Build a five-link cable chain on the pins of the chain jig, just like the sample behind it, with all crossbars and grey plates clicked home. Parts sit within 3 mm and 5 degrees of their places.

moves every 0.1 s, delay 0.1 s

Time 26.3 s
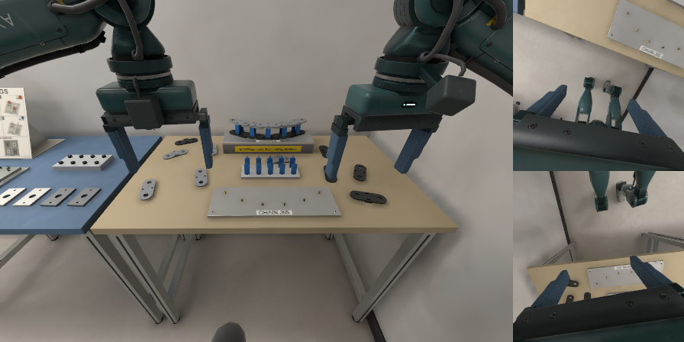C536 R544552317500600499401500490110e608530296 L465551321500600501599500510110e400516288 E493536

hold
B503501496
B511504486
B522508473
B533512460
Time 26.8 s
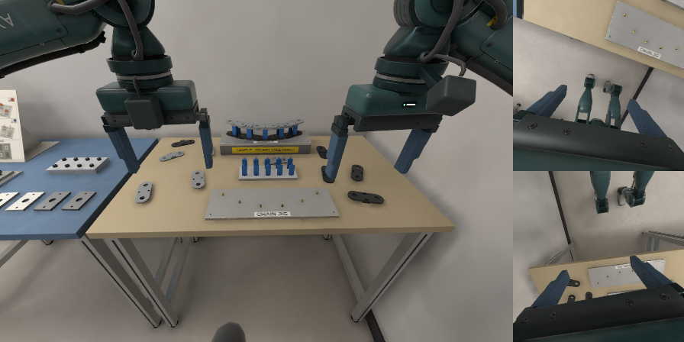C536 R544552317500600499401500490110e608530297 L465551321500600501599500510110e400516286 E493536

B543515448
B551518438
B557519431
B560520427
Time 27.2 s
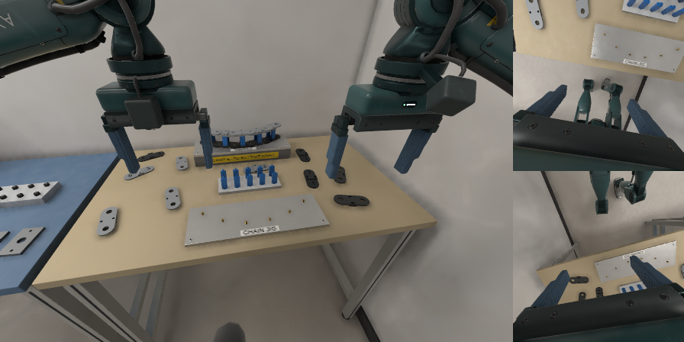C536 R544552317500600499401500490110e608530296 L465551321500600501599500510110e400516283 E493536

B562520425
B561519426
B558518430
B553518435
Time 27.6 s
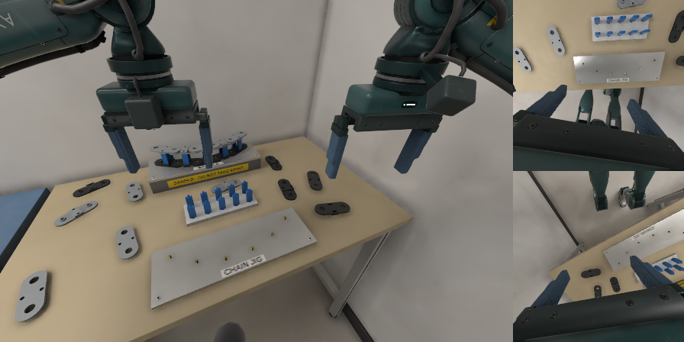C536 R544552317500600499401500490110e608530296 L465551321500600501599500510110e400516282 E493536

B546516443
B538513453
B528510465
B517506478
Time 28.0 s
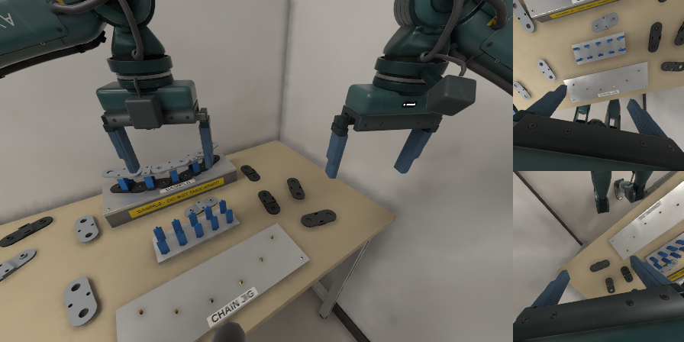C536 R544552317500600499401500490110e608529296 L465551321500600501599500510110e400516285 E493536

hold
hold
hold
hold
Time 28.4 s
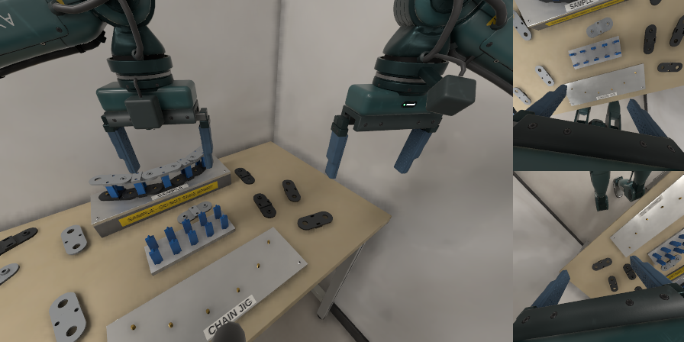C536 R544552317500600499401500490110e608530296 L465551321500600501599500510110e400516288 E493536

hold
hold
hold
E503502
E519513
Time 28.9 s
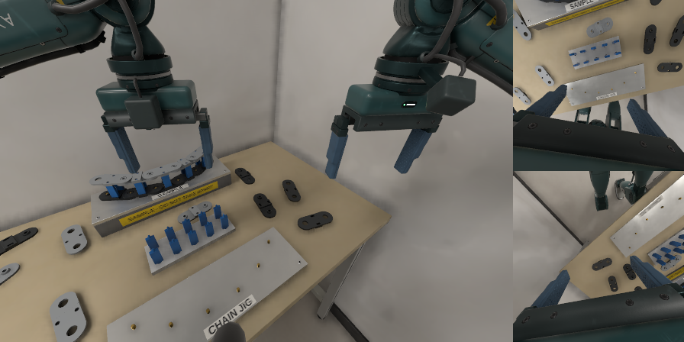C536 R544552317500600499401500490110e608530296 L465551321500600501599500510110e400516288 E493536

E543528
E561540
E558538
hold
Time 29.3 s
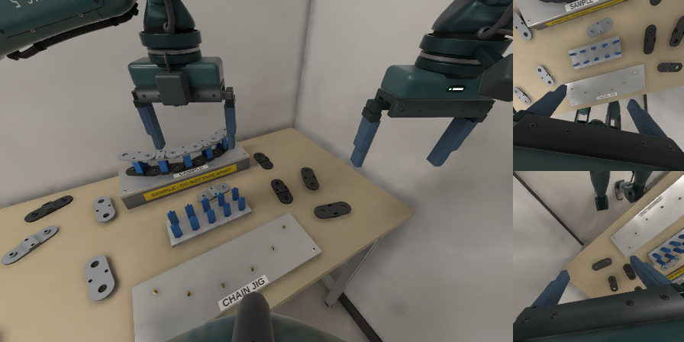C541 R556550310500600499400500503110e616528281 L478549326500600501600500497110e409514302 E501541

hold
hold
hold
hold
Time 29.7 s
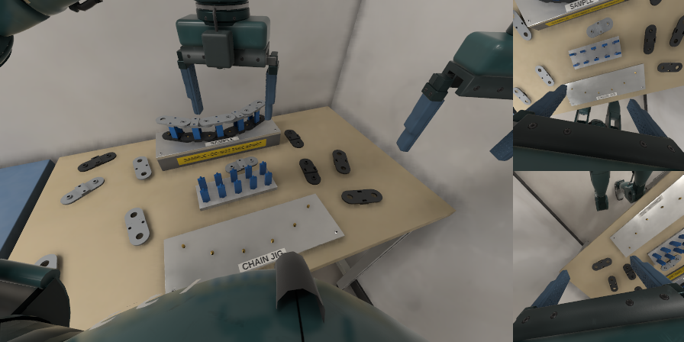C546 R565548303500600499401500516110e622526266 L490548328500600501599500484110e419512313 E509546

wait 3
R500499500e499502501 L500499500e501502499
Re498502500 Le502504499
Re498501499 Le503507498
Re497501497 Le503508498
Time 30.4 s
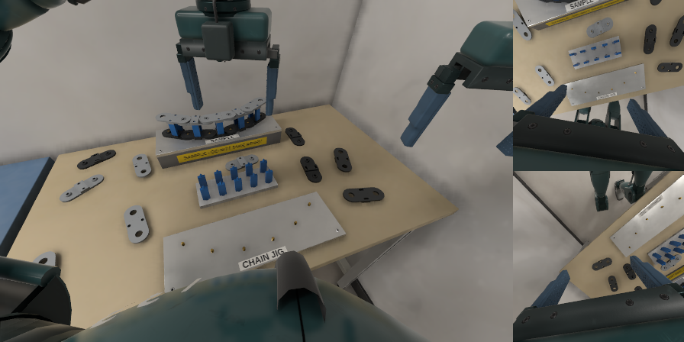C546 R566546303500600499401500516110e621524266 L491545328500600501599500484110e419511313 E509546

Re497501496 Le504510498
R500500499e497501496 Le504509498
Re497501496 L500500500e503508498
Le502506498
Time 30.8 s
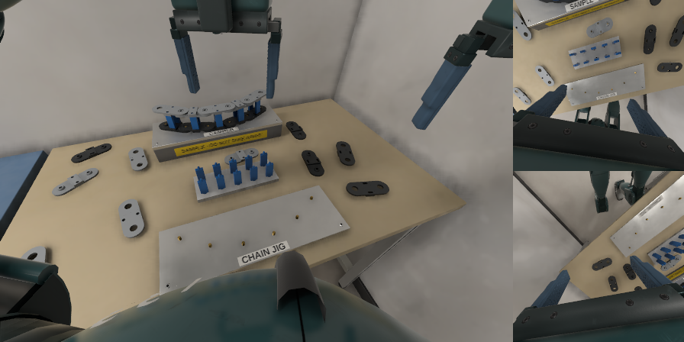C546 R566539303500600499401500517110e620517265 L491538328500600501599500484110e421508312 E509546

L500501500
hold
hold
hold
hold
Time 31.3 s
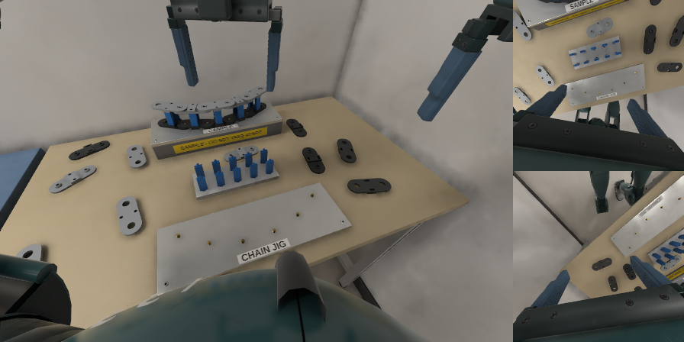C546 R566537303500600499401500517110e620516264 L491536328500600501599500484110e422507312 E509546

R494513513500498500460e497494501 L500500500
R488526526500496500460e493489504
R485536537500494500460e488490511
R483542543500493500463e484499522
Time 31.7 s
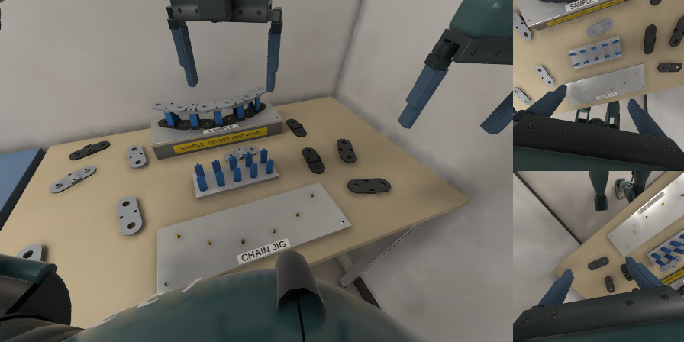C546 R562546312500600499401500511086e617513267 L491536328500600501599500484110e422507312 E509546

R482545546501493500500e482510530
R481546546501493501500e480516533
R481546546500493501500e477518533
R481547546501493500500e474519532
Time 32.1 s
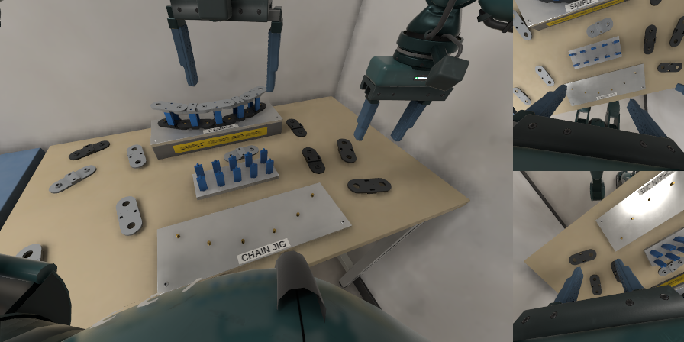C546 R555563329500600499400500502058e611516277 L491536328500600501599500484110e422507312 E509546

R481547547501493500500
R481547546501493501500
R482547545501493501500
R483546543501493500500
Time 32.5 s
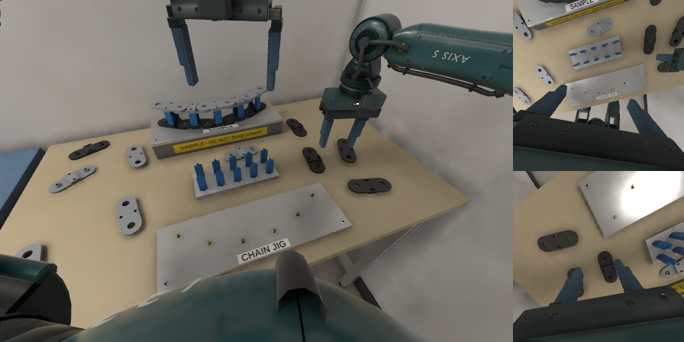C546 R548583349500600499400500492058e598525291 L491536328500600501599500484110e422507312 E509546

R486539533501495500500
R491531521501497500500
R496518511
hold
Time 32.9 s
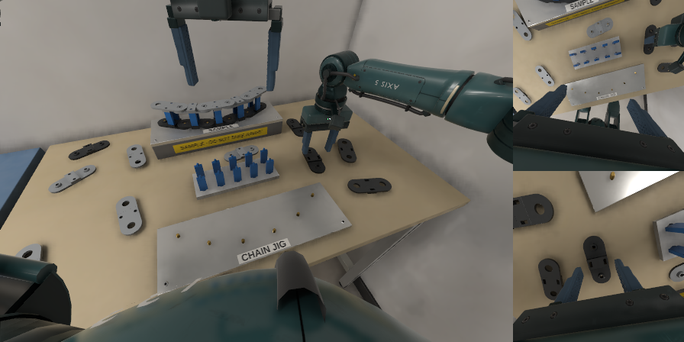C546 R543598361500600499401500485058e584536299 L491536328500600501599500484110e422507312 E509546

hold
R500500500
R500501500
R501507501
R503512501
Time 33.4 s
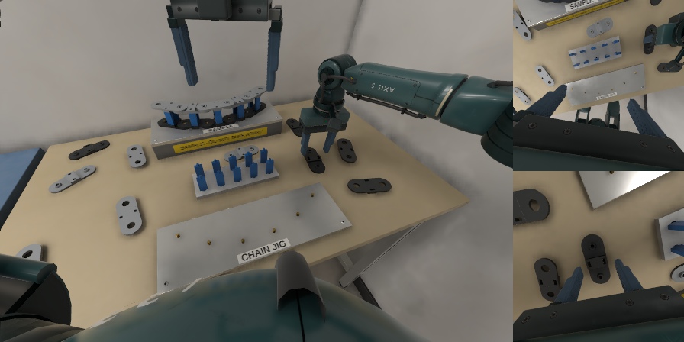C546 R543600361500600500401500485058e584536299 L491536328500600501599500484110e422507312 E509546

R502515501
R501514501501500500500
R500511500
R500508500
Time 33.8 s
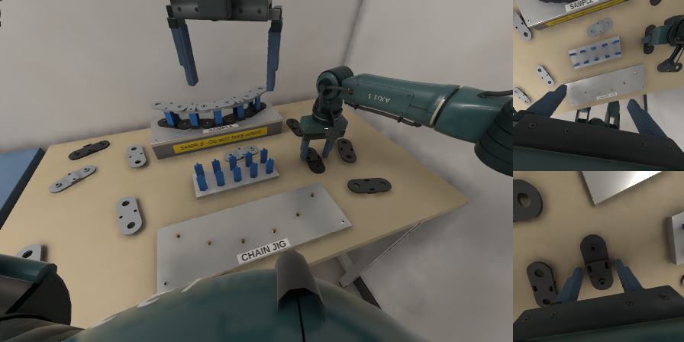C546 R543605362500600500401500485058e584539300 L491536328500600501599500484110e422507312 E509546

hold
hold
hold
R500500500500500500460
R500500500500500500460
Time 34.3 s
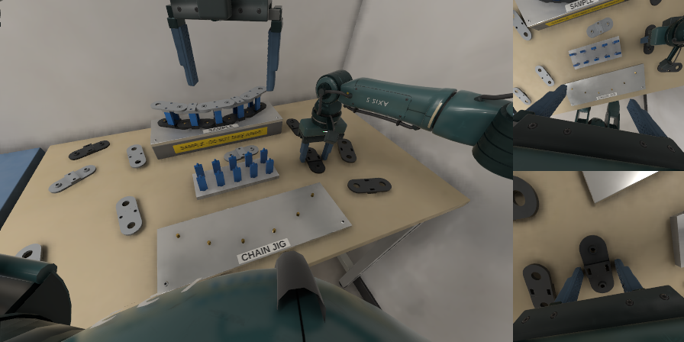C546 R543606362500600500401500485058e584540300 L491536328500600501599500484110e422507312 E509546

R500500500500500500460
R500500500500500500460
R500500500500500500490
R500500500500500500490
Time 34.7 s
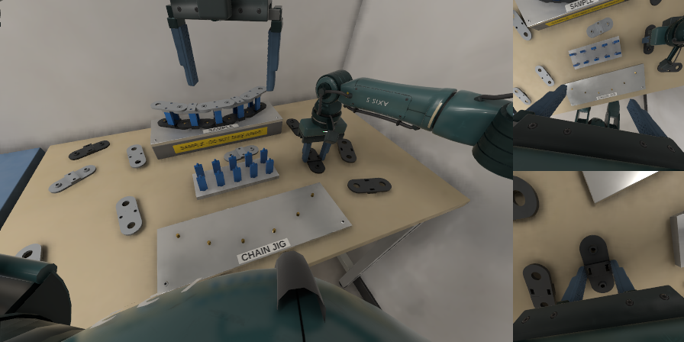C546 R543606362500600500401500485044e584540300 L491536328500600501599500484110e422507312 E509546

R500497500500500500490
R500492500
R500485500
R500481500
R500484500
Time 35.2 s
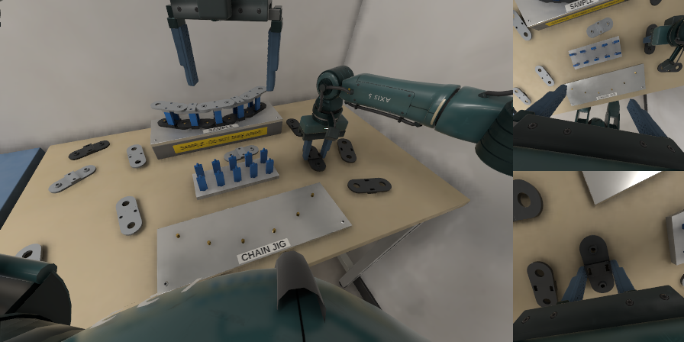C546 R543603362500600501401500485044e584538299 L491536328500600501599500484110e422507312 E509546

R500492500
hold
R500500500
hold
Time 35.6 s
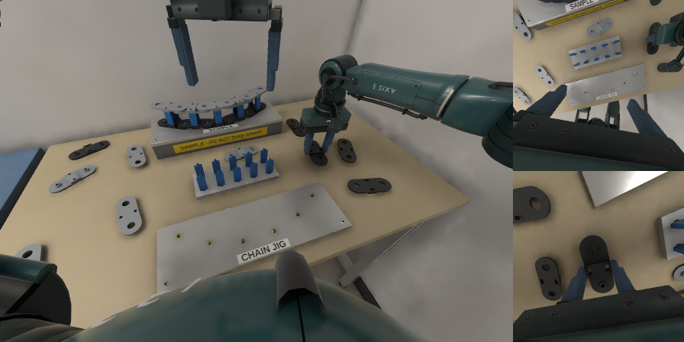C546 R543599362500600500401500485044e585536299 L491536328500600501599500484110e422507312 E509546

R496499495500504500500 L490505503499495500460e490497495
R490498486500511500500 L473513509498485500460e474494487
R483496476500518500500 L458520514497476500460e462498482
R477494468500525500500 L449523517497471500460e459509483
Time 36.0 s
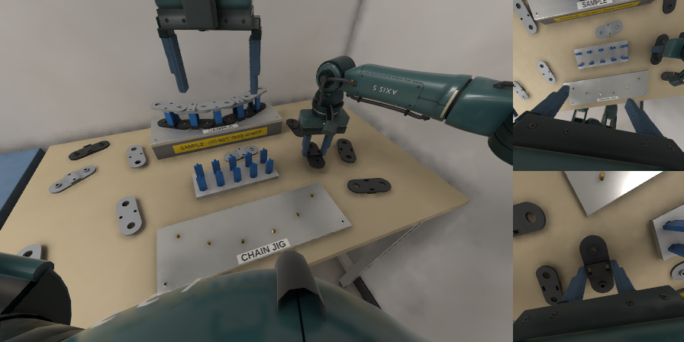C546 R540599358500600501400500496044e586536299 L483540331500600499600500499097e416506309 E509546

R474494462500530500500 L446525519497468500466e459518485
R471493459500532501500 L445527519496468499500e461521484
R471493458499532501500 L444527519496468498500e464521482
R471494458499532500500 L444527519497468499500
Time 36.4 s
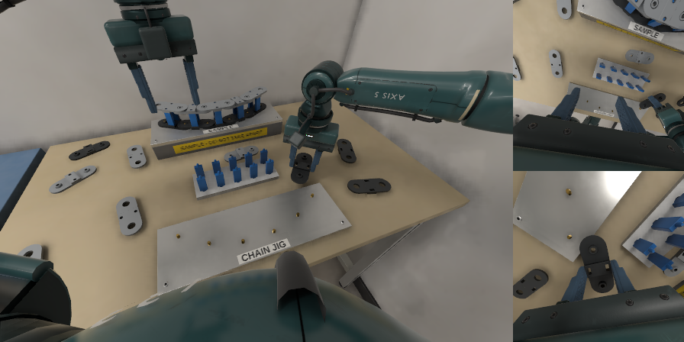C546 R527596339500600501410500544044e589531297 L457552340504600494587500549058e395515300 E509546

R470494458499532500500 L445527520497468499500
R470494459499533501500 L445526520497468498500
R471494460499532501500 L445526520498468497500
R472495460499531500500 L445526521499467497500
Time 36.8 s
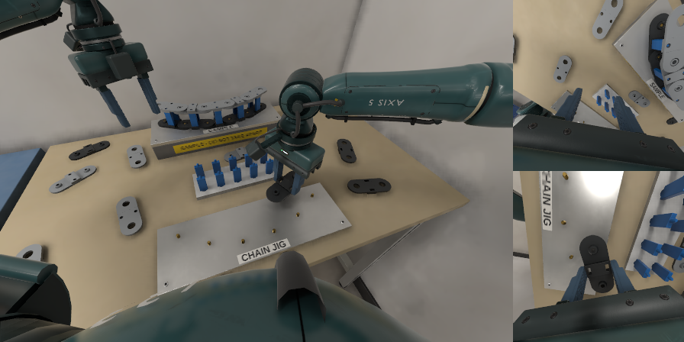C546 R514593321500600500441500581044e585526298 L432564349511599493554500584058e384524292 E509546

R477498466500526500500 L445527521499468497500e486512485
R484505477500519500500 L445527521499468497500
R491507487499511500500 L445526522500468497500
R496504494 L444527522500468497500
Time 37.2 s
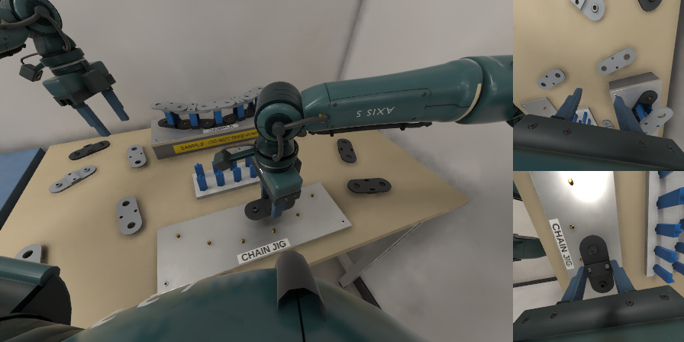C546 R507594310501600500467500594044e579525299 L408575358518598498508500600058e379530287 E509546

L444526522500468497500
L445526523501468497500
L445526523502468497500
L445526523502468498500
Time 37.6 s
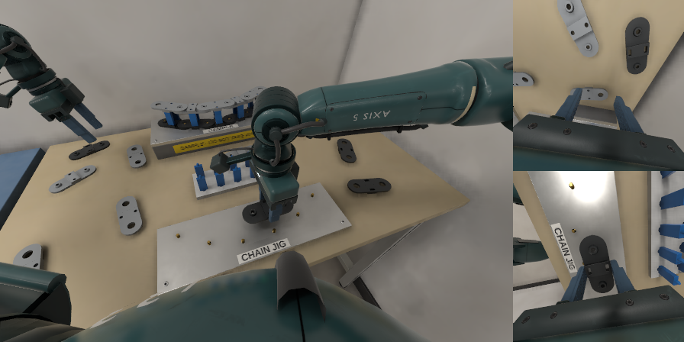C546 R507594310501600500467500594044e579525299 L384587368522597508461501592058e379534288 E509546

L453525520502472498500
L467524516502480499500
L481518510502489500500
L493508505
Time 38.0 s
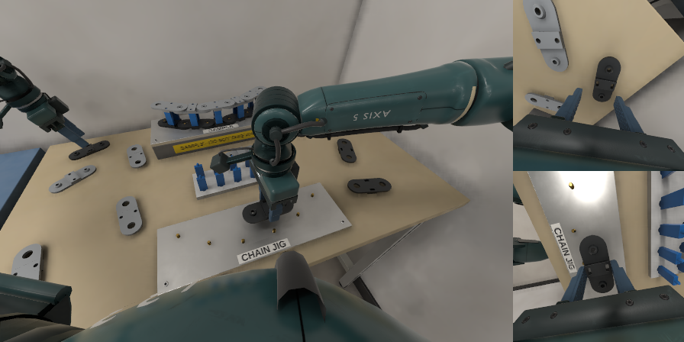C546 R507594310501600500467501594044e579525299 L369596373520597516435501576058e382538293 E509546

hold
hold
hold
R495502490500501500500 L500506501500499500500
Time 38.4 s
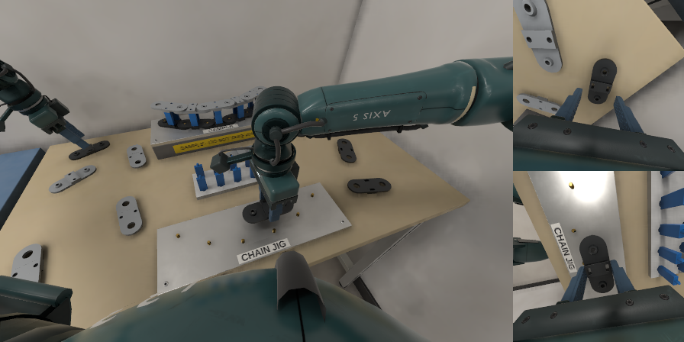C546 R507594310501600500467501594044e579525299 L368597374520596518434500575058e383539294 E509546

R490505480 L499513502501498500500
R488508477 L499516502
R489510479 L500514500
R493510486 L501511500
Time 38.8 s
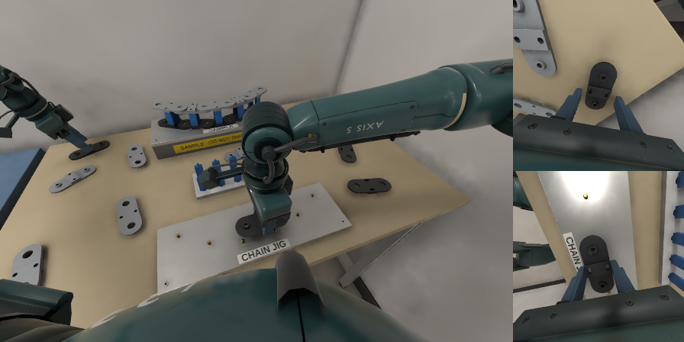C546 R502597301501600500468501595044e575525301 L368603375519596519433499574058e383541294 E509546

R497509494 L500507500
R499505498
hold
R500500500 L500500500
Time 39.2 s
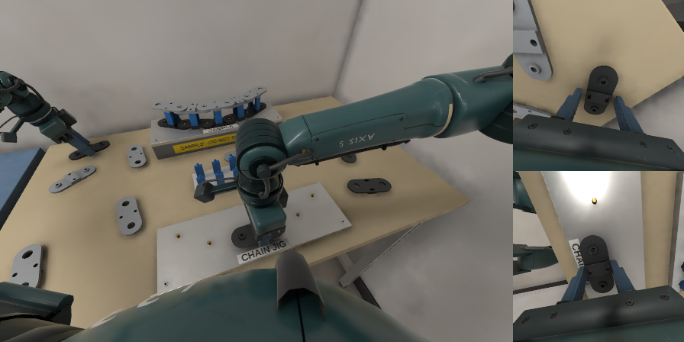C546 R501600299501600500468501595044e574527301 L368605375519596519433499574058e383542294 E509546

hold
L500500500500500500460
R501502500 L500500500500500500460
R501505499 L500500500500500500460
R500508499 L500500500500500500460
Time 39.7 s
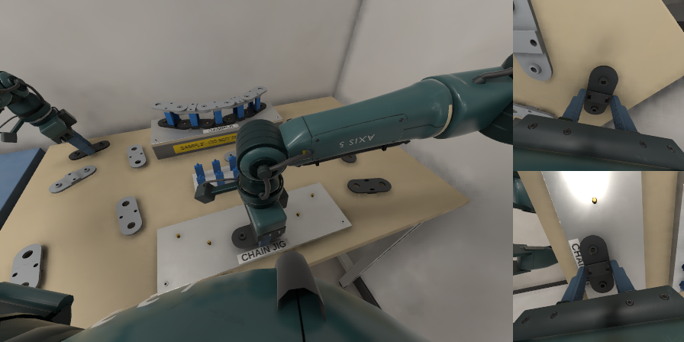C546 R502600299501600500468501595044e574527301 L368605375519596519433499574044e383542294 E509546

R500510500 L500500500500500500490
R500509500 L500500500500500500490
R500505500 L500500500500500500490
hold
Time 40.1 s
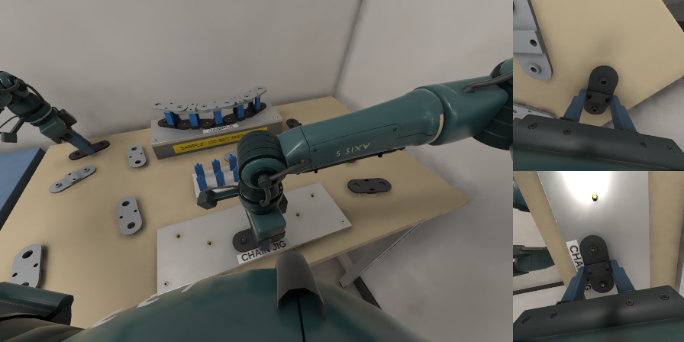C546 R502604299501600500468501595044e574529302 L368605375519596519433499574043e383542294 E509546

hold
R500501500
hold
hold
R500501500500500500515
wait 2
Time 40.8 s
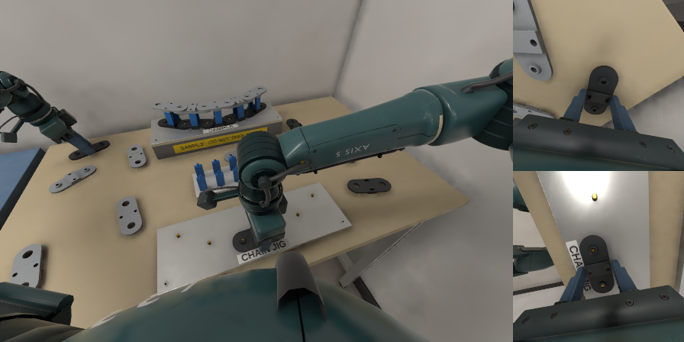C546 R502604299501600500468500595052e574529302 L368605375519596519433499574043e383542294 E509546

hold
R500497500 L500497500
R500493500 L501491500
R501489500 L501485500
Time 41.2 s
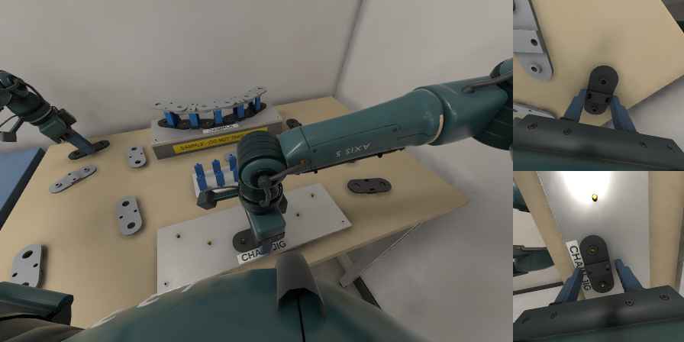C546 R502604299501600500468501595059e574529302 L368604375519596519433499574043e383542294 E509546

R501488500 L500482500
R500490500 L500484500
hold
R500499500
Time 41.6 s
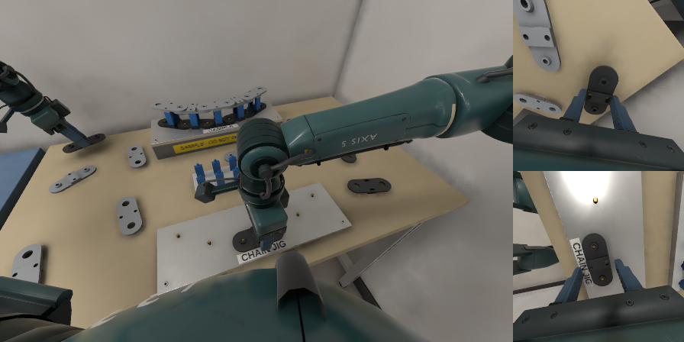C546 R502599299501600500468500595059e574527301 L368597375519596519433499574043e382539294 E509546

hold
L500500500
R501500500 L501500501 B500500501
R502500499500501500500 L503500502 B500500503
R503500499 L507500504500501500500 B501500506
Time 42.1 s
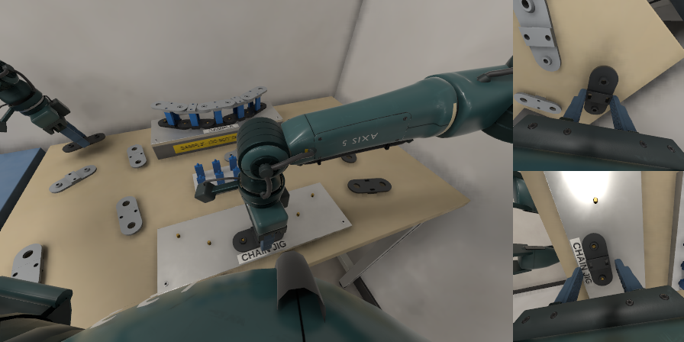C546 R502599299501600500468500595059e575526301 L368598375519596519433499574043e383539294 E509546

R505500498500502500500 L510500506500502500500 B502501509
R507500498500503500500 L512500508500503500500 B502501511
R508500497500503500500 L515500510500503500500 B502501514
R509500496500503500500 L518499511500503500500 B503501516
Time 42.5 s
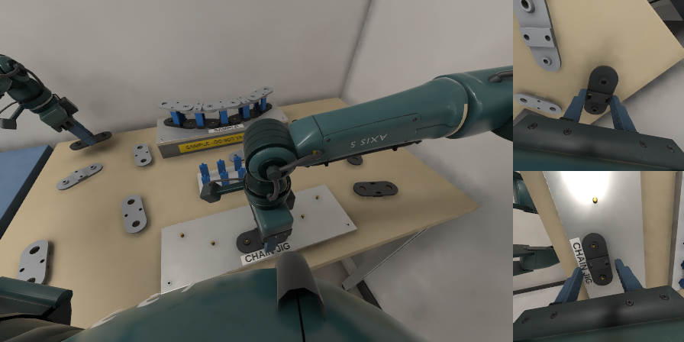C546 R505599298501600500472500596059e578526300 L374598378520596518436499577043e385539297 E509546

R510501495500503500500 L520499512500503500500 B504501519
R510501495500504499500 L522500512500504500500 B504501520
R511500495500504500500 L524500512500504500500 B504502521
R512499494500504500500 L525500513500504500500 B504502522
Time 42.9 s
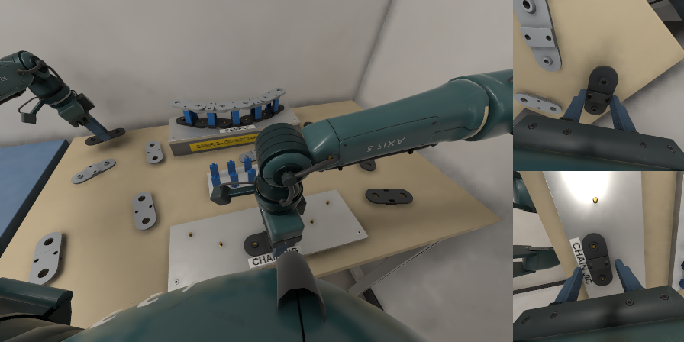C546 R509599296501600500477500597059e581526298 L382597383521596517439499580043e389539300 E509546

R512500493500505500500 L525500513500505500500 B505502523
R511501493500505500500 L525500512500505500500 B505502523
R511500493500504500500 L525500512500504500500 B504502522
R511500493500504500500e509495495 L525500511500504500500 B504501522
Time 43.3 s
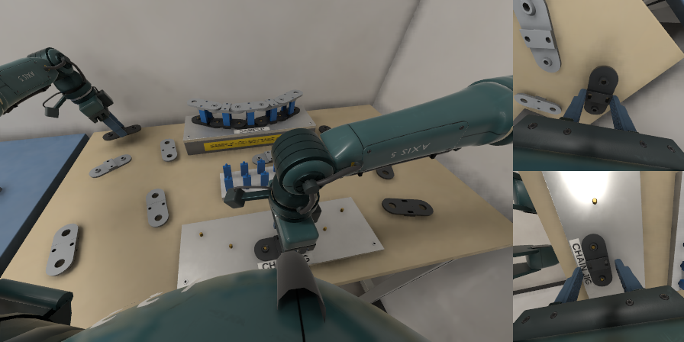C546 R514599293501600500483500599059e586525296 L393598388522596515445499583043e394539306 E509546

R511500494500504500500 L524499509500504500500 B504501521
R510500495500503500500 L522500509500504500500 B504501519
R508500495500503500500 L520501508500503500500 B503501517
R507500495500503500500 L517500506500503500500 B503501515
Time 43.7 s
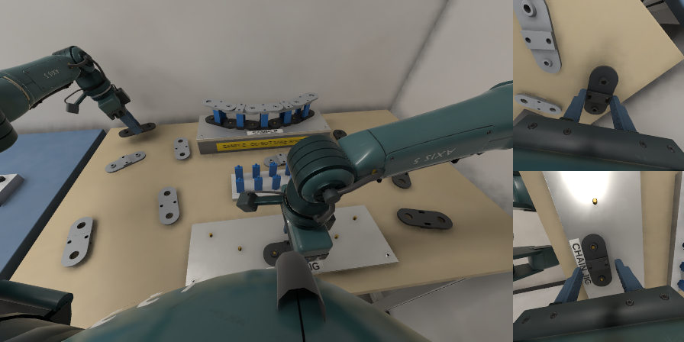C546 R519599290501600500489500599059e590524295 L404598393523596514450499587043e401540310 E509546

R506500496 L514499505 B502501512
R505500497500502499500 L511500504500502500500 B502501509
R503500497 L508500503 B501501507
L504500501
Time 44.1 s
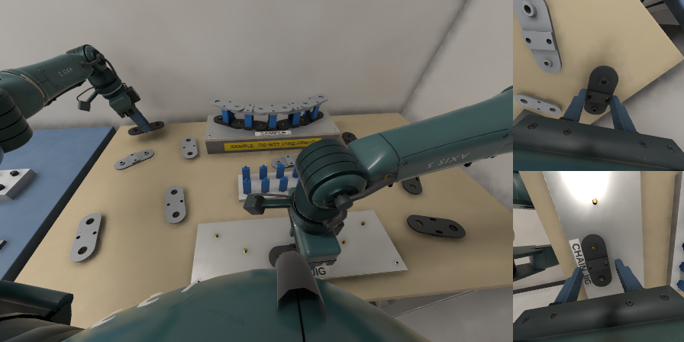C546 R521599289501600500492500600059e592524294 L409598394523596513453499588043e404540312 E509546

hold
L500499500
hold
hold
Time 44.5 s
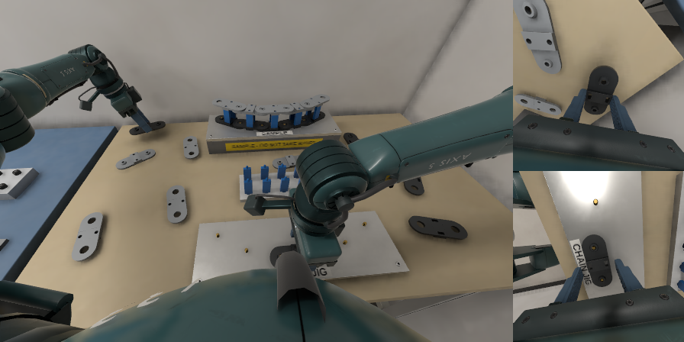C546 R521599288501600500492500600059e592524294 L409598395523596513453499588043e404540312 E509546

hold
R510500502500501500500 L510499489500504500500
R520499504500502500500 L521498476500508500500
R529498506500503500500 L529496465500511500500
R536498508500503500500 L536495458500513499500
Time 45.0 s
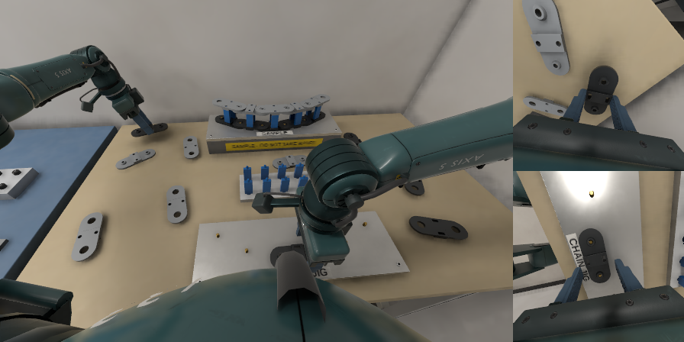C546 R525599289501600500494500600059e597524291 L414598390523596512458499591043e397538308 E509546

R543498509500504500500 L541495453499515499500
R547498509500504500500 L543495451499516499500
R548498510500504500500e537502459 L543495450499516500500
R548498510500505499500 L543495450499516500500
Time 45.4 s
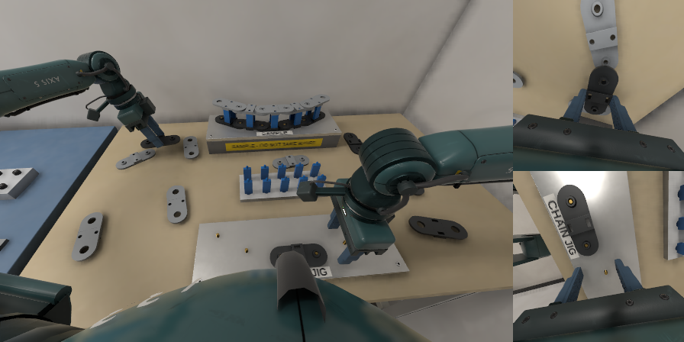C546 R542598293500600500499500600059e613526278 L430596370526596507478499598043e386536298 E509546

R548497510500505499500 L543496450499516499500
R548497510500505500500 L544496450499517499500e497497496
R548498509500504500500 L543495451500517499500e500494499
R548498509500504499500 L543495451500516500500
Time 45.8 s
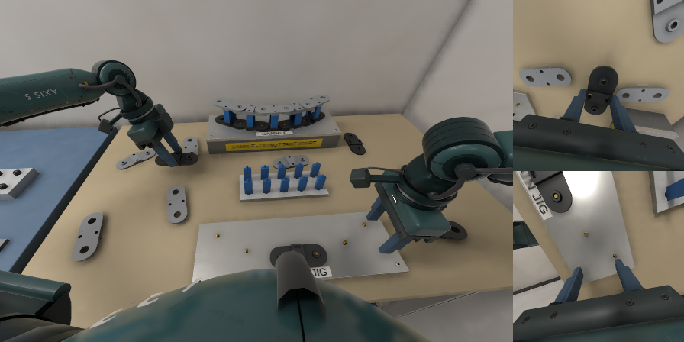C546 R565598297500600500507500600059e628530255 L451594346527596499505499600043e383535293 E509546

R548498509499505499500 L543496450499516500500
R547497510500505500500 L543496450499516500500
R546498510500504500500 L543496450499516499500
R544499509500504500500 L543496451499516499500e520491520
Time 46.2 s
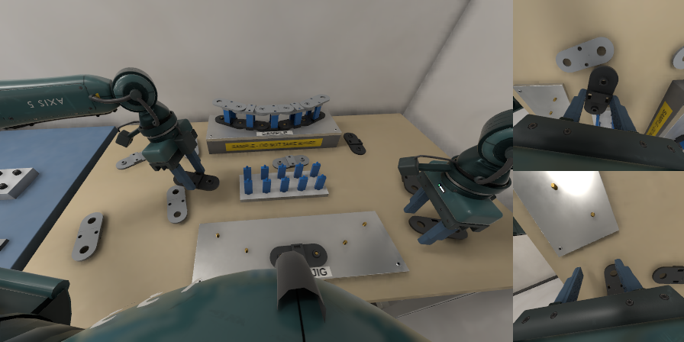C546 R586596301499600499513501599059e632534242 L469592324526596493528499596043e387533298 E509546

R536502507500504500500 L537500458499514500500
R525507505 L527506469500511500500
R514508503500501499500 L517507481500506499500
R505504502 L507504492
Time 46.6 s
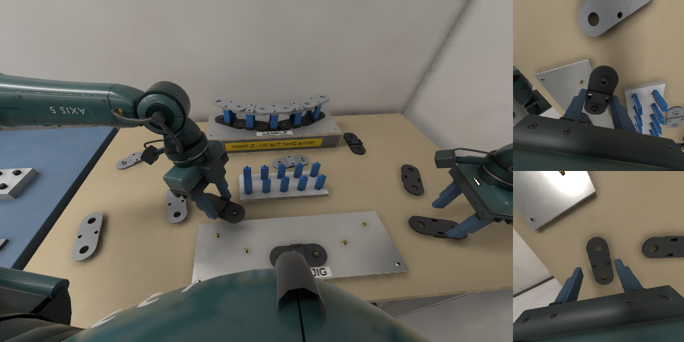C546 R598598304499600499517501598059e633536238 L482592309524596488545499589043e394531305 E509546

L501501498499501500500
R500500500 L500500500
L500500501500500500500
hold
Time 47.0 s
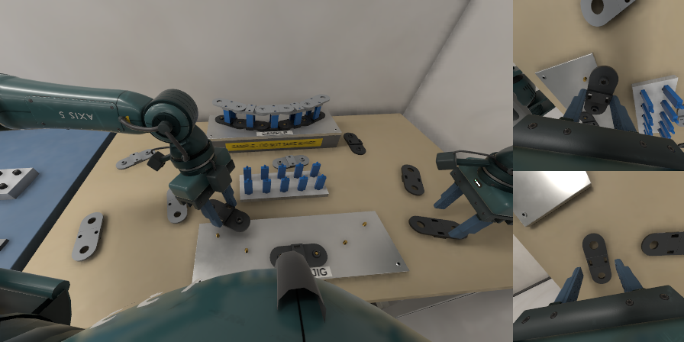C546 R600599304500600499518501598059e633536238 L484593307525596487547500588043e396531306 E509546

L500500498
R499506500 L504502489
R499513500 L507504480
R500516500e499498503 L508507476
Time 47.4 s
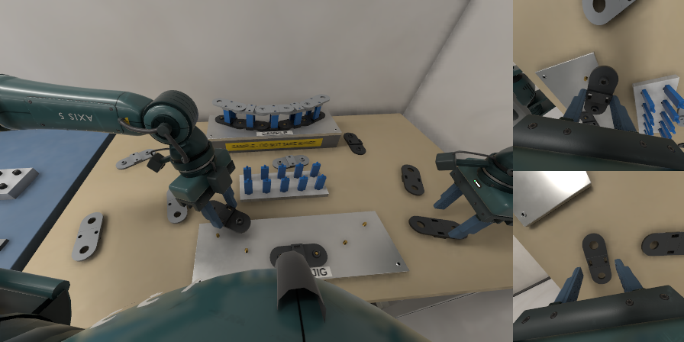C546 R600600304500600499518501598059e633536238 L485594304525596487547500588043e397531307 E509546

R500515500e499500504 L507509478
R500510501e500501502 L504510486
R500508500 L502509494
L501505498
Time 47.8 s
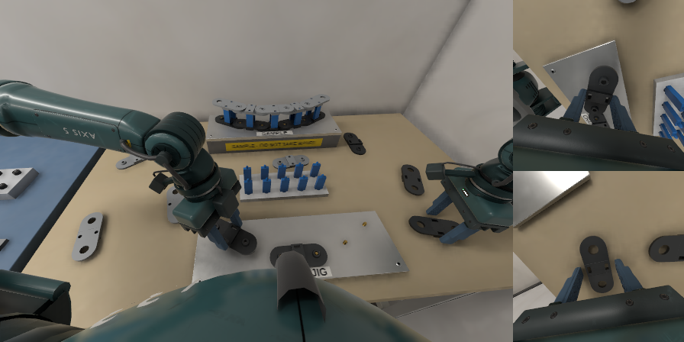C546 R600606304500600499518501598059e633537239 L487598296525596487547500588043e400532309 E509546

hold
R500500500
hold
R500500500500501500460
R500500499499501501460 L499502500501500500500
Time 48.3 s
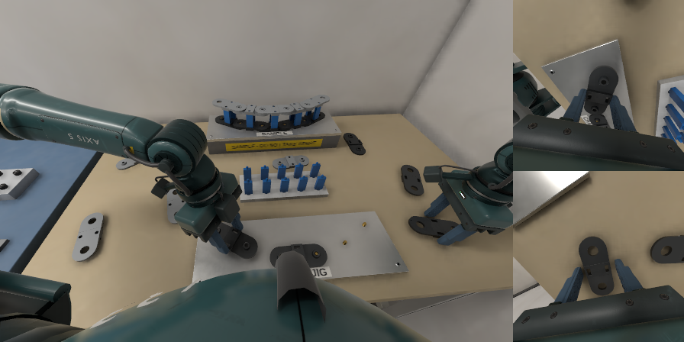C546 R600607304500600499518501598059e633537239 L488599296525596487547500588043e400533309 E509546

R501501499499500501460 L499505500
R501501500500500500460 L500509500
R500501500500500500490 L500511500
R500501500500500500490 L500508500
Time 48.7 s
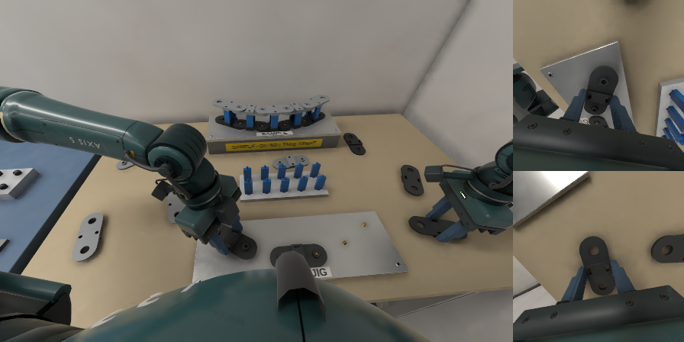C546 R600607304499600499518501598044e633537239 L487602296525596488547499588043e400535310 E509546

R500501500500500500490 L500505500
hold
hold
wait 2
L500502500500500500515
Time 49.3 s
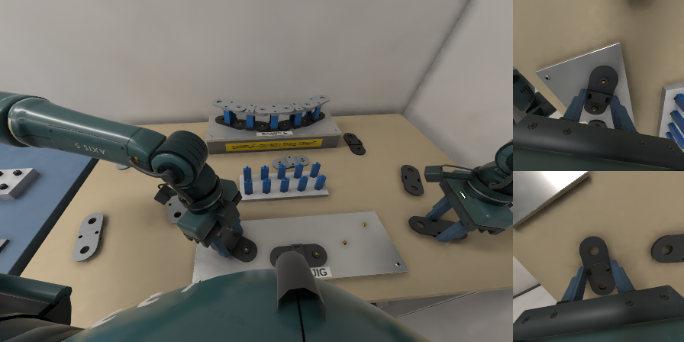C546 R600607304499600499518502598044e633537239 L487603296525596488547499588043e400535310 E509546

hold
hold
hold
R500497500 L500497500
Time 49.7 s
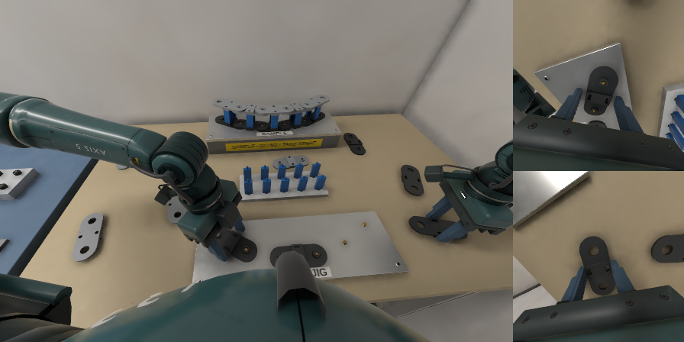C546 R600607304499600499518502598044e633537239 L487604296525596487547499588058e400535310 E509546

R500492500 L500492500
R500485500 L500488500
R500481500 L500487500
R500484500 L500490500
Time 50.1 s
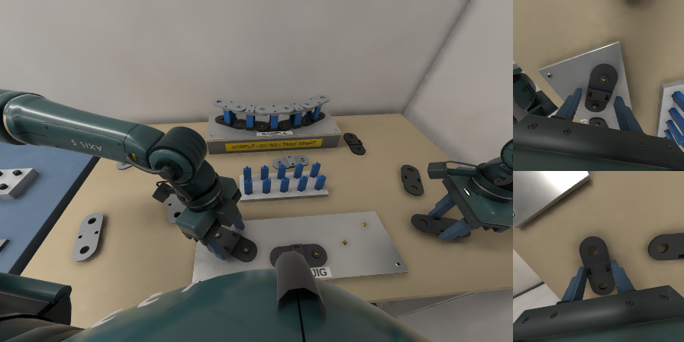C546 R600604304499600499519501598044e633536238 L487601296525596487547499588058e399534309 E509546

R500492500
R500498500 L500499500
hold
hold
R483500493 L508497510501496502460
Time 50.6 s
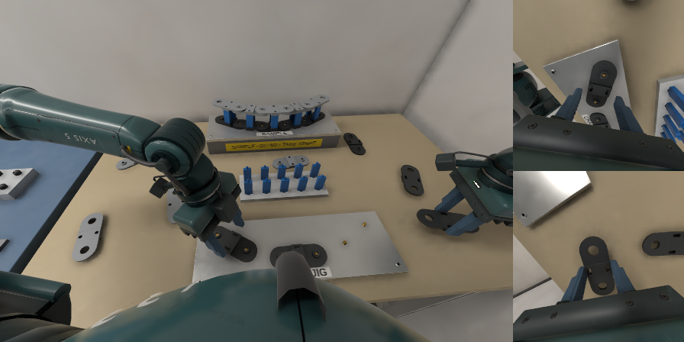C546 R600599304499600499518501598044e633536238 L487598296525596488547499588058e399533309 E509546

R465499485 L517493521503491504460e525488513
R451499480500501500500 L526489531503486507462e537482518
R443498479e495491521 L532486538503483508500e545482519
R438498480e491486534 L536485542503481509500e550483517
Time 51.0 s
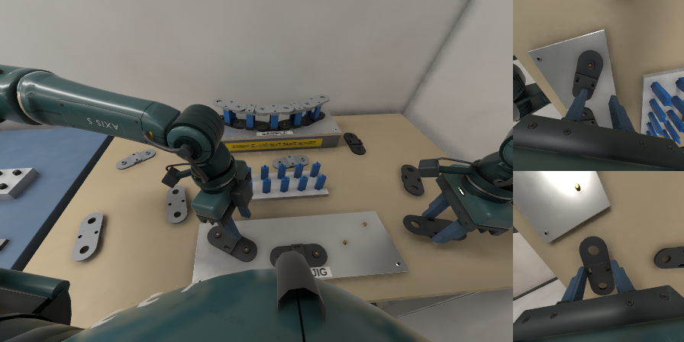C546 R587599299499600499519501598044e633535240 L494595304521598493536499593035e408528314 E509546

R436498483e485485544 L535485542502481509500e552483513
R435498485e476485554 L535485540501481509500
R434498488e467485560 L533487538501482509500
R433498491501501501500e459486562 L525496529501486507500
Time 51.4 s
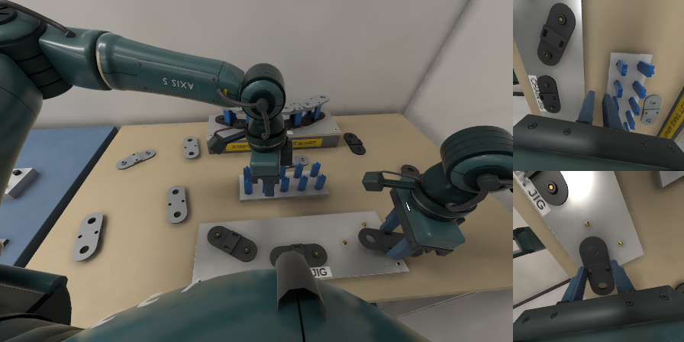C546 R557598290500600498519502598044e622527265 L511588324506600500505499600015e436520320 E509546

R432498493e448487562 L517504519501491504500
R432497496e439491557 L507506510501496502500
R432497499e435493549
R432498502e434496540 L500500500
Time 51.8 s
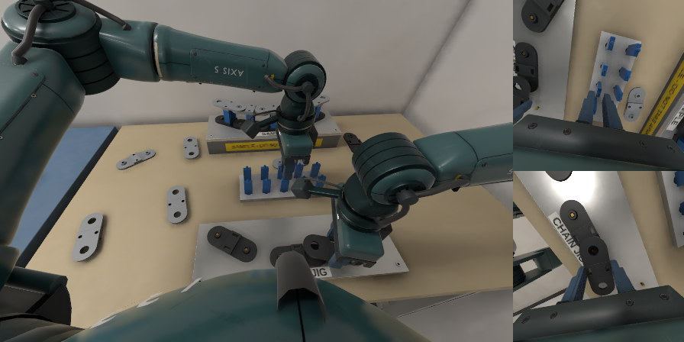C546 R532597288501600499520501598044e605523285 L517589331500600501493499600015e444521320 E509546

R436500504499501501500e437501531
R452507504e450504520
R469513503e469508512
R486511502
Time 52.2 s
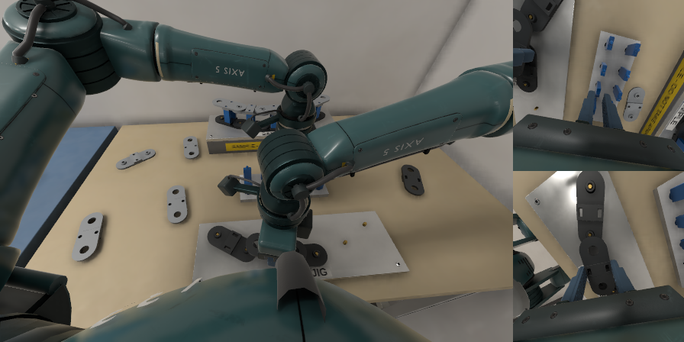C546 R506599290501600498521501598044e576524300 L517588331500600502493498600015e444521320 E509546

R495504501
L500500500
hold
R500500501 L500502500
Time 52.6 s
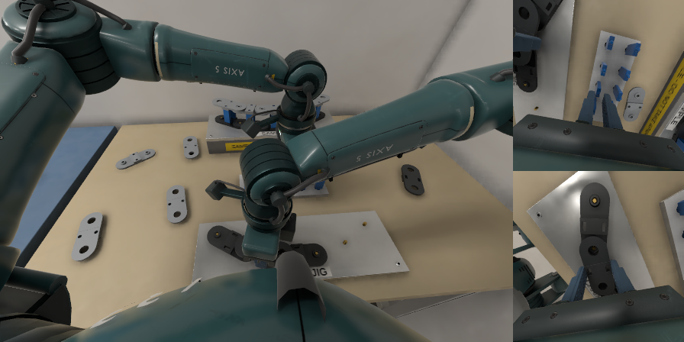C546 R504600290500600499521501598044e575524301 L517588331500600502494498600015e444521320 E509546

R500503501 L500507500499499500500
R500506500501499500500 L501512500
R500507500 L501516501499499500500
R501507500 L500517500
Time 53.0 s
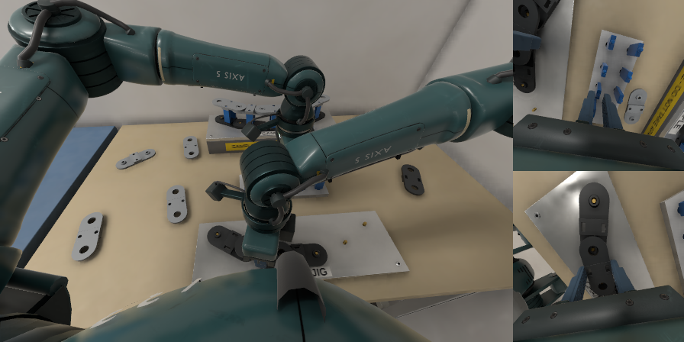C546 R504602290500600500520500598044e574525301 L518592331500600501493499600015e444523321 E509546

R500505500 L500515500
R500504500 L500511500
hold
hold
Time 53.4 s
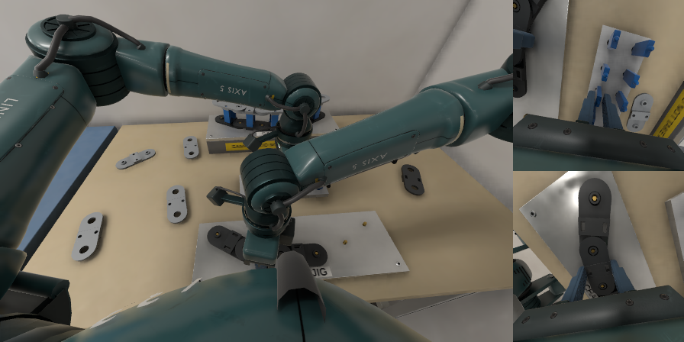C546 R504604290500600500520500598044e574526301 L518597331500600500492500600015e445525322 E509546

L500500500
hold
R500501500500500500515 L500500500500500500485
hold
hold
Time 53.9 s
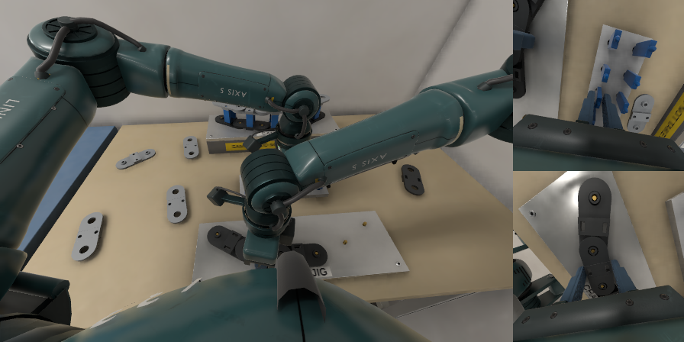C546 R504604290500600499520501598056e574526301 L518598331500600500492500600008e445526322 E509546

hold
L500499500
L500495500
L500489500
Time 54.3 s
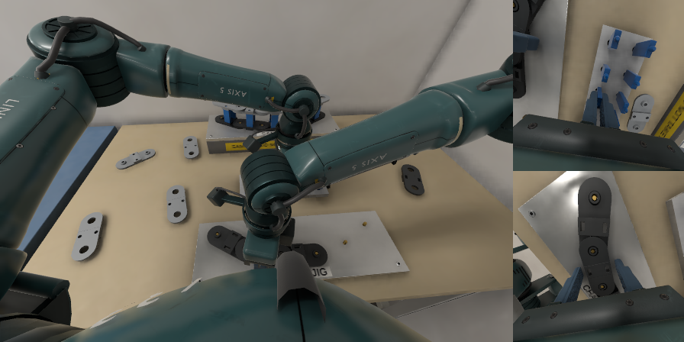C546 R504604290500600499520501598059e574526301 L518597331500600500492500600007e445526322 E509546

L500483500
L500481500
L500488500
hold
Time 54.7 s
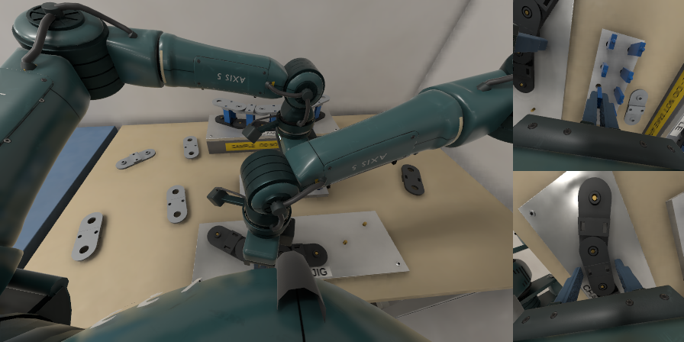C546 R504604290500600499520501598059e574526301 L518590331500600501492499600007e444522321 E509546

L500500500
hold
L499497500
R500500501 L495484502
R500497501 L487471505499501500500
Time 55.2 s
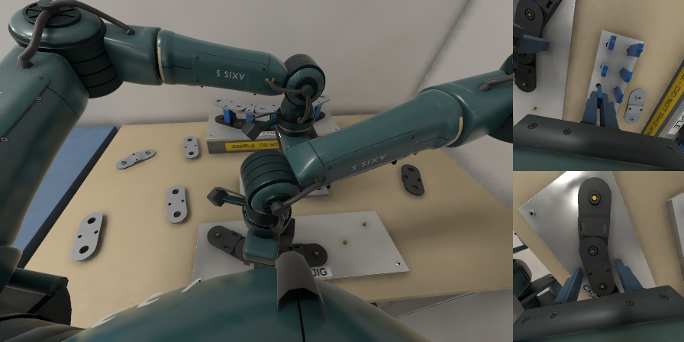C546 R504604290500600499520501598059e574526301 L517589331500600500492500600007e444522321 E509546

R501484501 L469466511499504500500
R506472503501502500500 L452469516500506500500
R525473512501508501500 L440479516500508499500
R546482523501515503500 L436492513500510500500e444501485
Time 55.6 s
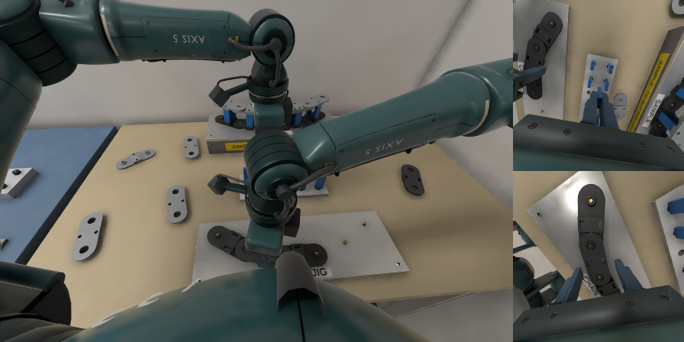C546 R506596291500600500523500597059e577523300 L502576336500600500499500600007e431517318 E509546

R557492531501519504500 L435505505500513501500e444506481
R558498534502520504500 L439513492500515501500e446511478
R556501538502521503500 L455519469500517500500e454514478
R554502542502521503500 L478520449499517500500e470510483
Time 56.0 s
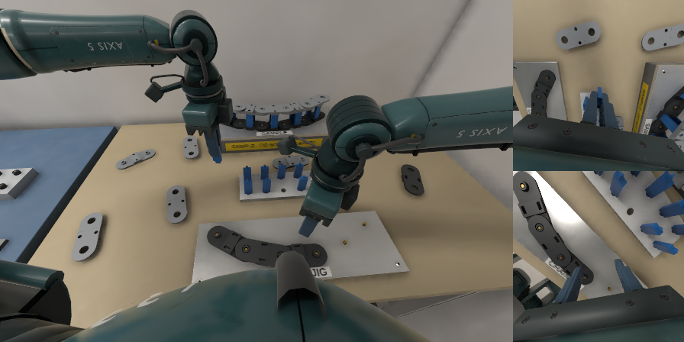C546 R532593307494600504553500585059e607524284 L474579333501600500522499598007e402522308 E509546

R553502545503521503500 L500518439500515501500e489503493
R550501548503522503500 L516515437500513501500e508499505
R546501551503522503500 L526513438499511500500e524495514
R543501554504522502500 L530513442499508500500
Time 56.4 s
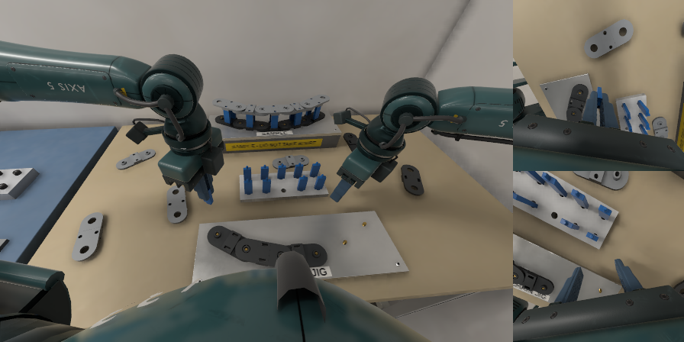C546 R554594327491599510577501564059e616528275 L478586307500600501541499591007e403522309 E509546

R540501556504522502500e498502503 L526515455499506500500
R536501558505521502500 L518516470499504500500
R531500562505521501500 L510512484
R528501564505521501500
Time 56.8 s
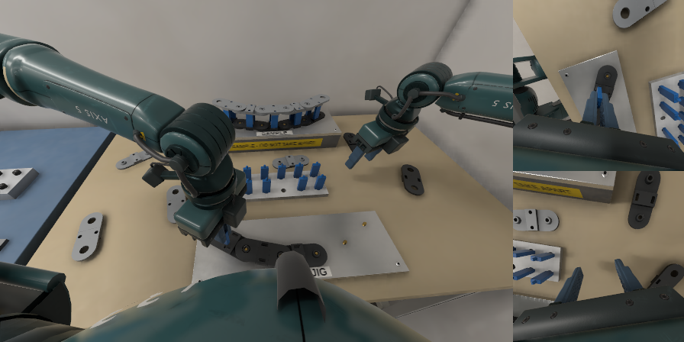C546 R570594352493598519593500536059e613530278 L485592293500600500547500588007e415521315 E509546

R524501564505521501500
R521502562505520501500
R514507550504515501500
R508511536503510500500
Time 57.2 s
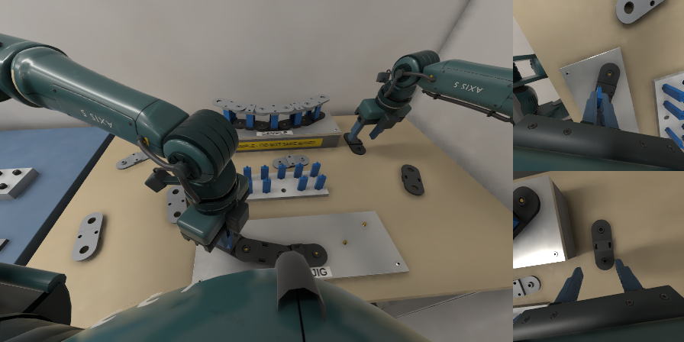C546 R580595375497597525599500511059e604533288 L486592292500600500547500588007e415521315 E509546

R502508519502505500500
R499503507
hold
hold
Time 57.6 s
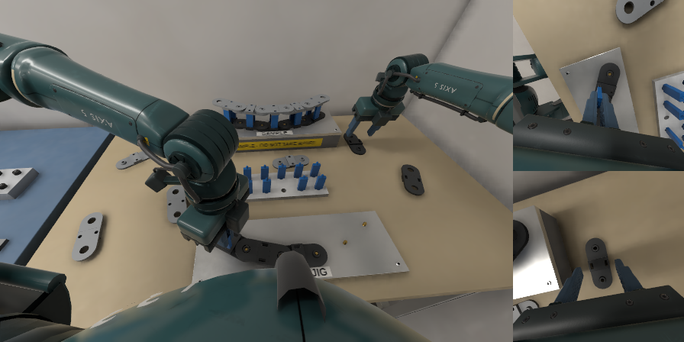C546 R582597382499596527600500505059e597536293 L486592292500600500547500588007e415521315 E509546

hold
hold
hold
R498499501
hold
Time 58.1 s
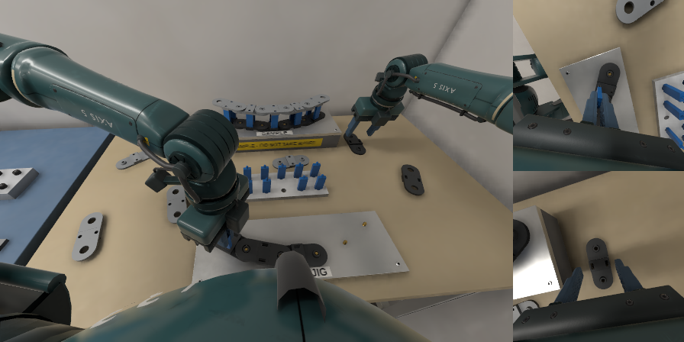C546 R581597382499596528600500505059e597536293 L486592292500600500547500588007e415521315 E509546

hold
hold
R501508499 L500502500501500500500
R502515499 L499505501
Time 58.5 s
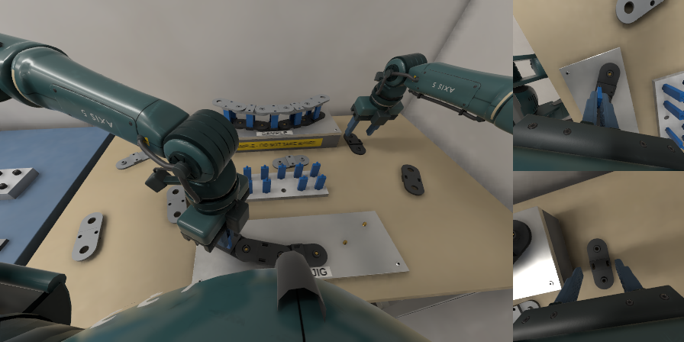C546 R581597382499596528600500505059e596536294 L486592292500600500547500588007e415521315 E509546

R502518499499501499500 L499508501
R501515500 L500509500
R500512500500500500500 L500509500
R501509500 L500507500
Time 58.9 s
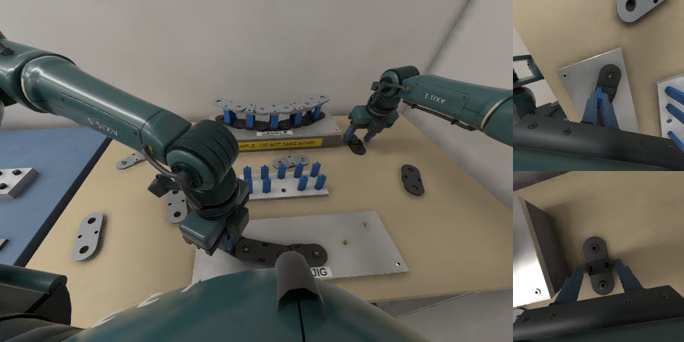C546 R582605382500596527600499504059e596540294 L485596293500600500547500588007e416523316 E509546

L500505500
hold
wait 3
R501500500
hold
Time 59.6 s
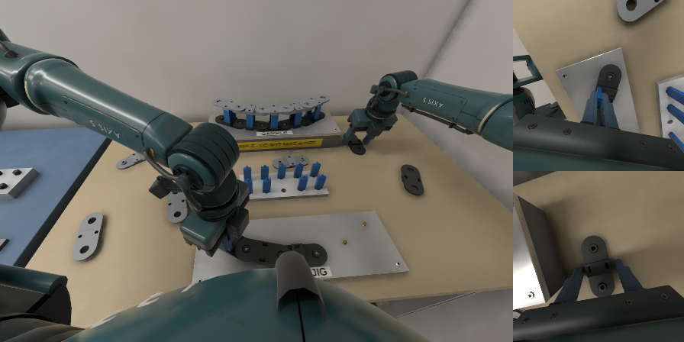C546 R582606382500596527600499504059e596541294 L485596293500600501547499588007e416523316 E509546

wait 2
R500501501500500500460 L500500500
R500501501500500500460 L500497500
R499501501500500500460 L500496500
R499500500500500500460
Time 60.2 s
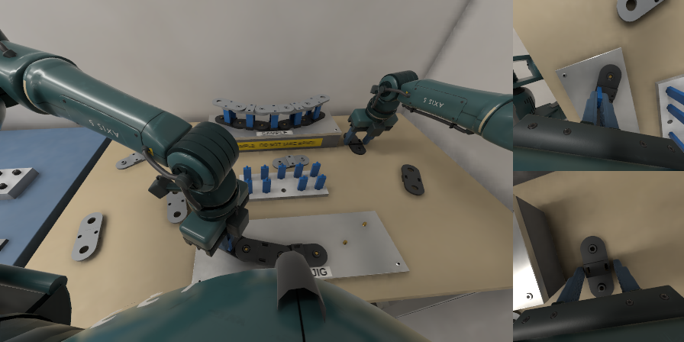C546 R582606382500596527600499504045e596541294 L485595292500600500547500588007e415523316 E509546

R500500500500500500490
R500500500500500500490
R500500500500500500490
R500500500
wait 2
R500494500 L500502500
R500489501 L500504500
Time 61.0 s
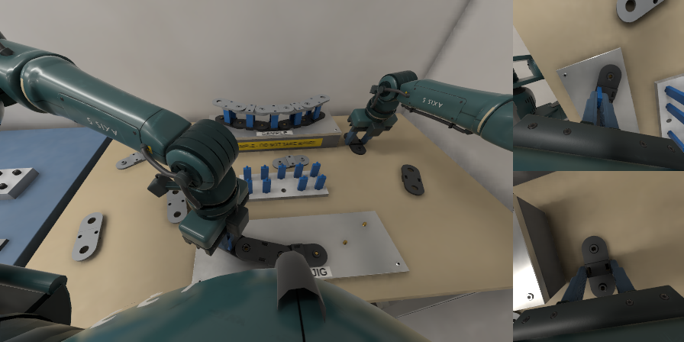C546 R582606382500596527600499504044e596540294 L485595293500600500547500588007e415523316 E509546

R500483501 L500503500
R500482500
R500488500
R500496500
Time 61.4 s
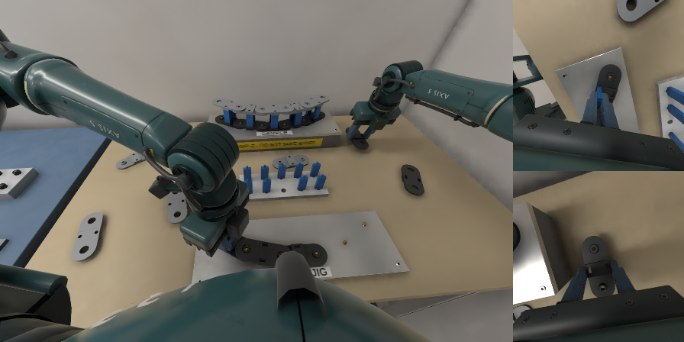C546 R582600382500596527600499504044e596538294 L485596293500600501547499588007e416524316 E509546

hold
hold
L500501500500500500514
L500501500500500500508
hold
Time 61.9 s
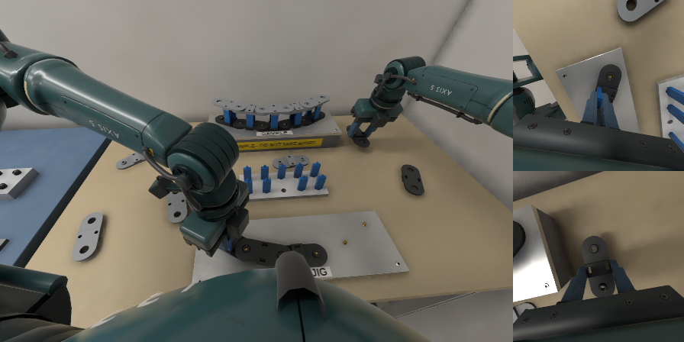C546 R582599382500596527600499504044e596537294 L485596293500600501547499588012e416524316 E509546

hold
R499499492500503500500 L500491500
R497497476500508500500e521485486 L500474500
R494495460500514500500e531481476 L505464508500496500500
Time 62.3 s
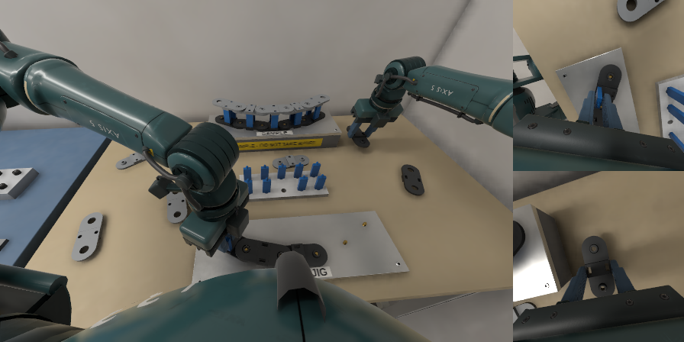C546 R581599379501596527600499501044e600534290 L485593292500600500547500588015e415521314 E509546

R491494449500518500500e531480473 L513466523500490500500
R487494444499520500500e526482474 L522476539500484500500
R482494442499521500500 L528489551500479500500
R478494441499522500500 L531500557500476500500e528499509
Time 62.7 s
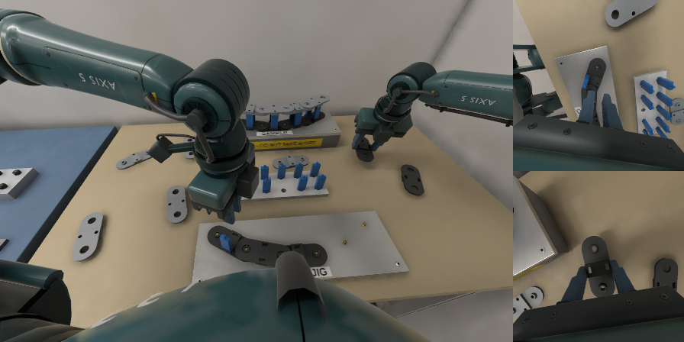C546 R578597361507596527598499478044e610528282 L491581302500600501534499594015e417517314 E509546

R475494442499523500500 L532506559500475500500
R471494445499523500500 L528512550501478500500
R467495447499522500500 L518521533501485500500
R464494449499521500500e488487508 L509522518501492499500
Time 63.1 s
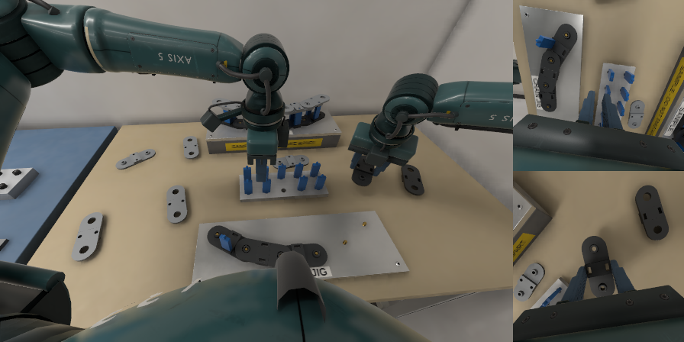C546 R566594336515596523585500447044e614523276 L504583325499600500500500600015e429518318 E509546

R461494450499522500500e482486514 L504513508
R464498457499519500500e477489518 L501504502
R471505469499514500500 L500501500501500500500
R481507482500509501500
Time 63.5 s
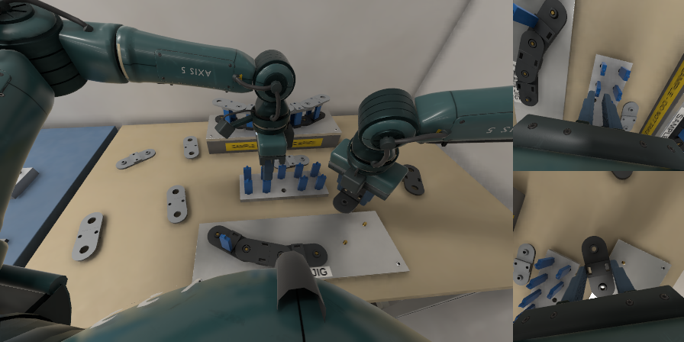C546 R551592315521596517565499424044e607518281 L506588330500600501493499600015e432521320 E509546

R491505492500504501500 L500500500
hold
hold
hold
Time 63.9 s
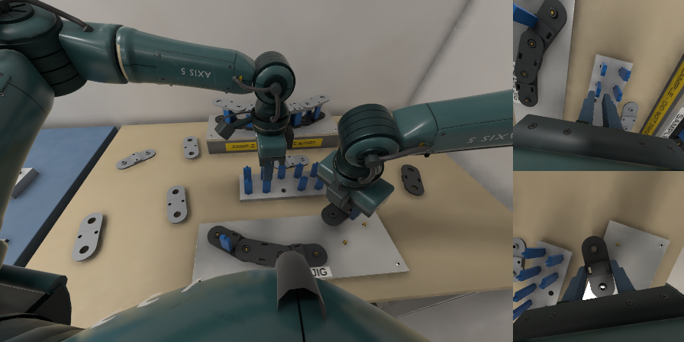C546 R546594310522596515559499419044e604518284 L506589330500600501493499600015e432521320 E509546

R506502491 L500506500
R513504481 L501512500
R516507478 L501516499
R514509481 L500517500
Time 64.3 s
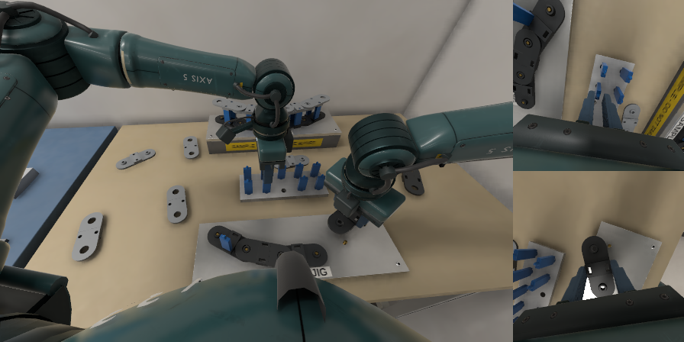C546 R550596304522596515559500419044e608519280 L506593330500600501493499600015e433523320 E509546

R509510487 L500515500
R504509494 L500511500
hold
L500502500
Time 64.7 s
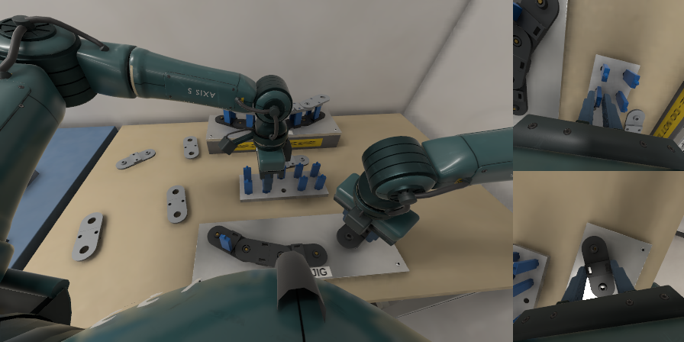C546 R553599300522596515559499419044e611521279 L506598330500600501493499600015e433525321 E509546

R500500500
hold
R500501500 L500500500499500500485
R500503500
R500505499
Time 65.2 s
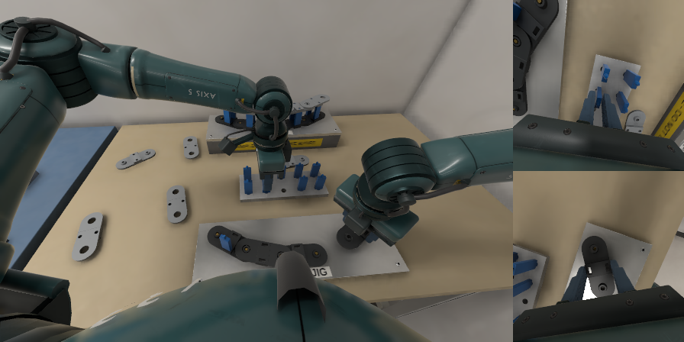C546 R553600300522596515559499419044e611522279 L506598330500600500493500600009e433526321 E509546

R500508499
R500510500
R500508500
R500505500
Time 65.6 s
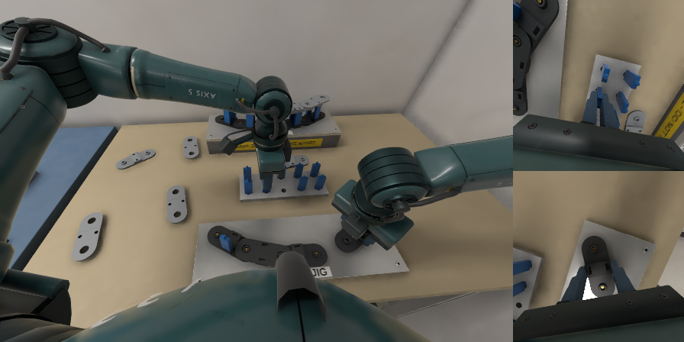C546 R553603300522596515559499419044e610523280 L506598330500600500493500600007e433526321 E509546

hold
R500501500
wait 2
R500501500499500500515 L500494500
L500487500
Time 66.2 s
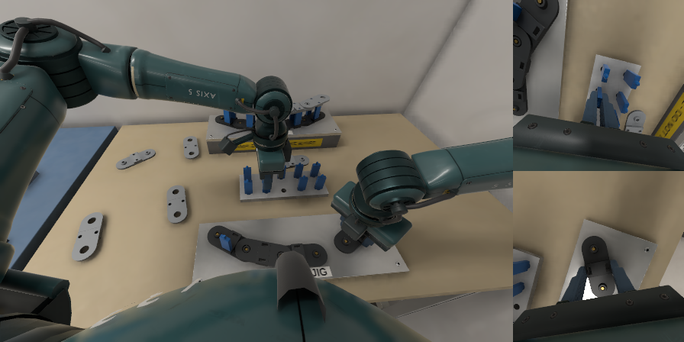C546 R553604300522596515559499419044e610524280 L506598330500600500493500600007e433525321 E509546

R500501500500500500500 L500482500
L500482500
L500488500
hold
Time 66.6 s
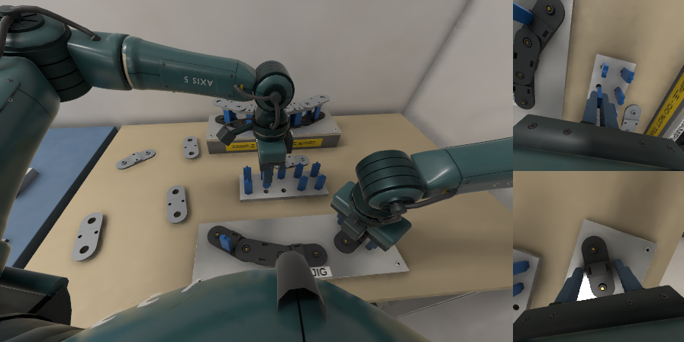C546 R553604300522596515559499419058e610524280 L506591330500600500493500600007e432523320 E509546

hold
hold
R502484501e501488494 L499500489500502500500
R507470505499498500500 L498499475500505500500
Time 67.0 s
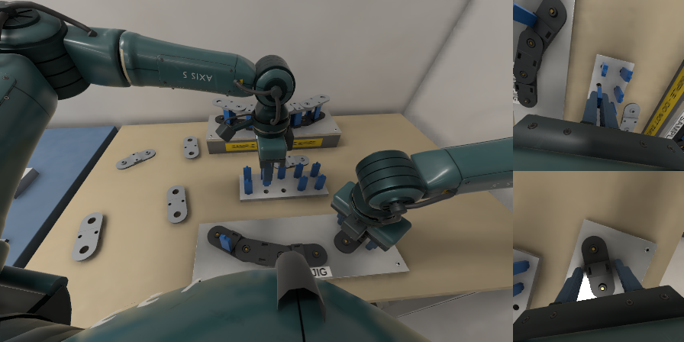C546 R553604300522596514559498419059e610522279 L506590329500600500493500600007e432522320 E509546

R525473519497492502500 L497497461500507500500
R543485533495487505500 L496497453500509500500e498491497
R553495540495485506500 L496498449500510501500e501489497
R555500541495483505500 L496498447499510500500e505489497
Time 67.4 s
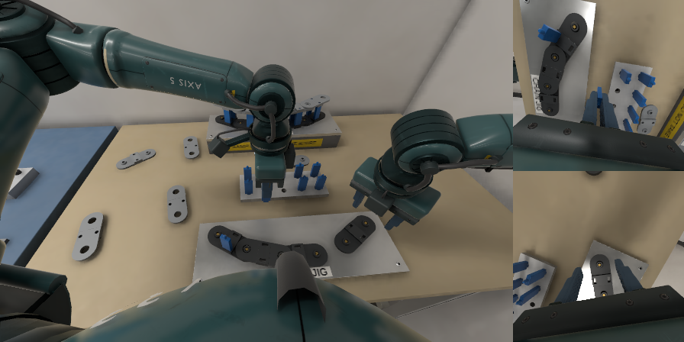C546 R563594308517598513567498426059e619521269 L505589315500600501503499600007e431520319 E509546

R555503541494482505500 L496499447499509500500e509492499
R554503542493482505500 L496500452500509500500
R555503542493483504500 L497506464500507500500
R552504539494484503500 L498511478499504500500
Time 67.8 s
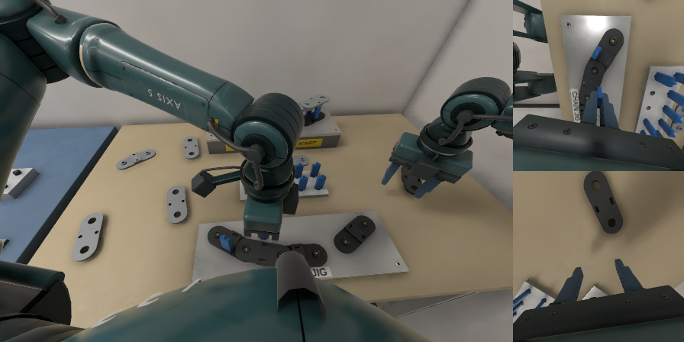C546 R587595326505600507584499445059e625527261 L503589293500600501517499599007e434516318 E509546

R541508532495486502500 L499509490
R529512523497490502500 L500503497
R514509512499495501500
R504504504
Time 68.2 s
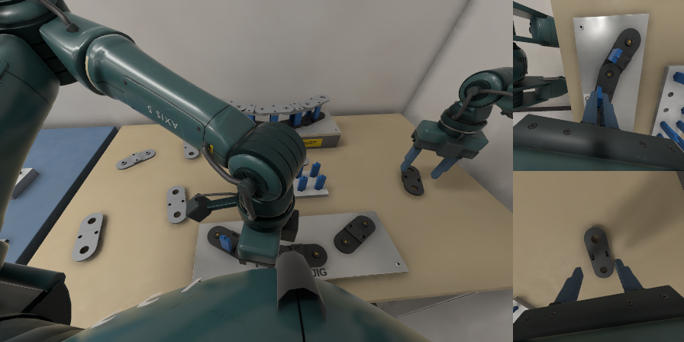C546 R605598339500600499593500462059e622530267 L503592286500600500521500598007e437517319 E509546

R499500501500499499500 L500500500
hold
hold
R500507500 L500503500
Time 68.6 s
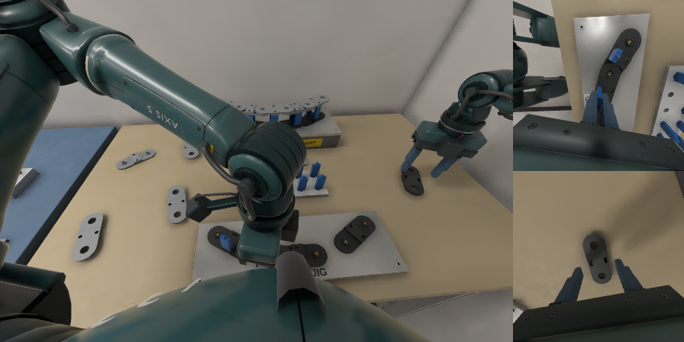C546 R606599340500600499593499464059e621531268 L503592286501600500521500598007e437517319 E509546

R500514500500501500500 L501506500
R500517501 L501508501
R500515501 L500509501
R500511500 L500509500
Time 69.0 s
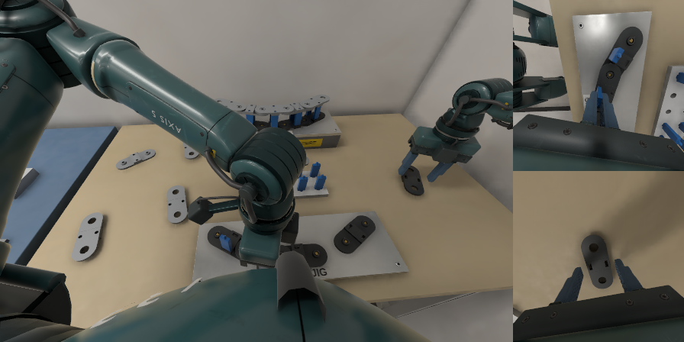C546 R606603340500600499593499464059e621533269 L503594287500600500521500598007e438518319 E509546

R500508500 L500508500501500500500
R500504500 L500505500
hold
hold
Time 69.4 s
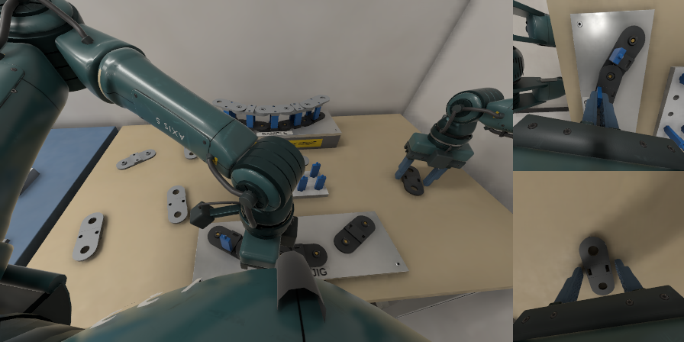C546 R606607340500600499593499464059e621534270 L503596287500600501521499598007e439519320 E509546

hold
R500500500500500500460 L500501500
R500500500500500500460 L500497500
R500500500500500500460 L500496500
R500500500501500500460
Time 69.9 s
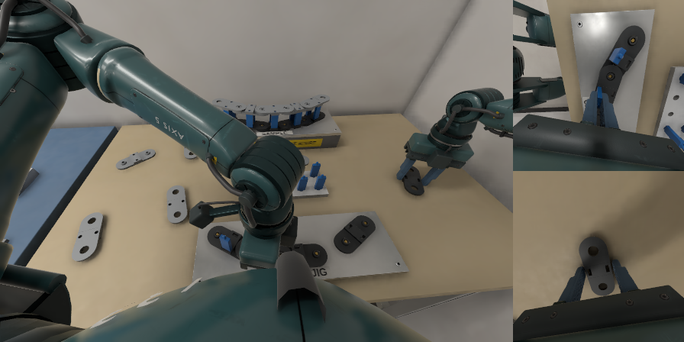C546 R606607340500600499593499464045e621534269 L503595286500600500521500598007e438519320 E509546

R500500500500500500490
R501500500500500500490
R500500501500500500490
R500500500
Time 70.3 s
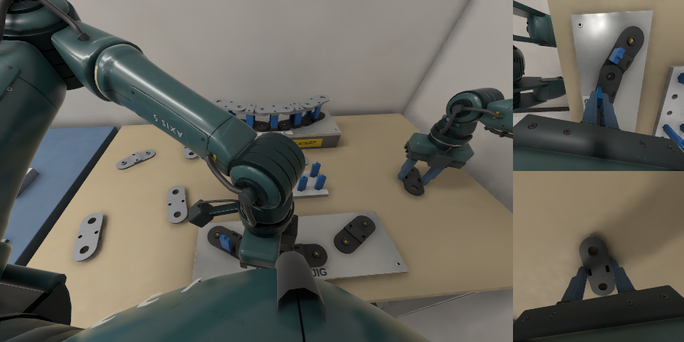C546 R606607340501600500593499464044e621534269 L503595286500600501521499598007e438519320 E509546

hold
hold
hold
R500494500 L500502500
R500488500 L500504500
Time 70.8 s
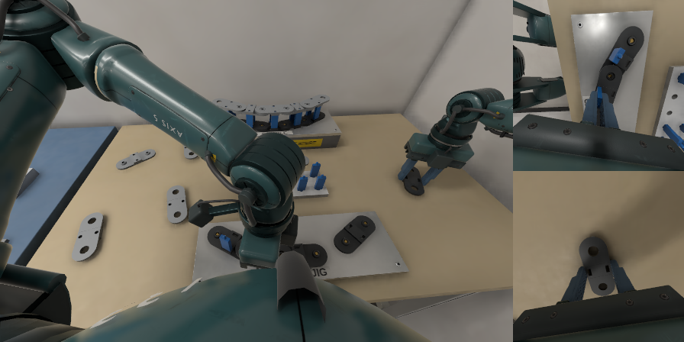C546 R606607340501600499593499464044e621534269 L503595286500600501521499598007e438519320 E509546

R500483500 L500504500
R500482500e500491497
R500488500e499491499
R500496500e499495500
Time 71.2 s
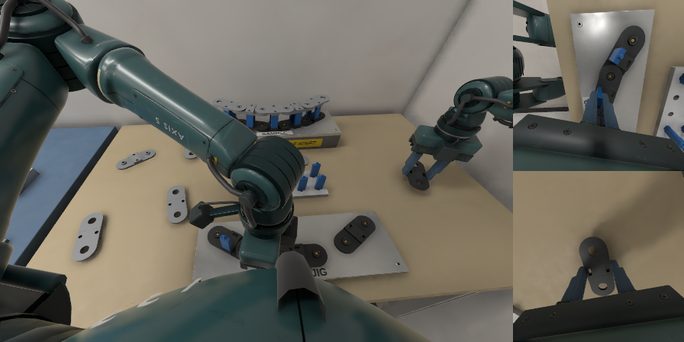C546 R606601340501600500593499464044e621531268 L503596286500600501521499598007e438519320 E509546

hold
hold
R500500500 L500501500500500500514
L500501500500500500508
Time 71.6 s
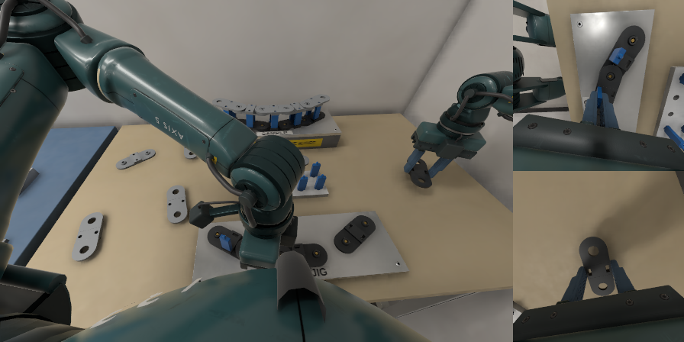C546 R606599340501600500593499464044e621530268 L503596286500600501521499598007e438519320 E509546

hold
hold
R498500498500501500500 L500498500
R486499490500506500500 L500487500
R471498480500511500500 L500474502
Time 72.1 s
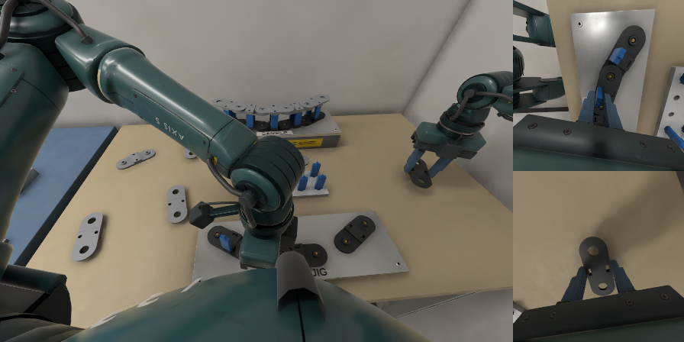C546 R605599339501600499592499462044e622530267 L503595286500600500521500598015e438518319 E509546

R458497470500515499500 L500464508500499500500
R451498465500517500500 L501462518500498500500e486482491
R448498463499518500500 L502476534500495500500
R447498463499519501500 L503493548500493500500
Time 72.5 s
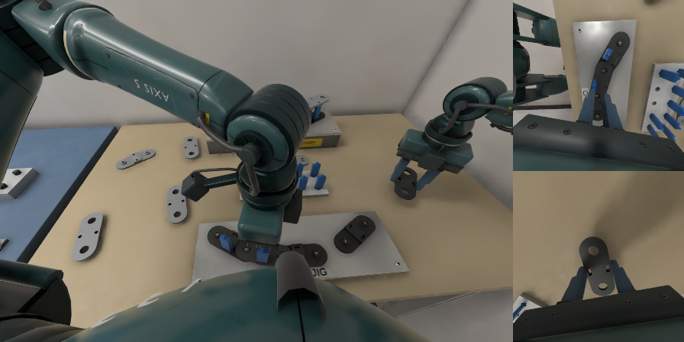C546 R590599329501600500583499445044e624528264 L503582290500600501519499598015e434513317 E509546

R446498463499519501500 L502503555500492501500
R446498462499519501500 L502506556500492500500
R446498462500519500500e487489517 L502506556500492500500
R445498462500519500500e482486522 L502506556500492500500
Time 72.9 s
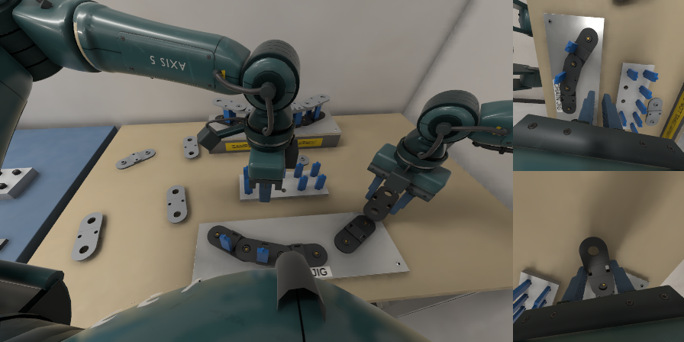C546 R567597312501600499565499424044e622525265 L504581312500600500508500600015e429516318 E509546

R445499463499519501500e477487527 L503508554501492500500
R449501465499518501500e474489529 L503510550501493500500
R462508473499514501500 L502514536501495500500
R476514484500508501500 L501517520501497500500
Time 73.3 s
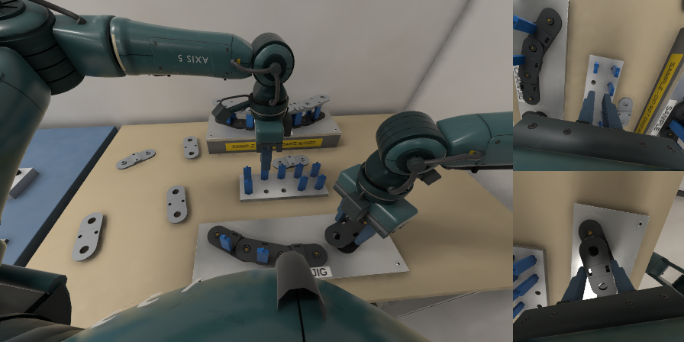C546 R544597297501600499541499409044e612520277 L505584336500600500496500600015e432521320 E509546

R488511493500504501500 L502512508
R496504497
hold
hold
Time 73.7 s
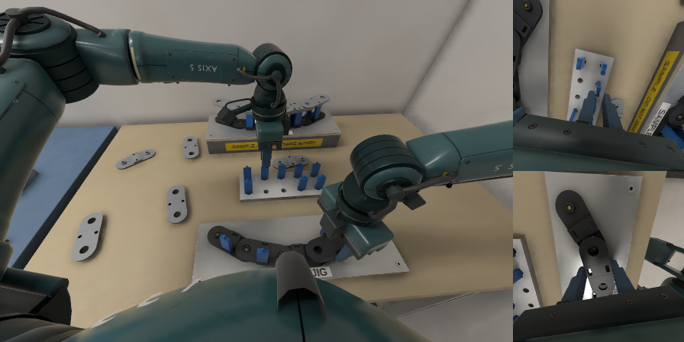C546 R538601292500600499534499406044e608521282 L506589341499600501494499600015e434524321 E509546

R500503501499499500500 L499506500500499500500
R501505501 L499512499
R501506500 L499517499
R500506500500500501500 L500517500
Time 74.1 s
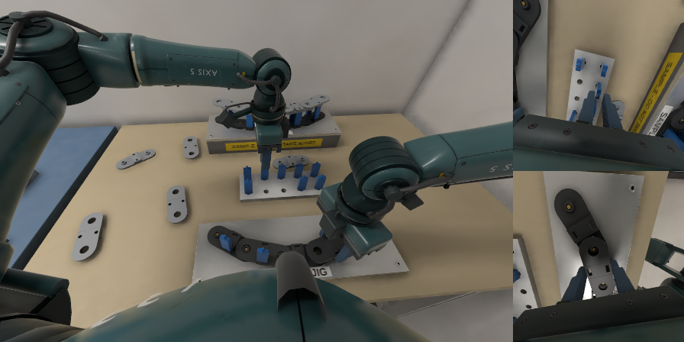C546 R538602292500600498534498406044e608522282 L505591341499600501493499600015e434525321 E509546

R500506500 L500515500
R500504500 L500510500
R500502500 L500505500
hold
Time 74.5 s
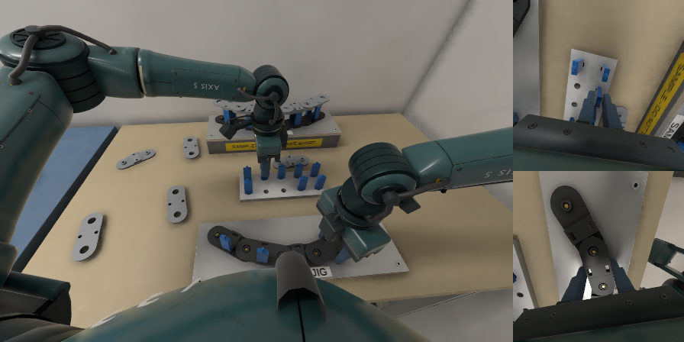C546 R538604292499600498534498406044e608523282 L505597341500600501493499600015e434528321 E509546

hold
hold
R500502500500500500515 L500500500500500500485
hold
hold
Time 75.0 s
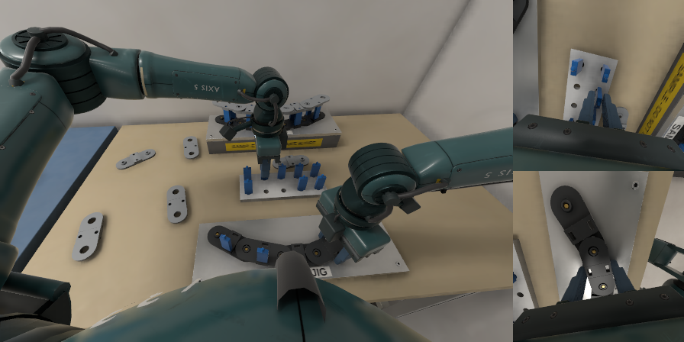C546 R538604292499600498534499406044e608523282 L505598341500600501493499600014e434528322 E509546

R500500500
hold
hold
R500497500 L500497500
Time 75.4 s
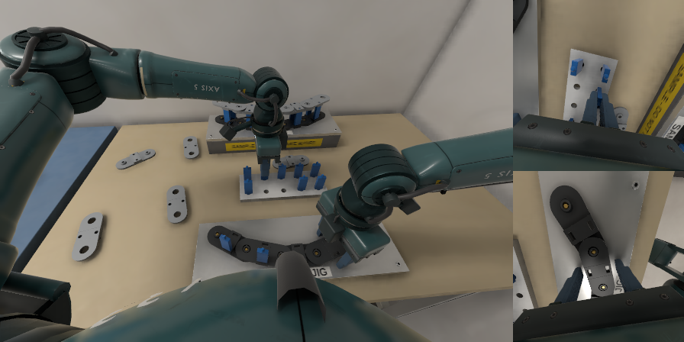C546 R538605292499600498534499406059e608523282 L505598341499600501493499600007e434528321 E509546

R500493501 L500491500
R500489501 L500485499e499490498
R500488500 L500482499e499487497
R500490500 L500485500
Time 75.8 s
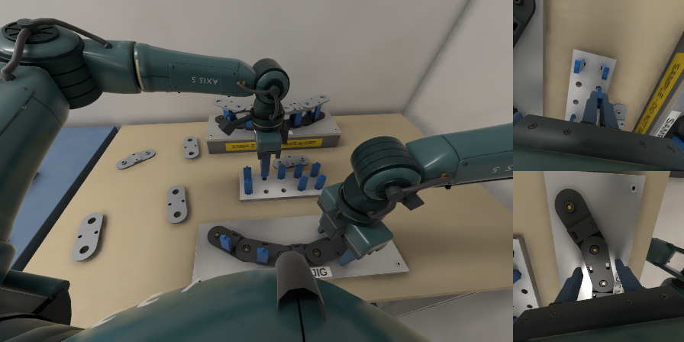C546 R538601292499600498534499406059e608522282 L505593341500600501493499600007e434526321 E509546

R500495500 L500492500
hold
hold
hold
R513497509500502500460 L497486495500501500500
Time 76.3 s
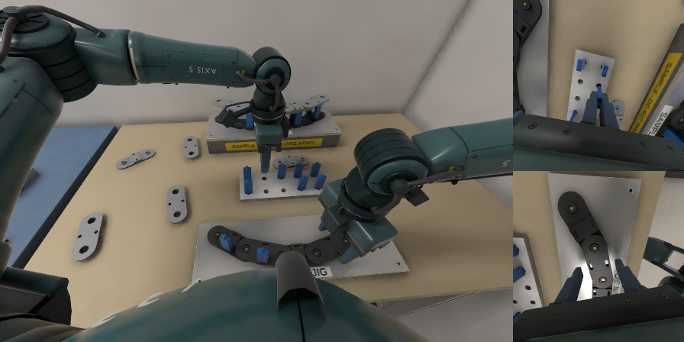C546 R538599292499600498534499406059e608521281 L505590341499600501493499600007e434523320 E509546

R526494520500504500460 L493473487500502500500
R534489531500506500460 L486473469500505500500
R534485540500508499468e514497483 L480485451500509500500
R521482549500510499500e499493499 L484499440500511500500
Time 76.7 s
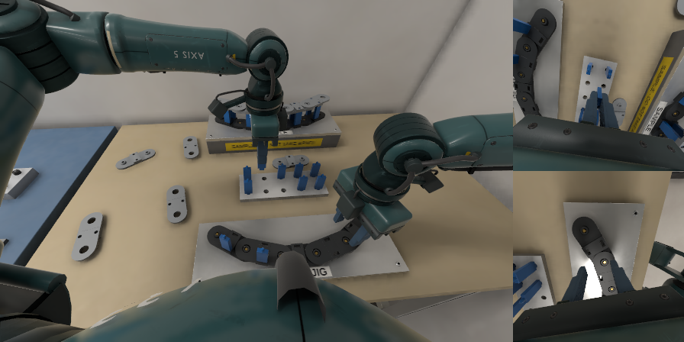C546 R547597300499600498529499404038e614522274 L502582334500600501497499600007e428519318 E509546

R503482553500511499500e484492516 L494510437499511501500
R483483551501510500500e470492529 L506517438499511501500
R470487545501509500500 L514519441499510500500
R469497532501507500500 L515521455499507500500
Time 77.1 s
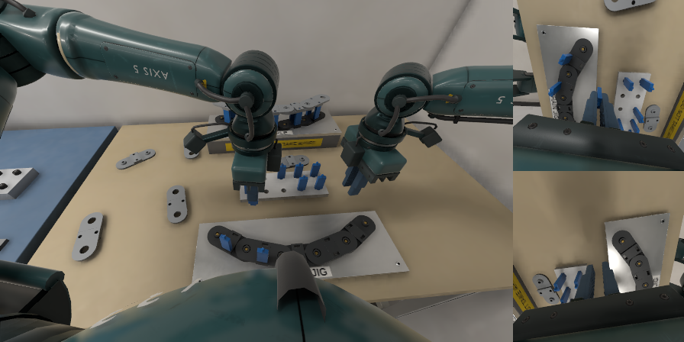C546 R550589322500600498514498401015e609519279 L499584308499600502513499599007e426517317 E509546

R476506519500504500500 L513521472499505500500
R487506510 L508513487
R495502503501501500500 L503504496
hold
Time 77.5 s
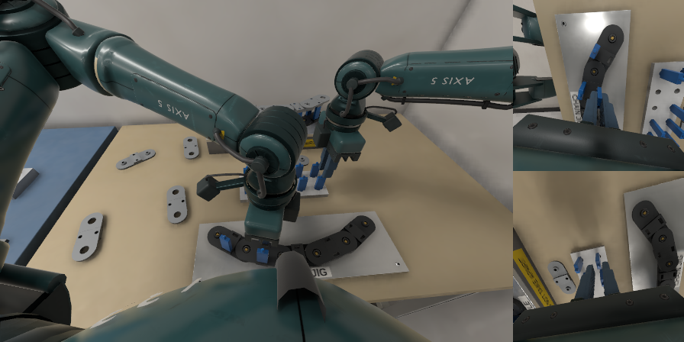C546 R540590332500600498508498400015e599519288 L504592294499600501521499598007e436519319 E509546

hold
R501506500 L500503500
R501512499 L500505501500501499500
R501516499 L500508501
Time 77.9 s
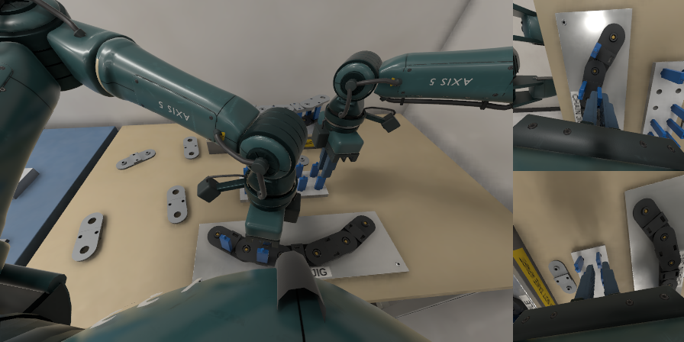C546 R540591332500600499507499400015e599520288 L504593294500600500521500598007e436520320 E509546

R500517500 L500509500
R500514500 L500509500
R500510500 L500508500
R500505500
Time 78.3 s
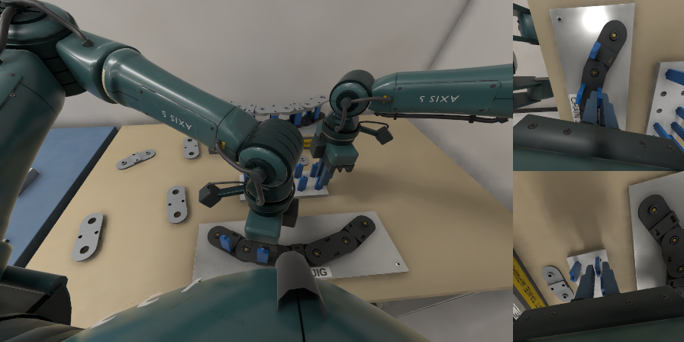C546 R540597332500600499507499400015e599522289 L504596294500600500522500598007e436521320 E509546

hold
hold
hold
R500500500500500500485 L500501500
L500497500
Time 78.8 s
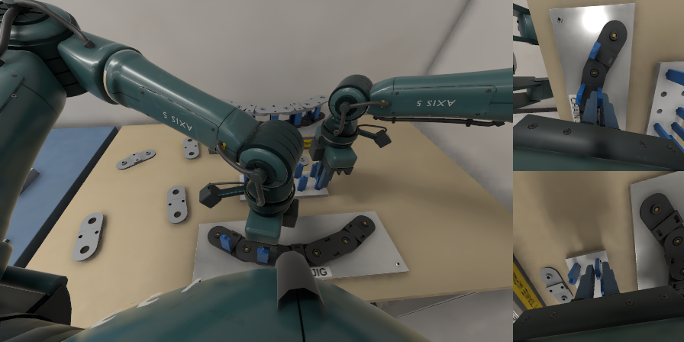C546 R540599332500600499507499400015e599523290 L504596294500600501522499598007e436521320 E509546

L500496500
hold
hold
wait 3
R500494500 L500502500
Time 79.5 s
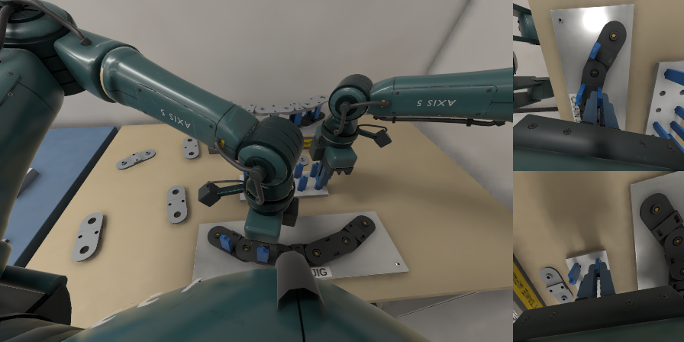C546 R540598332500600499507499400007e599523289 L504595294501600500522499598007e436521320 E509546

R500488500 L500504500
R500483500 L500504500
R501482500
R501488500
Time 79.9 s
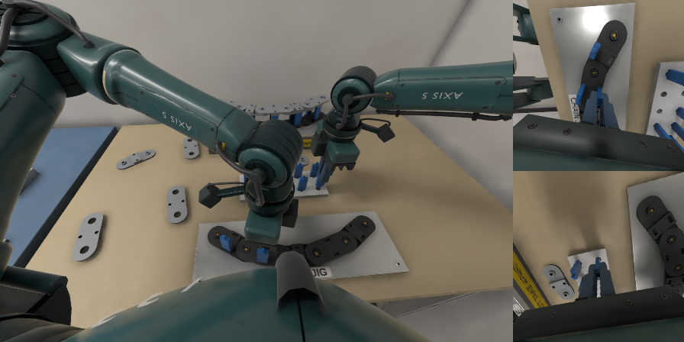C546 R540594332500600500507500400007e599521289 L504596294500600500522499598007e436522320 E509546

R500496500
hold
hold
L500501500500500500514
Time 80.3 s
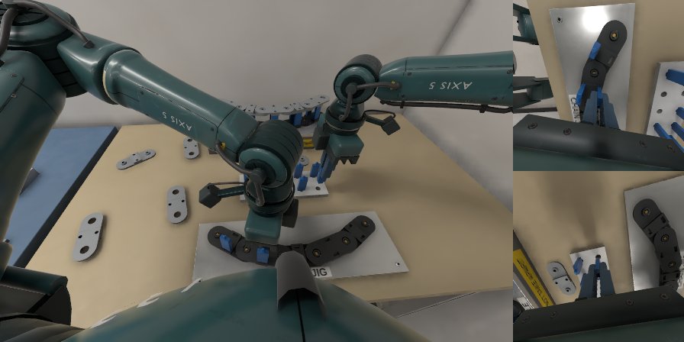C546 R541591332500600499507499400007e599520288 L504596294500600500522499598007e436522320 E509546

L500501500500500500508
hold
hold
R502499495500498500500 L500491500
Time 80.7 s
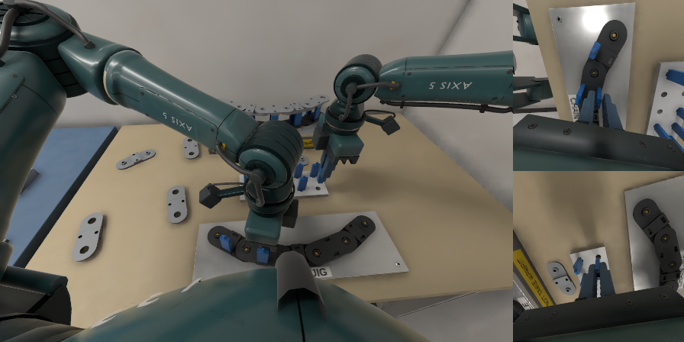C546 R540591332500600499507499400007e599520288 L504596294500600500522499598015e436522320 E509546

R507499487500494500500 L500476500
R512499476500489500500 L498464507500498500500e488480492
R515498466500484500500e523496479 L495459521500495500500e480480490
R518498460500481500500 L490466537500491500500
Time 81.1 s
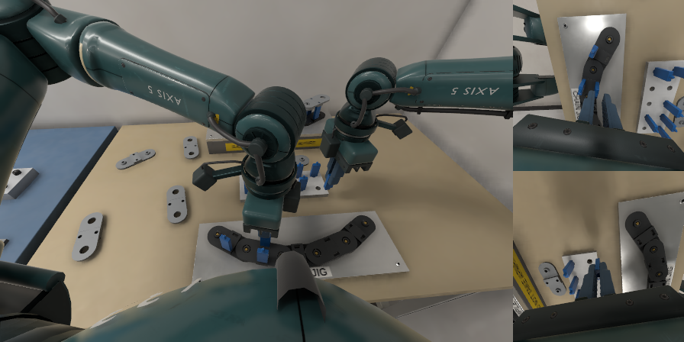C546 R544590324500600500519500402007e603519285 L503585297501600501520499598015e433517318 E509546

R519497458499480500500 L486482552500488500500
R520499458499480500500 L484499559500486500500
R519499459499481499500 L484511560500486500500
R515503465499484499500 L487521546500489500500
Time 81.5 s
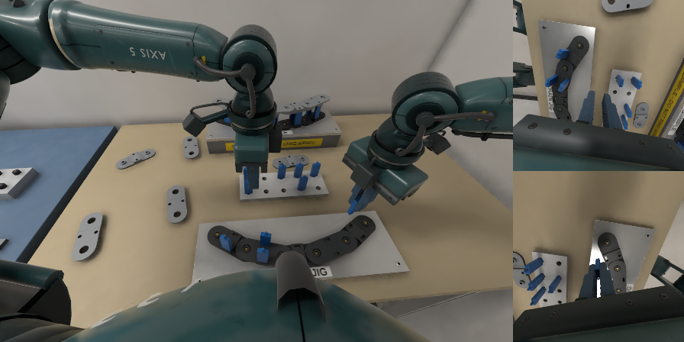C546 R552589306499600500547500412007e615519272 L498579319501600500502500600015e423516316 E509546

R510509477499489500500 L493529526500494501500e498513504
R506510488499495500500 L498526511e502507503
R502505496500498500500 L500513503e500503501
L500503500501500500500e499501500
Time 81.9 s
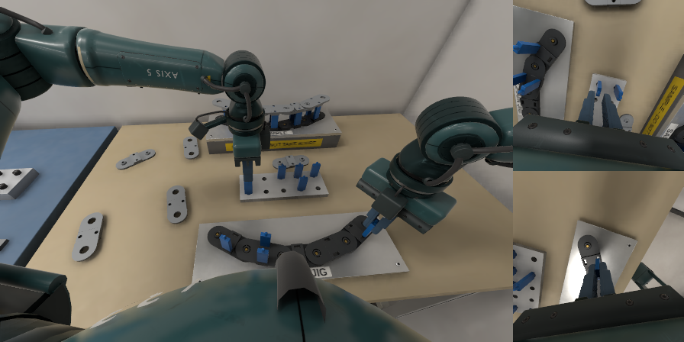C546 R555592297499600499559499419007e621522265 L495589329500600500494500600015e421521317 E509546

hold
L500500500
R500502500 L500503500
R500504500500501500500 L500509500500499500500
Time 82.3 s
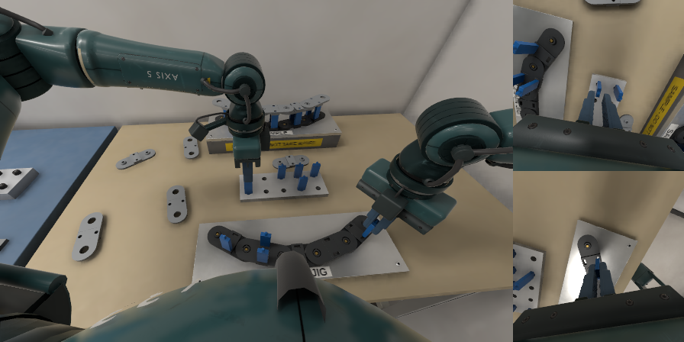C546 R555592297499600499559499419007e621522265 L495589329500600501494499600015e421522317 E509546

R500506500 L500514500
R500508500 L500517500
R500509500 L500516500
R500509501 L500513500
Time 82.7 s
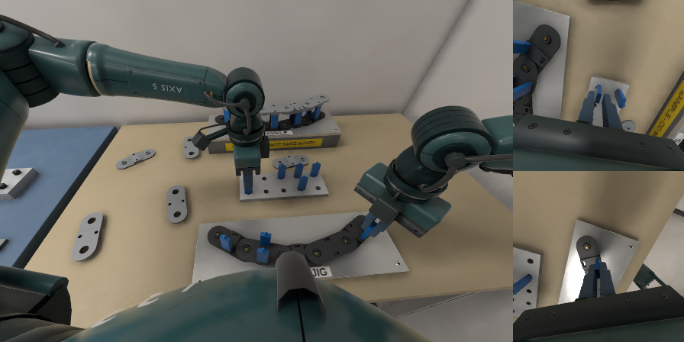C546 R555596297499600499558499419007e621524266 L495596329500600501493499600015e422525318 E509546

R500506500 L500508500
R500504500
hold
hold
R500500500 L500500501500500500485
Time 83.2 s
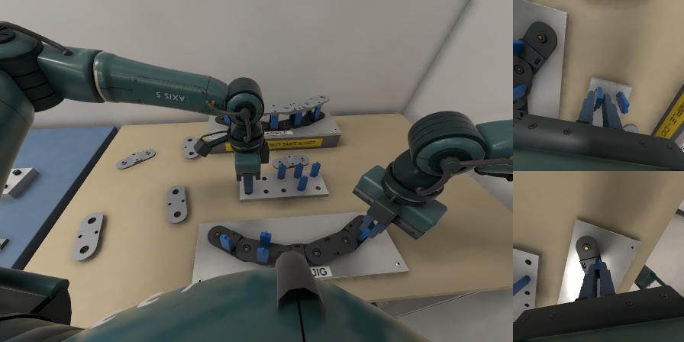C546 R555596297500600499558499419007e621524266 L495598329500600501493499600015e422526319 E509546

R501497500e498494499
R500496500e499494499
R500497500e499498500
hold
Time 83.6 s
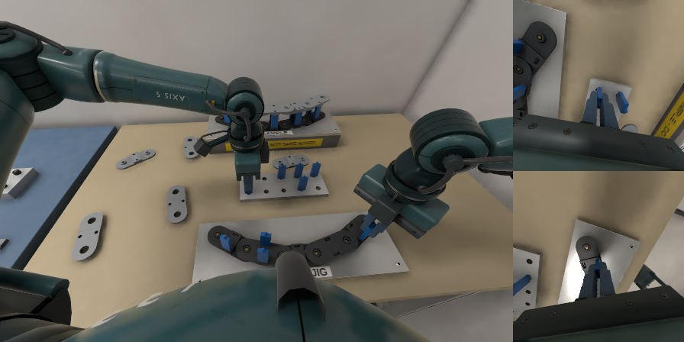C546 R555595297499600499558499419007e621523266 L495598329500600501493499600007e422526319 E509546

hold
hold
hold
R500502500 L500494500
R501504500 L500488500
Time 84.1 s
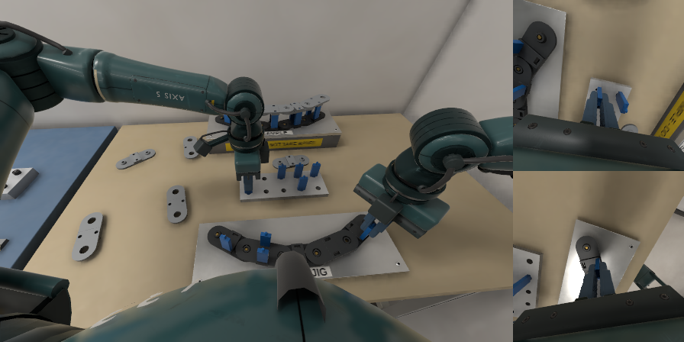C546 R555595297499600499558499419007e621523266 L495597329500600501493499600007e422526319 E509546

R501504500 L500483500
L500482500
L500488500
hold
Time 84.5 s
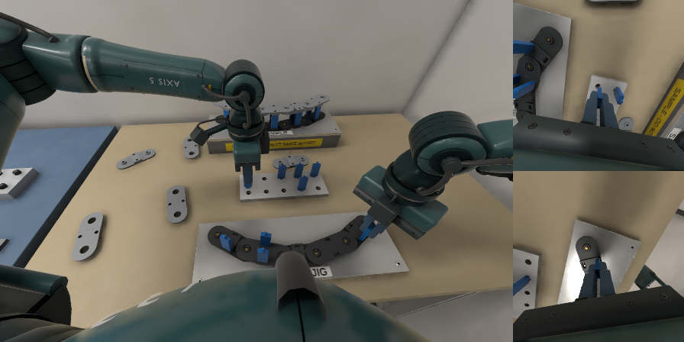C546 R555596297499600499558500419007e621523266 L495590329500600501493499600007e421523318 E509546

hold
hold
R500501500500500499514
R500501500500500499508
hold
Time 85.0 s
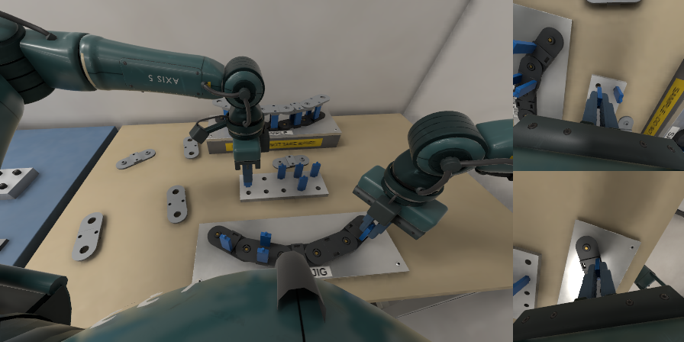C546 R555596297500600499558499419013e621523266 L495590329500600501493499600007e421523318 E509546

hold
R500491500 L499500494500503500500
R500475500 L497499484500508500500
R494464508500504501500 L494497472501515500500
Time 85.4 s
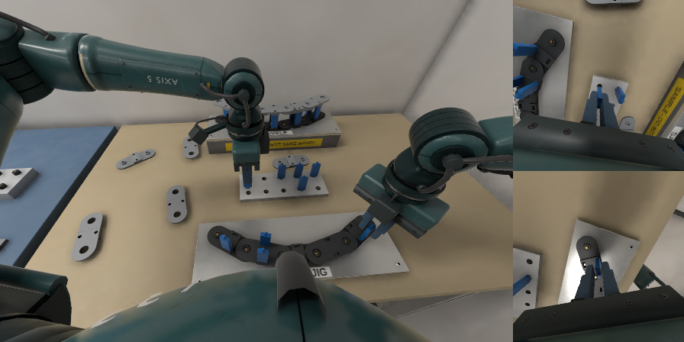C546 R555594297500600499558499419015e621523266 L495590327500600501496499600007e421523317 E509546

R482464522500511501500 L492497460500522500500
R470475536500518500500 L491498454499525500500e491494495
R462490547500522499500 L490499453499526500500
R459502551500524500500e452491544 L492502460500522500500
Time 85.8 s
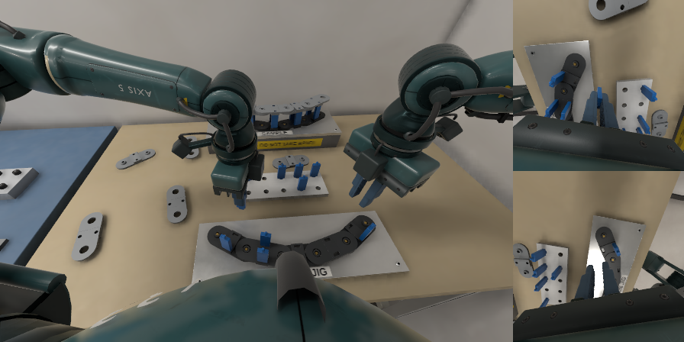C546 R547581309500600499542499409015e614515272 L491589310501600501528499596007e417521316 E509546

R458507552500525500500 L494509472500515500500
R465513543500521500500 L497510485499508500500
R477522529501514500500
R490521515501507501500 L501501499
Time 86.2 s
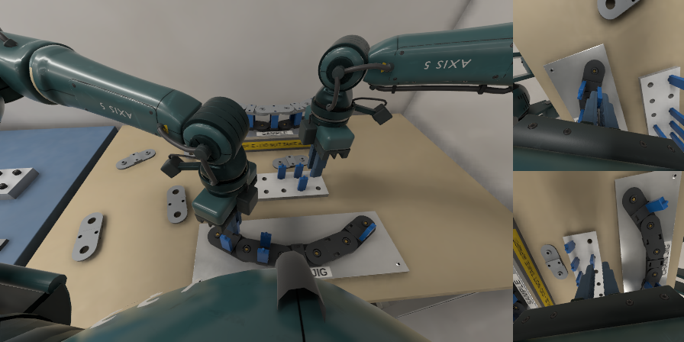C546 R531585329501600499510498401015e594514289 L489592299501600501547499588007e417522315 E509546

R497511505
R500503501 L500500500
R500501500
hold
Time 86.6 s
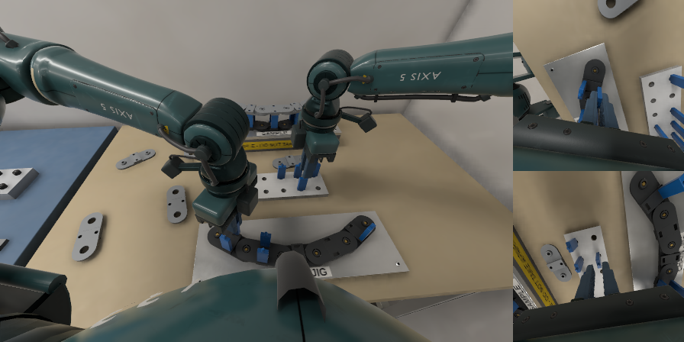C546 R529589331500600499507499400015e591517292 L489592299501600501547499588007e416522316 E509546

hold
R500506500 L500502500500500501500
R500512499 L500505501
R500517499 L500508501
R500517500 L500509500500501500500
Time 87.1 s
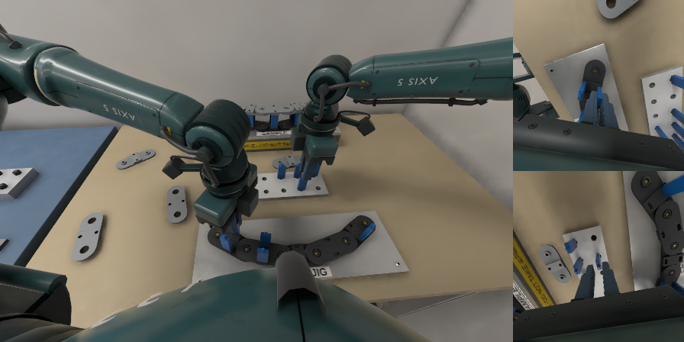C546 R529592331500600499507499400015e591518293 L489593300500600501547500588007e417522316 E509546

R500514500 L500509500
R500510500 L500508500
R500506500
R500502501
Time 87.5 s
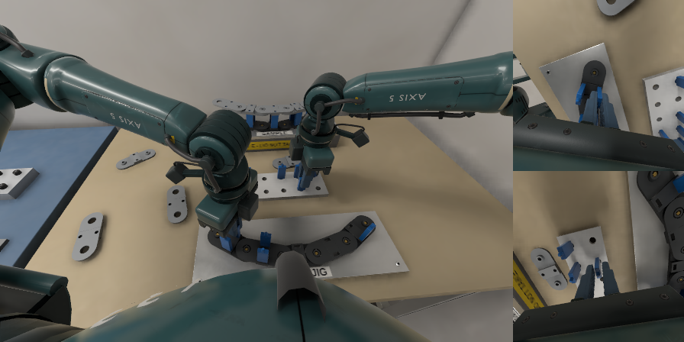C546 R529598331500600499507499400015e591521294 L489596300500600500547500588007e417524317 E509546

hold
hold
R500500500500500500485 L500501500
L500497500
L500496500
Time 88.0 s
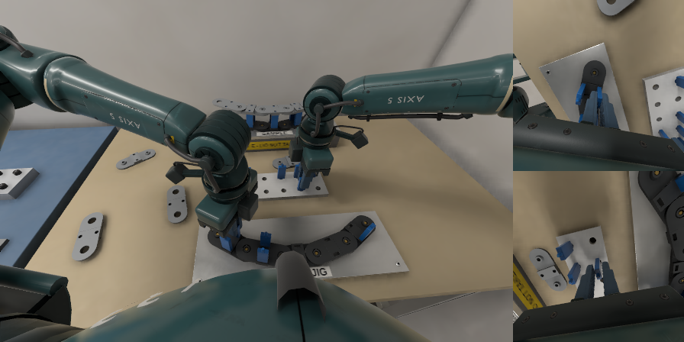C546 R529598331500600499507499400014e590521294 L489596300500600500547500588007e417524317 E509546

hold
hold
hold
hold
hold
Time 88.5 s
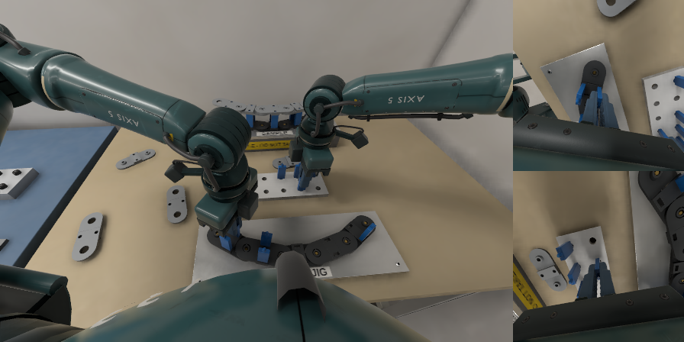C546 R529598331500600499507499400007e590521294 L489595299500600501547500588007e417524316 E509546

R500494500 L500502500
R501488500 L500504500
R501483500
R500482499 L500501500
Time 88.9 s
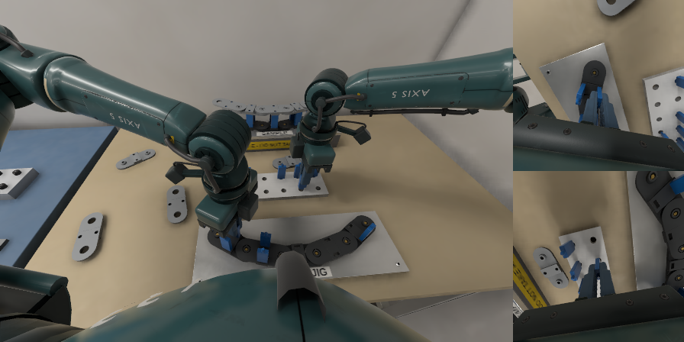C546 R530595331500600500507500400007e591520293 L489596299500600500547500588007e417524317 E509546

R500488499
R500496500
hold
hold
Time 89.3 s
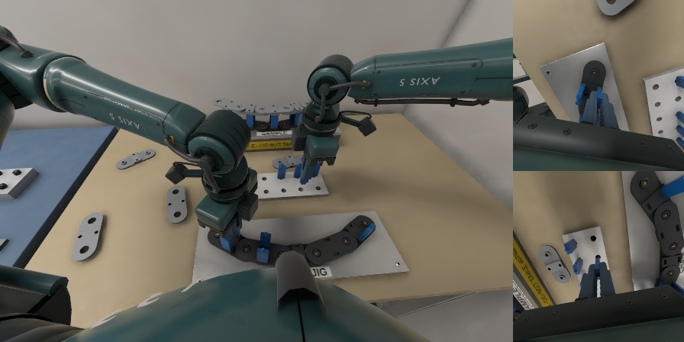C546 R529591331500600500507499400007e591518292 L489596299500600500547500588007e417524317 E509546

hold
hold
L500501500500500500515
L500501500500500500508
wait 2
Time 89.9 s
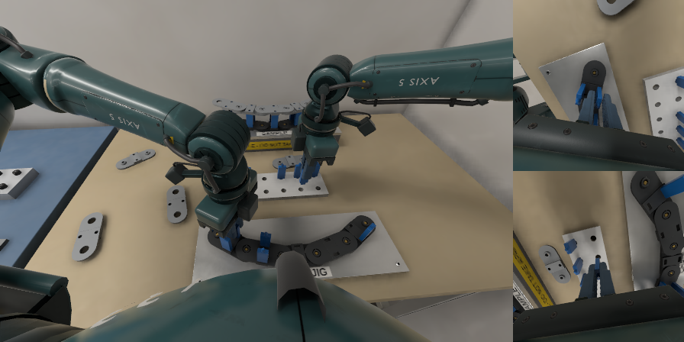C546 R529591331500600499507499400007e591518292 L489596299500600500547499588015e417524317 E509546

R503500496500498500500 L500491500
R509499489500494500500 L500475500
R516498481500489500500 L502464509500497500500
R522497474500484500500 L504463524500491500500
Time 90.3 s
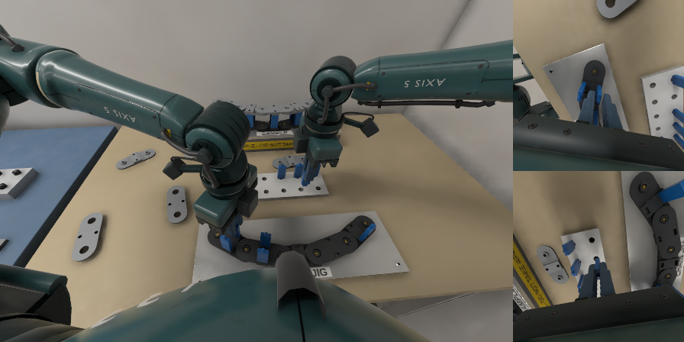C546 R532591327500600500513500401007e596517290 L489589300500600500547499588015e416520315 E509546

R526497469500481500500 L505474541500484500500e499487495
R528497466500479499500 L507492555500478500500
R528499466499479499500 L508505562500475501500
R527500467499480500500e528500471 L508511564500474501500
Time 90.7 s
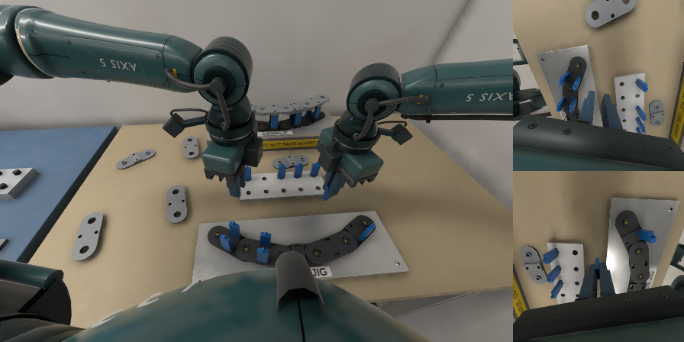C546 R541589316500600500537500407007e606517282 L491580316500600501527499596015e416518314 E509546

R522503473499484500500e522502476 L507514554501478500500
R514508482500490500500 L504519537501485500500
R507510492500495499500 L502519520501492500500
R502506498 L501510508
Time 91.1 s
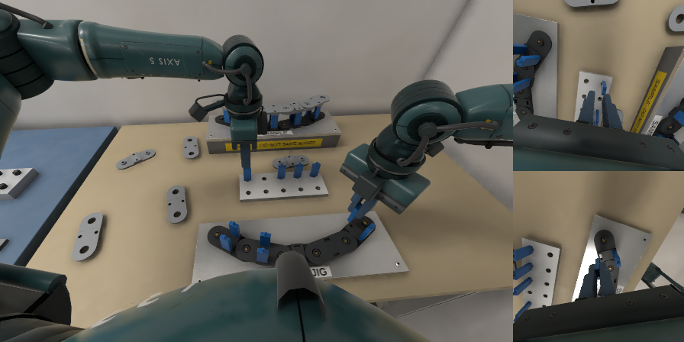C546 R551591303500600499559500419007e616519271 L494587339499600500495500600015e423523318 E509546

hold
hold
hold
R500502500499500501500 L500507499
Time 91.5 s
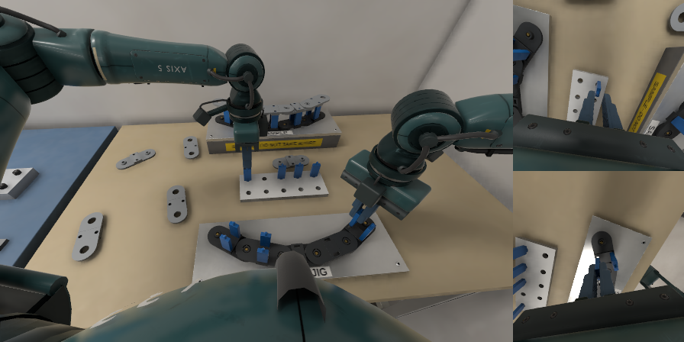C546 R551592303500600499559499419007e616519272 L494589340499600501493499600015e423523318 E509546

R500505500 L500513499
R500508501 L500517499
R500509501 L500517500
R500509500 L500515500
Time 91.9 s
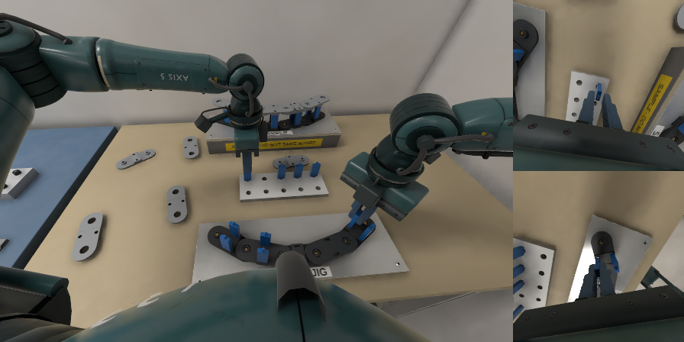C546 R551595303499600498559499419007e616521272 L494594340499600501493499600015e423526319 E509546

R500507500 L500510500
R500505499 L500506500
hold
hold
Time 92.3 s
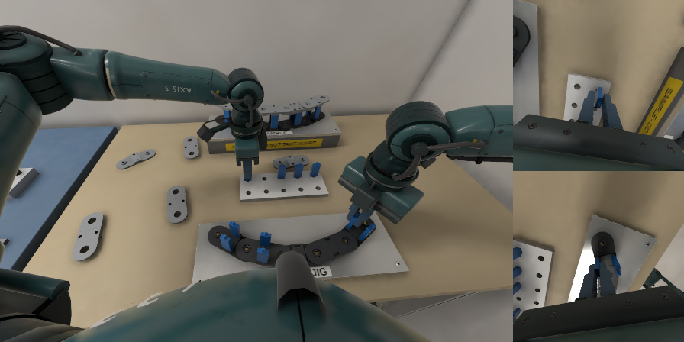C546 R551596304500600499559499419007e616522273 L494598340499600501494499600015e424528319 E509546

hold
R500500500 L500499501500500499485
R500496500 L500498501
hold
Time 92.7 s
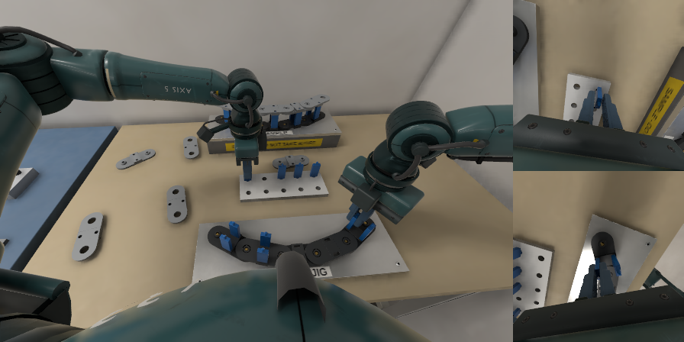C546 R551596303500600498559499419007e616521273 L494598340500600501494499600011e423528319 E509546

hold
R500499500
hold
hold
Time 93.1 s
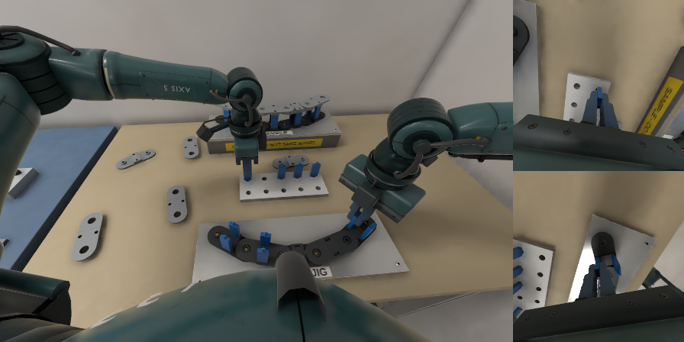C546 R551595303500600498559499419007e616521272 L494597340500600501494499600007e423528319 E509546

hold
R500502500 L500494500
R500504500 L500488500
R500504500 L500482500
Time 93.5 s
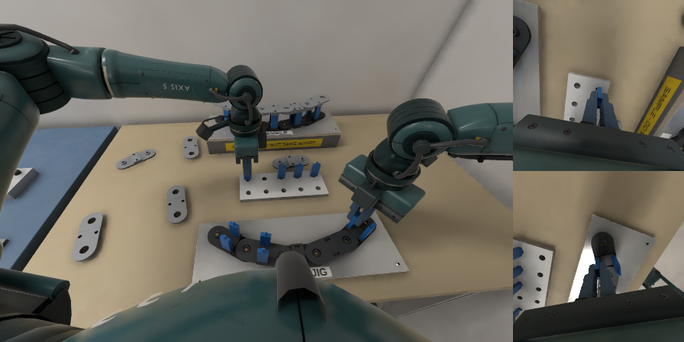C546 R551596303500600498559499419007e616521273 L494595340500600501493499600007e423526319 E509546

L500482500
L500488500
hold
hold
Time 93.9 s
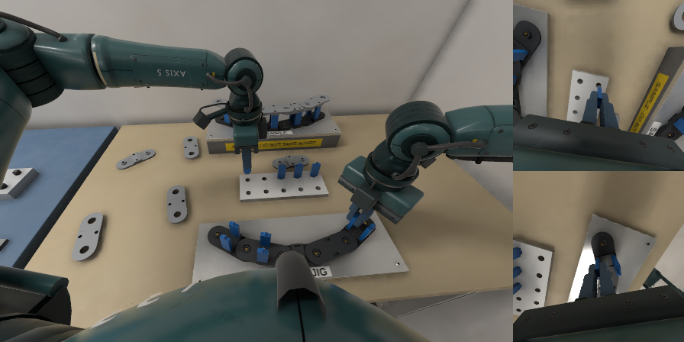C546 R551596303500600499559499419007e616522273 L494590340500600501493499600007e422524318 E509546

L500500501
R500501500500500500514
R500501500500500500508 L500500500
hold
hold
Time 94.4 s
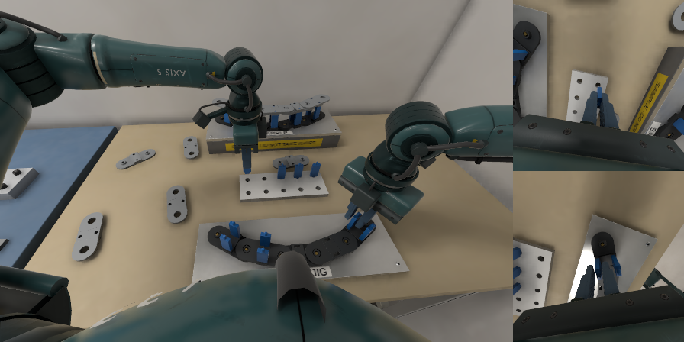C546 R551597303500600498559499419015e616522273 L494590340500600501494499600007e422524318 E509546

R500497500 L500499497
R500482500 L501495484e497492497
R501466502500501500500 L502490469500500499500
R505457514500504500500 L506484453
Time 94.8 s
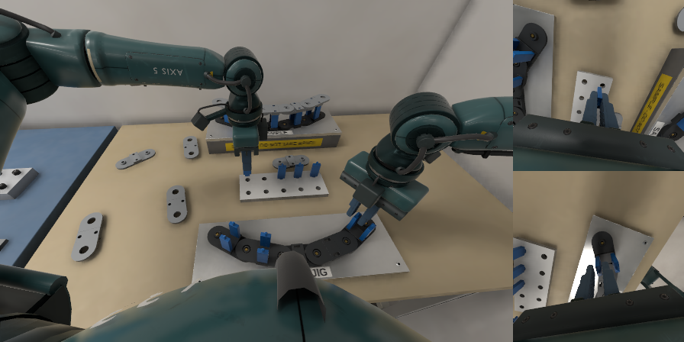C546 R551591303500600499559499419015e616520272 L495588335501600501493499600007e422523318 E509546

R509459529499507500500e495483498 L512481443
R508476547499513500500 L519480440
R503495559500518500500 L525480440
R486509561500521500500 L532485443
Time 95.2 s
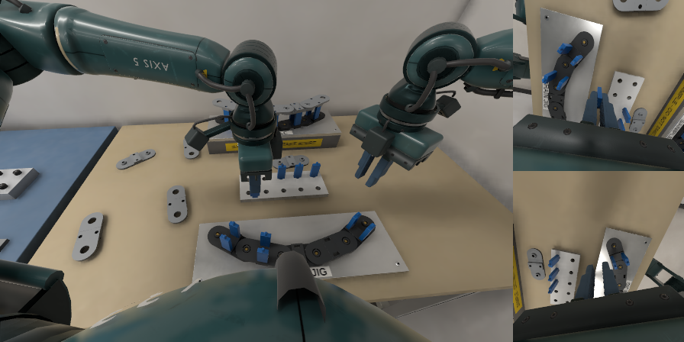C546 R554578319500600498546498411015e614514272 L500580312501600502493499600007e424516316 E509546

R468513554501523500500 L537492446e550482500
R452514539501521499500 L539508454e555490500
R445515526501518499500 L539524462
R454519515501513500500 L527534477
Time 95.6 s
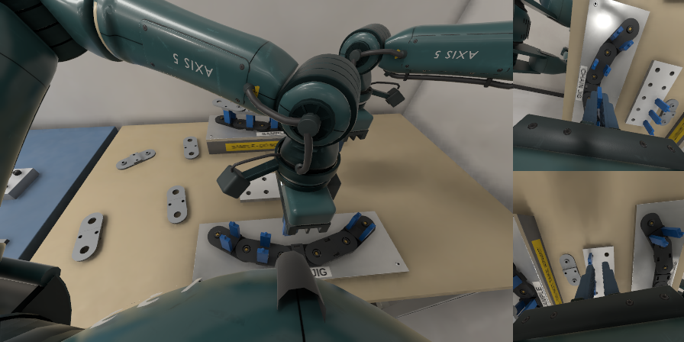C546 R539583339500600498517498402015e597516289 L516581290501600501493499600007e443509316 E509546

R471521506501508500500 L513534490
R485514502 L505522497
L502508499
R499501500
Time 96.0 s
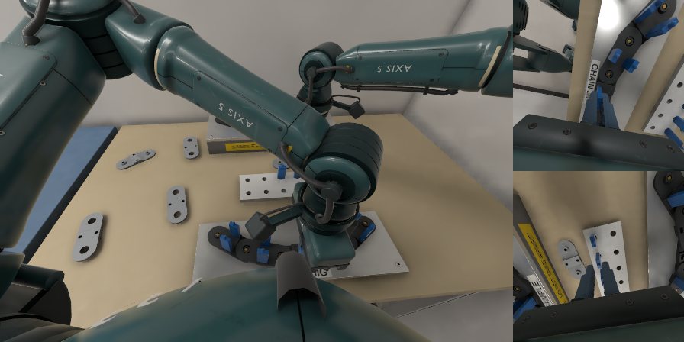C546 R528589342501600499507499400015e585519296 L521592285502600500493500600007e455514317 E509546

hold
hold
hold
R500506499500501500500 L500503500500500501500
R500512499 L500506500
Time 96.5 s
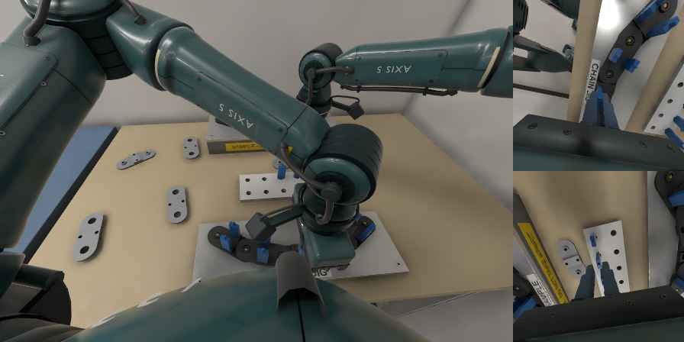C546 R528590342500600499507499400015e585519296 L521592285502600500494500600007e456515317 E509546

R501517500 L500509500
R500517500501500500500 L500509500
R500514500 L500509500
R500510500 L500508500
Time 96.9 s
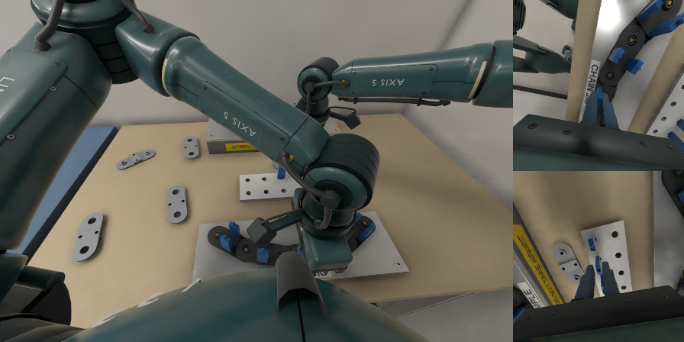C546 R528597342501600500506500400015e585522297 L521595285501600500494500600007e457517318 E509546

R500505501
R500502501
hold
hold
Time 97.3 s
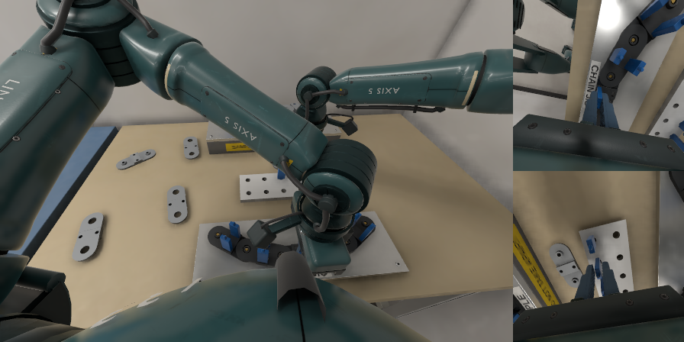C546 R529599342501600500506500400015e585523297 L521596285501600500494500600007e457517318 E509546

R500500500500500500485 L500500501
L500497501
L500496500
hold
hold
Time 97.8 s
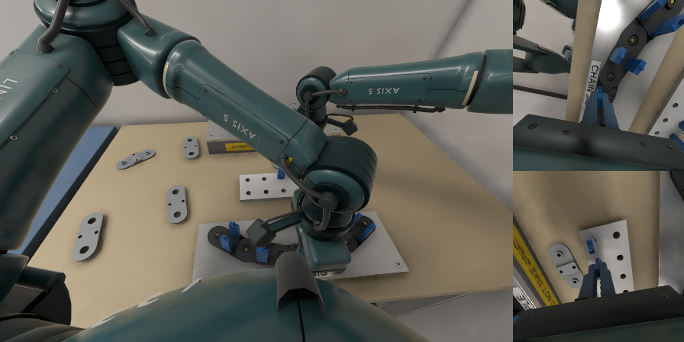C546 R528599342501600500506500400007e585523297 L521595285501600500494500600007e457516318 E509546

hold
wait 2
R500494500 L500502500
R500488500 L500504500
R500483500
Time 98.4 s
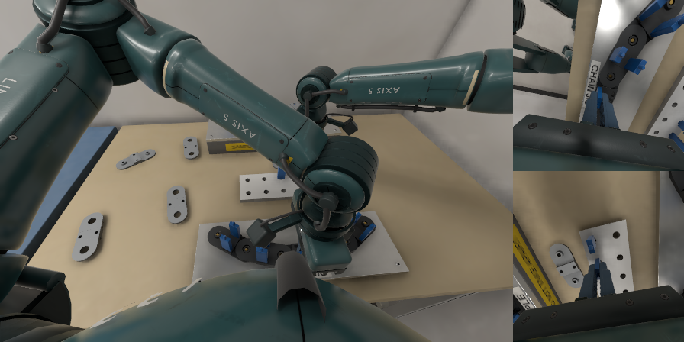C546 R528597342501600500506500400007e585522297 L521596285501600500494500600007e457517318 E509546

R500482499 L500501501
R500488499
R500496500
hold
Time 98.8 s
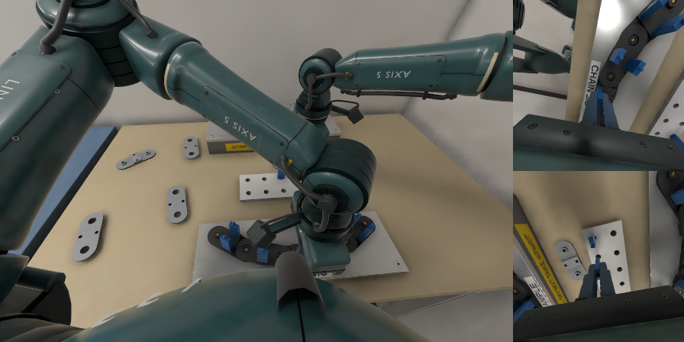C546 R528591342500600500506500400007e585519296 L521596285501600500494500600007e457517318 E509546

hold
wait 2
L500501500500500500515
L500501500500500500508
hold
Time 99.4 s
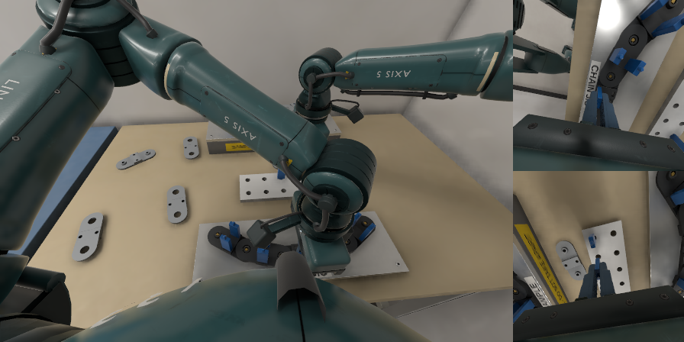C546 R528591342501600500506500400007e585520296 L521596285501600500494500600015e457517318 E509546

L500500500
L500495500
L500487500
L500480500
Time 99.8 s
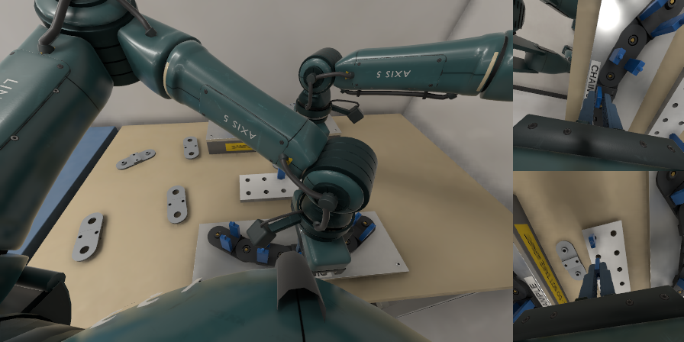C546 R528591342501600500506500400007e585520296 L521594285501600500494500600015e456516318 E509546

L500477500
L500481500
hold
hold
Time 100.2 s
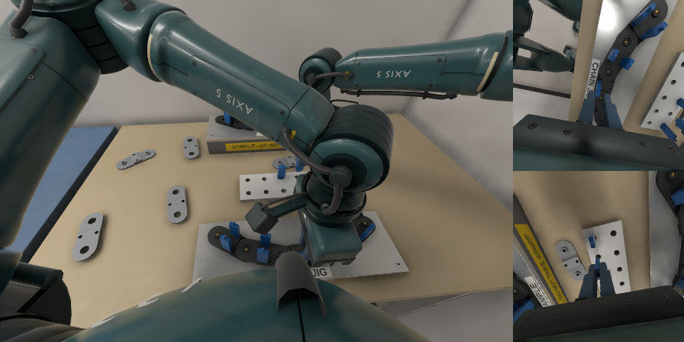C546 R528591342501600500506500400007e585520296 L521586285501600500493500600015e455513317 E509546

hold
L500500500
L498499501500499500540
L489495505500498500540
R500500499500498500500 L476492510500497500540
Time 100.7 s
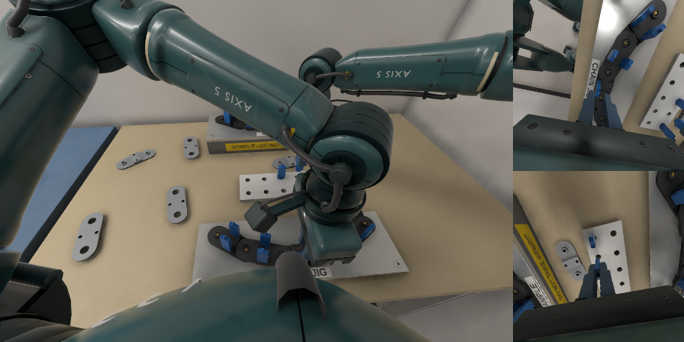C546 R528591342500600500506500400007e585520296 L520586286501600500493500600020e454513317 E509546

R499500492500487500500 L460495518500495500534e453496499
R498499485500473500500e507498496 L447500525500493500500e438500497
R497499479500463500500e509497495 L442503528500492501500e431506493
R496499476500457500500 L440504529500492501500e430510487
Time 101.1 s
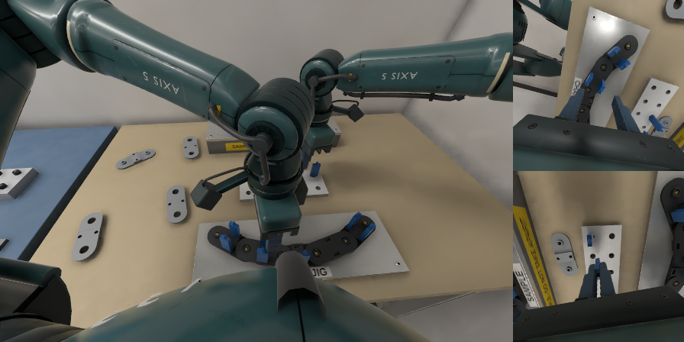C546 R528591338500600500533500406007e587519295 L502584295501600500484500599056e435511317 E509546

R496499475500455500500 L441505530500492501500e432513480
R496498476500454500500 L442504532500491501500e435514474
R496499475499454500500 L443504534500491501500e442517470
R497499475500454500500 L443504535500492501500e449518468
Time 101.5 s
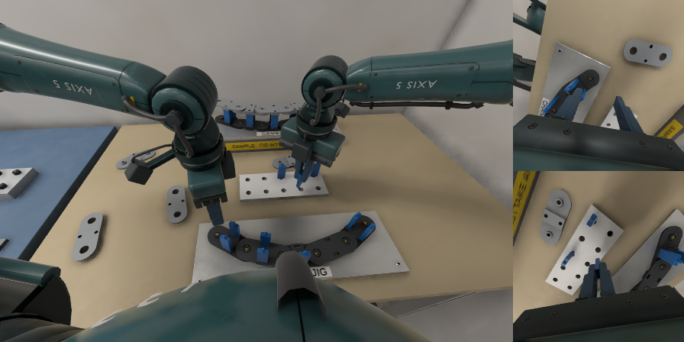C546 R526590325500600500589500455007e592519293 L474586310501600500470500595058e399519305 E509546

R497499475500453500500 L444504537500492501500e457518468
R496499475500453500500 L445504538500492501500e464516469
R496500475500454499500 L446505539500492501500e474515474
R496499475500454499500 L447504541501491501500e481513479
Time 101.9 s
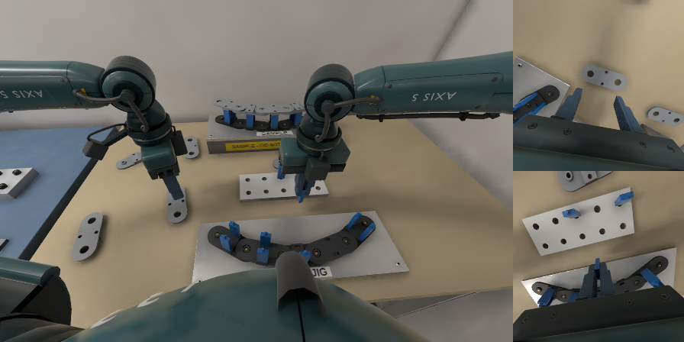C546 R524590314500600500597500523007e594520292 L450588326500600500459500591058e383526292 E509546

R496499475499454500500 L448504542501491501500e487511485
R496499475499454500500 L448504543500492501500e492508491
R496499475500454500500 L449504545500492501500e497504497
R496499475500454500500 L451504545501492501500e502501503
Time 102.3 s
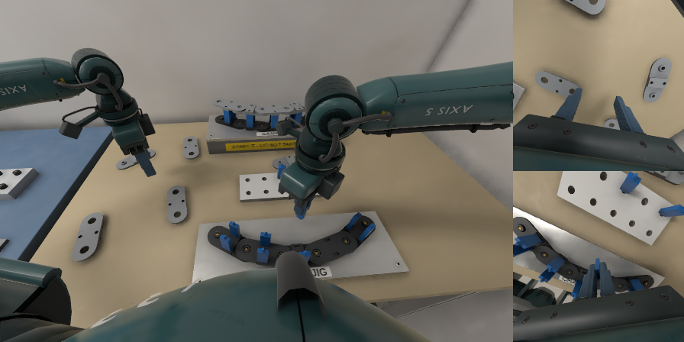C546 R522589303500600499560500580007e595521291 L428590344500600500448500585058e379530287 E509546

R497499475500455500500 L453506546501492501500
R497501476500457500500 L456508545501492501500
R497507483500466500500 L468515534501494501500
R498513488499477500500 L481520521501496501500
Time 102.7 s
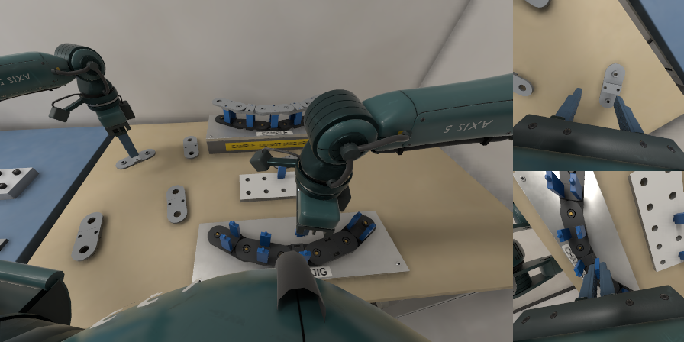C546 R521590294500600500504500600007e595523292 L411594361499600500439500579058e382531292 E509546

R499510494499489500500 L491515511
hold
hold
R500500500500500500500
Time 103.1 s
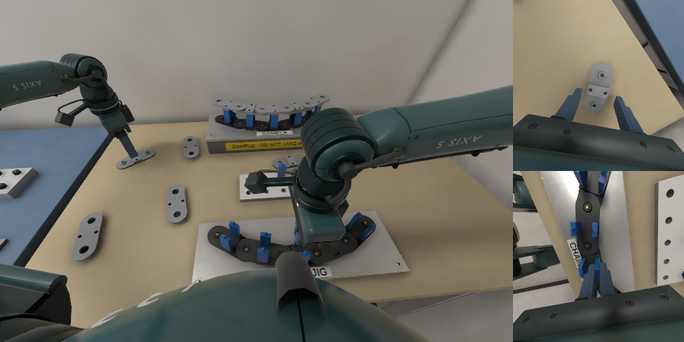C546 R520592292500600499493501600007e595525293 L408598364499600500438499578058e383532294 E509546

hold
L500501500
R500503500501500499500 L501507500
R500507501501499498500 L501513501
R500510501 L501516501
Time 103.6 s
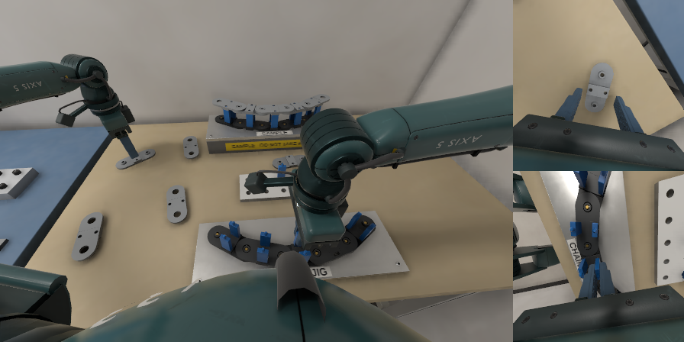C546 R520593292501600500493500600007e594526293 L408600364499600501438499578058e383533294 E509546

R500510500 L500515500
R500509500 L500512500
R500508500 L500508500
R501508500 L500505500
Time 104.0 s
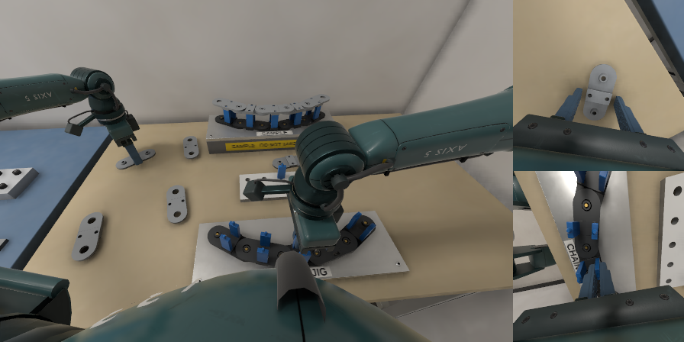C546 R520596293502600500492500600007e593527294 L409605364499600501438499578058e384535295 E509546

hold
hold
hold
R500502500 L500500501500500499460
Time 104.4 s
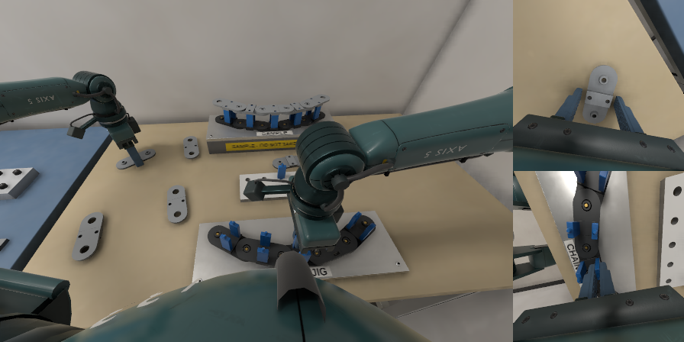C546 R520596293501600500492500600007e593527294 L409606364499600501438499578058e384535295 E509546

R500497500 L500500501500500499460
R500496499 L500499501500500500460
L500499500500500500460
L500500500500500500490
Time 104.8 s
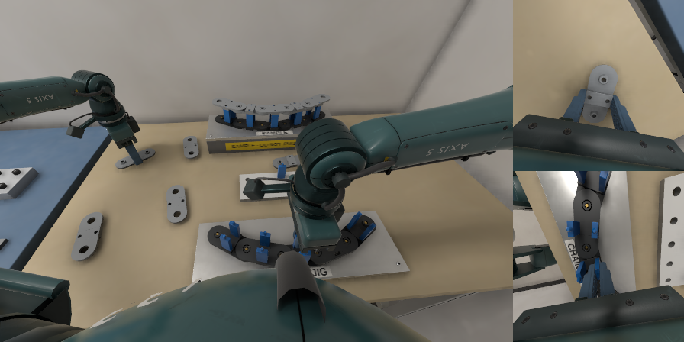C546 R520595292502600500492500600007e593526294 L409606364499600501438499578044e384535295 E509546

L500500500500500500490
L500500500500500500490
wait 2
R500502501 L500494500
R500504501 L500488500
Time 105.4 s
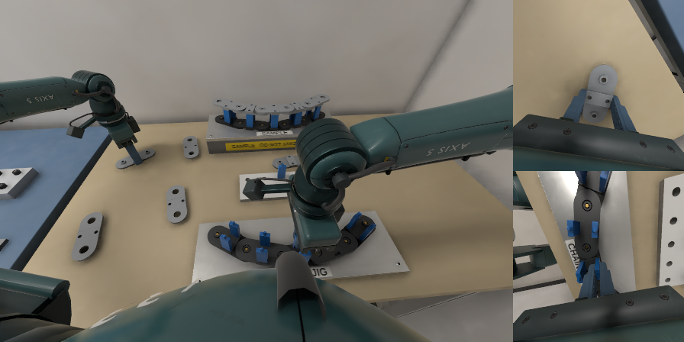C546 R520596292502600500492500600007e593527294 L409605364499600500438499578043e384535295 E509546

R500503500 L501483500
L501482500
L500488500
hold
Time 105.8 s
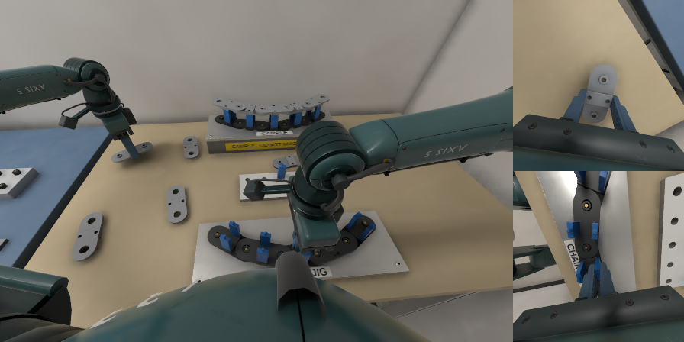C546 R520596292501600500492501600007e593527294 L409599364499600501438499578043e383533294 E509546

hold
hold
R500501500500500499514
R500501500500500499508
hold
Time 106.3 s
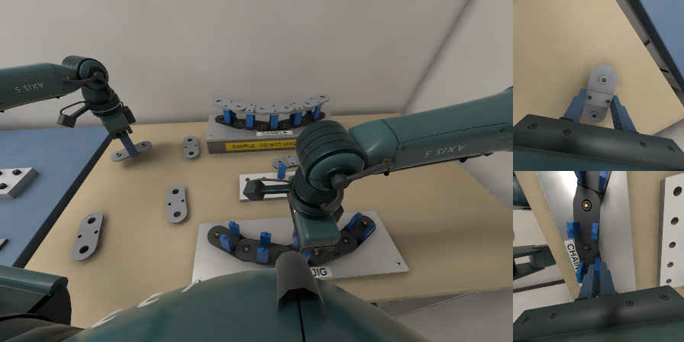C546 R520596292502600499492501600012e593527294 L409599364499600501438499578043e383533294 E509546

L500499500
R500494500 L505496497500501500500
R500483500500500501500e502488496 L513490490500504500500e498493496
R501471501 L525487480500507500500
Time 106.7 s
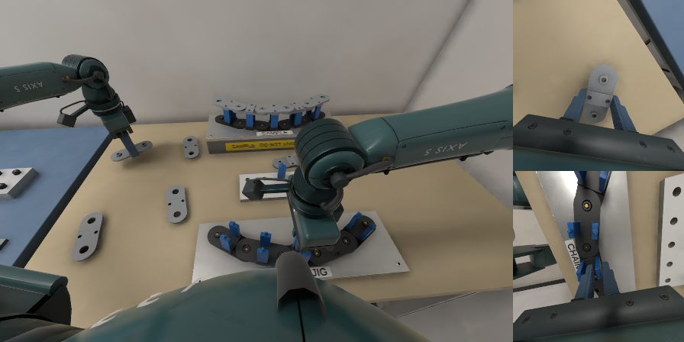C546 R520593292502600499492501600015e593525293 L411597362499600501440499580043e383532293 E509546

R502463503 L539489470500510500500
R506467515 L547492464499513500500
R512478531 L550493462499514500500
R516491543500500500500 L550493461499513499500
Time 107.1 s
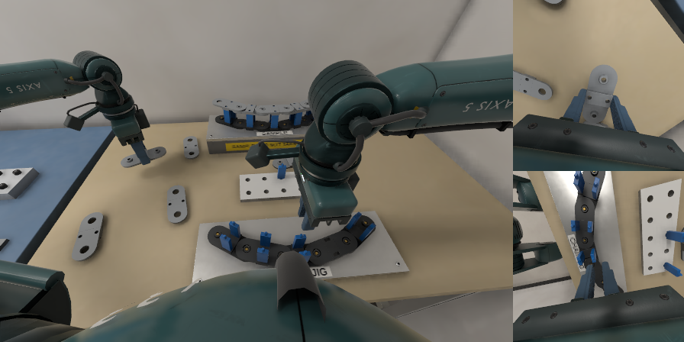C546 R522581297501600500492500600015e596520291 L427593350499600501452499588043e381530291 E509546

R517498546 L550493461499513499500e506491506
R517501547 L551493461499514500500e510488511
R517503547 L551493461500514500500e516488516
R518503548 L551493461500514499500e521488519
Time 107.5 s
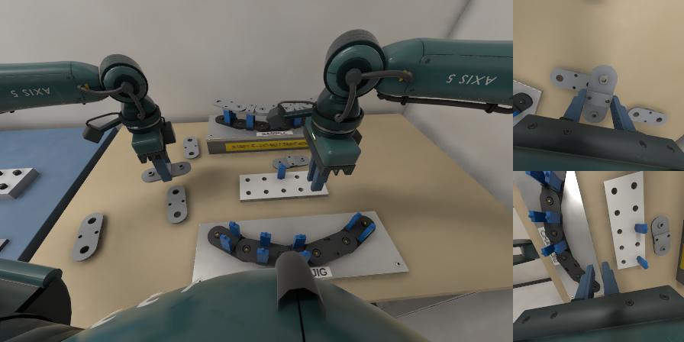C546 R529580317501600499492501600015e599522289 L449590333499600501471499596043e384527293 E509546

R517502547 L551493461499513499500
R516506544 L551493461499513500500
R514512541 L552493461499514500500
R511517531501500501500 L551493461500514499500e544483526
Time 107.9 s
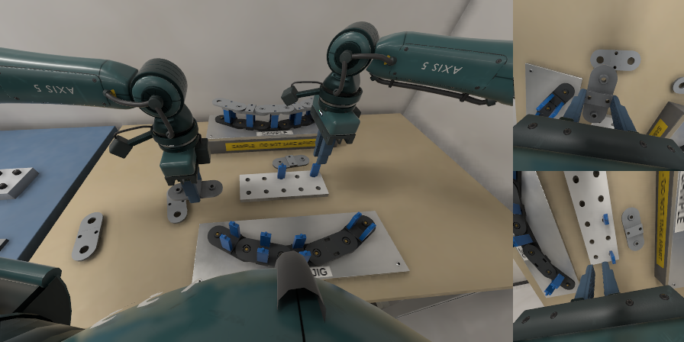C546 R538583339501600500492500600015e596527292 L473587314499600501493499600043e399520306 E509546

R505520516 L551493461500513499500e550482524
R501517505 L551493461499513499500e556484521
R500509501 L551493462499513499500e561486517
L544498468500511499500
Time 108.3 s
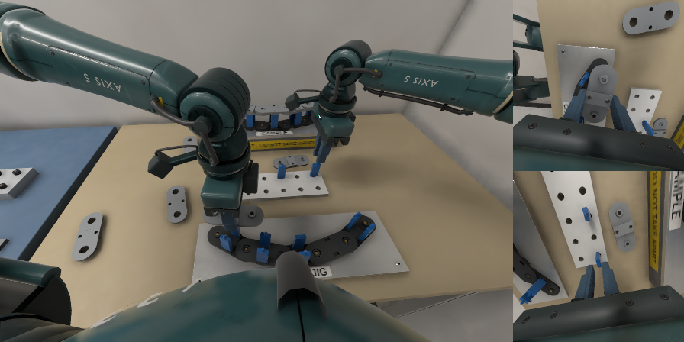C546 R539589343500600500492500600015e595530293 L492584299500600500511500599043e416514313 E509546

L532507476500508499500
L518510486499505499500
L507505495
hold
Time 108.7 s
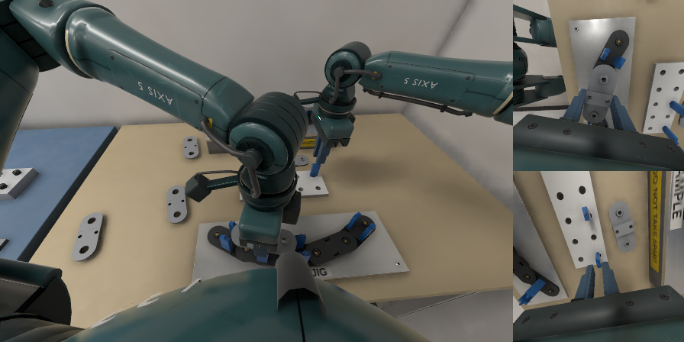C546 R539589343500600500492500600015e595530293 L503586290500600500521500598043e435512317 E509546

hold
R500506500499501500500 L501502501
R500512500 L502505502
R500517500 L502508502
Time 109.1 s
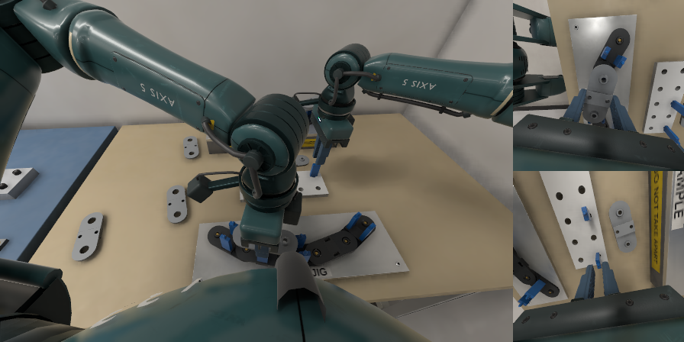C546 R539591343500600500493500600015e595531293 L504587290501600500521500598043e435513317 E509546

R501517500 L501509501
R500514500 L500509500
R500510500e499502501 L500508500
R500505500e497498502
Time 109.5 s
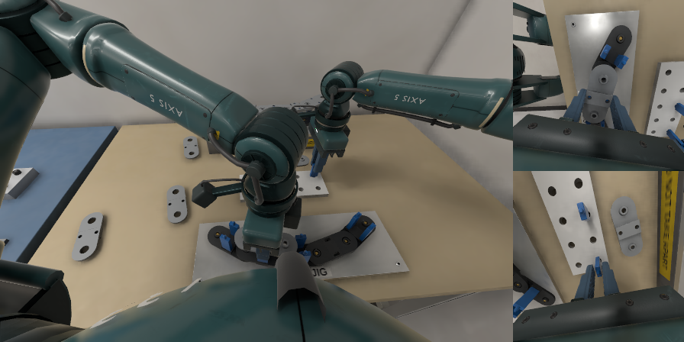C546 R539597343500600500493500600015e595534294 L504590290501600500521500598043e436515318 E509546

R500502500 L501504500
R500501500500500500500
R501500500
R501500500500500500485 L501503501
R501500501 L501500501
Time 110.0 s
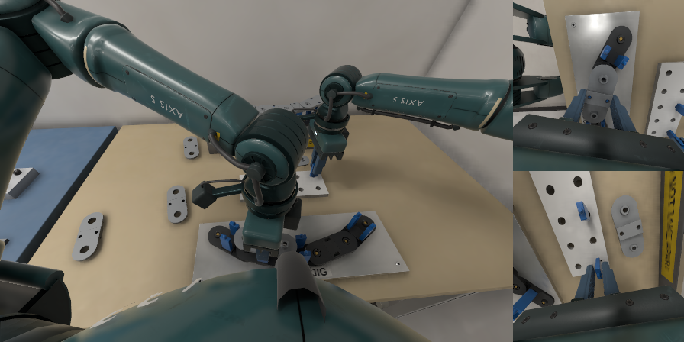C546 R539598343500600500493500600015e595534294 L504591290500600500521500598043e437515318 E509546

R501500501 L501496500
hold
L501497500
hold
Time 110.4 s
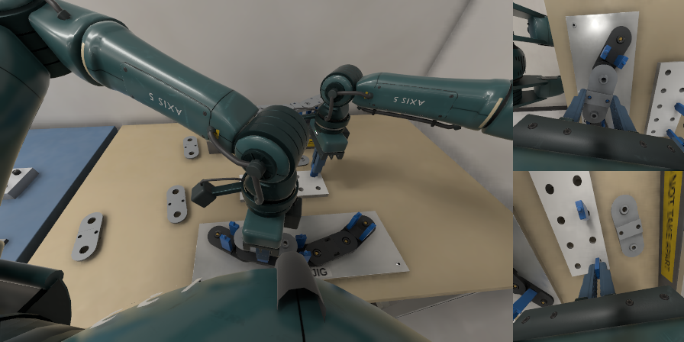C546 R539598343500600500493500600007e595533294 L504590290501600500521500598043e436514318 E509546

hold
R501494500 L500502501
R501488500 L500504501
R501482500 L501504500
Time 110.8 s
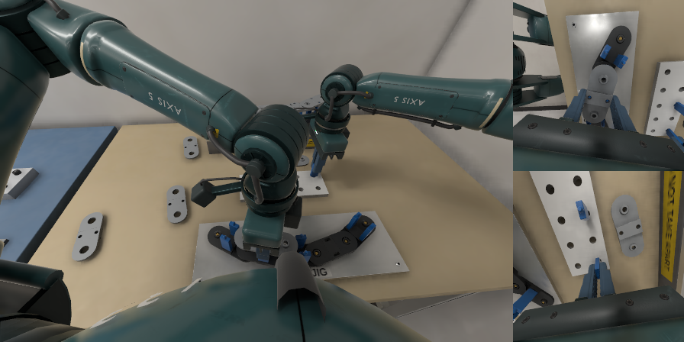C546 R539597343500600500493500600007e595533294 L504590290501600500521500598043e436515318 E509546

R500482500
R500488500
hold
hold
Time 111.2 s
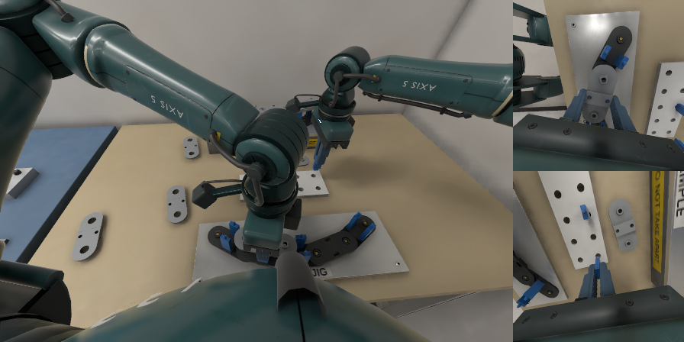C546 R540591343500600500493500600007e596530293 L504591290500600500521500598043e437515318 E509546

hold
L501501501501500499515
hold
L500500500500500500500
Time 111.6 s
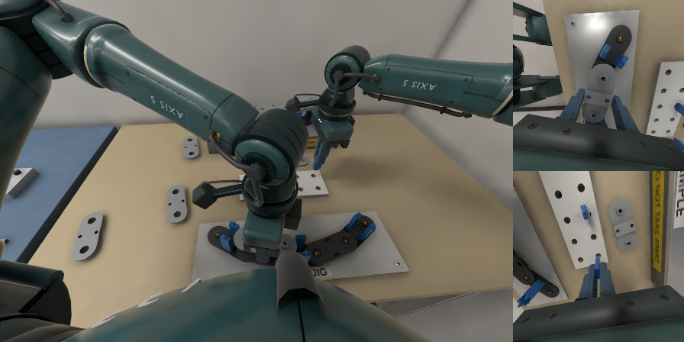C546 R540591343500600500493500600007e595530293 L504591290501600501521499598054e437515318 E509546

hold
R500500495500499500500 L498492500
R501499486500498500500 L496477501500502500500
R501498476500496500500 L485467506500505500500
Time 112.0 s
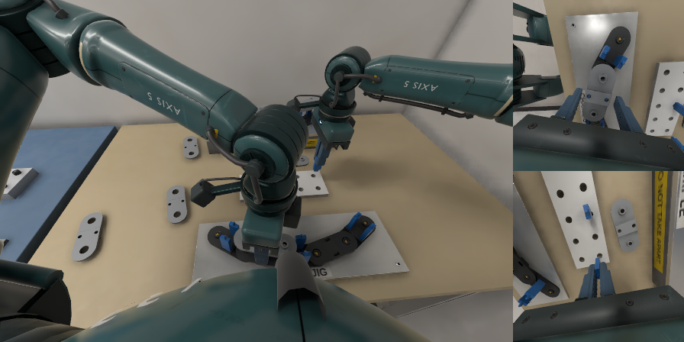C546 R540591341500600500492500600007e596530293 L503588290501600500521499598058e436514318 E509546

R500498466499495500500 L468466513500509500500
R500498460499494500500 L453476517499513500500e440500482
R500498457500493499500 L444490518500516501500
R500498455500493500500 L441503518500517501500
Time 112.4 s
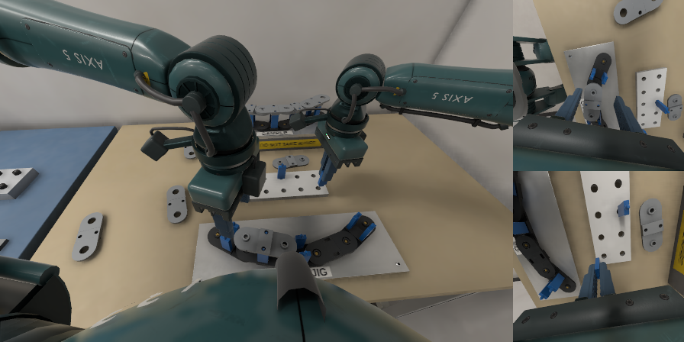C546 R540590326500600500484501599007e603529288 L489576297501600500536499593058e418512313 E509546

R500499454499494500500 L439511516500518501500
R500499454499494500500e513495487 L439516513500518501500
R500498454499493500500 L439517510500517501500
R500499455499493500500 L438518507500517501500
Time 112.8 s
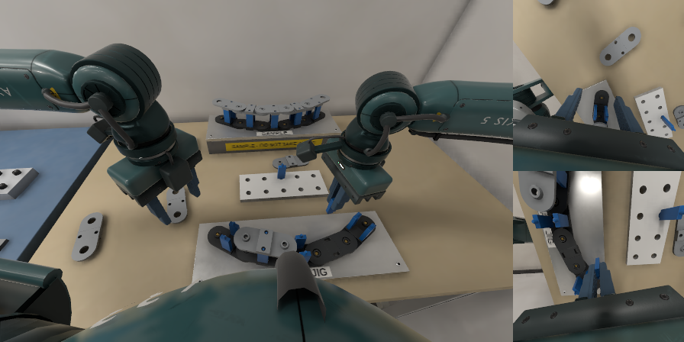C546 R539589306500600500475500597007e609528282 L463580303501600500559499581058e390523299 E509546

R500501458499494500500 L438518505500517501500
R499504467499495500500 L438517503500517501500
R499509479499497500500 L438518500500518501500
R500510490 L439518497500517501500
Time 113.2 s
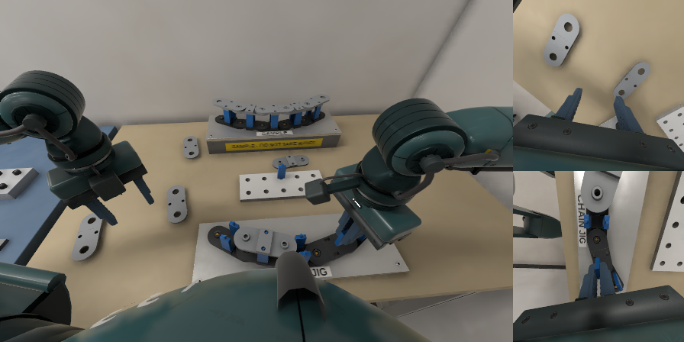C546 R539590290500600499466501594007e613527279 L436587305501600500577499564058e371537273 E509546

L439518495500517501500e491524435
L448518494500514501500
R500500500 L462519494500510501500
L477516496500506501500
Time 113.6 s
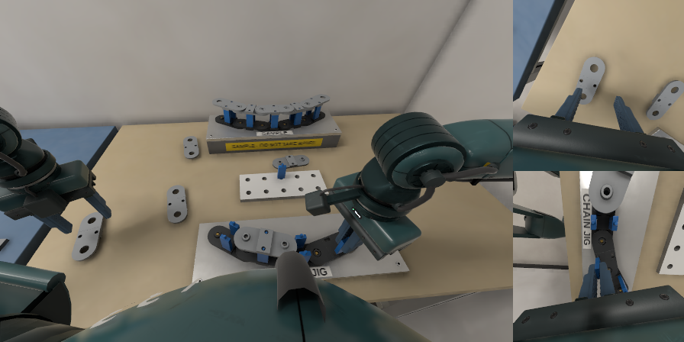C546 R539592289500600498466502594007e613529279 L412596303500600500590499543058e366548243 E509546

hold
L498502500
hold
hold
R499503500501499500500 L500506500500505500500
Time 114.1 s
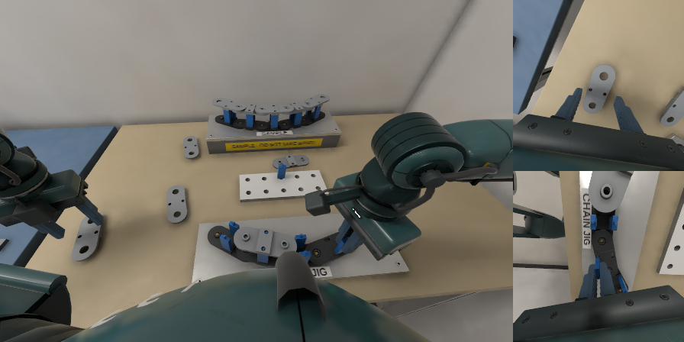C546 R539592288500600498466502594007e613529279 L409598303500600500591500542058e366548241 E509546

R498506500 L500513499500510500500
R499509499 L500516499500508500500
R500510500 L500514499500504500500
R500509500 L500511500
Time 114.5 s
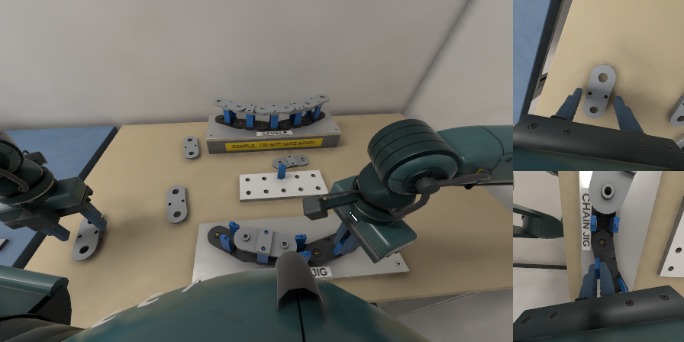C546 R539594288500600499465501594007e613530279 L409602302500600500595500533058e366548240 E509546

R500507500 L500508500
R500506500 L500504500
hold
hold
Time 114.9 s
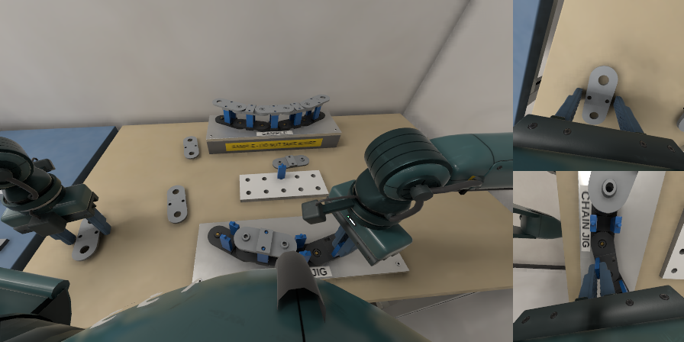C546 R539596289500600499465501594007e613531280 L409606302500600500595500531058e366547240 E509546

R500501500e499497500 L500500500500500501460
R500497500 L500500500500500501460
R500496499 L500500500500500500460
L500500500500500500460
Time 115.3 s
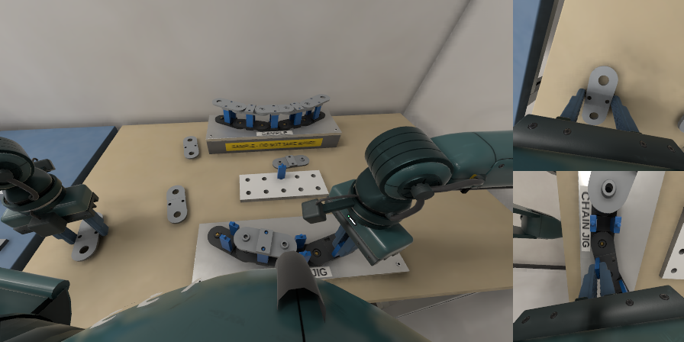C546 R539595288500600499465501594007e613530279 L409606302499600500595501531044e366547240 E509546

R500499500 L500500500500500500490
L500500500500500500490
L500500500500500500490
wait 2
R500502500 L500494500e500503499
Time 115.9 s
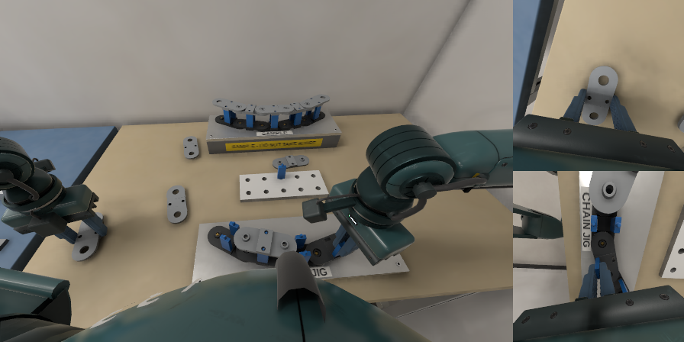C546 R539595288500600499465501594007e613530279 L409606302499600500595501531043e366547240 E509546

R500504500 L500488500e500506498
R500504500 L500483500e500504499
L500482500
L500488500
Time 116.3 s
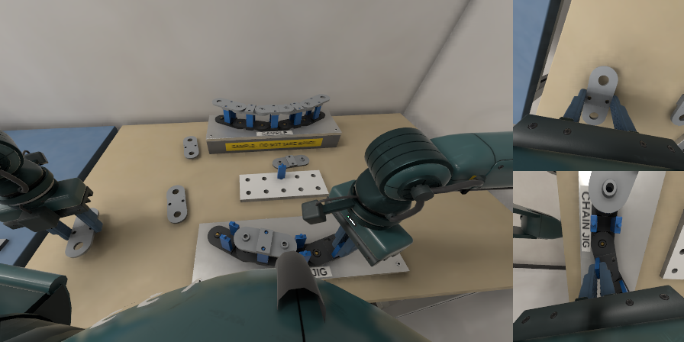C546 R539596288500600499465501594007e613530280 L409600302499600501595501531043e366548240 E509546

hold
hold
hold
R500501500500500500514
R500501500500500500508
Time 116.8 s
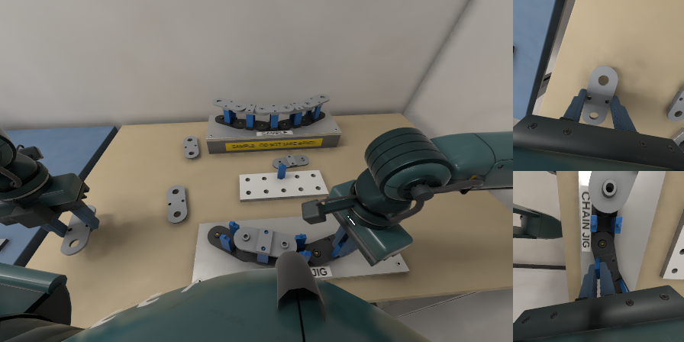C546 R539596288500600499465501594007e613530280 L409598302499600500595501531043e366548240 E509546

hold
hold
R500493500 L509498502500498500500
R500480500 L524494506500494500500
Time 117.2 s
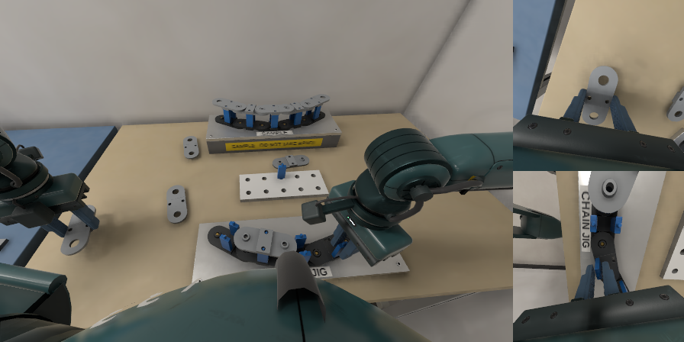C546 R539596288500600499465501594015e612530280 L409598302499600500595501531043e366548240 E509546

R498468505 L540491510500489500500
R494461513500502500500 L552489511500486500500
R488468526500504500500 L559488509500484500500
R482486540500506500500e478490518 L562488505500483500500
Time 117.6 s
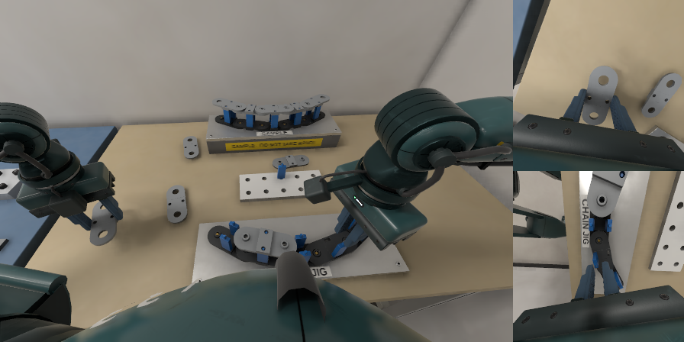C546 R538584291500600499467501594015e611524279 L425595306499600500589501545043e367543258 E509546

R478500550500507500500e472496524 L562487501500482499500e529473566
R477504554500508500500 L562487498501482499500e537472564
R477506553501509500500 L561487494501483499500e544473559
R477506553501508500500 L562487490500483499500e551475555
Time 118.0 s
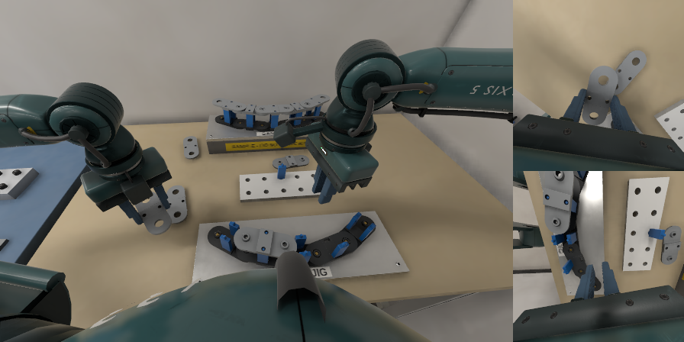C546 R529581311501600499476501597015e600522288 L451590306498600501575501566043e379532287 E509546

R477507553501508500500 L561487486500482499500e557475548
R478508552501508500500 L559488482500483499500e560477540
R482512542501506501500 L550494483500486498500e554482528
R489517526501504501500 L535504487500490498500
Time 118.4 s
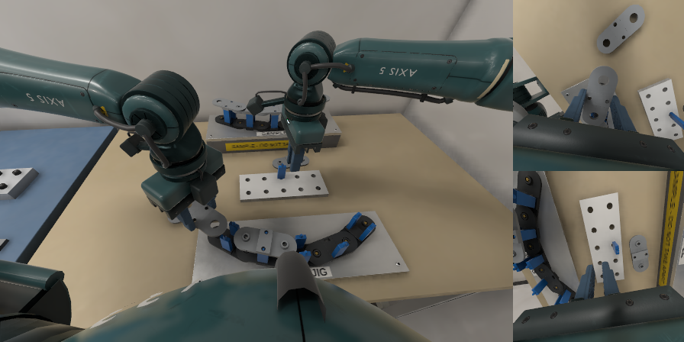C546 R520584334501600499489501599015e584525297 L477585300498600501556500583043e404521309 E509546

R495516513 L519509493500494499500
R498509506 L507506497
hold
L500499500
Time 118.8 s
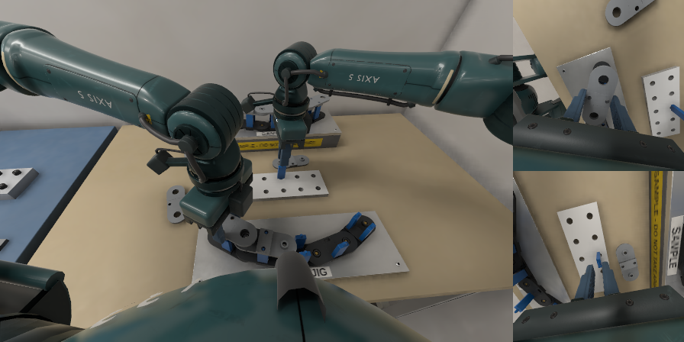C546 R517589341500600500492500600015e579528300 L487587296500600500547500588043e415519314 E509546

hold
R501503500500501500500 L500501501
R501509500 L500502501
R501514500500501499500 L501505501
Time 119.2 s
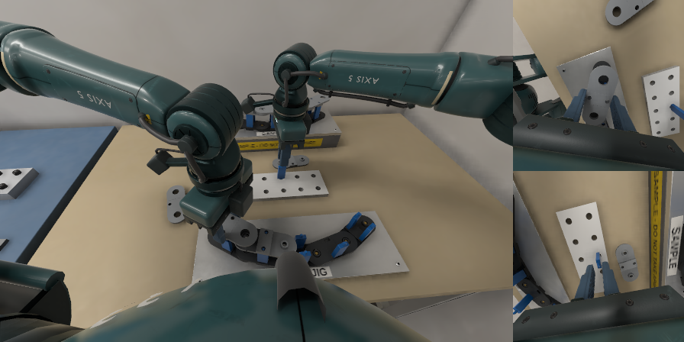C546 R517590341500600500492500600015e579528300 L487587296500600501547500588043e415519314 E509546

R501517501 L501508501
R500517500 L500509500
R500513500 L500508500
R500507500 L500506500
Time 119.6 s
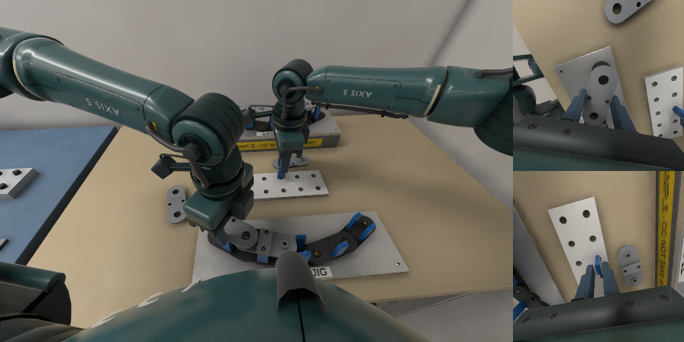C546 R517597341501600500493500600015e579532301 L487590296500600500548500588043e416521315 E509546

L500504501
hold
R500501500
hold
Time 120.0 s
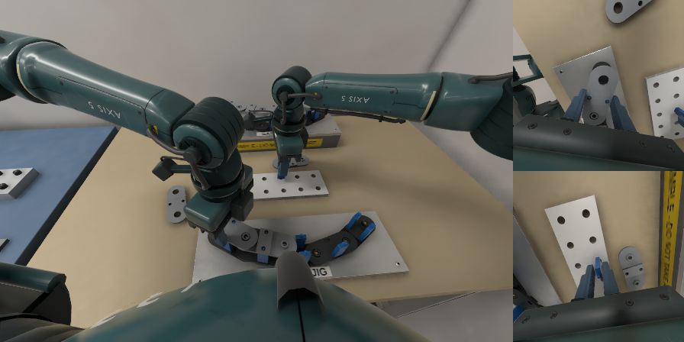C546 R517598341501600500493500600015e579533301 L487590296500600500548500588043e415521315 E509546

hold
R500500501500500500485 L500500501
L500496501
L501495501
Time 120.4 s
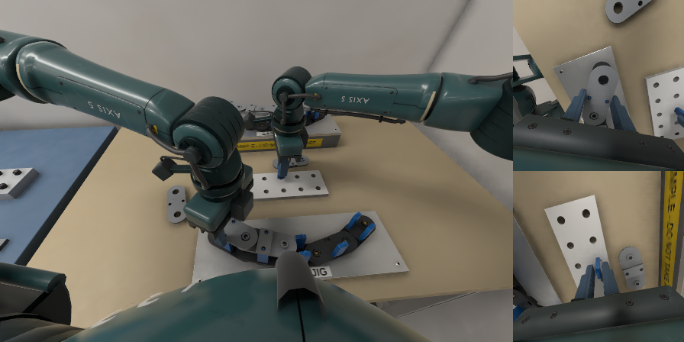C546 R517598341501600500493500600008e579533301 L487590296500600500548500588043e415521315 E509546

hold
hold
hold
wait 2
R500494500 L500502501
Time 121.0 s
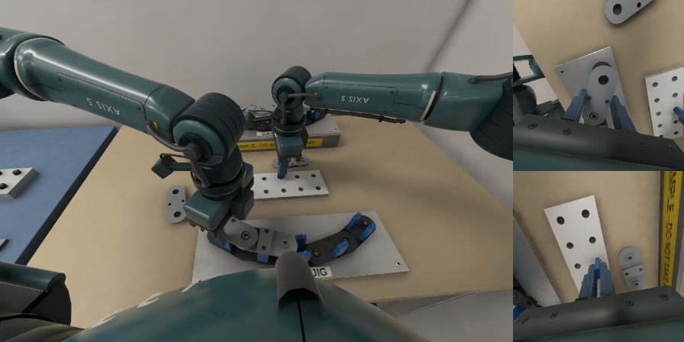C546 R517598341501600500493500600007e579533301 L487589296499600500548500588043e416520315 E509546

R500488500 L500504501
R500483500
R501482500
R501488500
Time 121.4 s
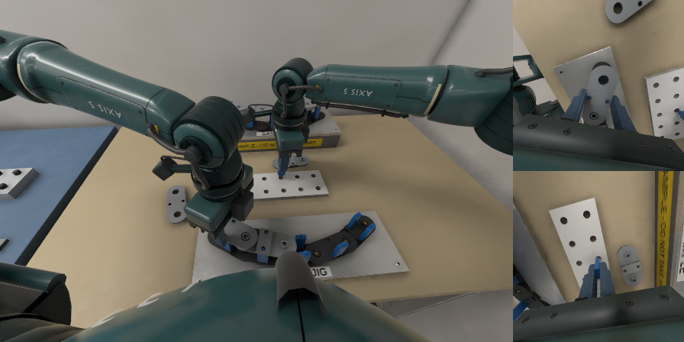C546 R517594341501600500493500600007e579531301 L487590296500600500548500588043e416521315 E509546

R500496500
hold
hold
L501500501501499499515
hold
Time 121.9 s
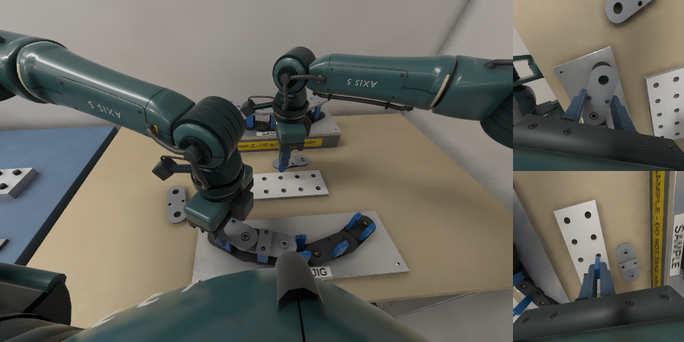C546 R517591341501600500493500600007e579529300 L487590296500600500547500588044e415521315 E509546

L500501500500500500500
hold
R501500498 L499498500
R506499487500498500500 L497487501500502500500
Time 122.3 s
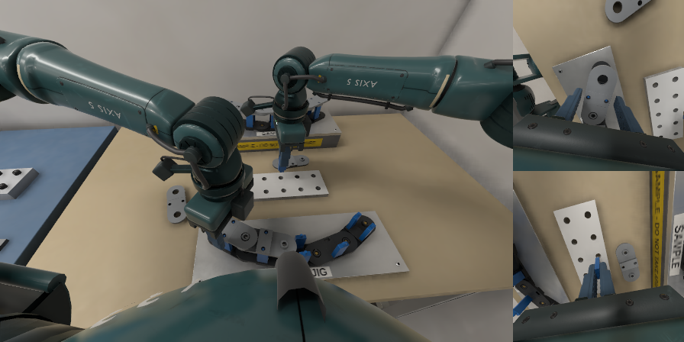C546 R517591341501600500493500600007e579529300 L487590296500600500547500588058e415521315 E509546

R512498474500496500500 L492478505500505500500
R517498461500493500500 L476486517500515501500
R521498452500491499500 L459501529500525501500e452513477
R523498447499490499500 L450510535500529500500e447520470
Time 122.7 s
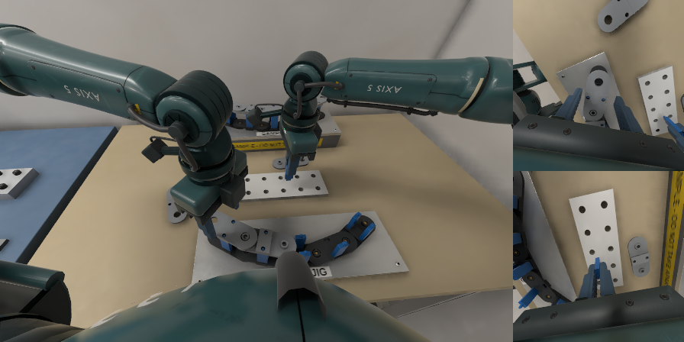C546 R521590331501600501487499599007e587528297 L482584300500600501556500583058e408520312 E509546

R523498445499490500500 L449512536500530500500e453521468
R524498445499491500500 L450514535500530500500e461520468
R522500449499491499500 L454517532500528500500
R517507461498493499500 L466522524501521500500
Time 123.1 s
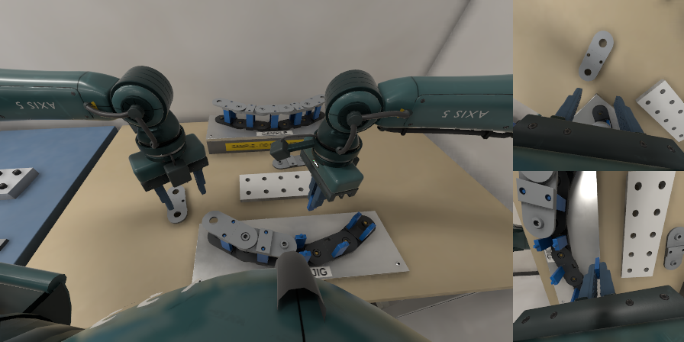C546 R531589308501600501473499596007e603526287 L461589315500600500586500551058e388529298 E509546

R511512476498495499500 L480524514501512501500
R506509489499498500500 L492516507500505501500
R502503496 L498506502
R500500499
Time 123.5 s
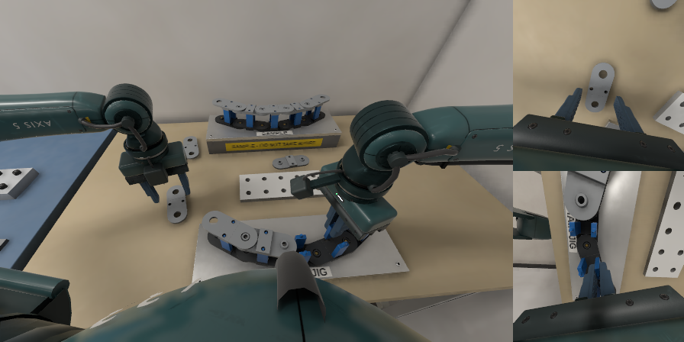C546 R536592295501600500466501594007e609528282 L451598323500600500595500532058e382534292 E509546

hold
L500501500
R500502501 L501507500501501500500
R500505501500499500500 L501513500
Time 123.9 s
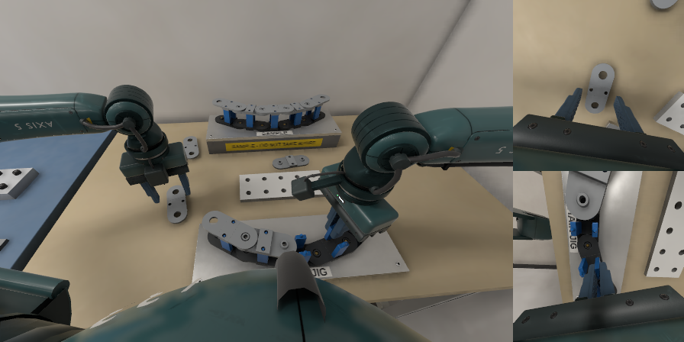C546 R536592295501600499466501594007e609528283 L451598322500600501595500532058e382535293 E509546

R500508501e499501501 L500515500
R500510501e499501501 L500515500
R500509500 L500512500
R500507500 L500508500
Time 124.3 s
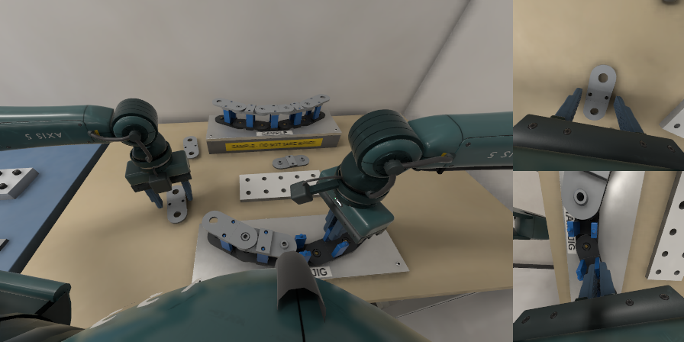C546 R536595296501600499465501594007e609528283 L451604322500600501595500531058e382536293 E509546

R500505500 L500504500
hold
hold
hold
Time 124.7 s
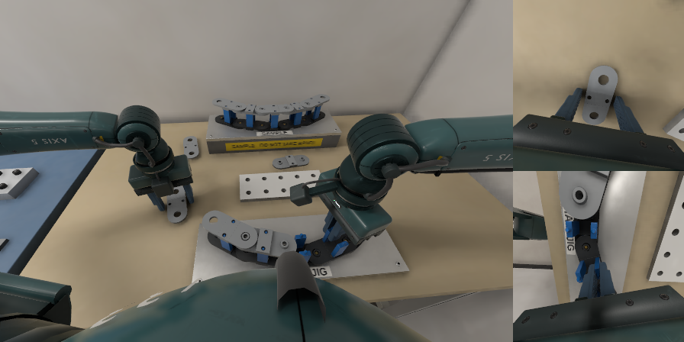C546 R536596296501600499465501594007e609529283 L451606322500600501595500531058e383537294 E509546

R500501500 L500500501500500500460
R500497500 L500500501500500500460
R500496500 L500500500500500500460
L500499500500500500460
L500500500500500500490
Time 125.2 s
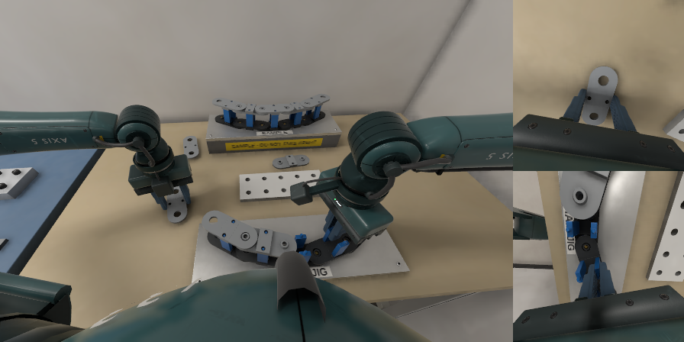C546 R536595296501600499465501594007e609528283 L451606322500600501595500531043e383537294 E509546

L500500500500500500490
L500500500500500500490
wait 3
R500502500 L500494500
R500505500 L500488500
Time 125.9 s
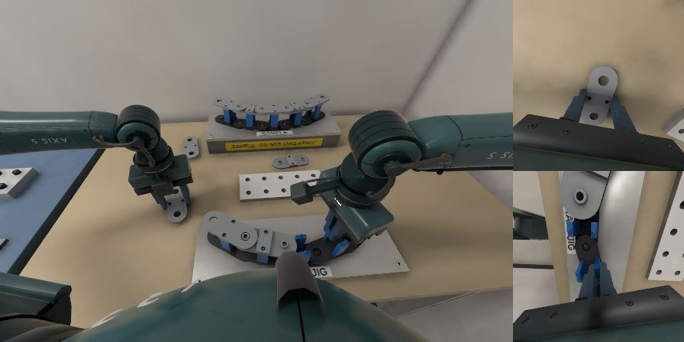C546 R536595296501600499465501594007e609528283 L451606322500600501595500531043e383537294 E509546

L501483500
L500482500
L500488500
hold
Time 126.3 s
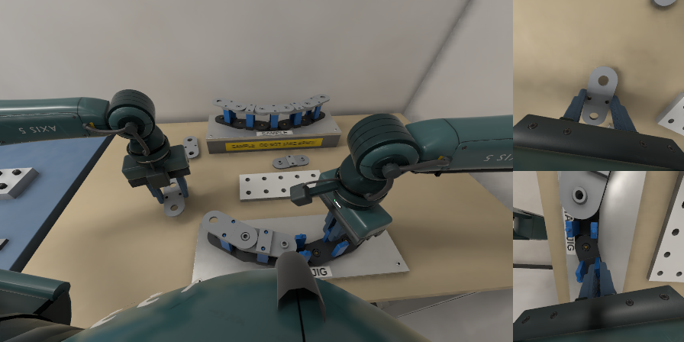C546 R536596296501600499465501594007e609529283 L451598323500600501595500531043e382535293 E509546

hold
hold
R500501500500500500515
R500501500500500500508
hold
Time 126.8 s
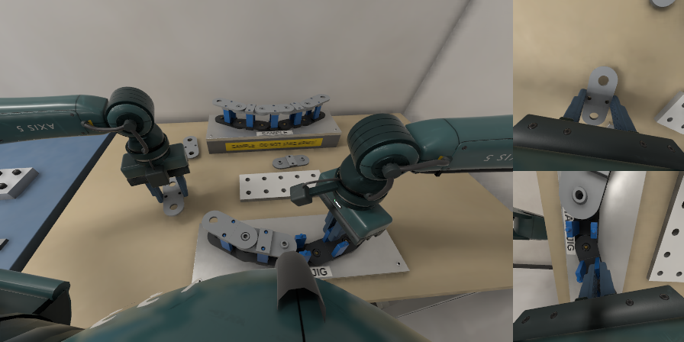C546 R536596296501600499465501594010e609529283 L451598322500600501595500531043e382535293 E509546

hold
hold
hold
hold
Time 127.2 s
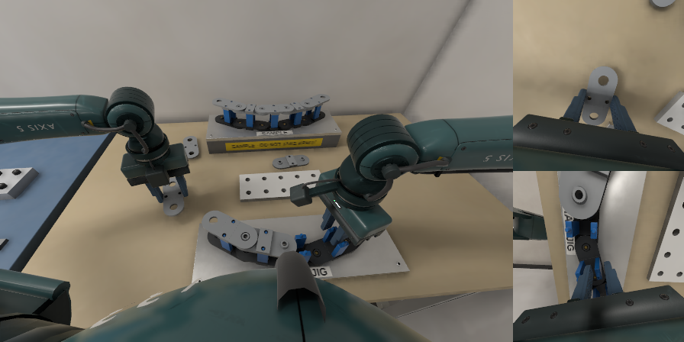C546 R536596296501600499465501594017e609529283 L451598322500600501595500531043e382535293 E509546

hold
R500495500
R500487500
R500480500
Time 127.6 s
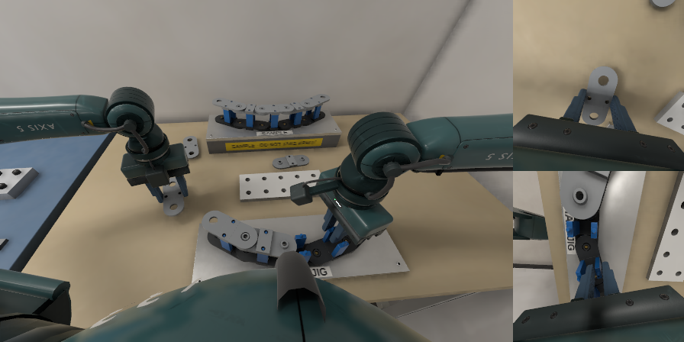C546 R536595296501600499465501594015e609529283 L451598322500600501595500531043e382535293 E509546

R500477499
R500482499
R500492500
R500498500
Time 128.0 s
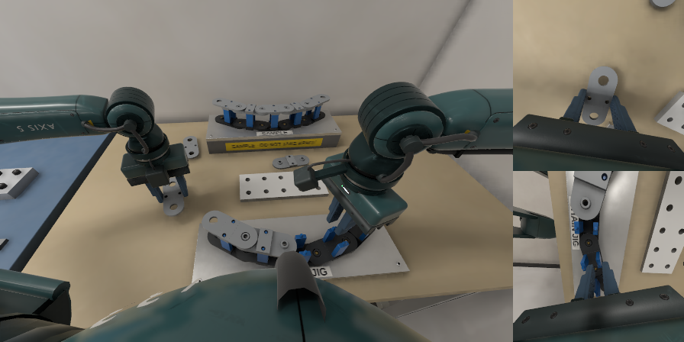C546 R536587296501600499466501594015e609525282 L451598322500600501595500531043e382535293 E509546

hold
hold
R498496511500500500540
R496494525500501500540
R493499541500503500540
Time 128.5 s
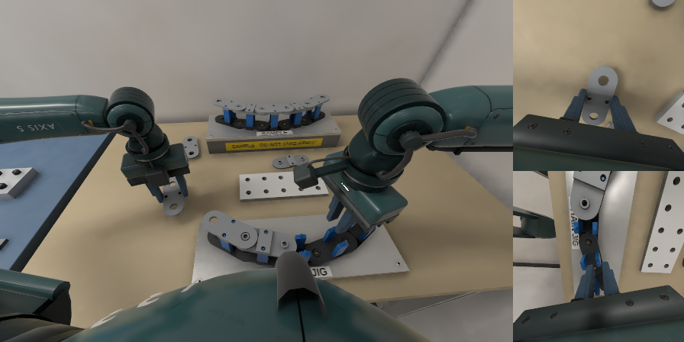C546 R536586297501600499466501594015e608524282 L451598322500600501595500531043e382535293 E509546

R491507553500504500534e479503518
R490511559500504500500
R489511561501504500500
R490512561501504500500
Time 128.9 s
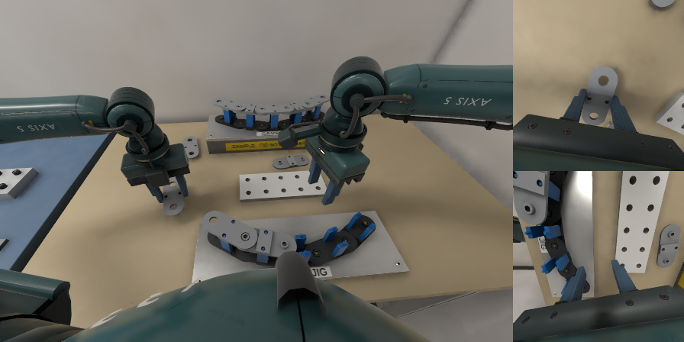C546 R533588319501600499470501596052e600526289 L451598322500600501595500531043e382535293 E509546

R490512562501504501500
R490513561500504501500
R490513557501504500500
R492515545501503500500
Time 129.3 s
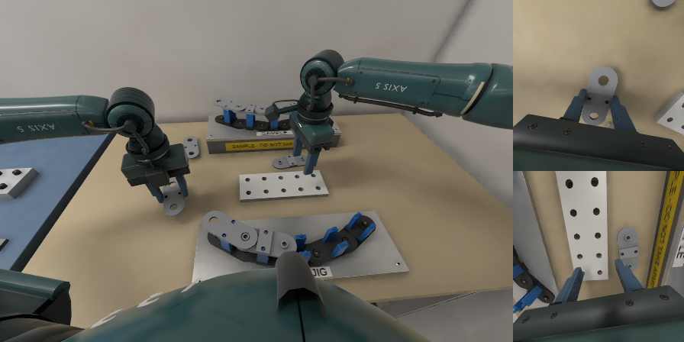C546 R529593345501600499476501597059e586531298 L451599322500600501595500531043e382535293 E509546

R495516530501502500500
R498511515
R499504505
hold
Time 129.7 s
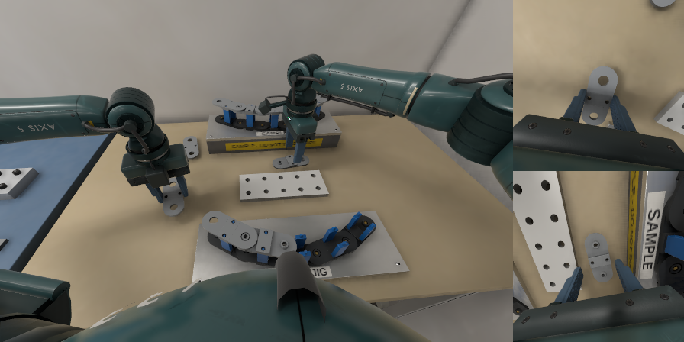C546 R526598359501600500479500598059e574536302 L451599322500600501595500531043e382535293 E509546

hold
R500507500
R500513500501500501500
R500516500
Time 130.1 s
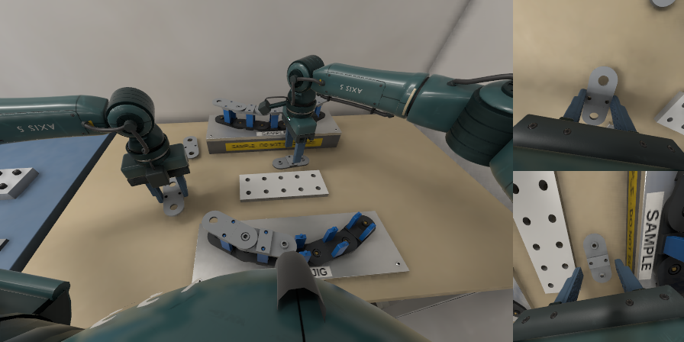C546 R526599359501600501479500598059e574537302 L451599322500600501595500531043e382535293 E509546

R500515500
R500512500
R500508500
R500504501
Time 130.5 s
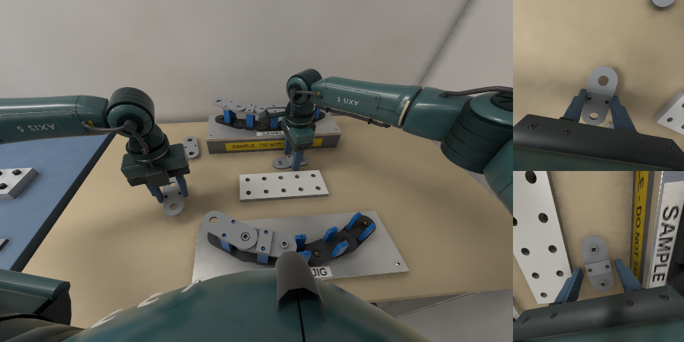C546 R526606359500600501479499598059e575540302 L451599322500600501595500531043e382535293 E509546

hold
R500500500
hold
R500500500500501500460
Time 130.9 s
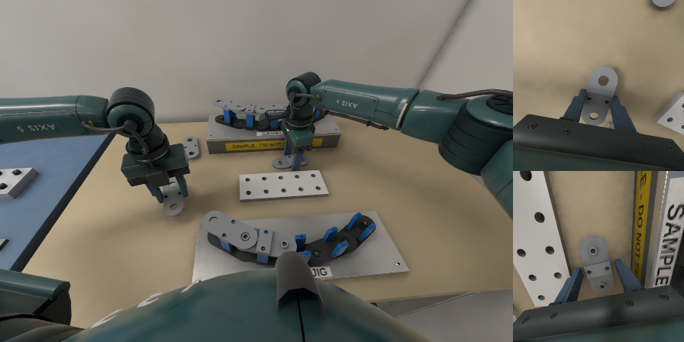C546 R526607359500600501479499598059e574540303 L451599322500600501595500531043e382535293 E509546

R500500500500501500460
R500500500500500500460
R500500500500500500460
R500499500500500500490
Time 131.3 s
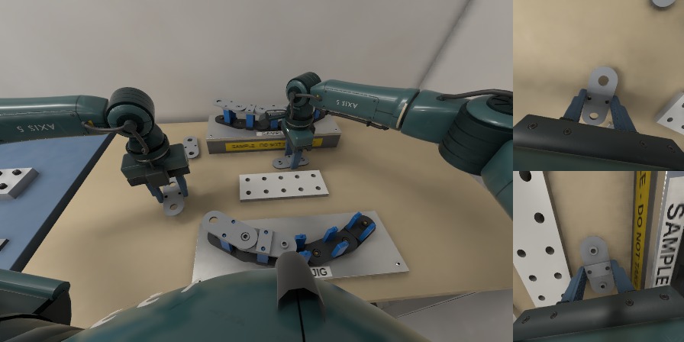C546 R526607359500600501480499598044e574540303 L451599322500600501595500531043e382535293 E509546

R500494500500500500490
R499488500500500500490
R499483500
R500482500
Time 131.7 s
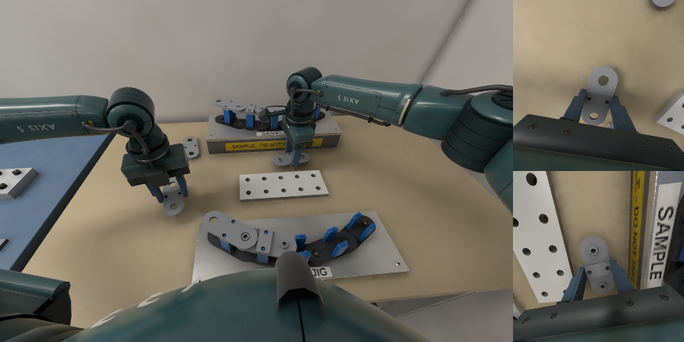C546 R526603360500600501480499598044e575539303 L451599322500600501595500531043e382535293 E509546

R501488500
hold
hold
R500500500
hold
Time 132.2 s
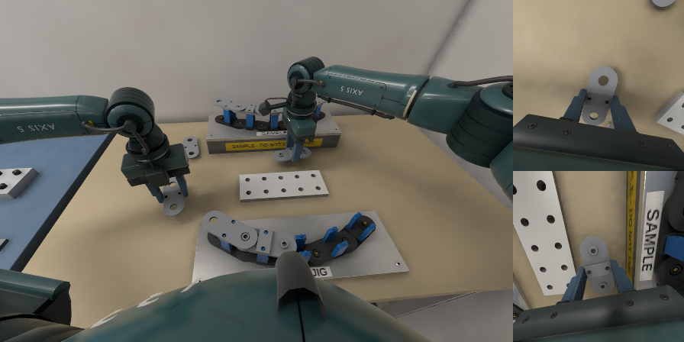C546 R526599360500600501480499598044e575537302 L451599322500600501595500531043e382535293 E509546

hold
R502492489500499500500
R504485475501498500500
R507482457501497500500e535482487
R510485444499497500500e542483481
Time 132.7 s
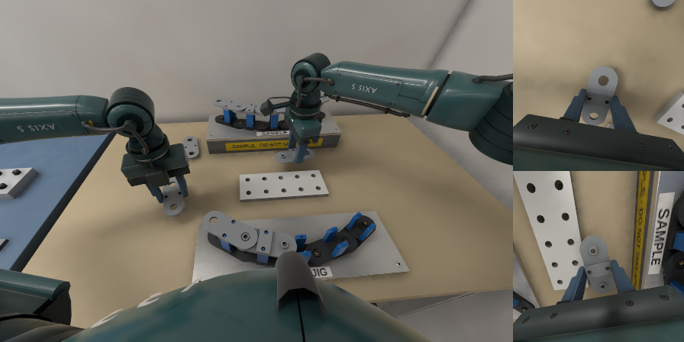C546 R527595352500600502478498598044e580534301 L451599322500600501595500531043e382535293 E509546

R512487437499496500500e541486479
R512488435499496500500e537489478
R511488434499496500500e533489477
R511488434498496500500
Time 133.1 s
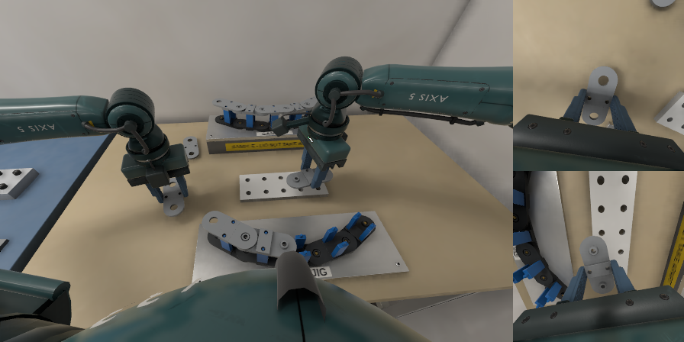C546 R532590325500600502473498596044e597528292 L451599322500600501595500531043e382535293 E509546

R512488435498496500500
R512490438499496500500
R509499451499496500500
R506507467
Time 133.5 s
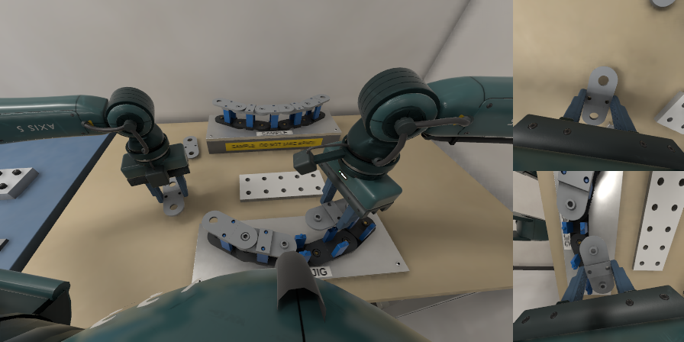C546 R537586296499600501466499594044e610525281 L451598323500600501595500531043e382535293 E509546

R503507484
R501503494
hold
hold
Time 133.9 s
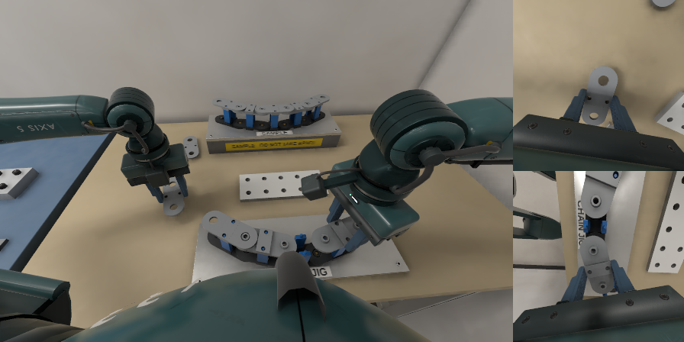C546 R537587292499600500466500594044e612526279 L451598322500600501595500531043e382535293 E509546

R500501501499499499500
R500503501e497497502
R500506501
R500508500
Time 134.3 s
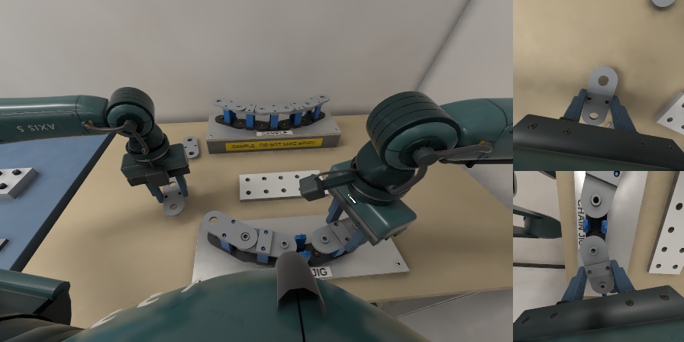C546 R537589292500600499465501594044e611525280 L451599322500600501595500531043e382535293 E509546

R500509500
R500507500
R500505500
hold
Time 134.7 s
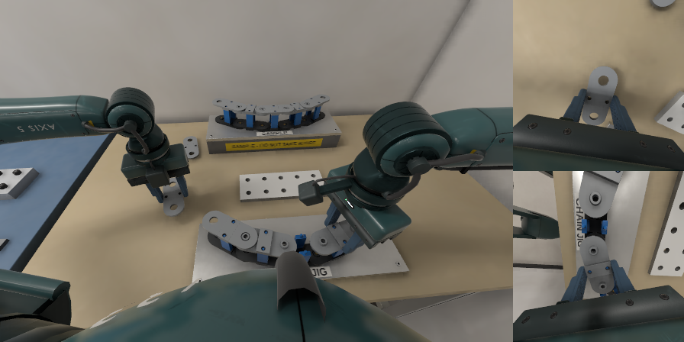C546 R537591292500600499465501594044e611526280 L451599323500600501595500531043e382535293 E509546

hold
R500500500
R500497500
R500496500
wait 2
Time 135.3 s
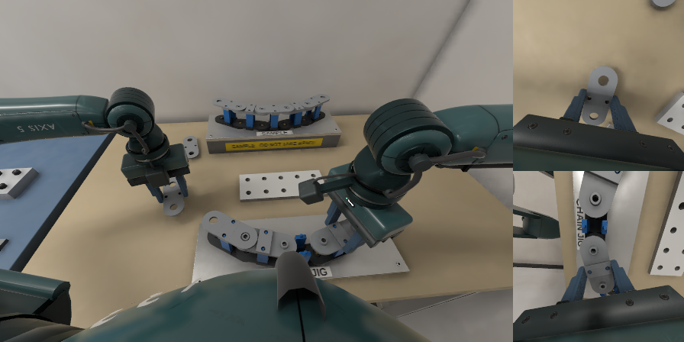C546 R537590292500600499465501594044e611526280 L451599322500600501595500531043e382535293 E509546

hold
R500502500
R499504500
hold
R500501500
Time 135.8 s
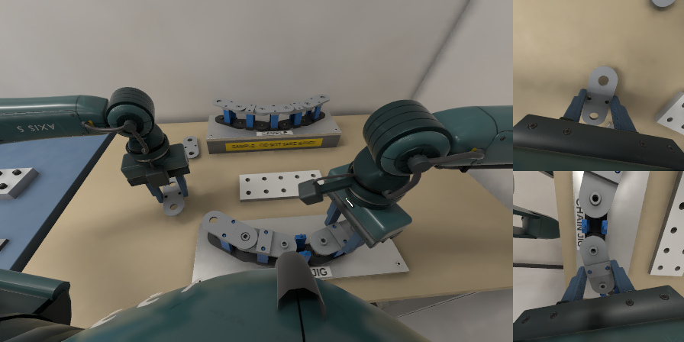C546 R537591292500600499465501594044e611526280 L451599322500600501595500531043e382535293 E509546

hold
hold
R500501500500500500515
hold
hold
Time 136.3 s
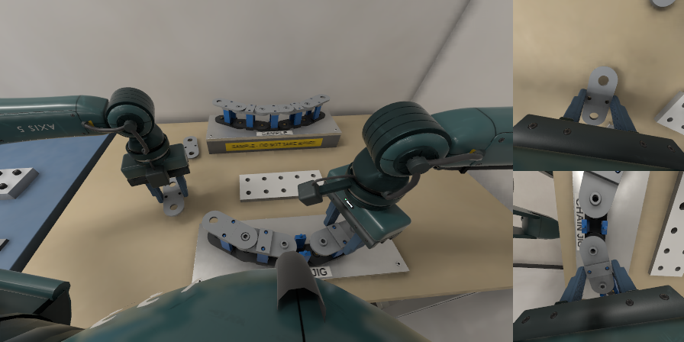C546 R537591292500600499465501594051e611527280 L451599322500600501595500531043e382535293 E509546

hold
R500494500 L502491499500499500500
R500483501 L506477497500497500500e503488502
R507478510500501499500 L519468491500491500500
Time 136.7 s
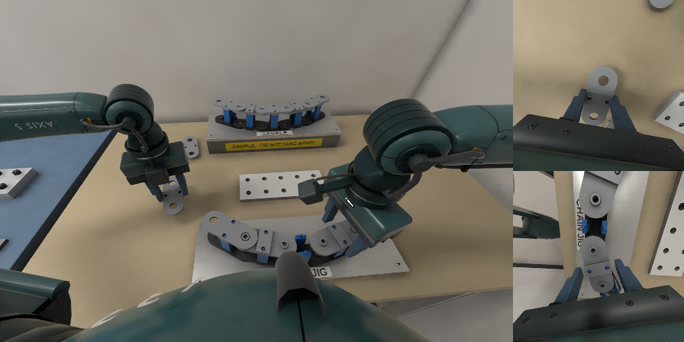C546 R537589292500600499465501594059e611526280 L452596322500600501595500532043e382535293 E509546

R517482524500503499500 L536467483500481500500
R526488536499506500500 L550475477500473500500
R530492541500507500500 L556486474500469500500e547477535
R531495543500507500500 L559494472500468500500e553475534
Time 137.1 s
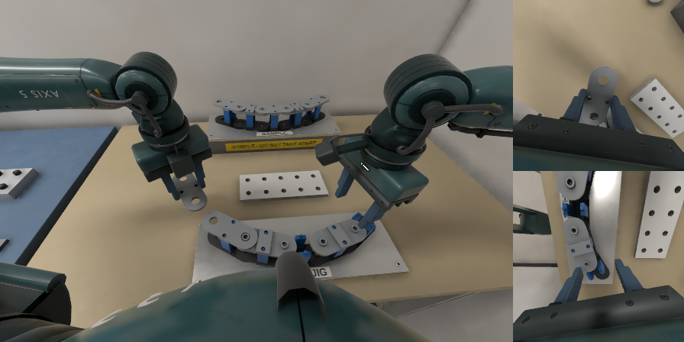C546 R545582304500600498471502596059e614524277 L469584314499600502580500559043e391527301 E509546

R530496544500507500500 L560497471500467499500
R531496544501508500500e501501499 L561499471500466499500
R531496544501508499500e498498502 L561499472500466499500
R530496543501507499500 L561499472500467499500
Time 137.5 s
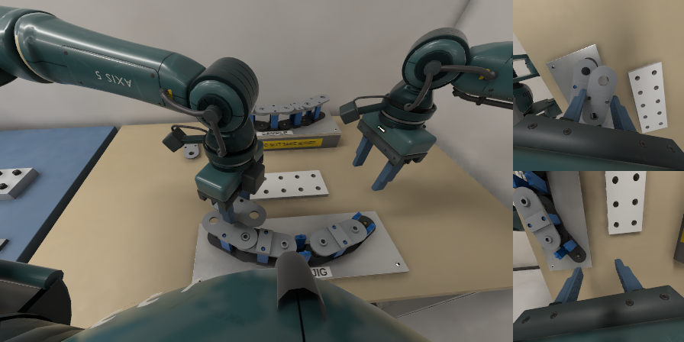C546 R560580325500600499483502599059e615526275 L497583300498600502537499593043e425515316 E509546

R528496542501507500500 L561499472500467498500
R524500535501506500500 L552504476500472498500
R517506525501504500500 L536512483500480499500
R509508515 L520513491500488499500
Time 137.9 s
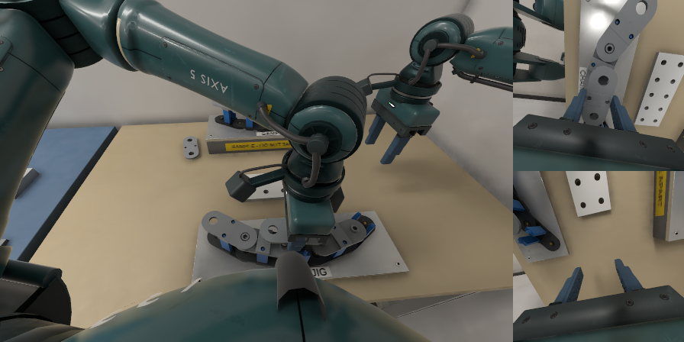C546 R570580339500600499491501600059e613526278 L517584290499600501501499600043e447511317 E509546

R503505506500501499500 L509507497
hold
R500499500
hold
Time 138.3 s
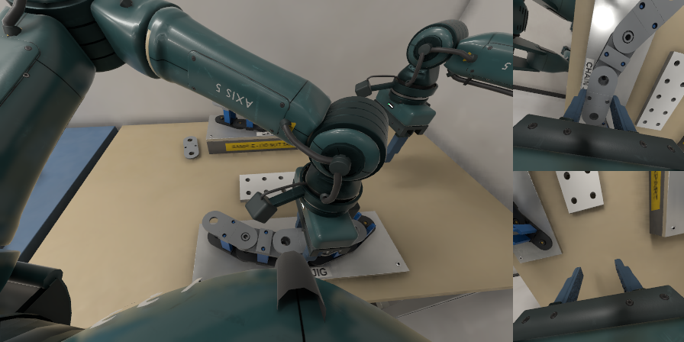C546 R572581341501600499492501600059e612528279 L521587289500600501494499600043e454512317 E509546

L500501501
L500503501499499500500
L500506502
L500509501
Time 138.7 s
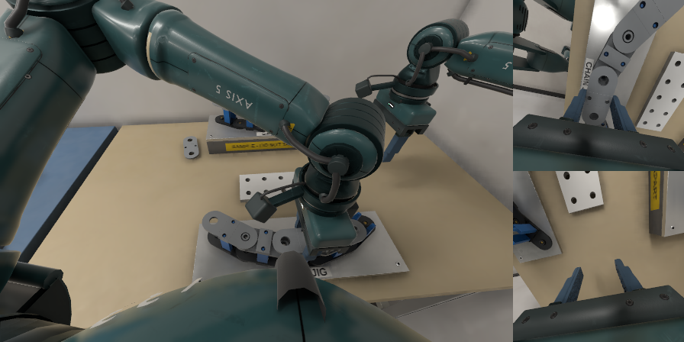C546 R572581341501600499492501600059e612527279 L521587289500600500493500600043e453513317 E509546

L500509500
L500508500
L500506500
hold
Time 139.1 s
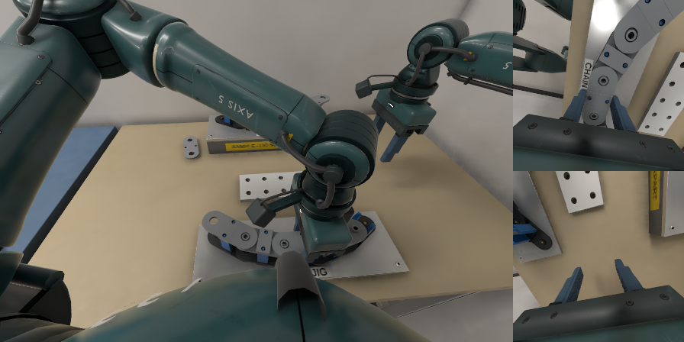C546 R572581341501600499492501600059e613527279 L521590289500600500493500600043e454514318 E509546

hold
L500500501
L500497501
L500496501
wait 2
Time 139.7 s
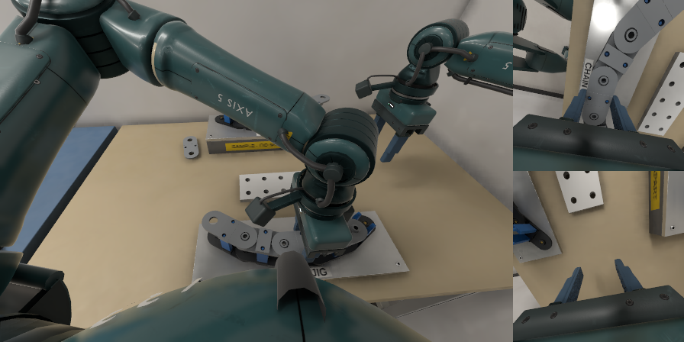C546 R572581341501600499492501600059e612527279 L520590289500600500493500600043e453514318 E509546

hold
L500501500
L500503500
hold
hold
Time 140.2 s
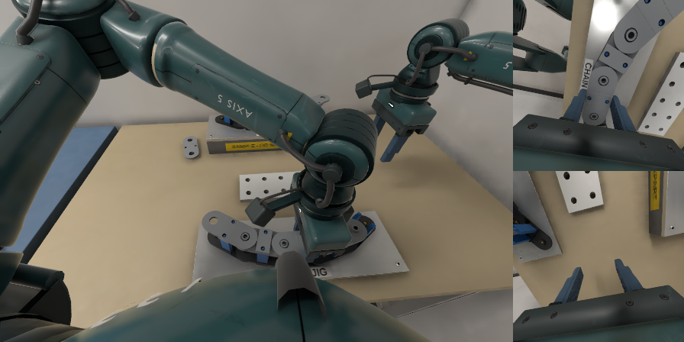C546 R572581341501600499492501600059e612527279 L520590289500600500493500600043e454515318 E509546

L500501501500500500515
hold
L500501500
hold
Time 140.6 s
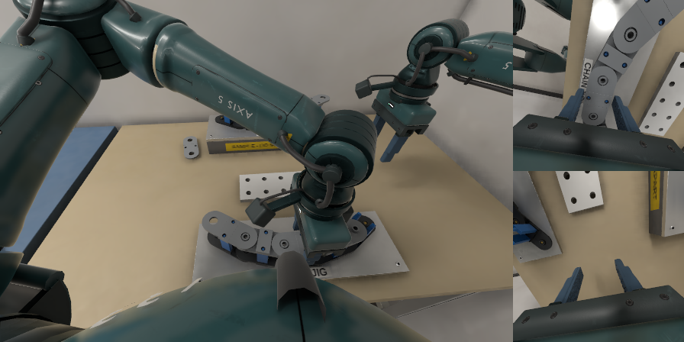C546 R572581341501600499492501600059e612527279 L520591289500600500493500600056e454515318 E509546

L500498500
L498487502500501500500
R499500501 L493476507500503500500
L480481522500510500500e469494500
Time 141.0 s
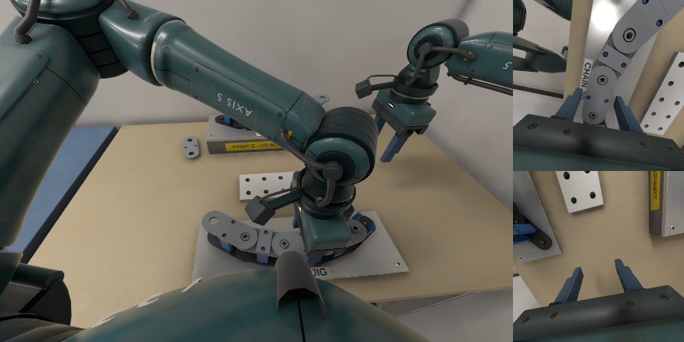C546 R572581341501600499492501600059e612527279 L520588290500600500494500600058e453514317 E509546

L467493539499518500500e454505502
R500500500 L460500548499522500500
L458503549500522500500
L459503548501522500500
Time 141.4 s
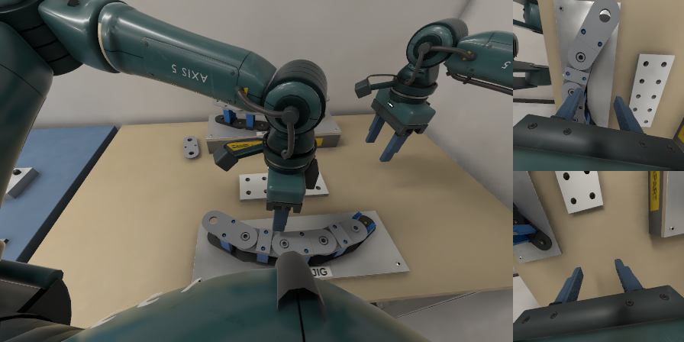C546 R572581341501600499492501600059e612527279 L506583307500600499520501598058e429517318 E509546

L459503548500522500500
L459504548500522501500e463510491
L458504549500522501500
L459503549501523500500
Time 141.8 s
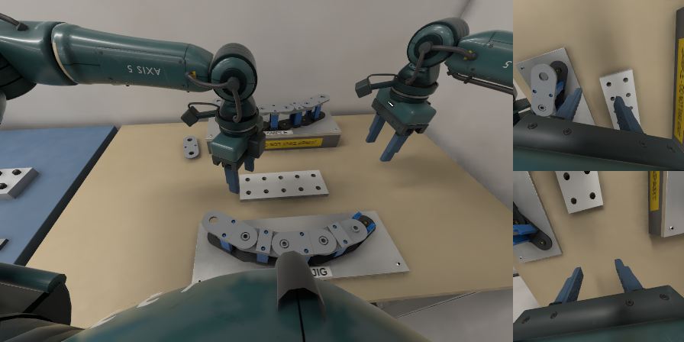C546 R572581341501600499492501600059e612527279 L490585325500600500547500588058e416521315 E509546

L459503549501523500500
L459503549500522500500
L459503549500522500500
L459503549501523500500
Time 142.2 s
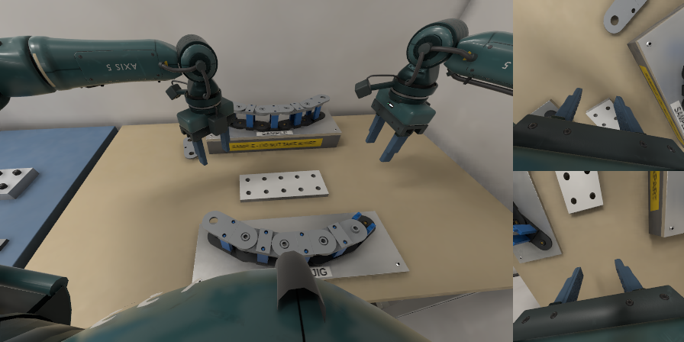C546 R572581341501600499492501600059e612527279 L472586347500600500573500568058e406527312 E509546

L460504548501522500500e498506500
L461510547501521500500e504506504
L465517543501520500500
L476524530501514500500
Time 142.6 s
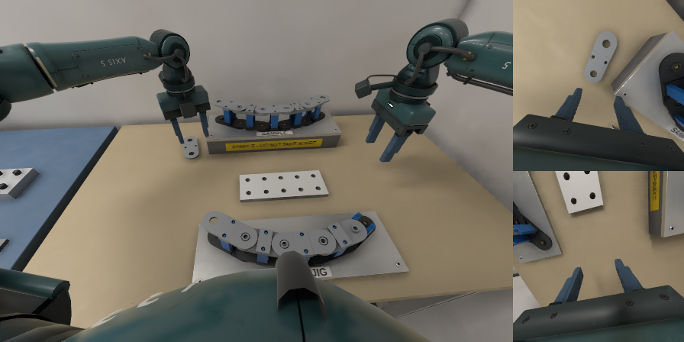C546 R572581341501600499492501600059e612527279 L453590370499600500592501538058e405531312 E509546

L488526517501508500500
L497517507
hold
L501500500
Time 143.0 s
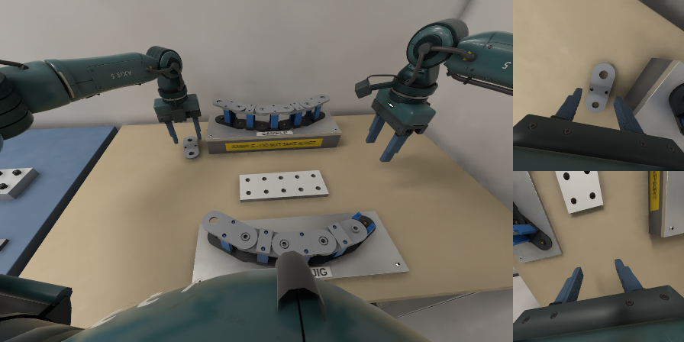C546 R572581341501600499492501600059e612527279 L447598376500600500596500528058e406535313 E509546

hold
L500501501
L501506501
L501513500500500501500
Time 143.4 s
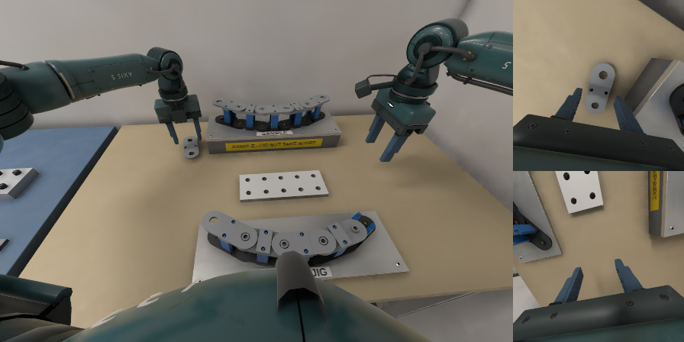C546 R572581341501600499492501600059e612527279 L447598377499600501596500528058e406535313 E509546

L501515500
L500515500
L500511500
L500508500
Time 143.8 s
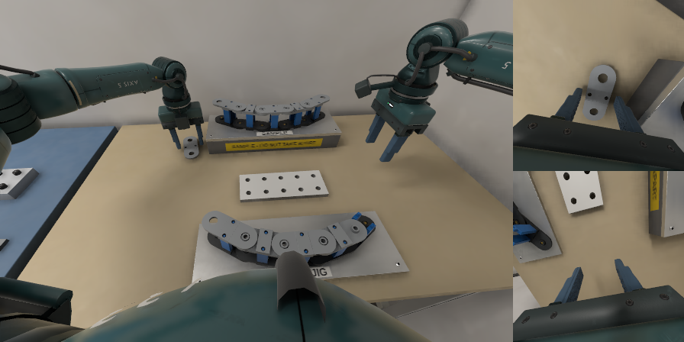C546 R572581341501600499492501600059e612527279 L448604377499600501596501528058e407538314 E509546

hold
hold
L500500500
hold
L500500500500500500460
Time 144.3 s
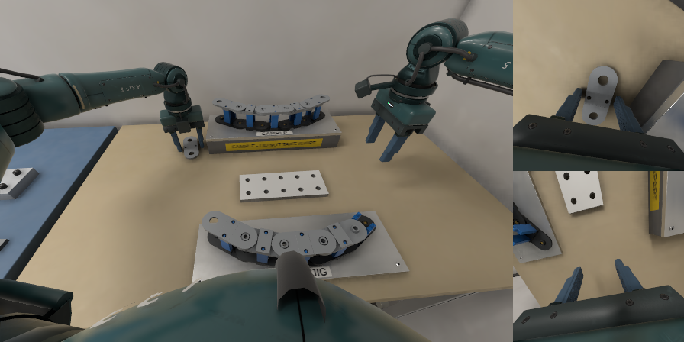C546 R572581341501600499492501600059e612527279 L448606377499600501596501528058e407538314 E509546

L500500500500500500460
L500500500500500500460
L500500500500500500460
L500500500500500500490
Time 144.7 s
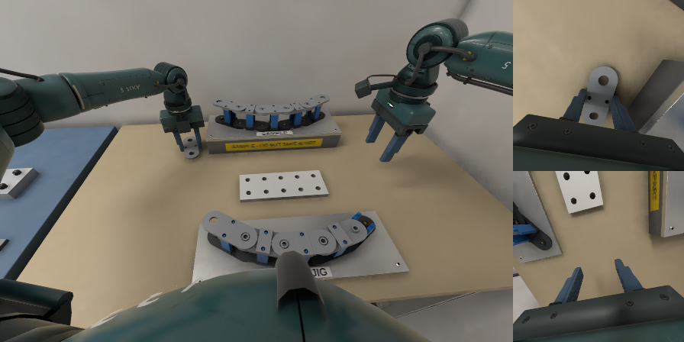C546 R572581341501600499492501600059e612527279 L448606377499600501596501528043e407538314 E509546

L500500500500500500490
L500499500500500500490
L500494500
L500488500
L500483500
L501482500
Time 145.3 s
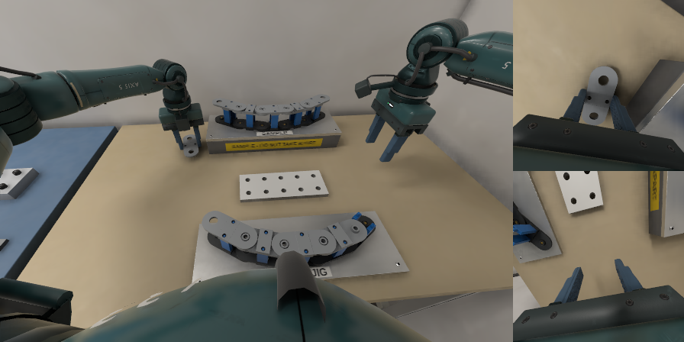C546 R572581341501600499492501600059e612527279 L448603377498600501596501528043e407537314 E509546

L501488501
L500496500
hold
hold
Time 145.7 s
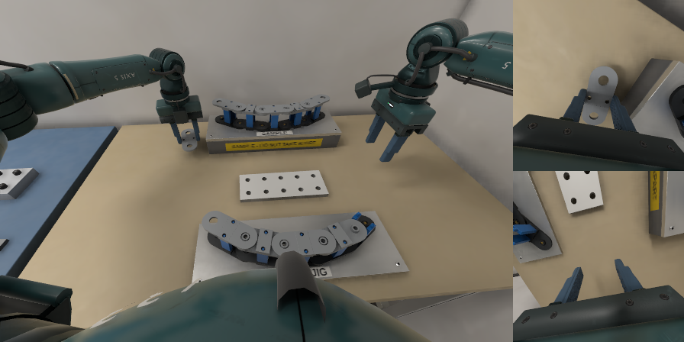C546 R572581341501600499492501600059e612527279 L448599377499600501596501528043e407535314 E509546

L506486497500502500500
L514473491500505500500
L531472478500510500500
L546481467500515500500e507486502
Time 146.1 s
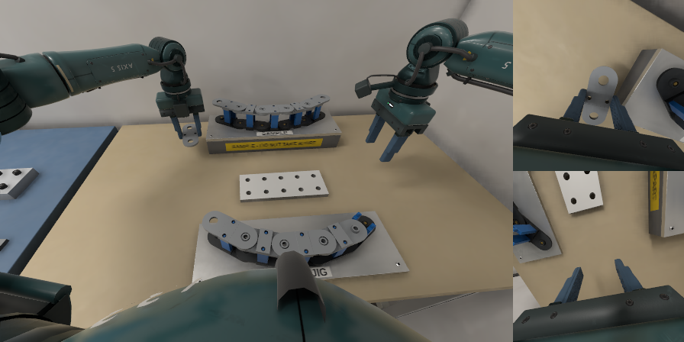C546 R572581341501600499492501600059e612527279 L455591372499600501598501521043e407532314 E509546

L555489462500518501500
L557494460499519500500
L557496459499519500500
L557497459500519499500
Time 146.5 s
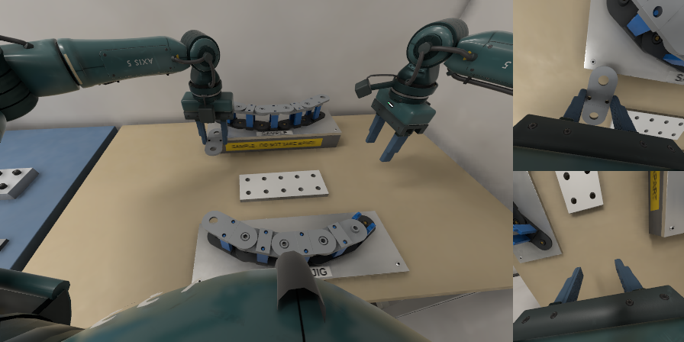C546 R572581341501600499492501600059e612527279 L475587357498600501600502497043e412528315 E509546

L557497460500519499500e532493510
L558497460499519500500
L557497460499519500500
L556497460500519500500
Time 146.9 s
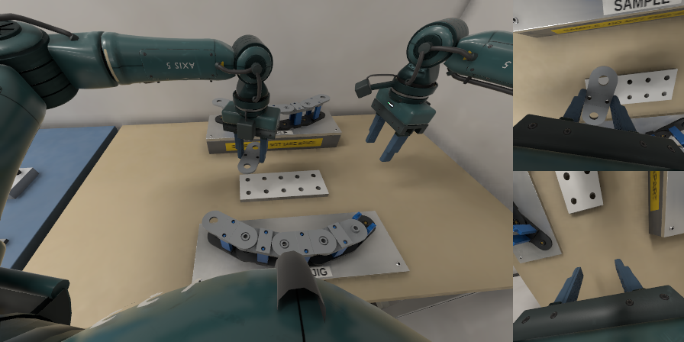C546 R572581341501600499492501600059e612527279 L500586339499600501595502468043e426526319 E509546

L557496460500519499500
L557496460500520499500
L557497460499519499500e555495496
L557497460499519500500e556497492
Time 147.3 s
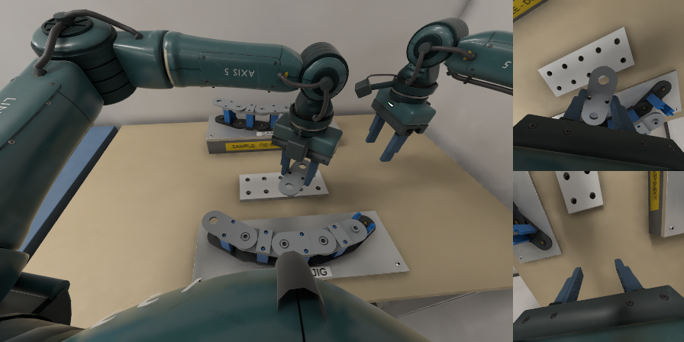C546 R572581341501600499492501600059e612527279 L525584322499600501582501442043e447525321 E509546

L556497460500519500500e556501488
L554499462500518499500e554502484
L542506471500514499500
L527512481500509499500
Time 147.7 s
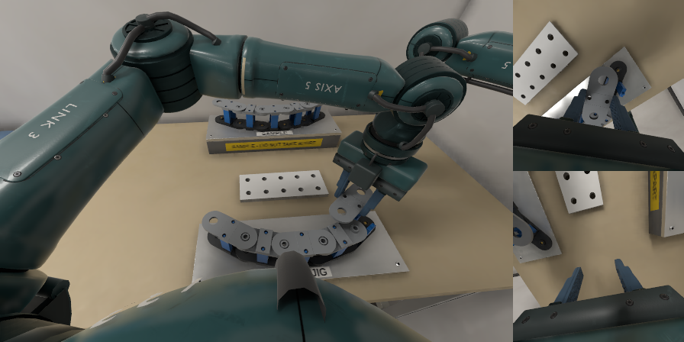C546 R572581341501600499492501600059e612527279 L548584305499600501563501423043e471525316 E509546

L513510491500504499500
hold
hold
hold
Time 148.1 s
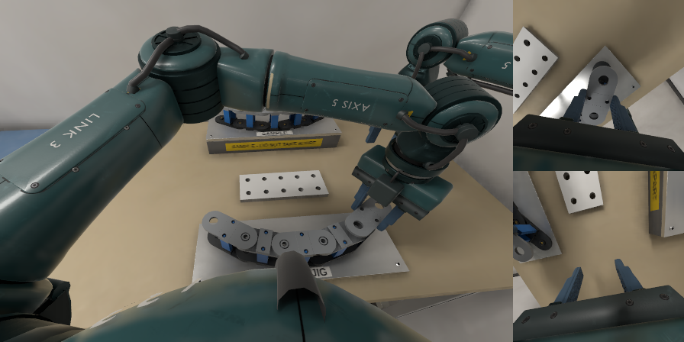C546 R572581341501600499492501600059e612527279 L553587301500600501559501419043e479527313 E509546

L500501501
L500503501
L500507500
L500509500
L500509500
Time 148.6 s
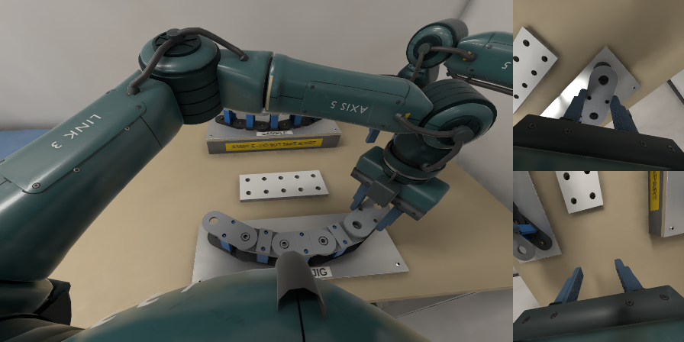C546 R572581341501600499492501600059e612527279 L553588301500600501559501419043e479527313 E509546

L499507500
L499505500
L500505501500501500500
hold
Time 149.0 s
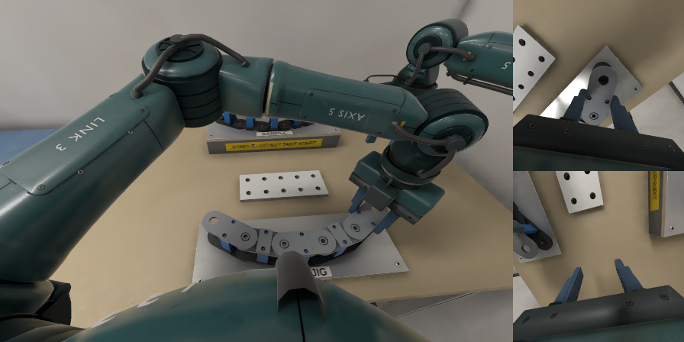C546 R572581341501600499492501600059e612527279 L553590301500600501559501419043e479528314 E509546

hold
L500501501
L500497501
L500496501
hold
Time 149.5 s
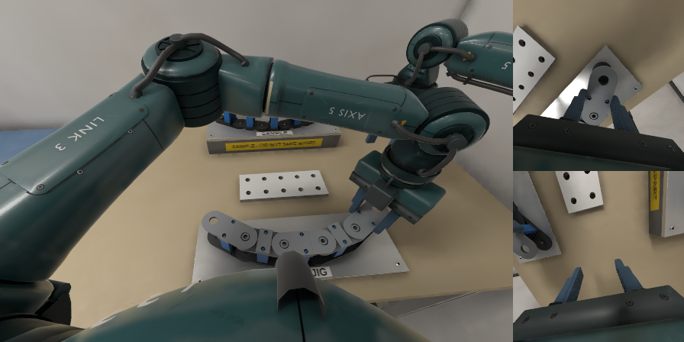C546 R572581341501600499492501600059e612527279 L553590301500600501558501419043e479528313 E509546

hold
hold
L500501501
L500503501
L500503501
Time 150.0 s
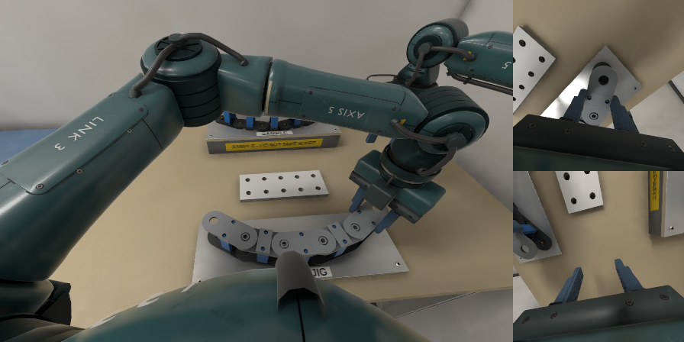C546 R572581341501600499492501600059e612527279 L553590301501600501558500419043e479528313 E509546

hold
hold
L500501501500500500515
hold
hold
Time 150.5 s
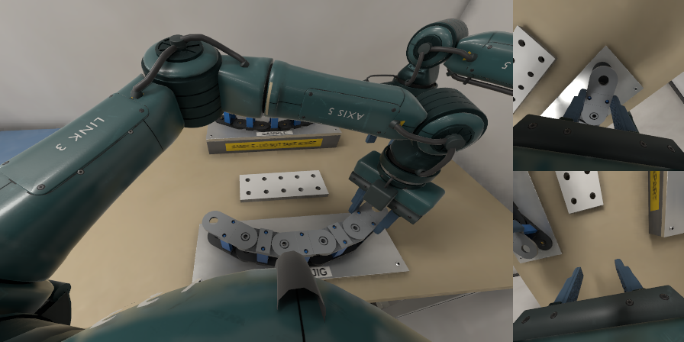C546 R572581341501600499492501600059e612527279 L553590302500600501558500419052e479529314 E509546

hold
L497492499500498500500
L494478500500496500500
L481468502500487500500
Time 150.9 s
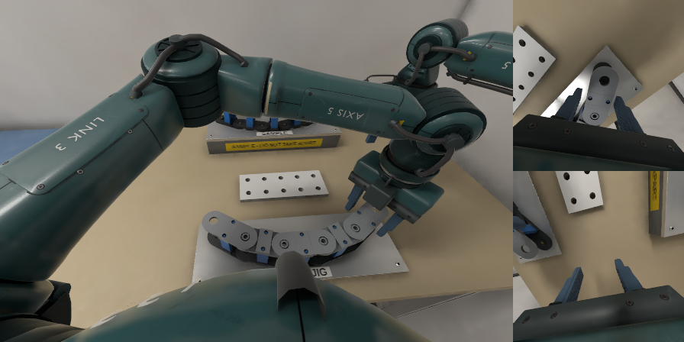C546 R572581341501600499492501600059e612527279 L552588301500600501560500420058e477526314 E509546

L462468504500473500500
L446476506500461500500
L439487506500456500500
L437496506500454500500
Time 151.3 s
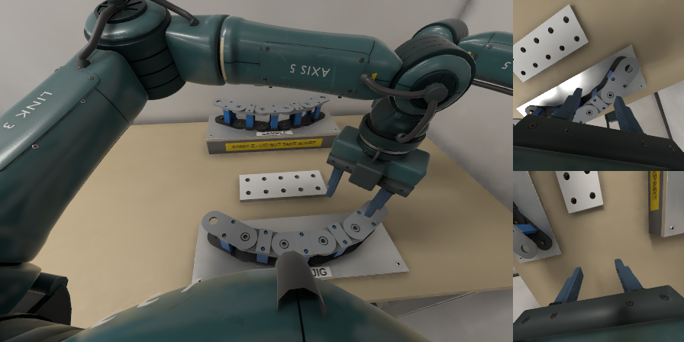C546 R572581341501600499492501600059e612527279 L538577303501600501584500446058e464520317 E509546

L436500506499453501500e437489501
L435502507499453501500e436489495
L436502507499453500500
L435502506500453500500
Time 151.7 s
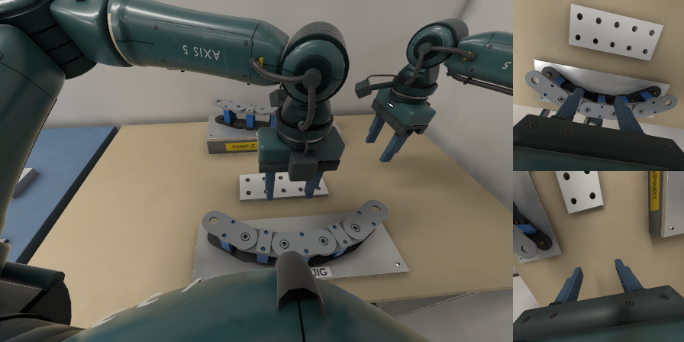C546 R572581341501600499492501600059e612527279 L508576307501600501598499520058e429514317 E509546

L436502506500453501500
L437502507499453501500e437501472
L436503507499453500500
L436502506500453500500
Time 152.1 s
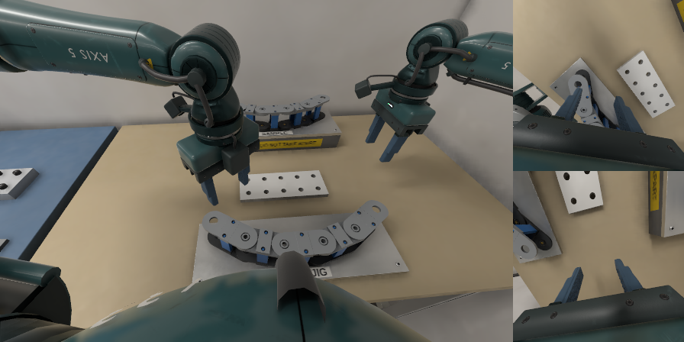C546 R572581341501600499492501600059e612527279 L484576309500600501569499572058e408514309 E509546

L436502506499454501500
L444505506499459501500
L459511504500470501500
L475511502500481501500
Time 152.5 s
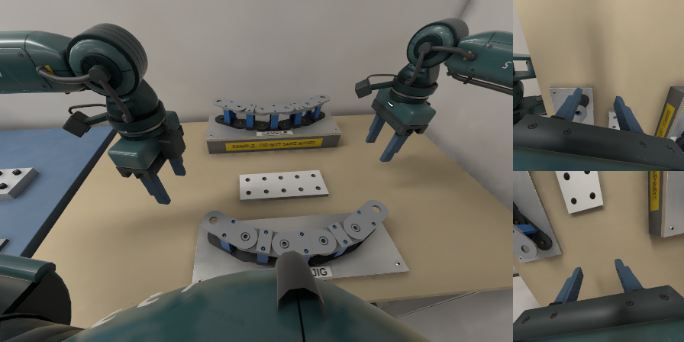C546 R572581341501600499492501600059e612527279 L458577312501600501510499599058e385522292 E509546

L489506501
hold
hold
hold
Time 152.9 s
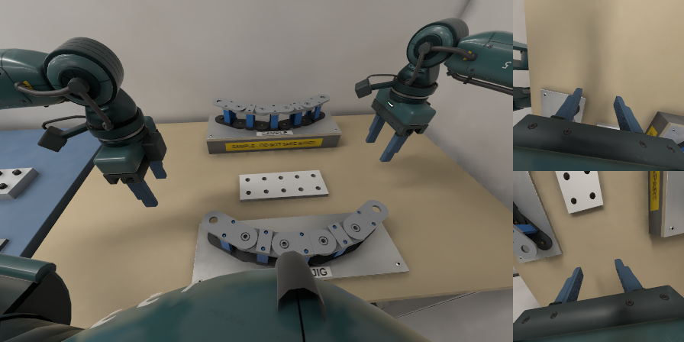C546 R572581341501600499492501600059e612527279 L451580313500600501493499600058e380526287 E509546

hold
hold
hold
hold
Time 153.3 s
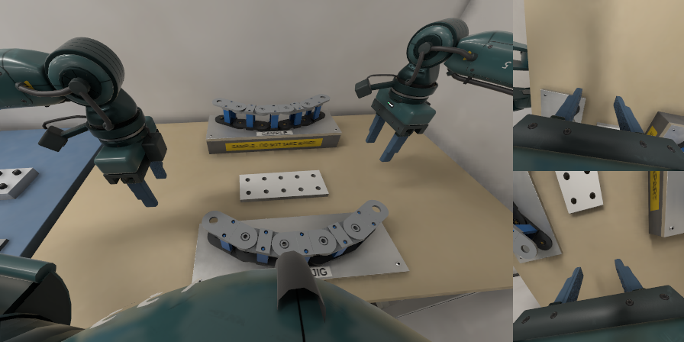C546 R572581341501600499492501600059e612527279 L451580313500600501494499600058e380526287 E509546

hold
hold
hold
hold
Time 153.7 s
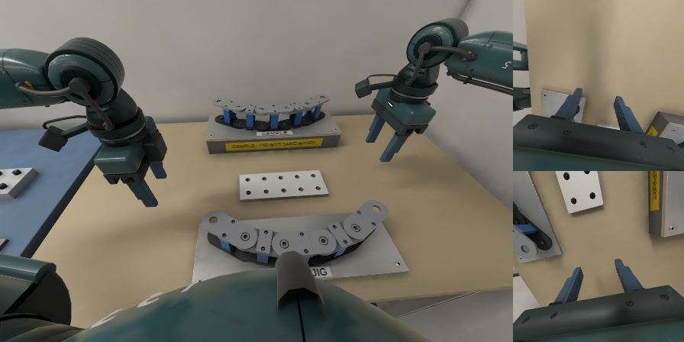C546 R572581341501600499492501600059e612527279 L451580313500600501494499600058e380526287 E509546

done
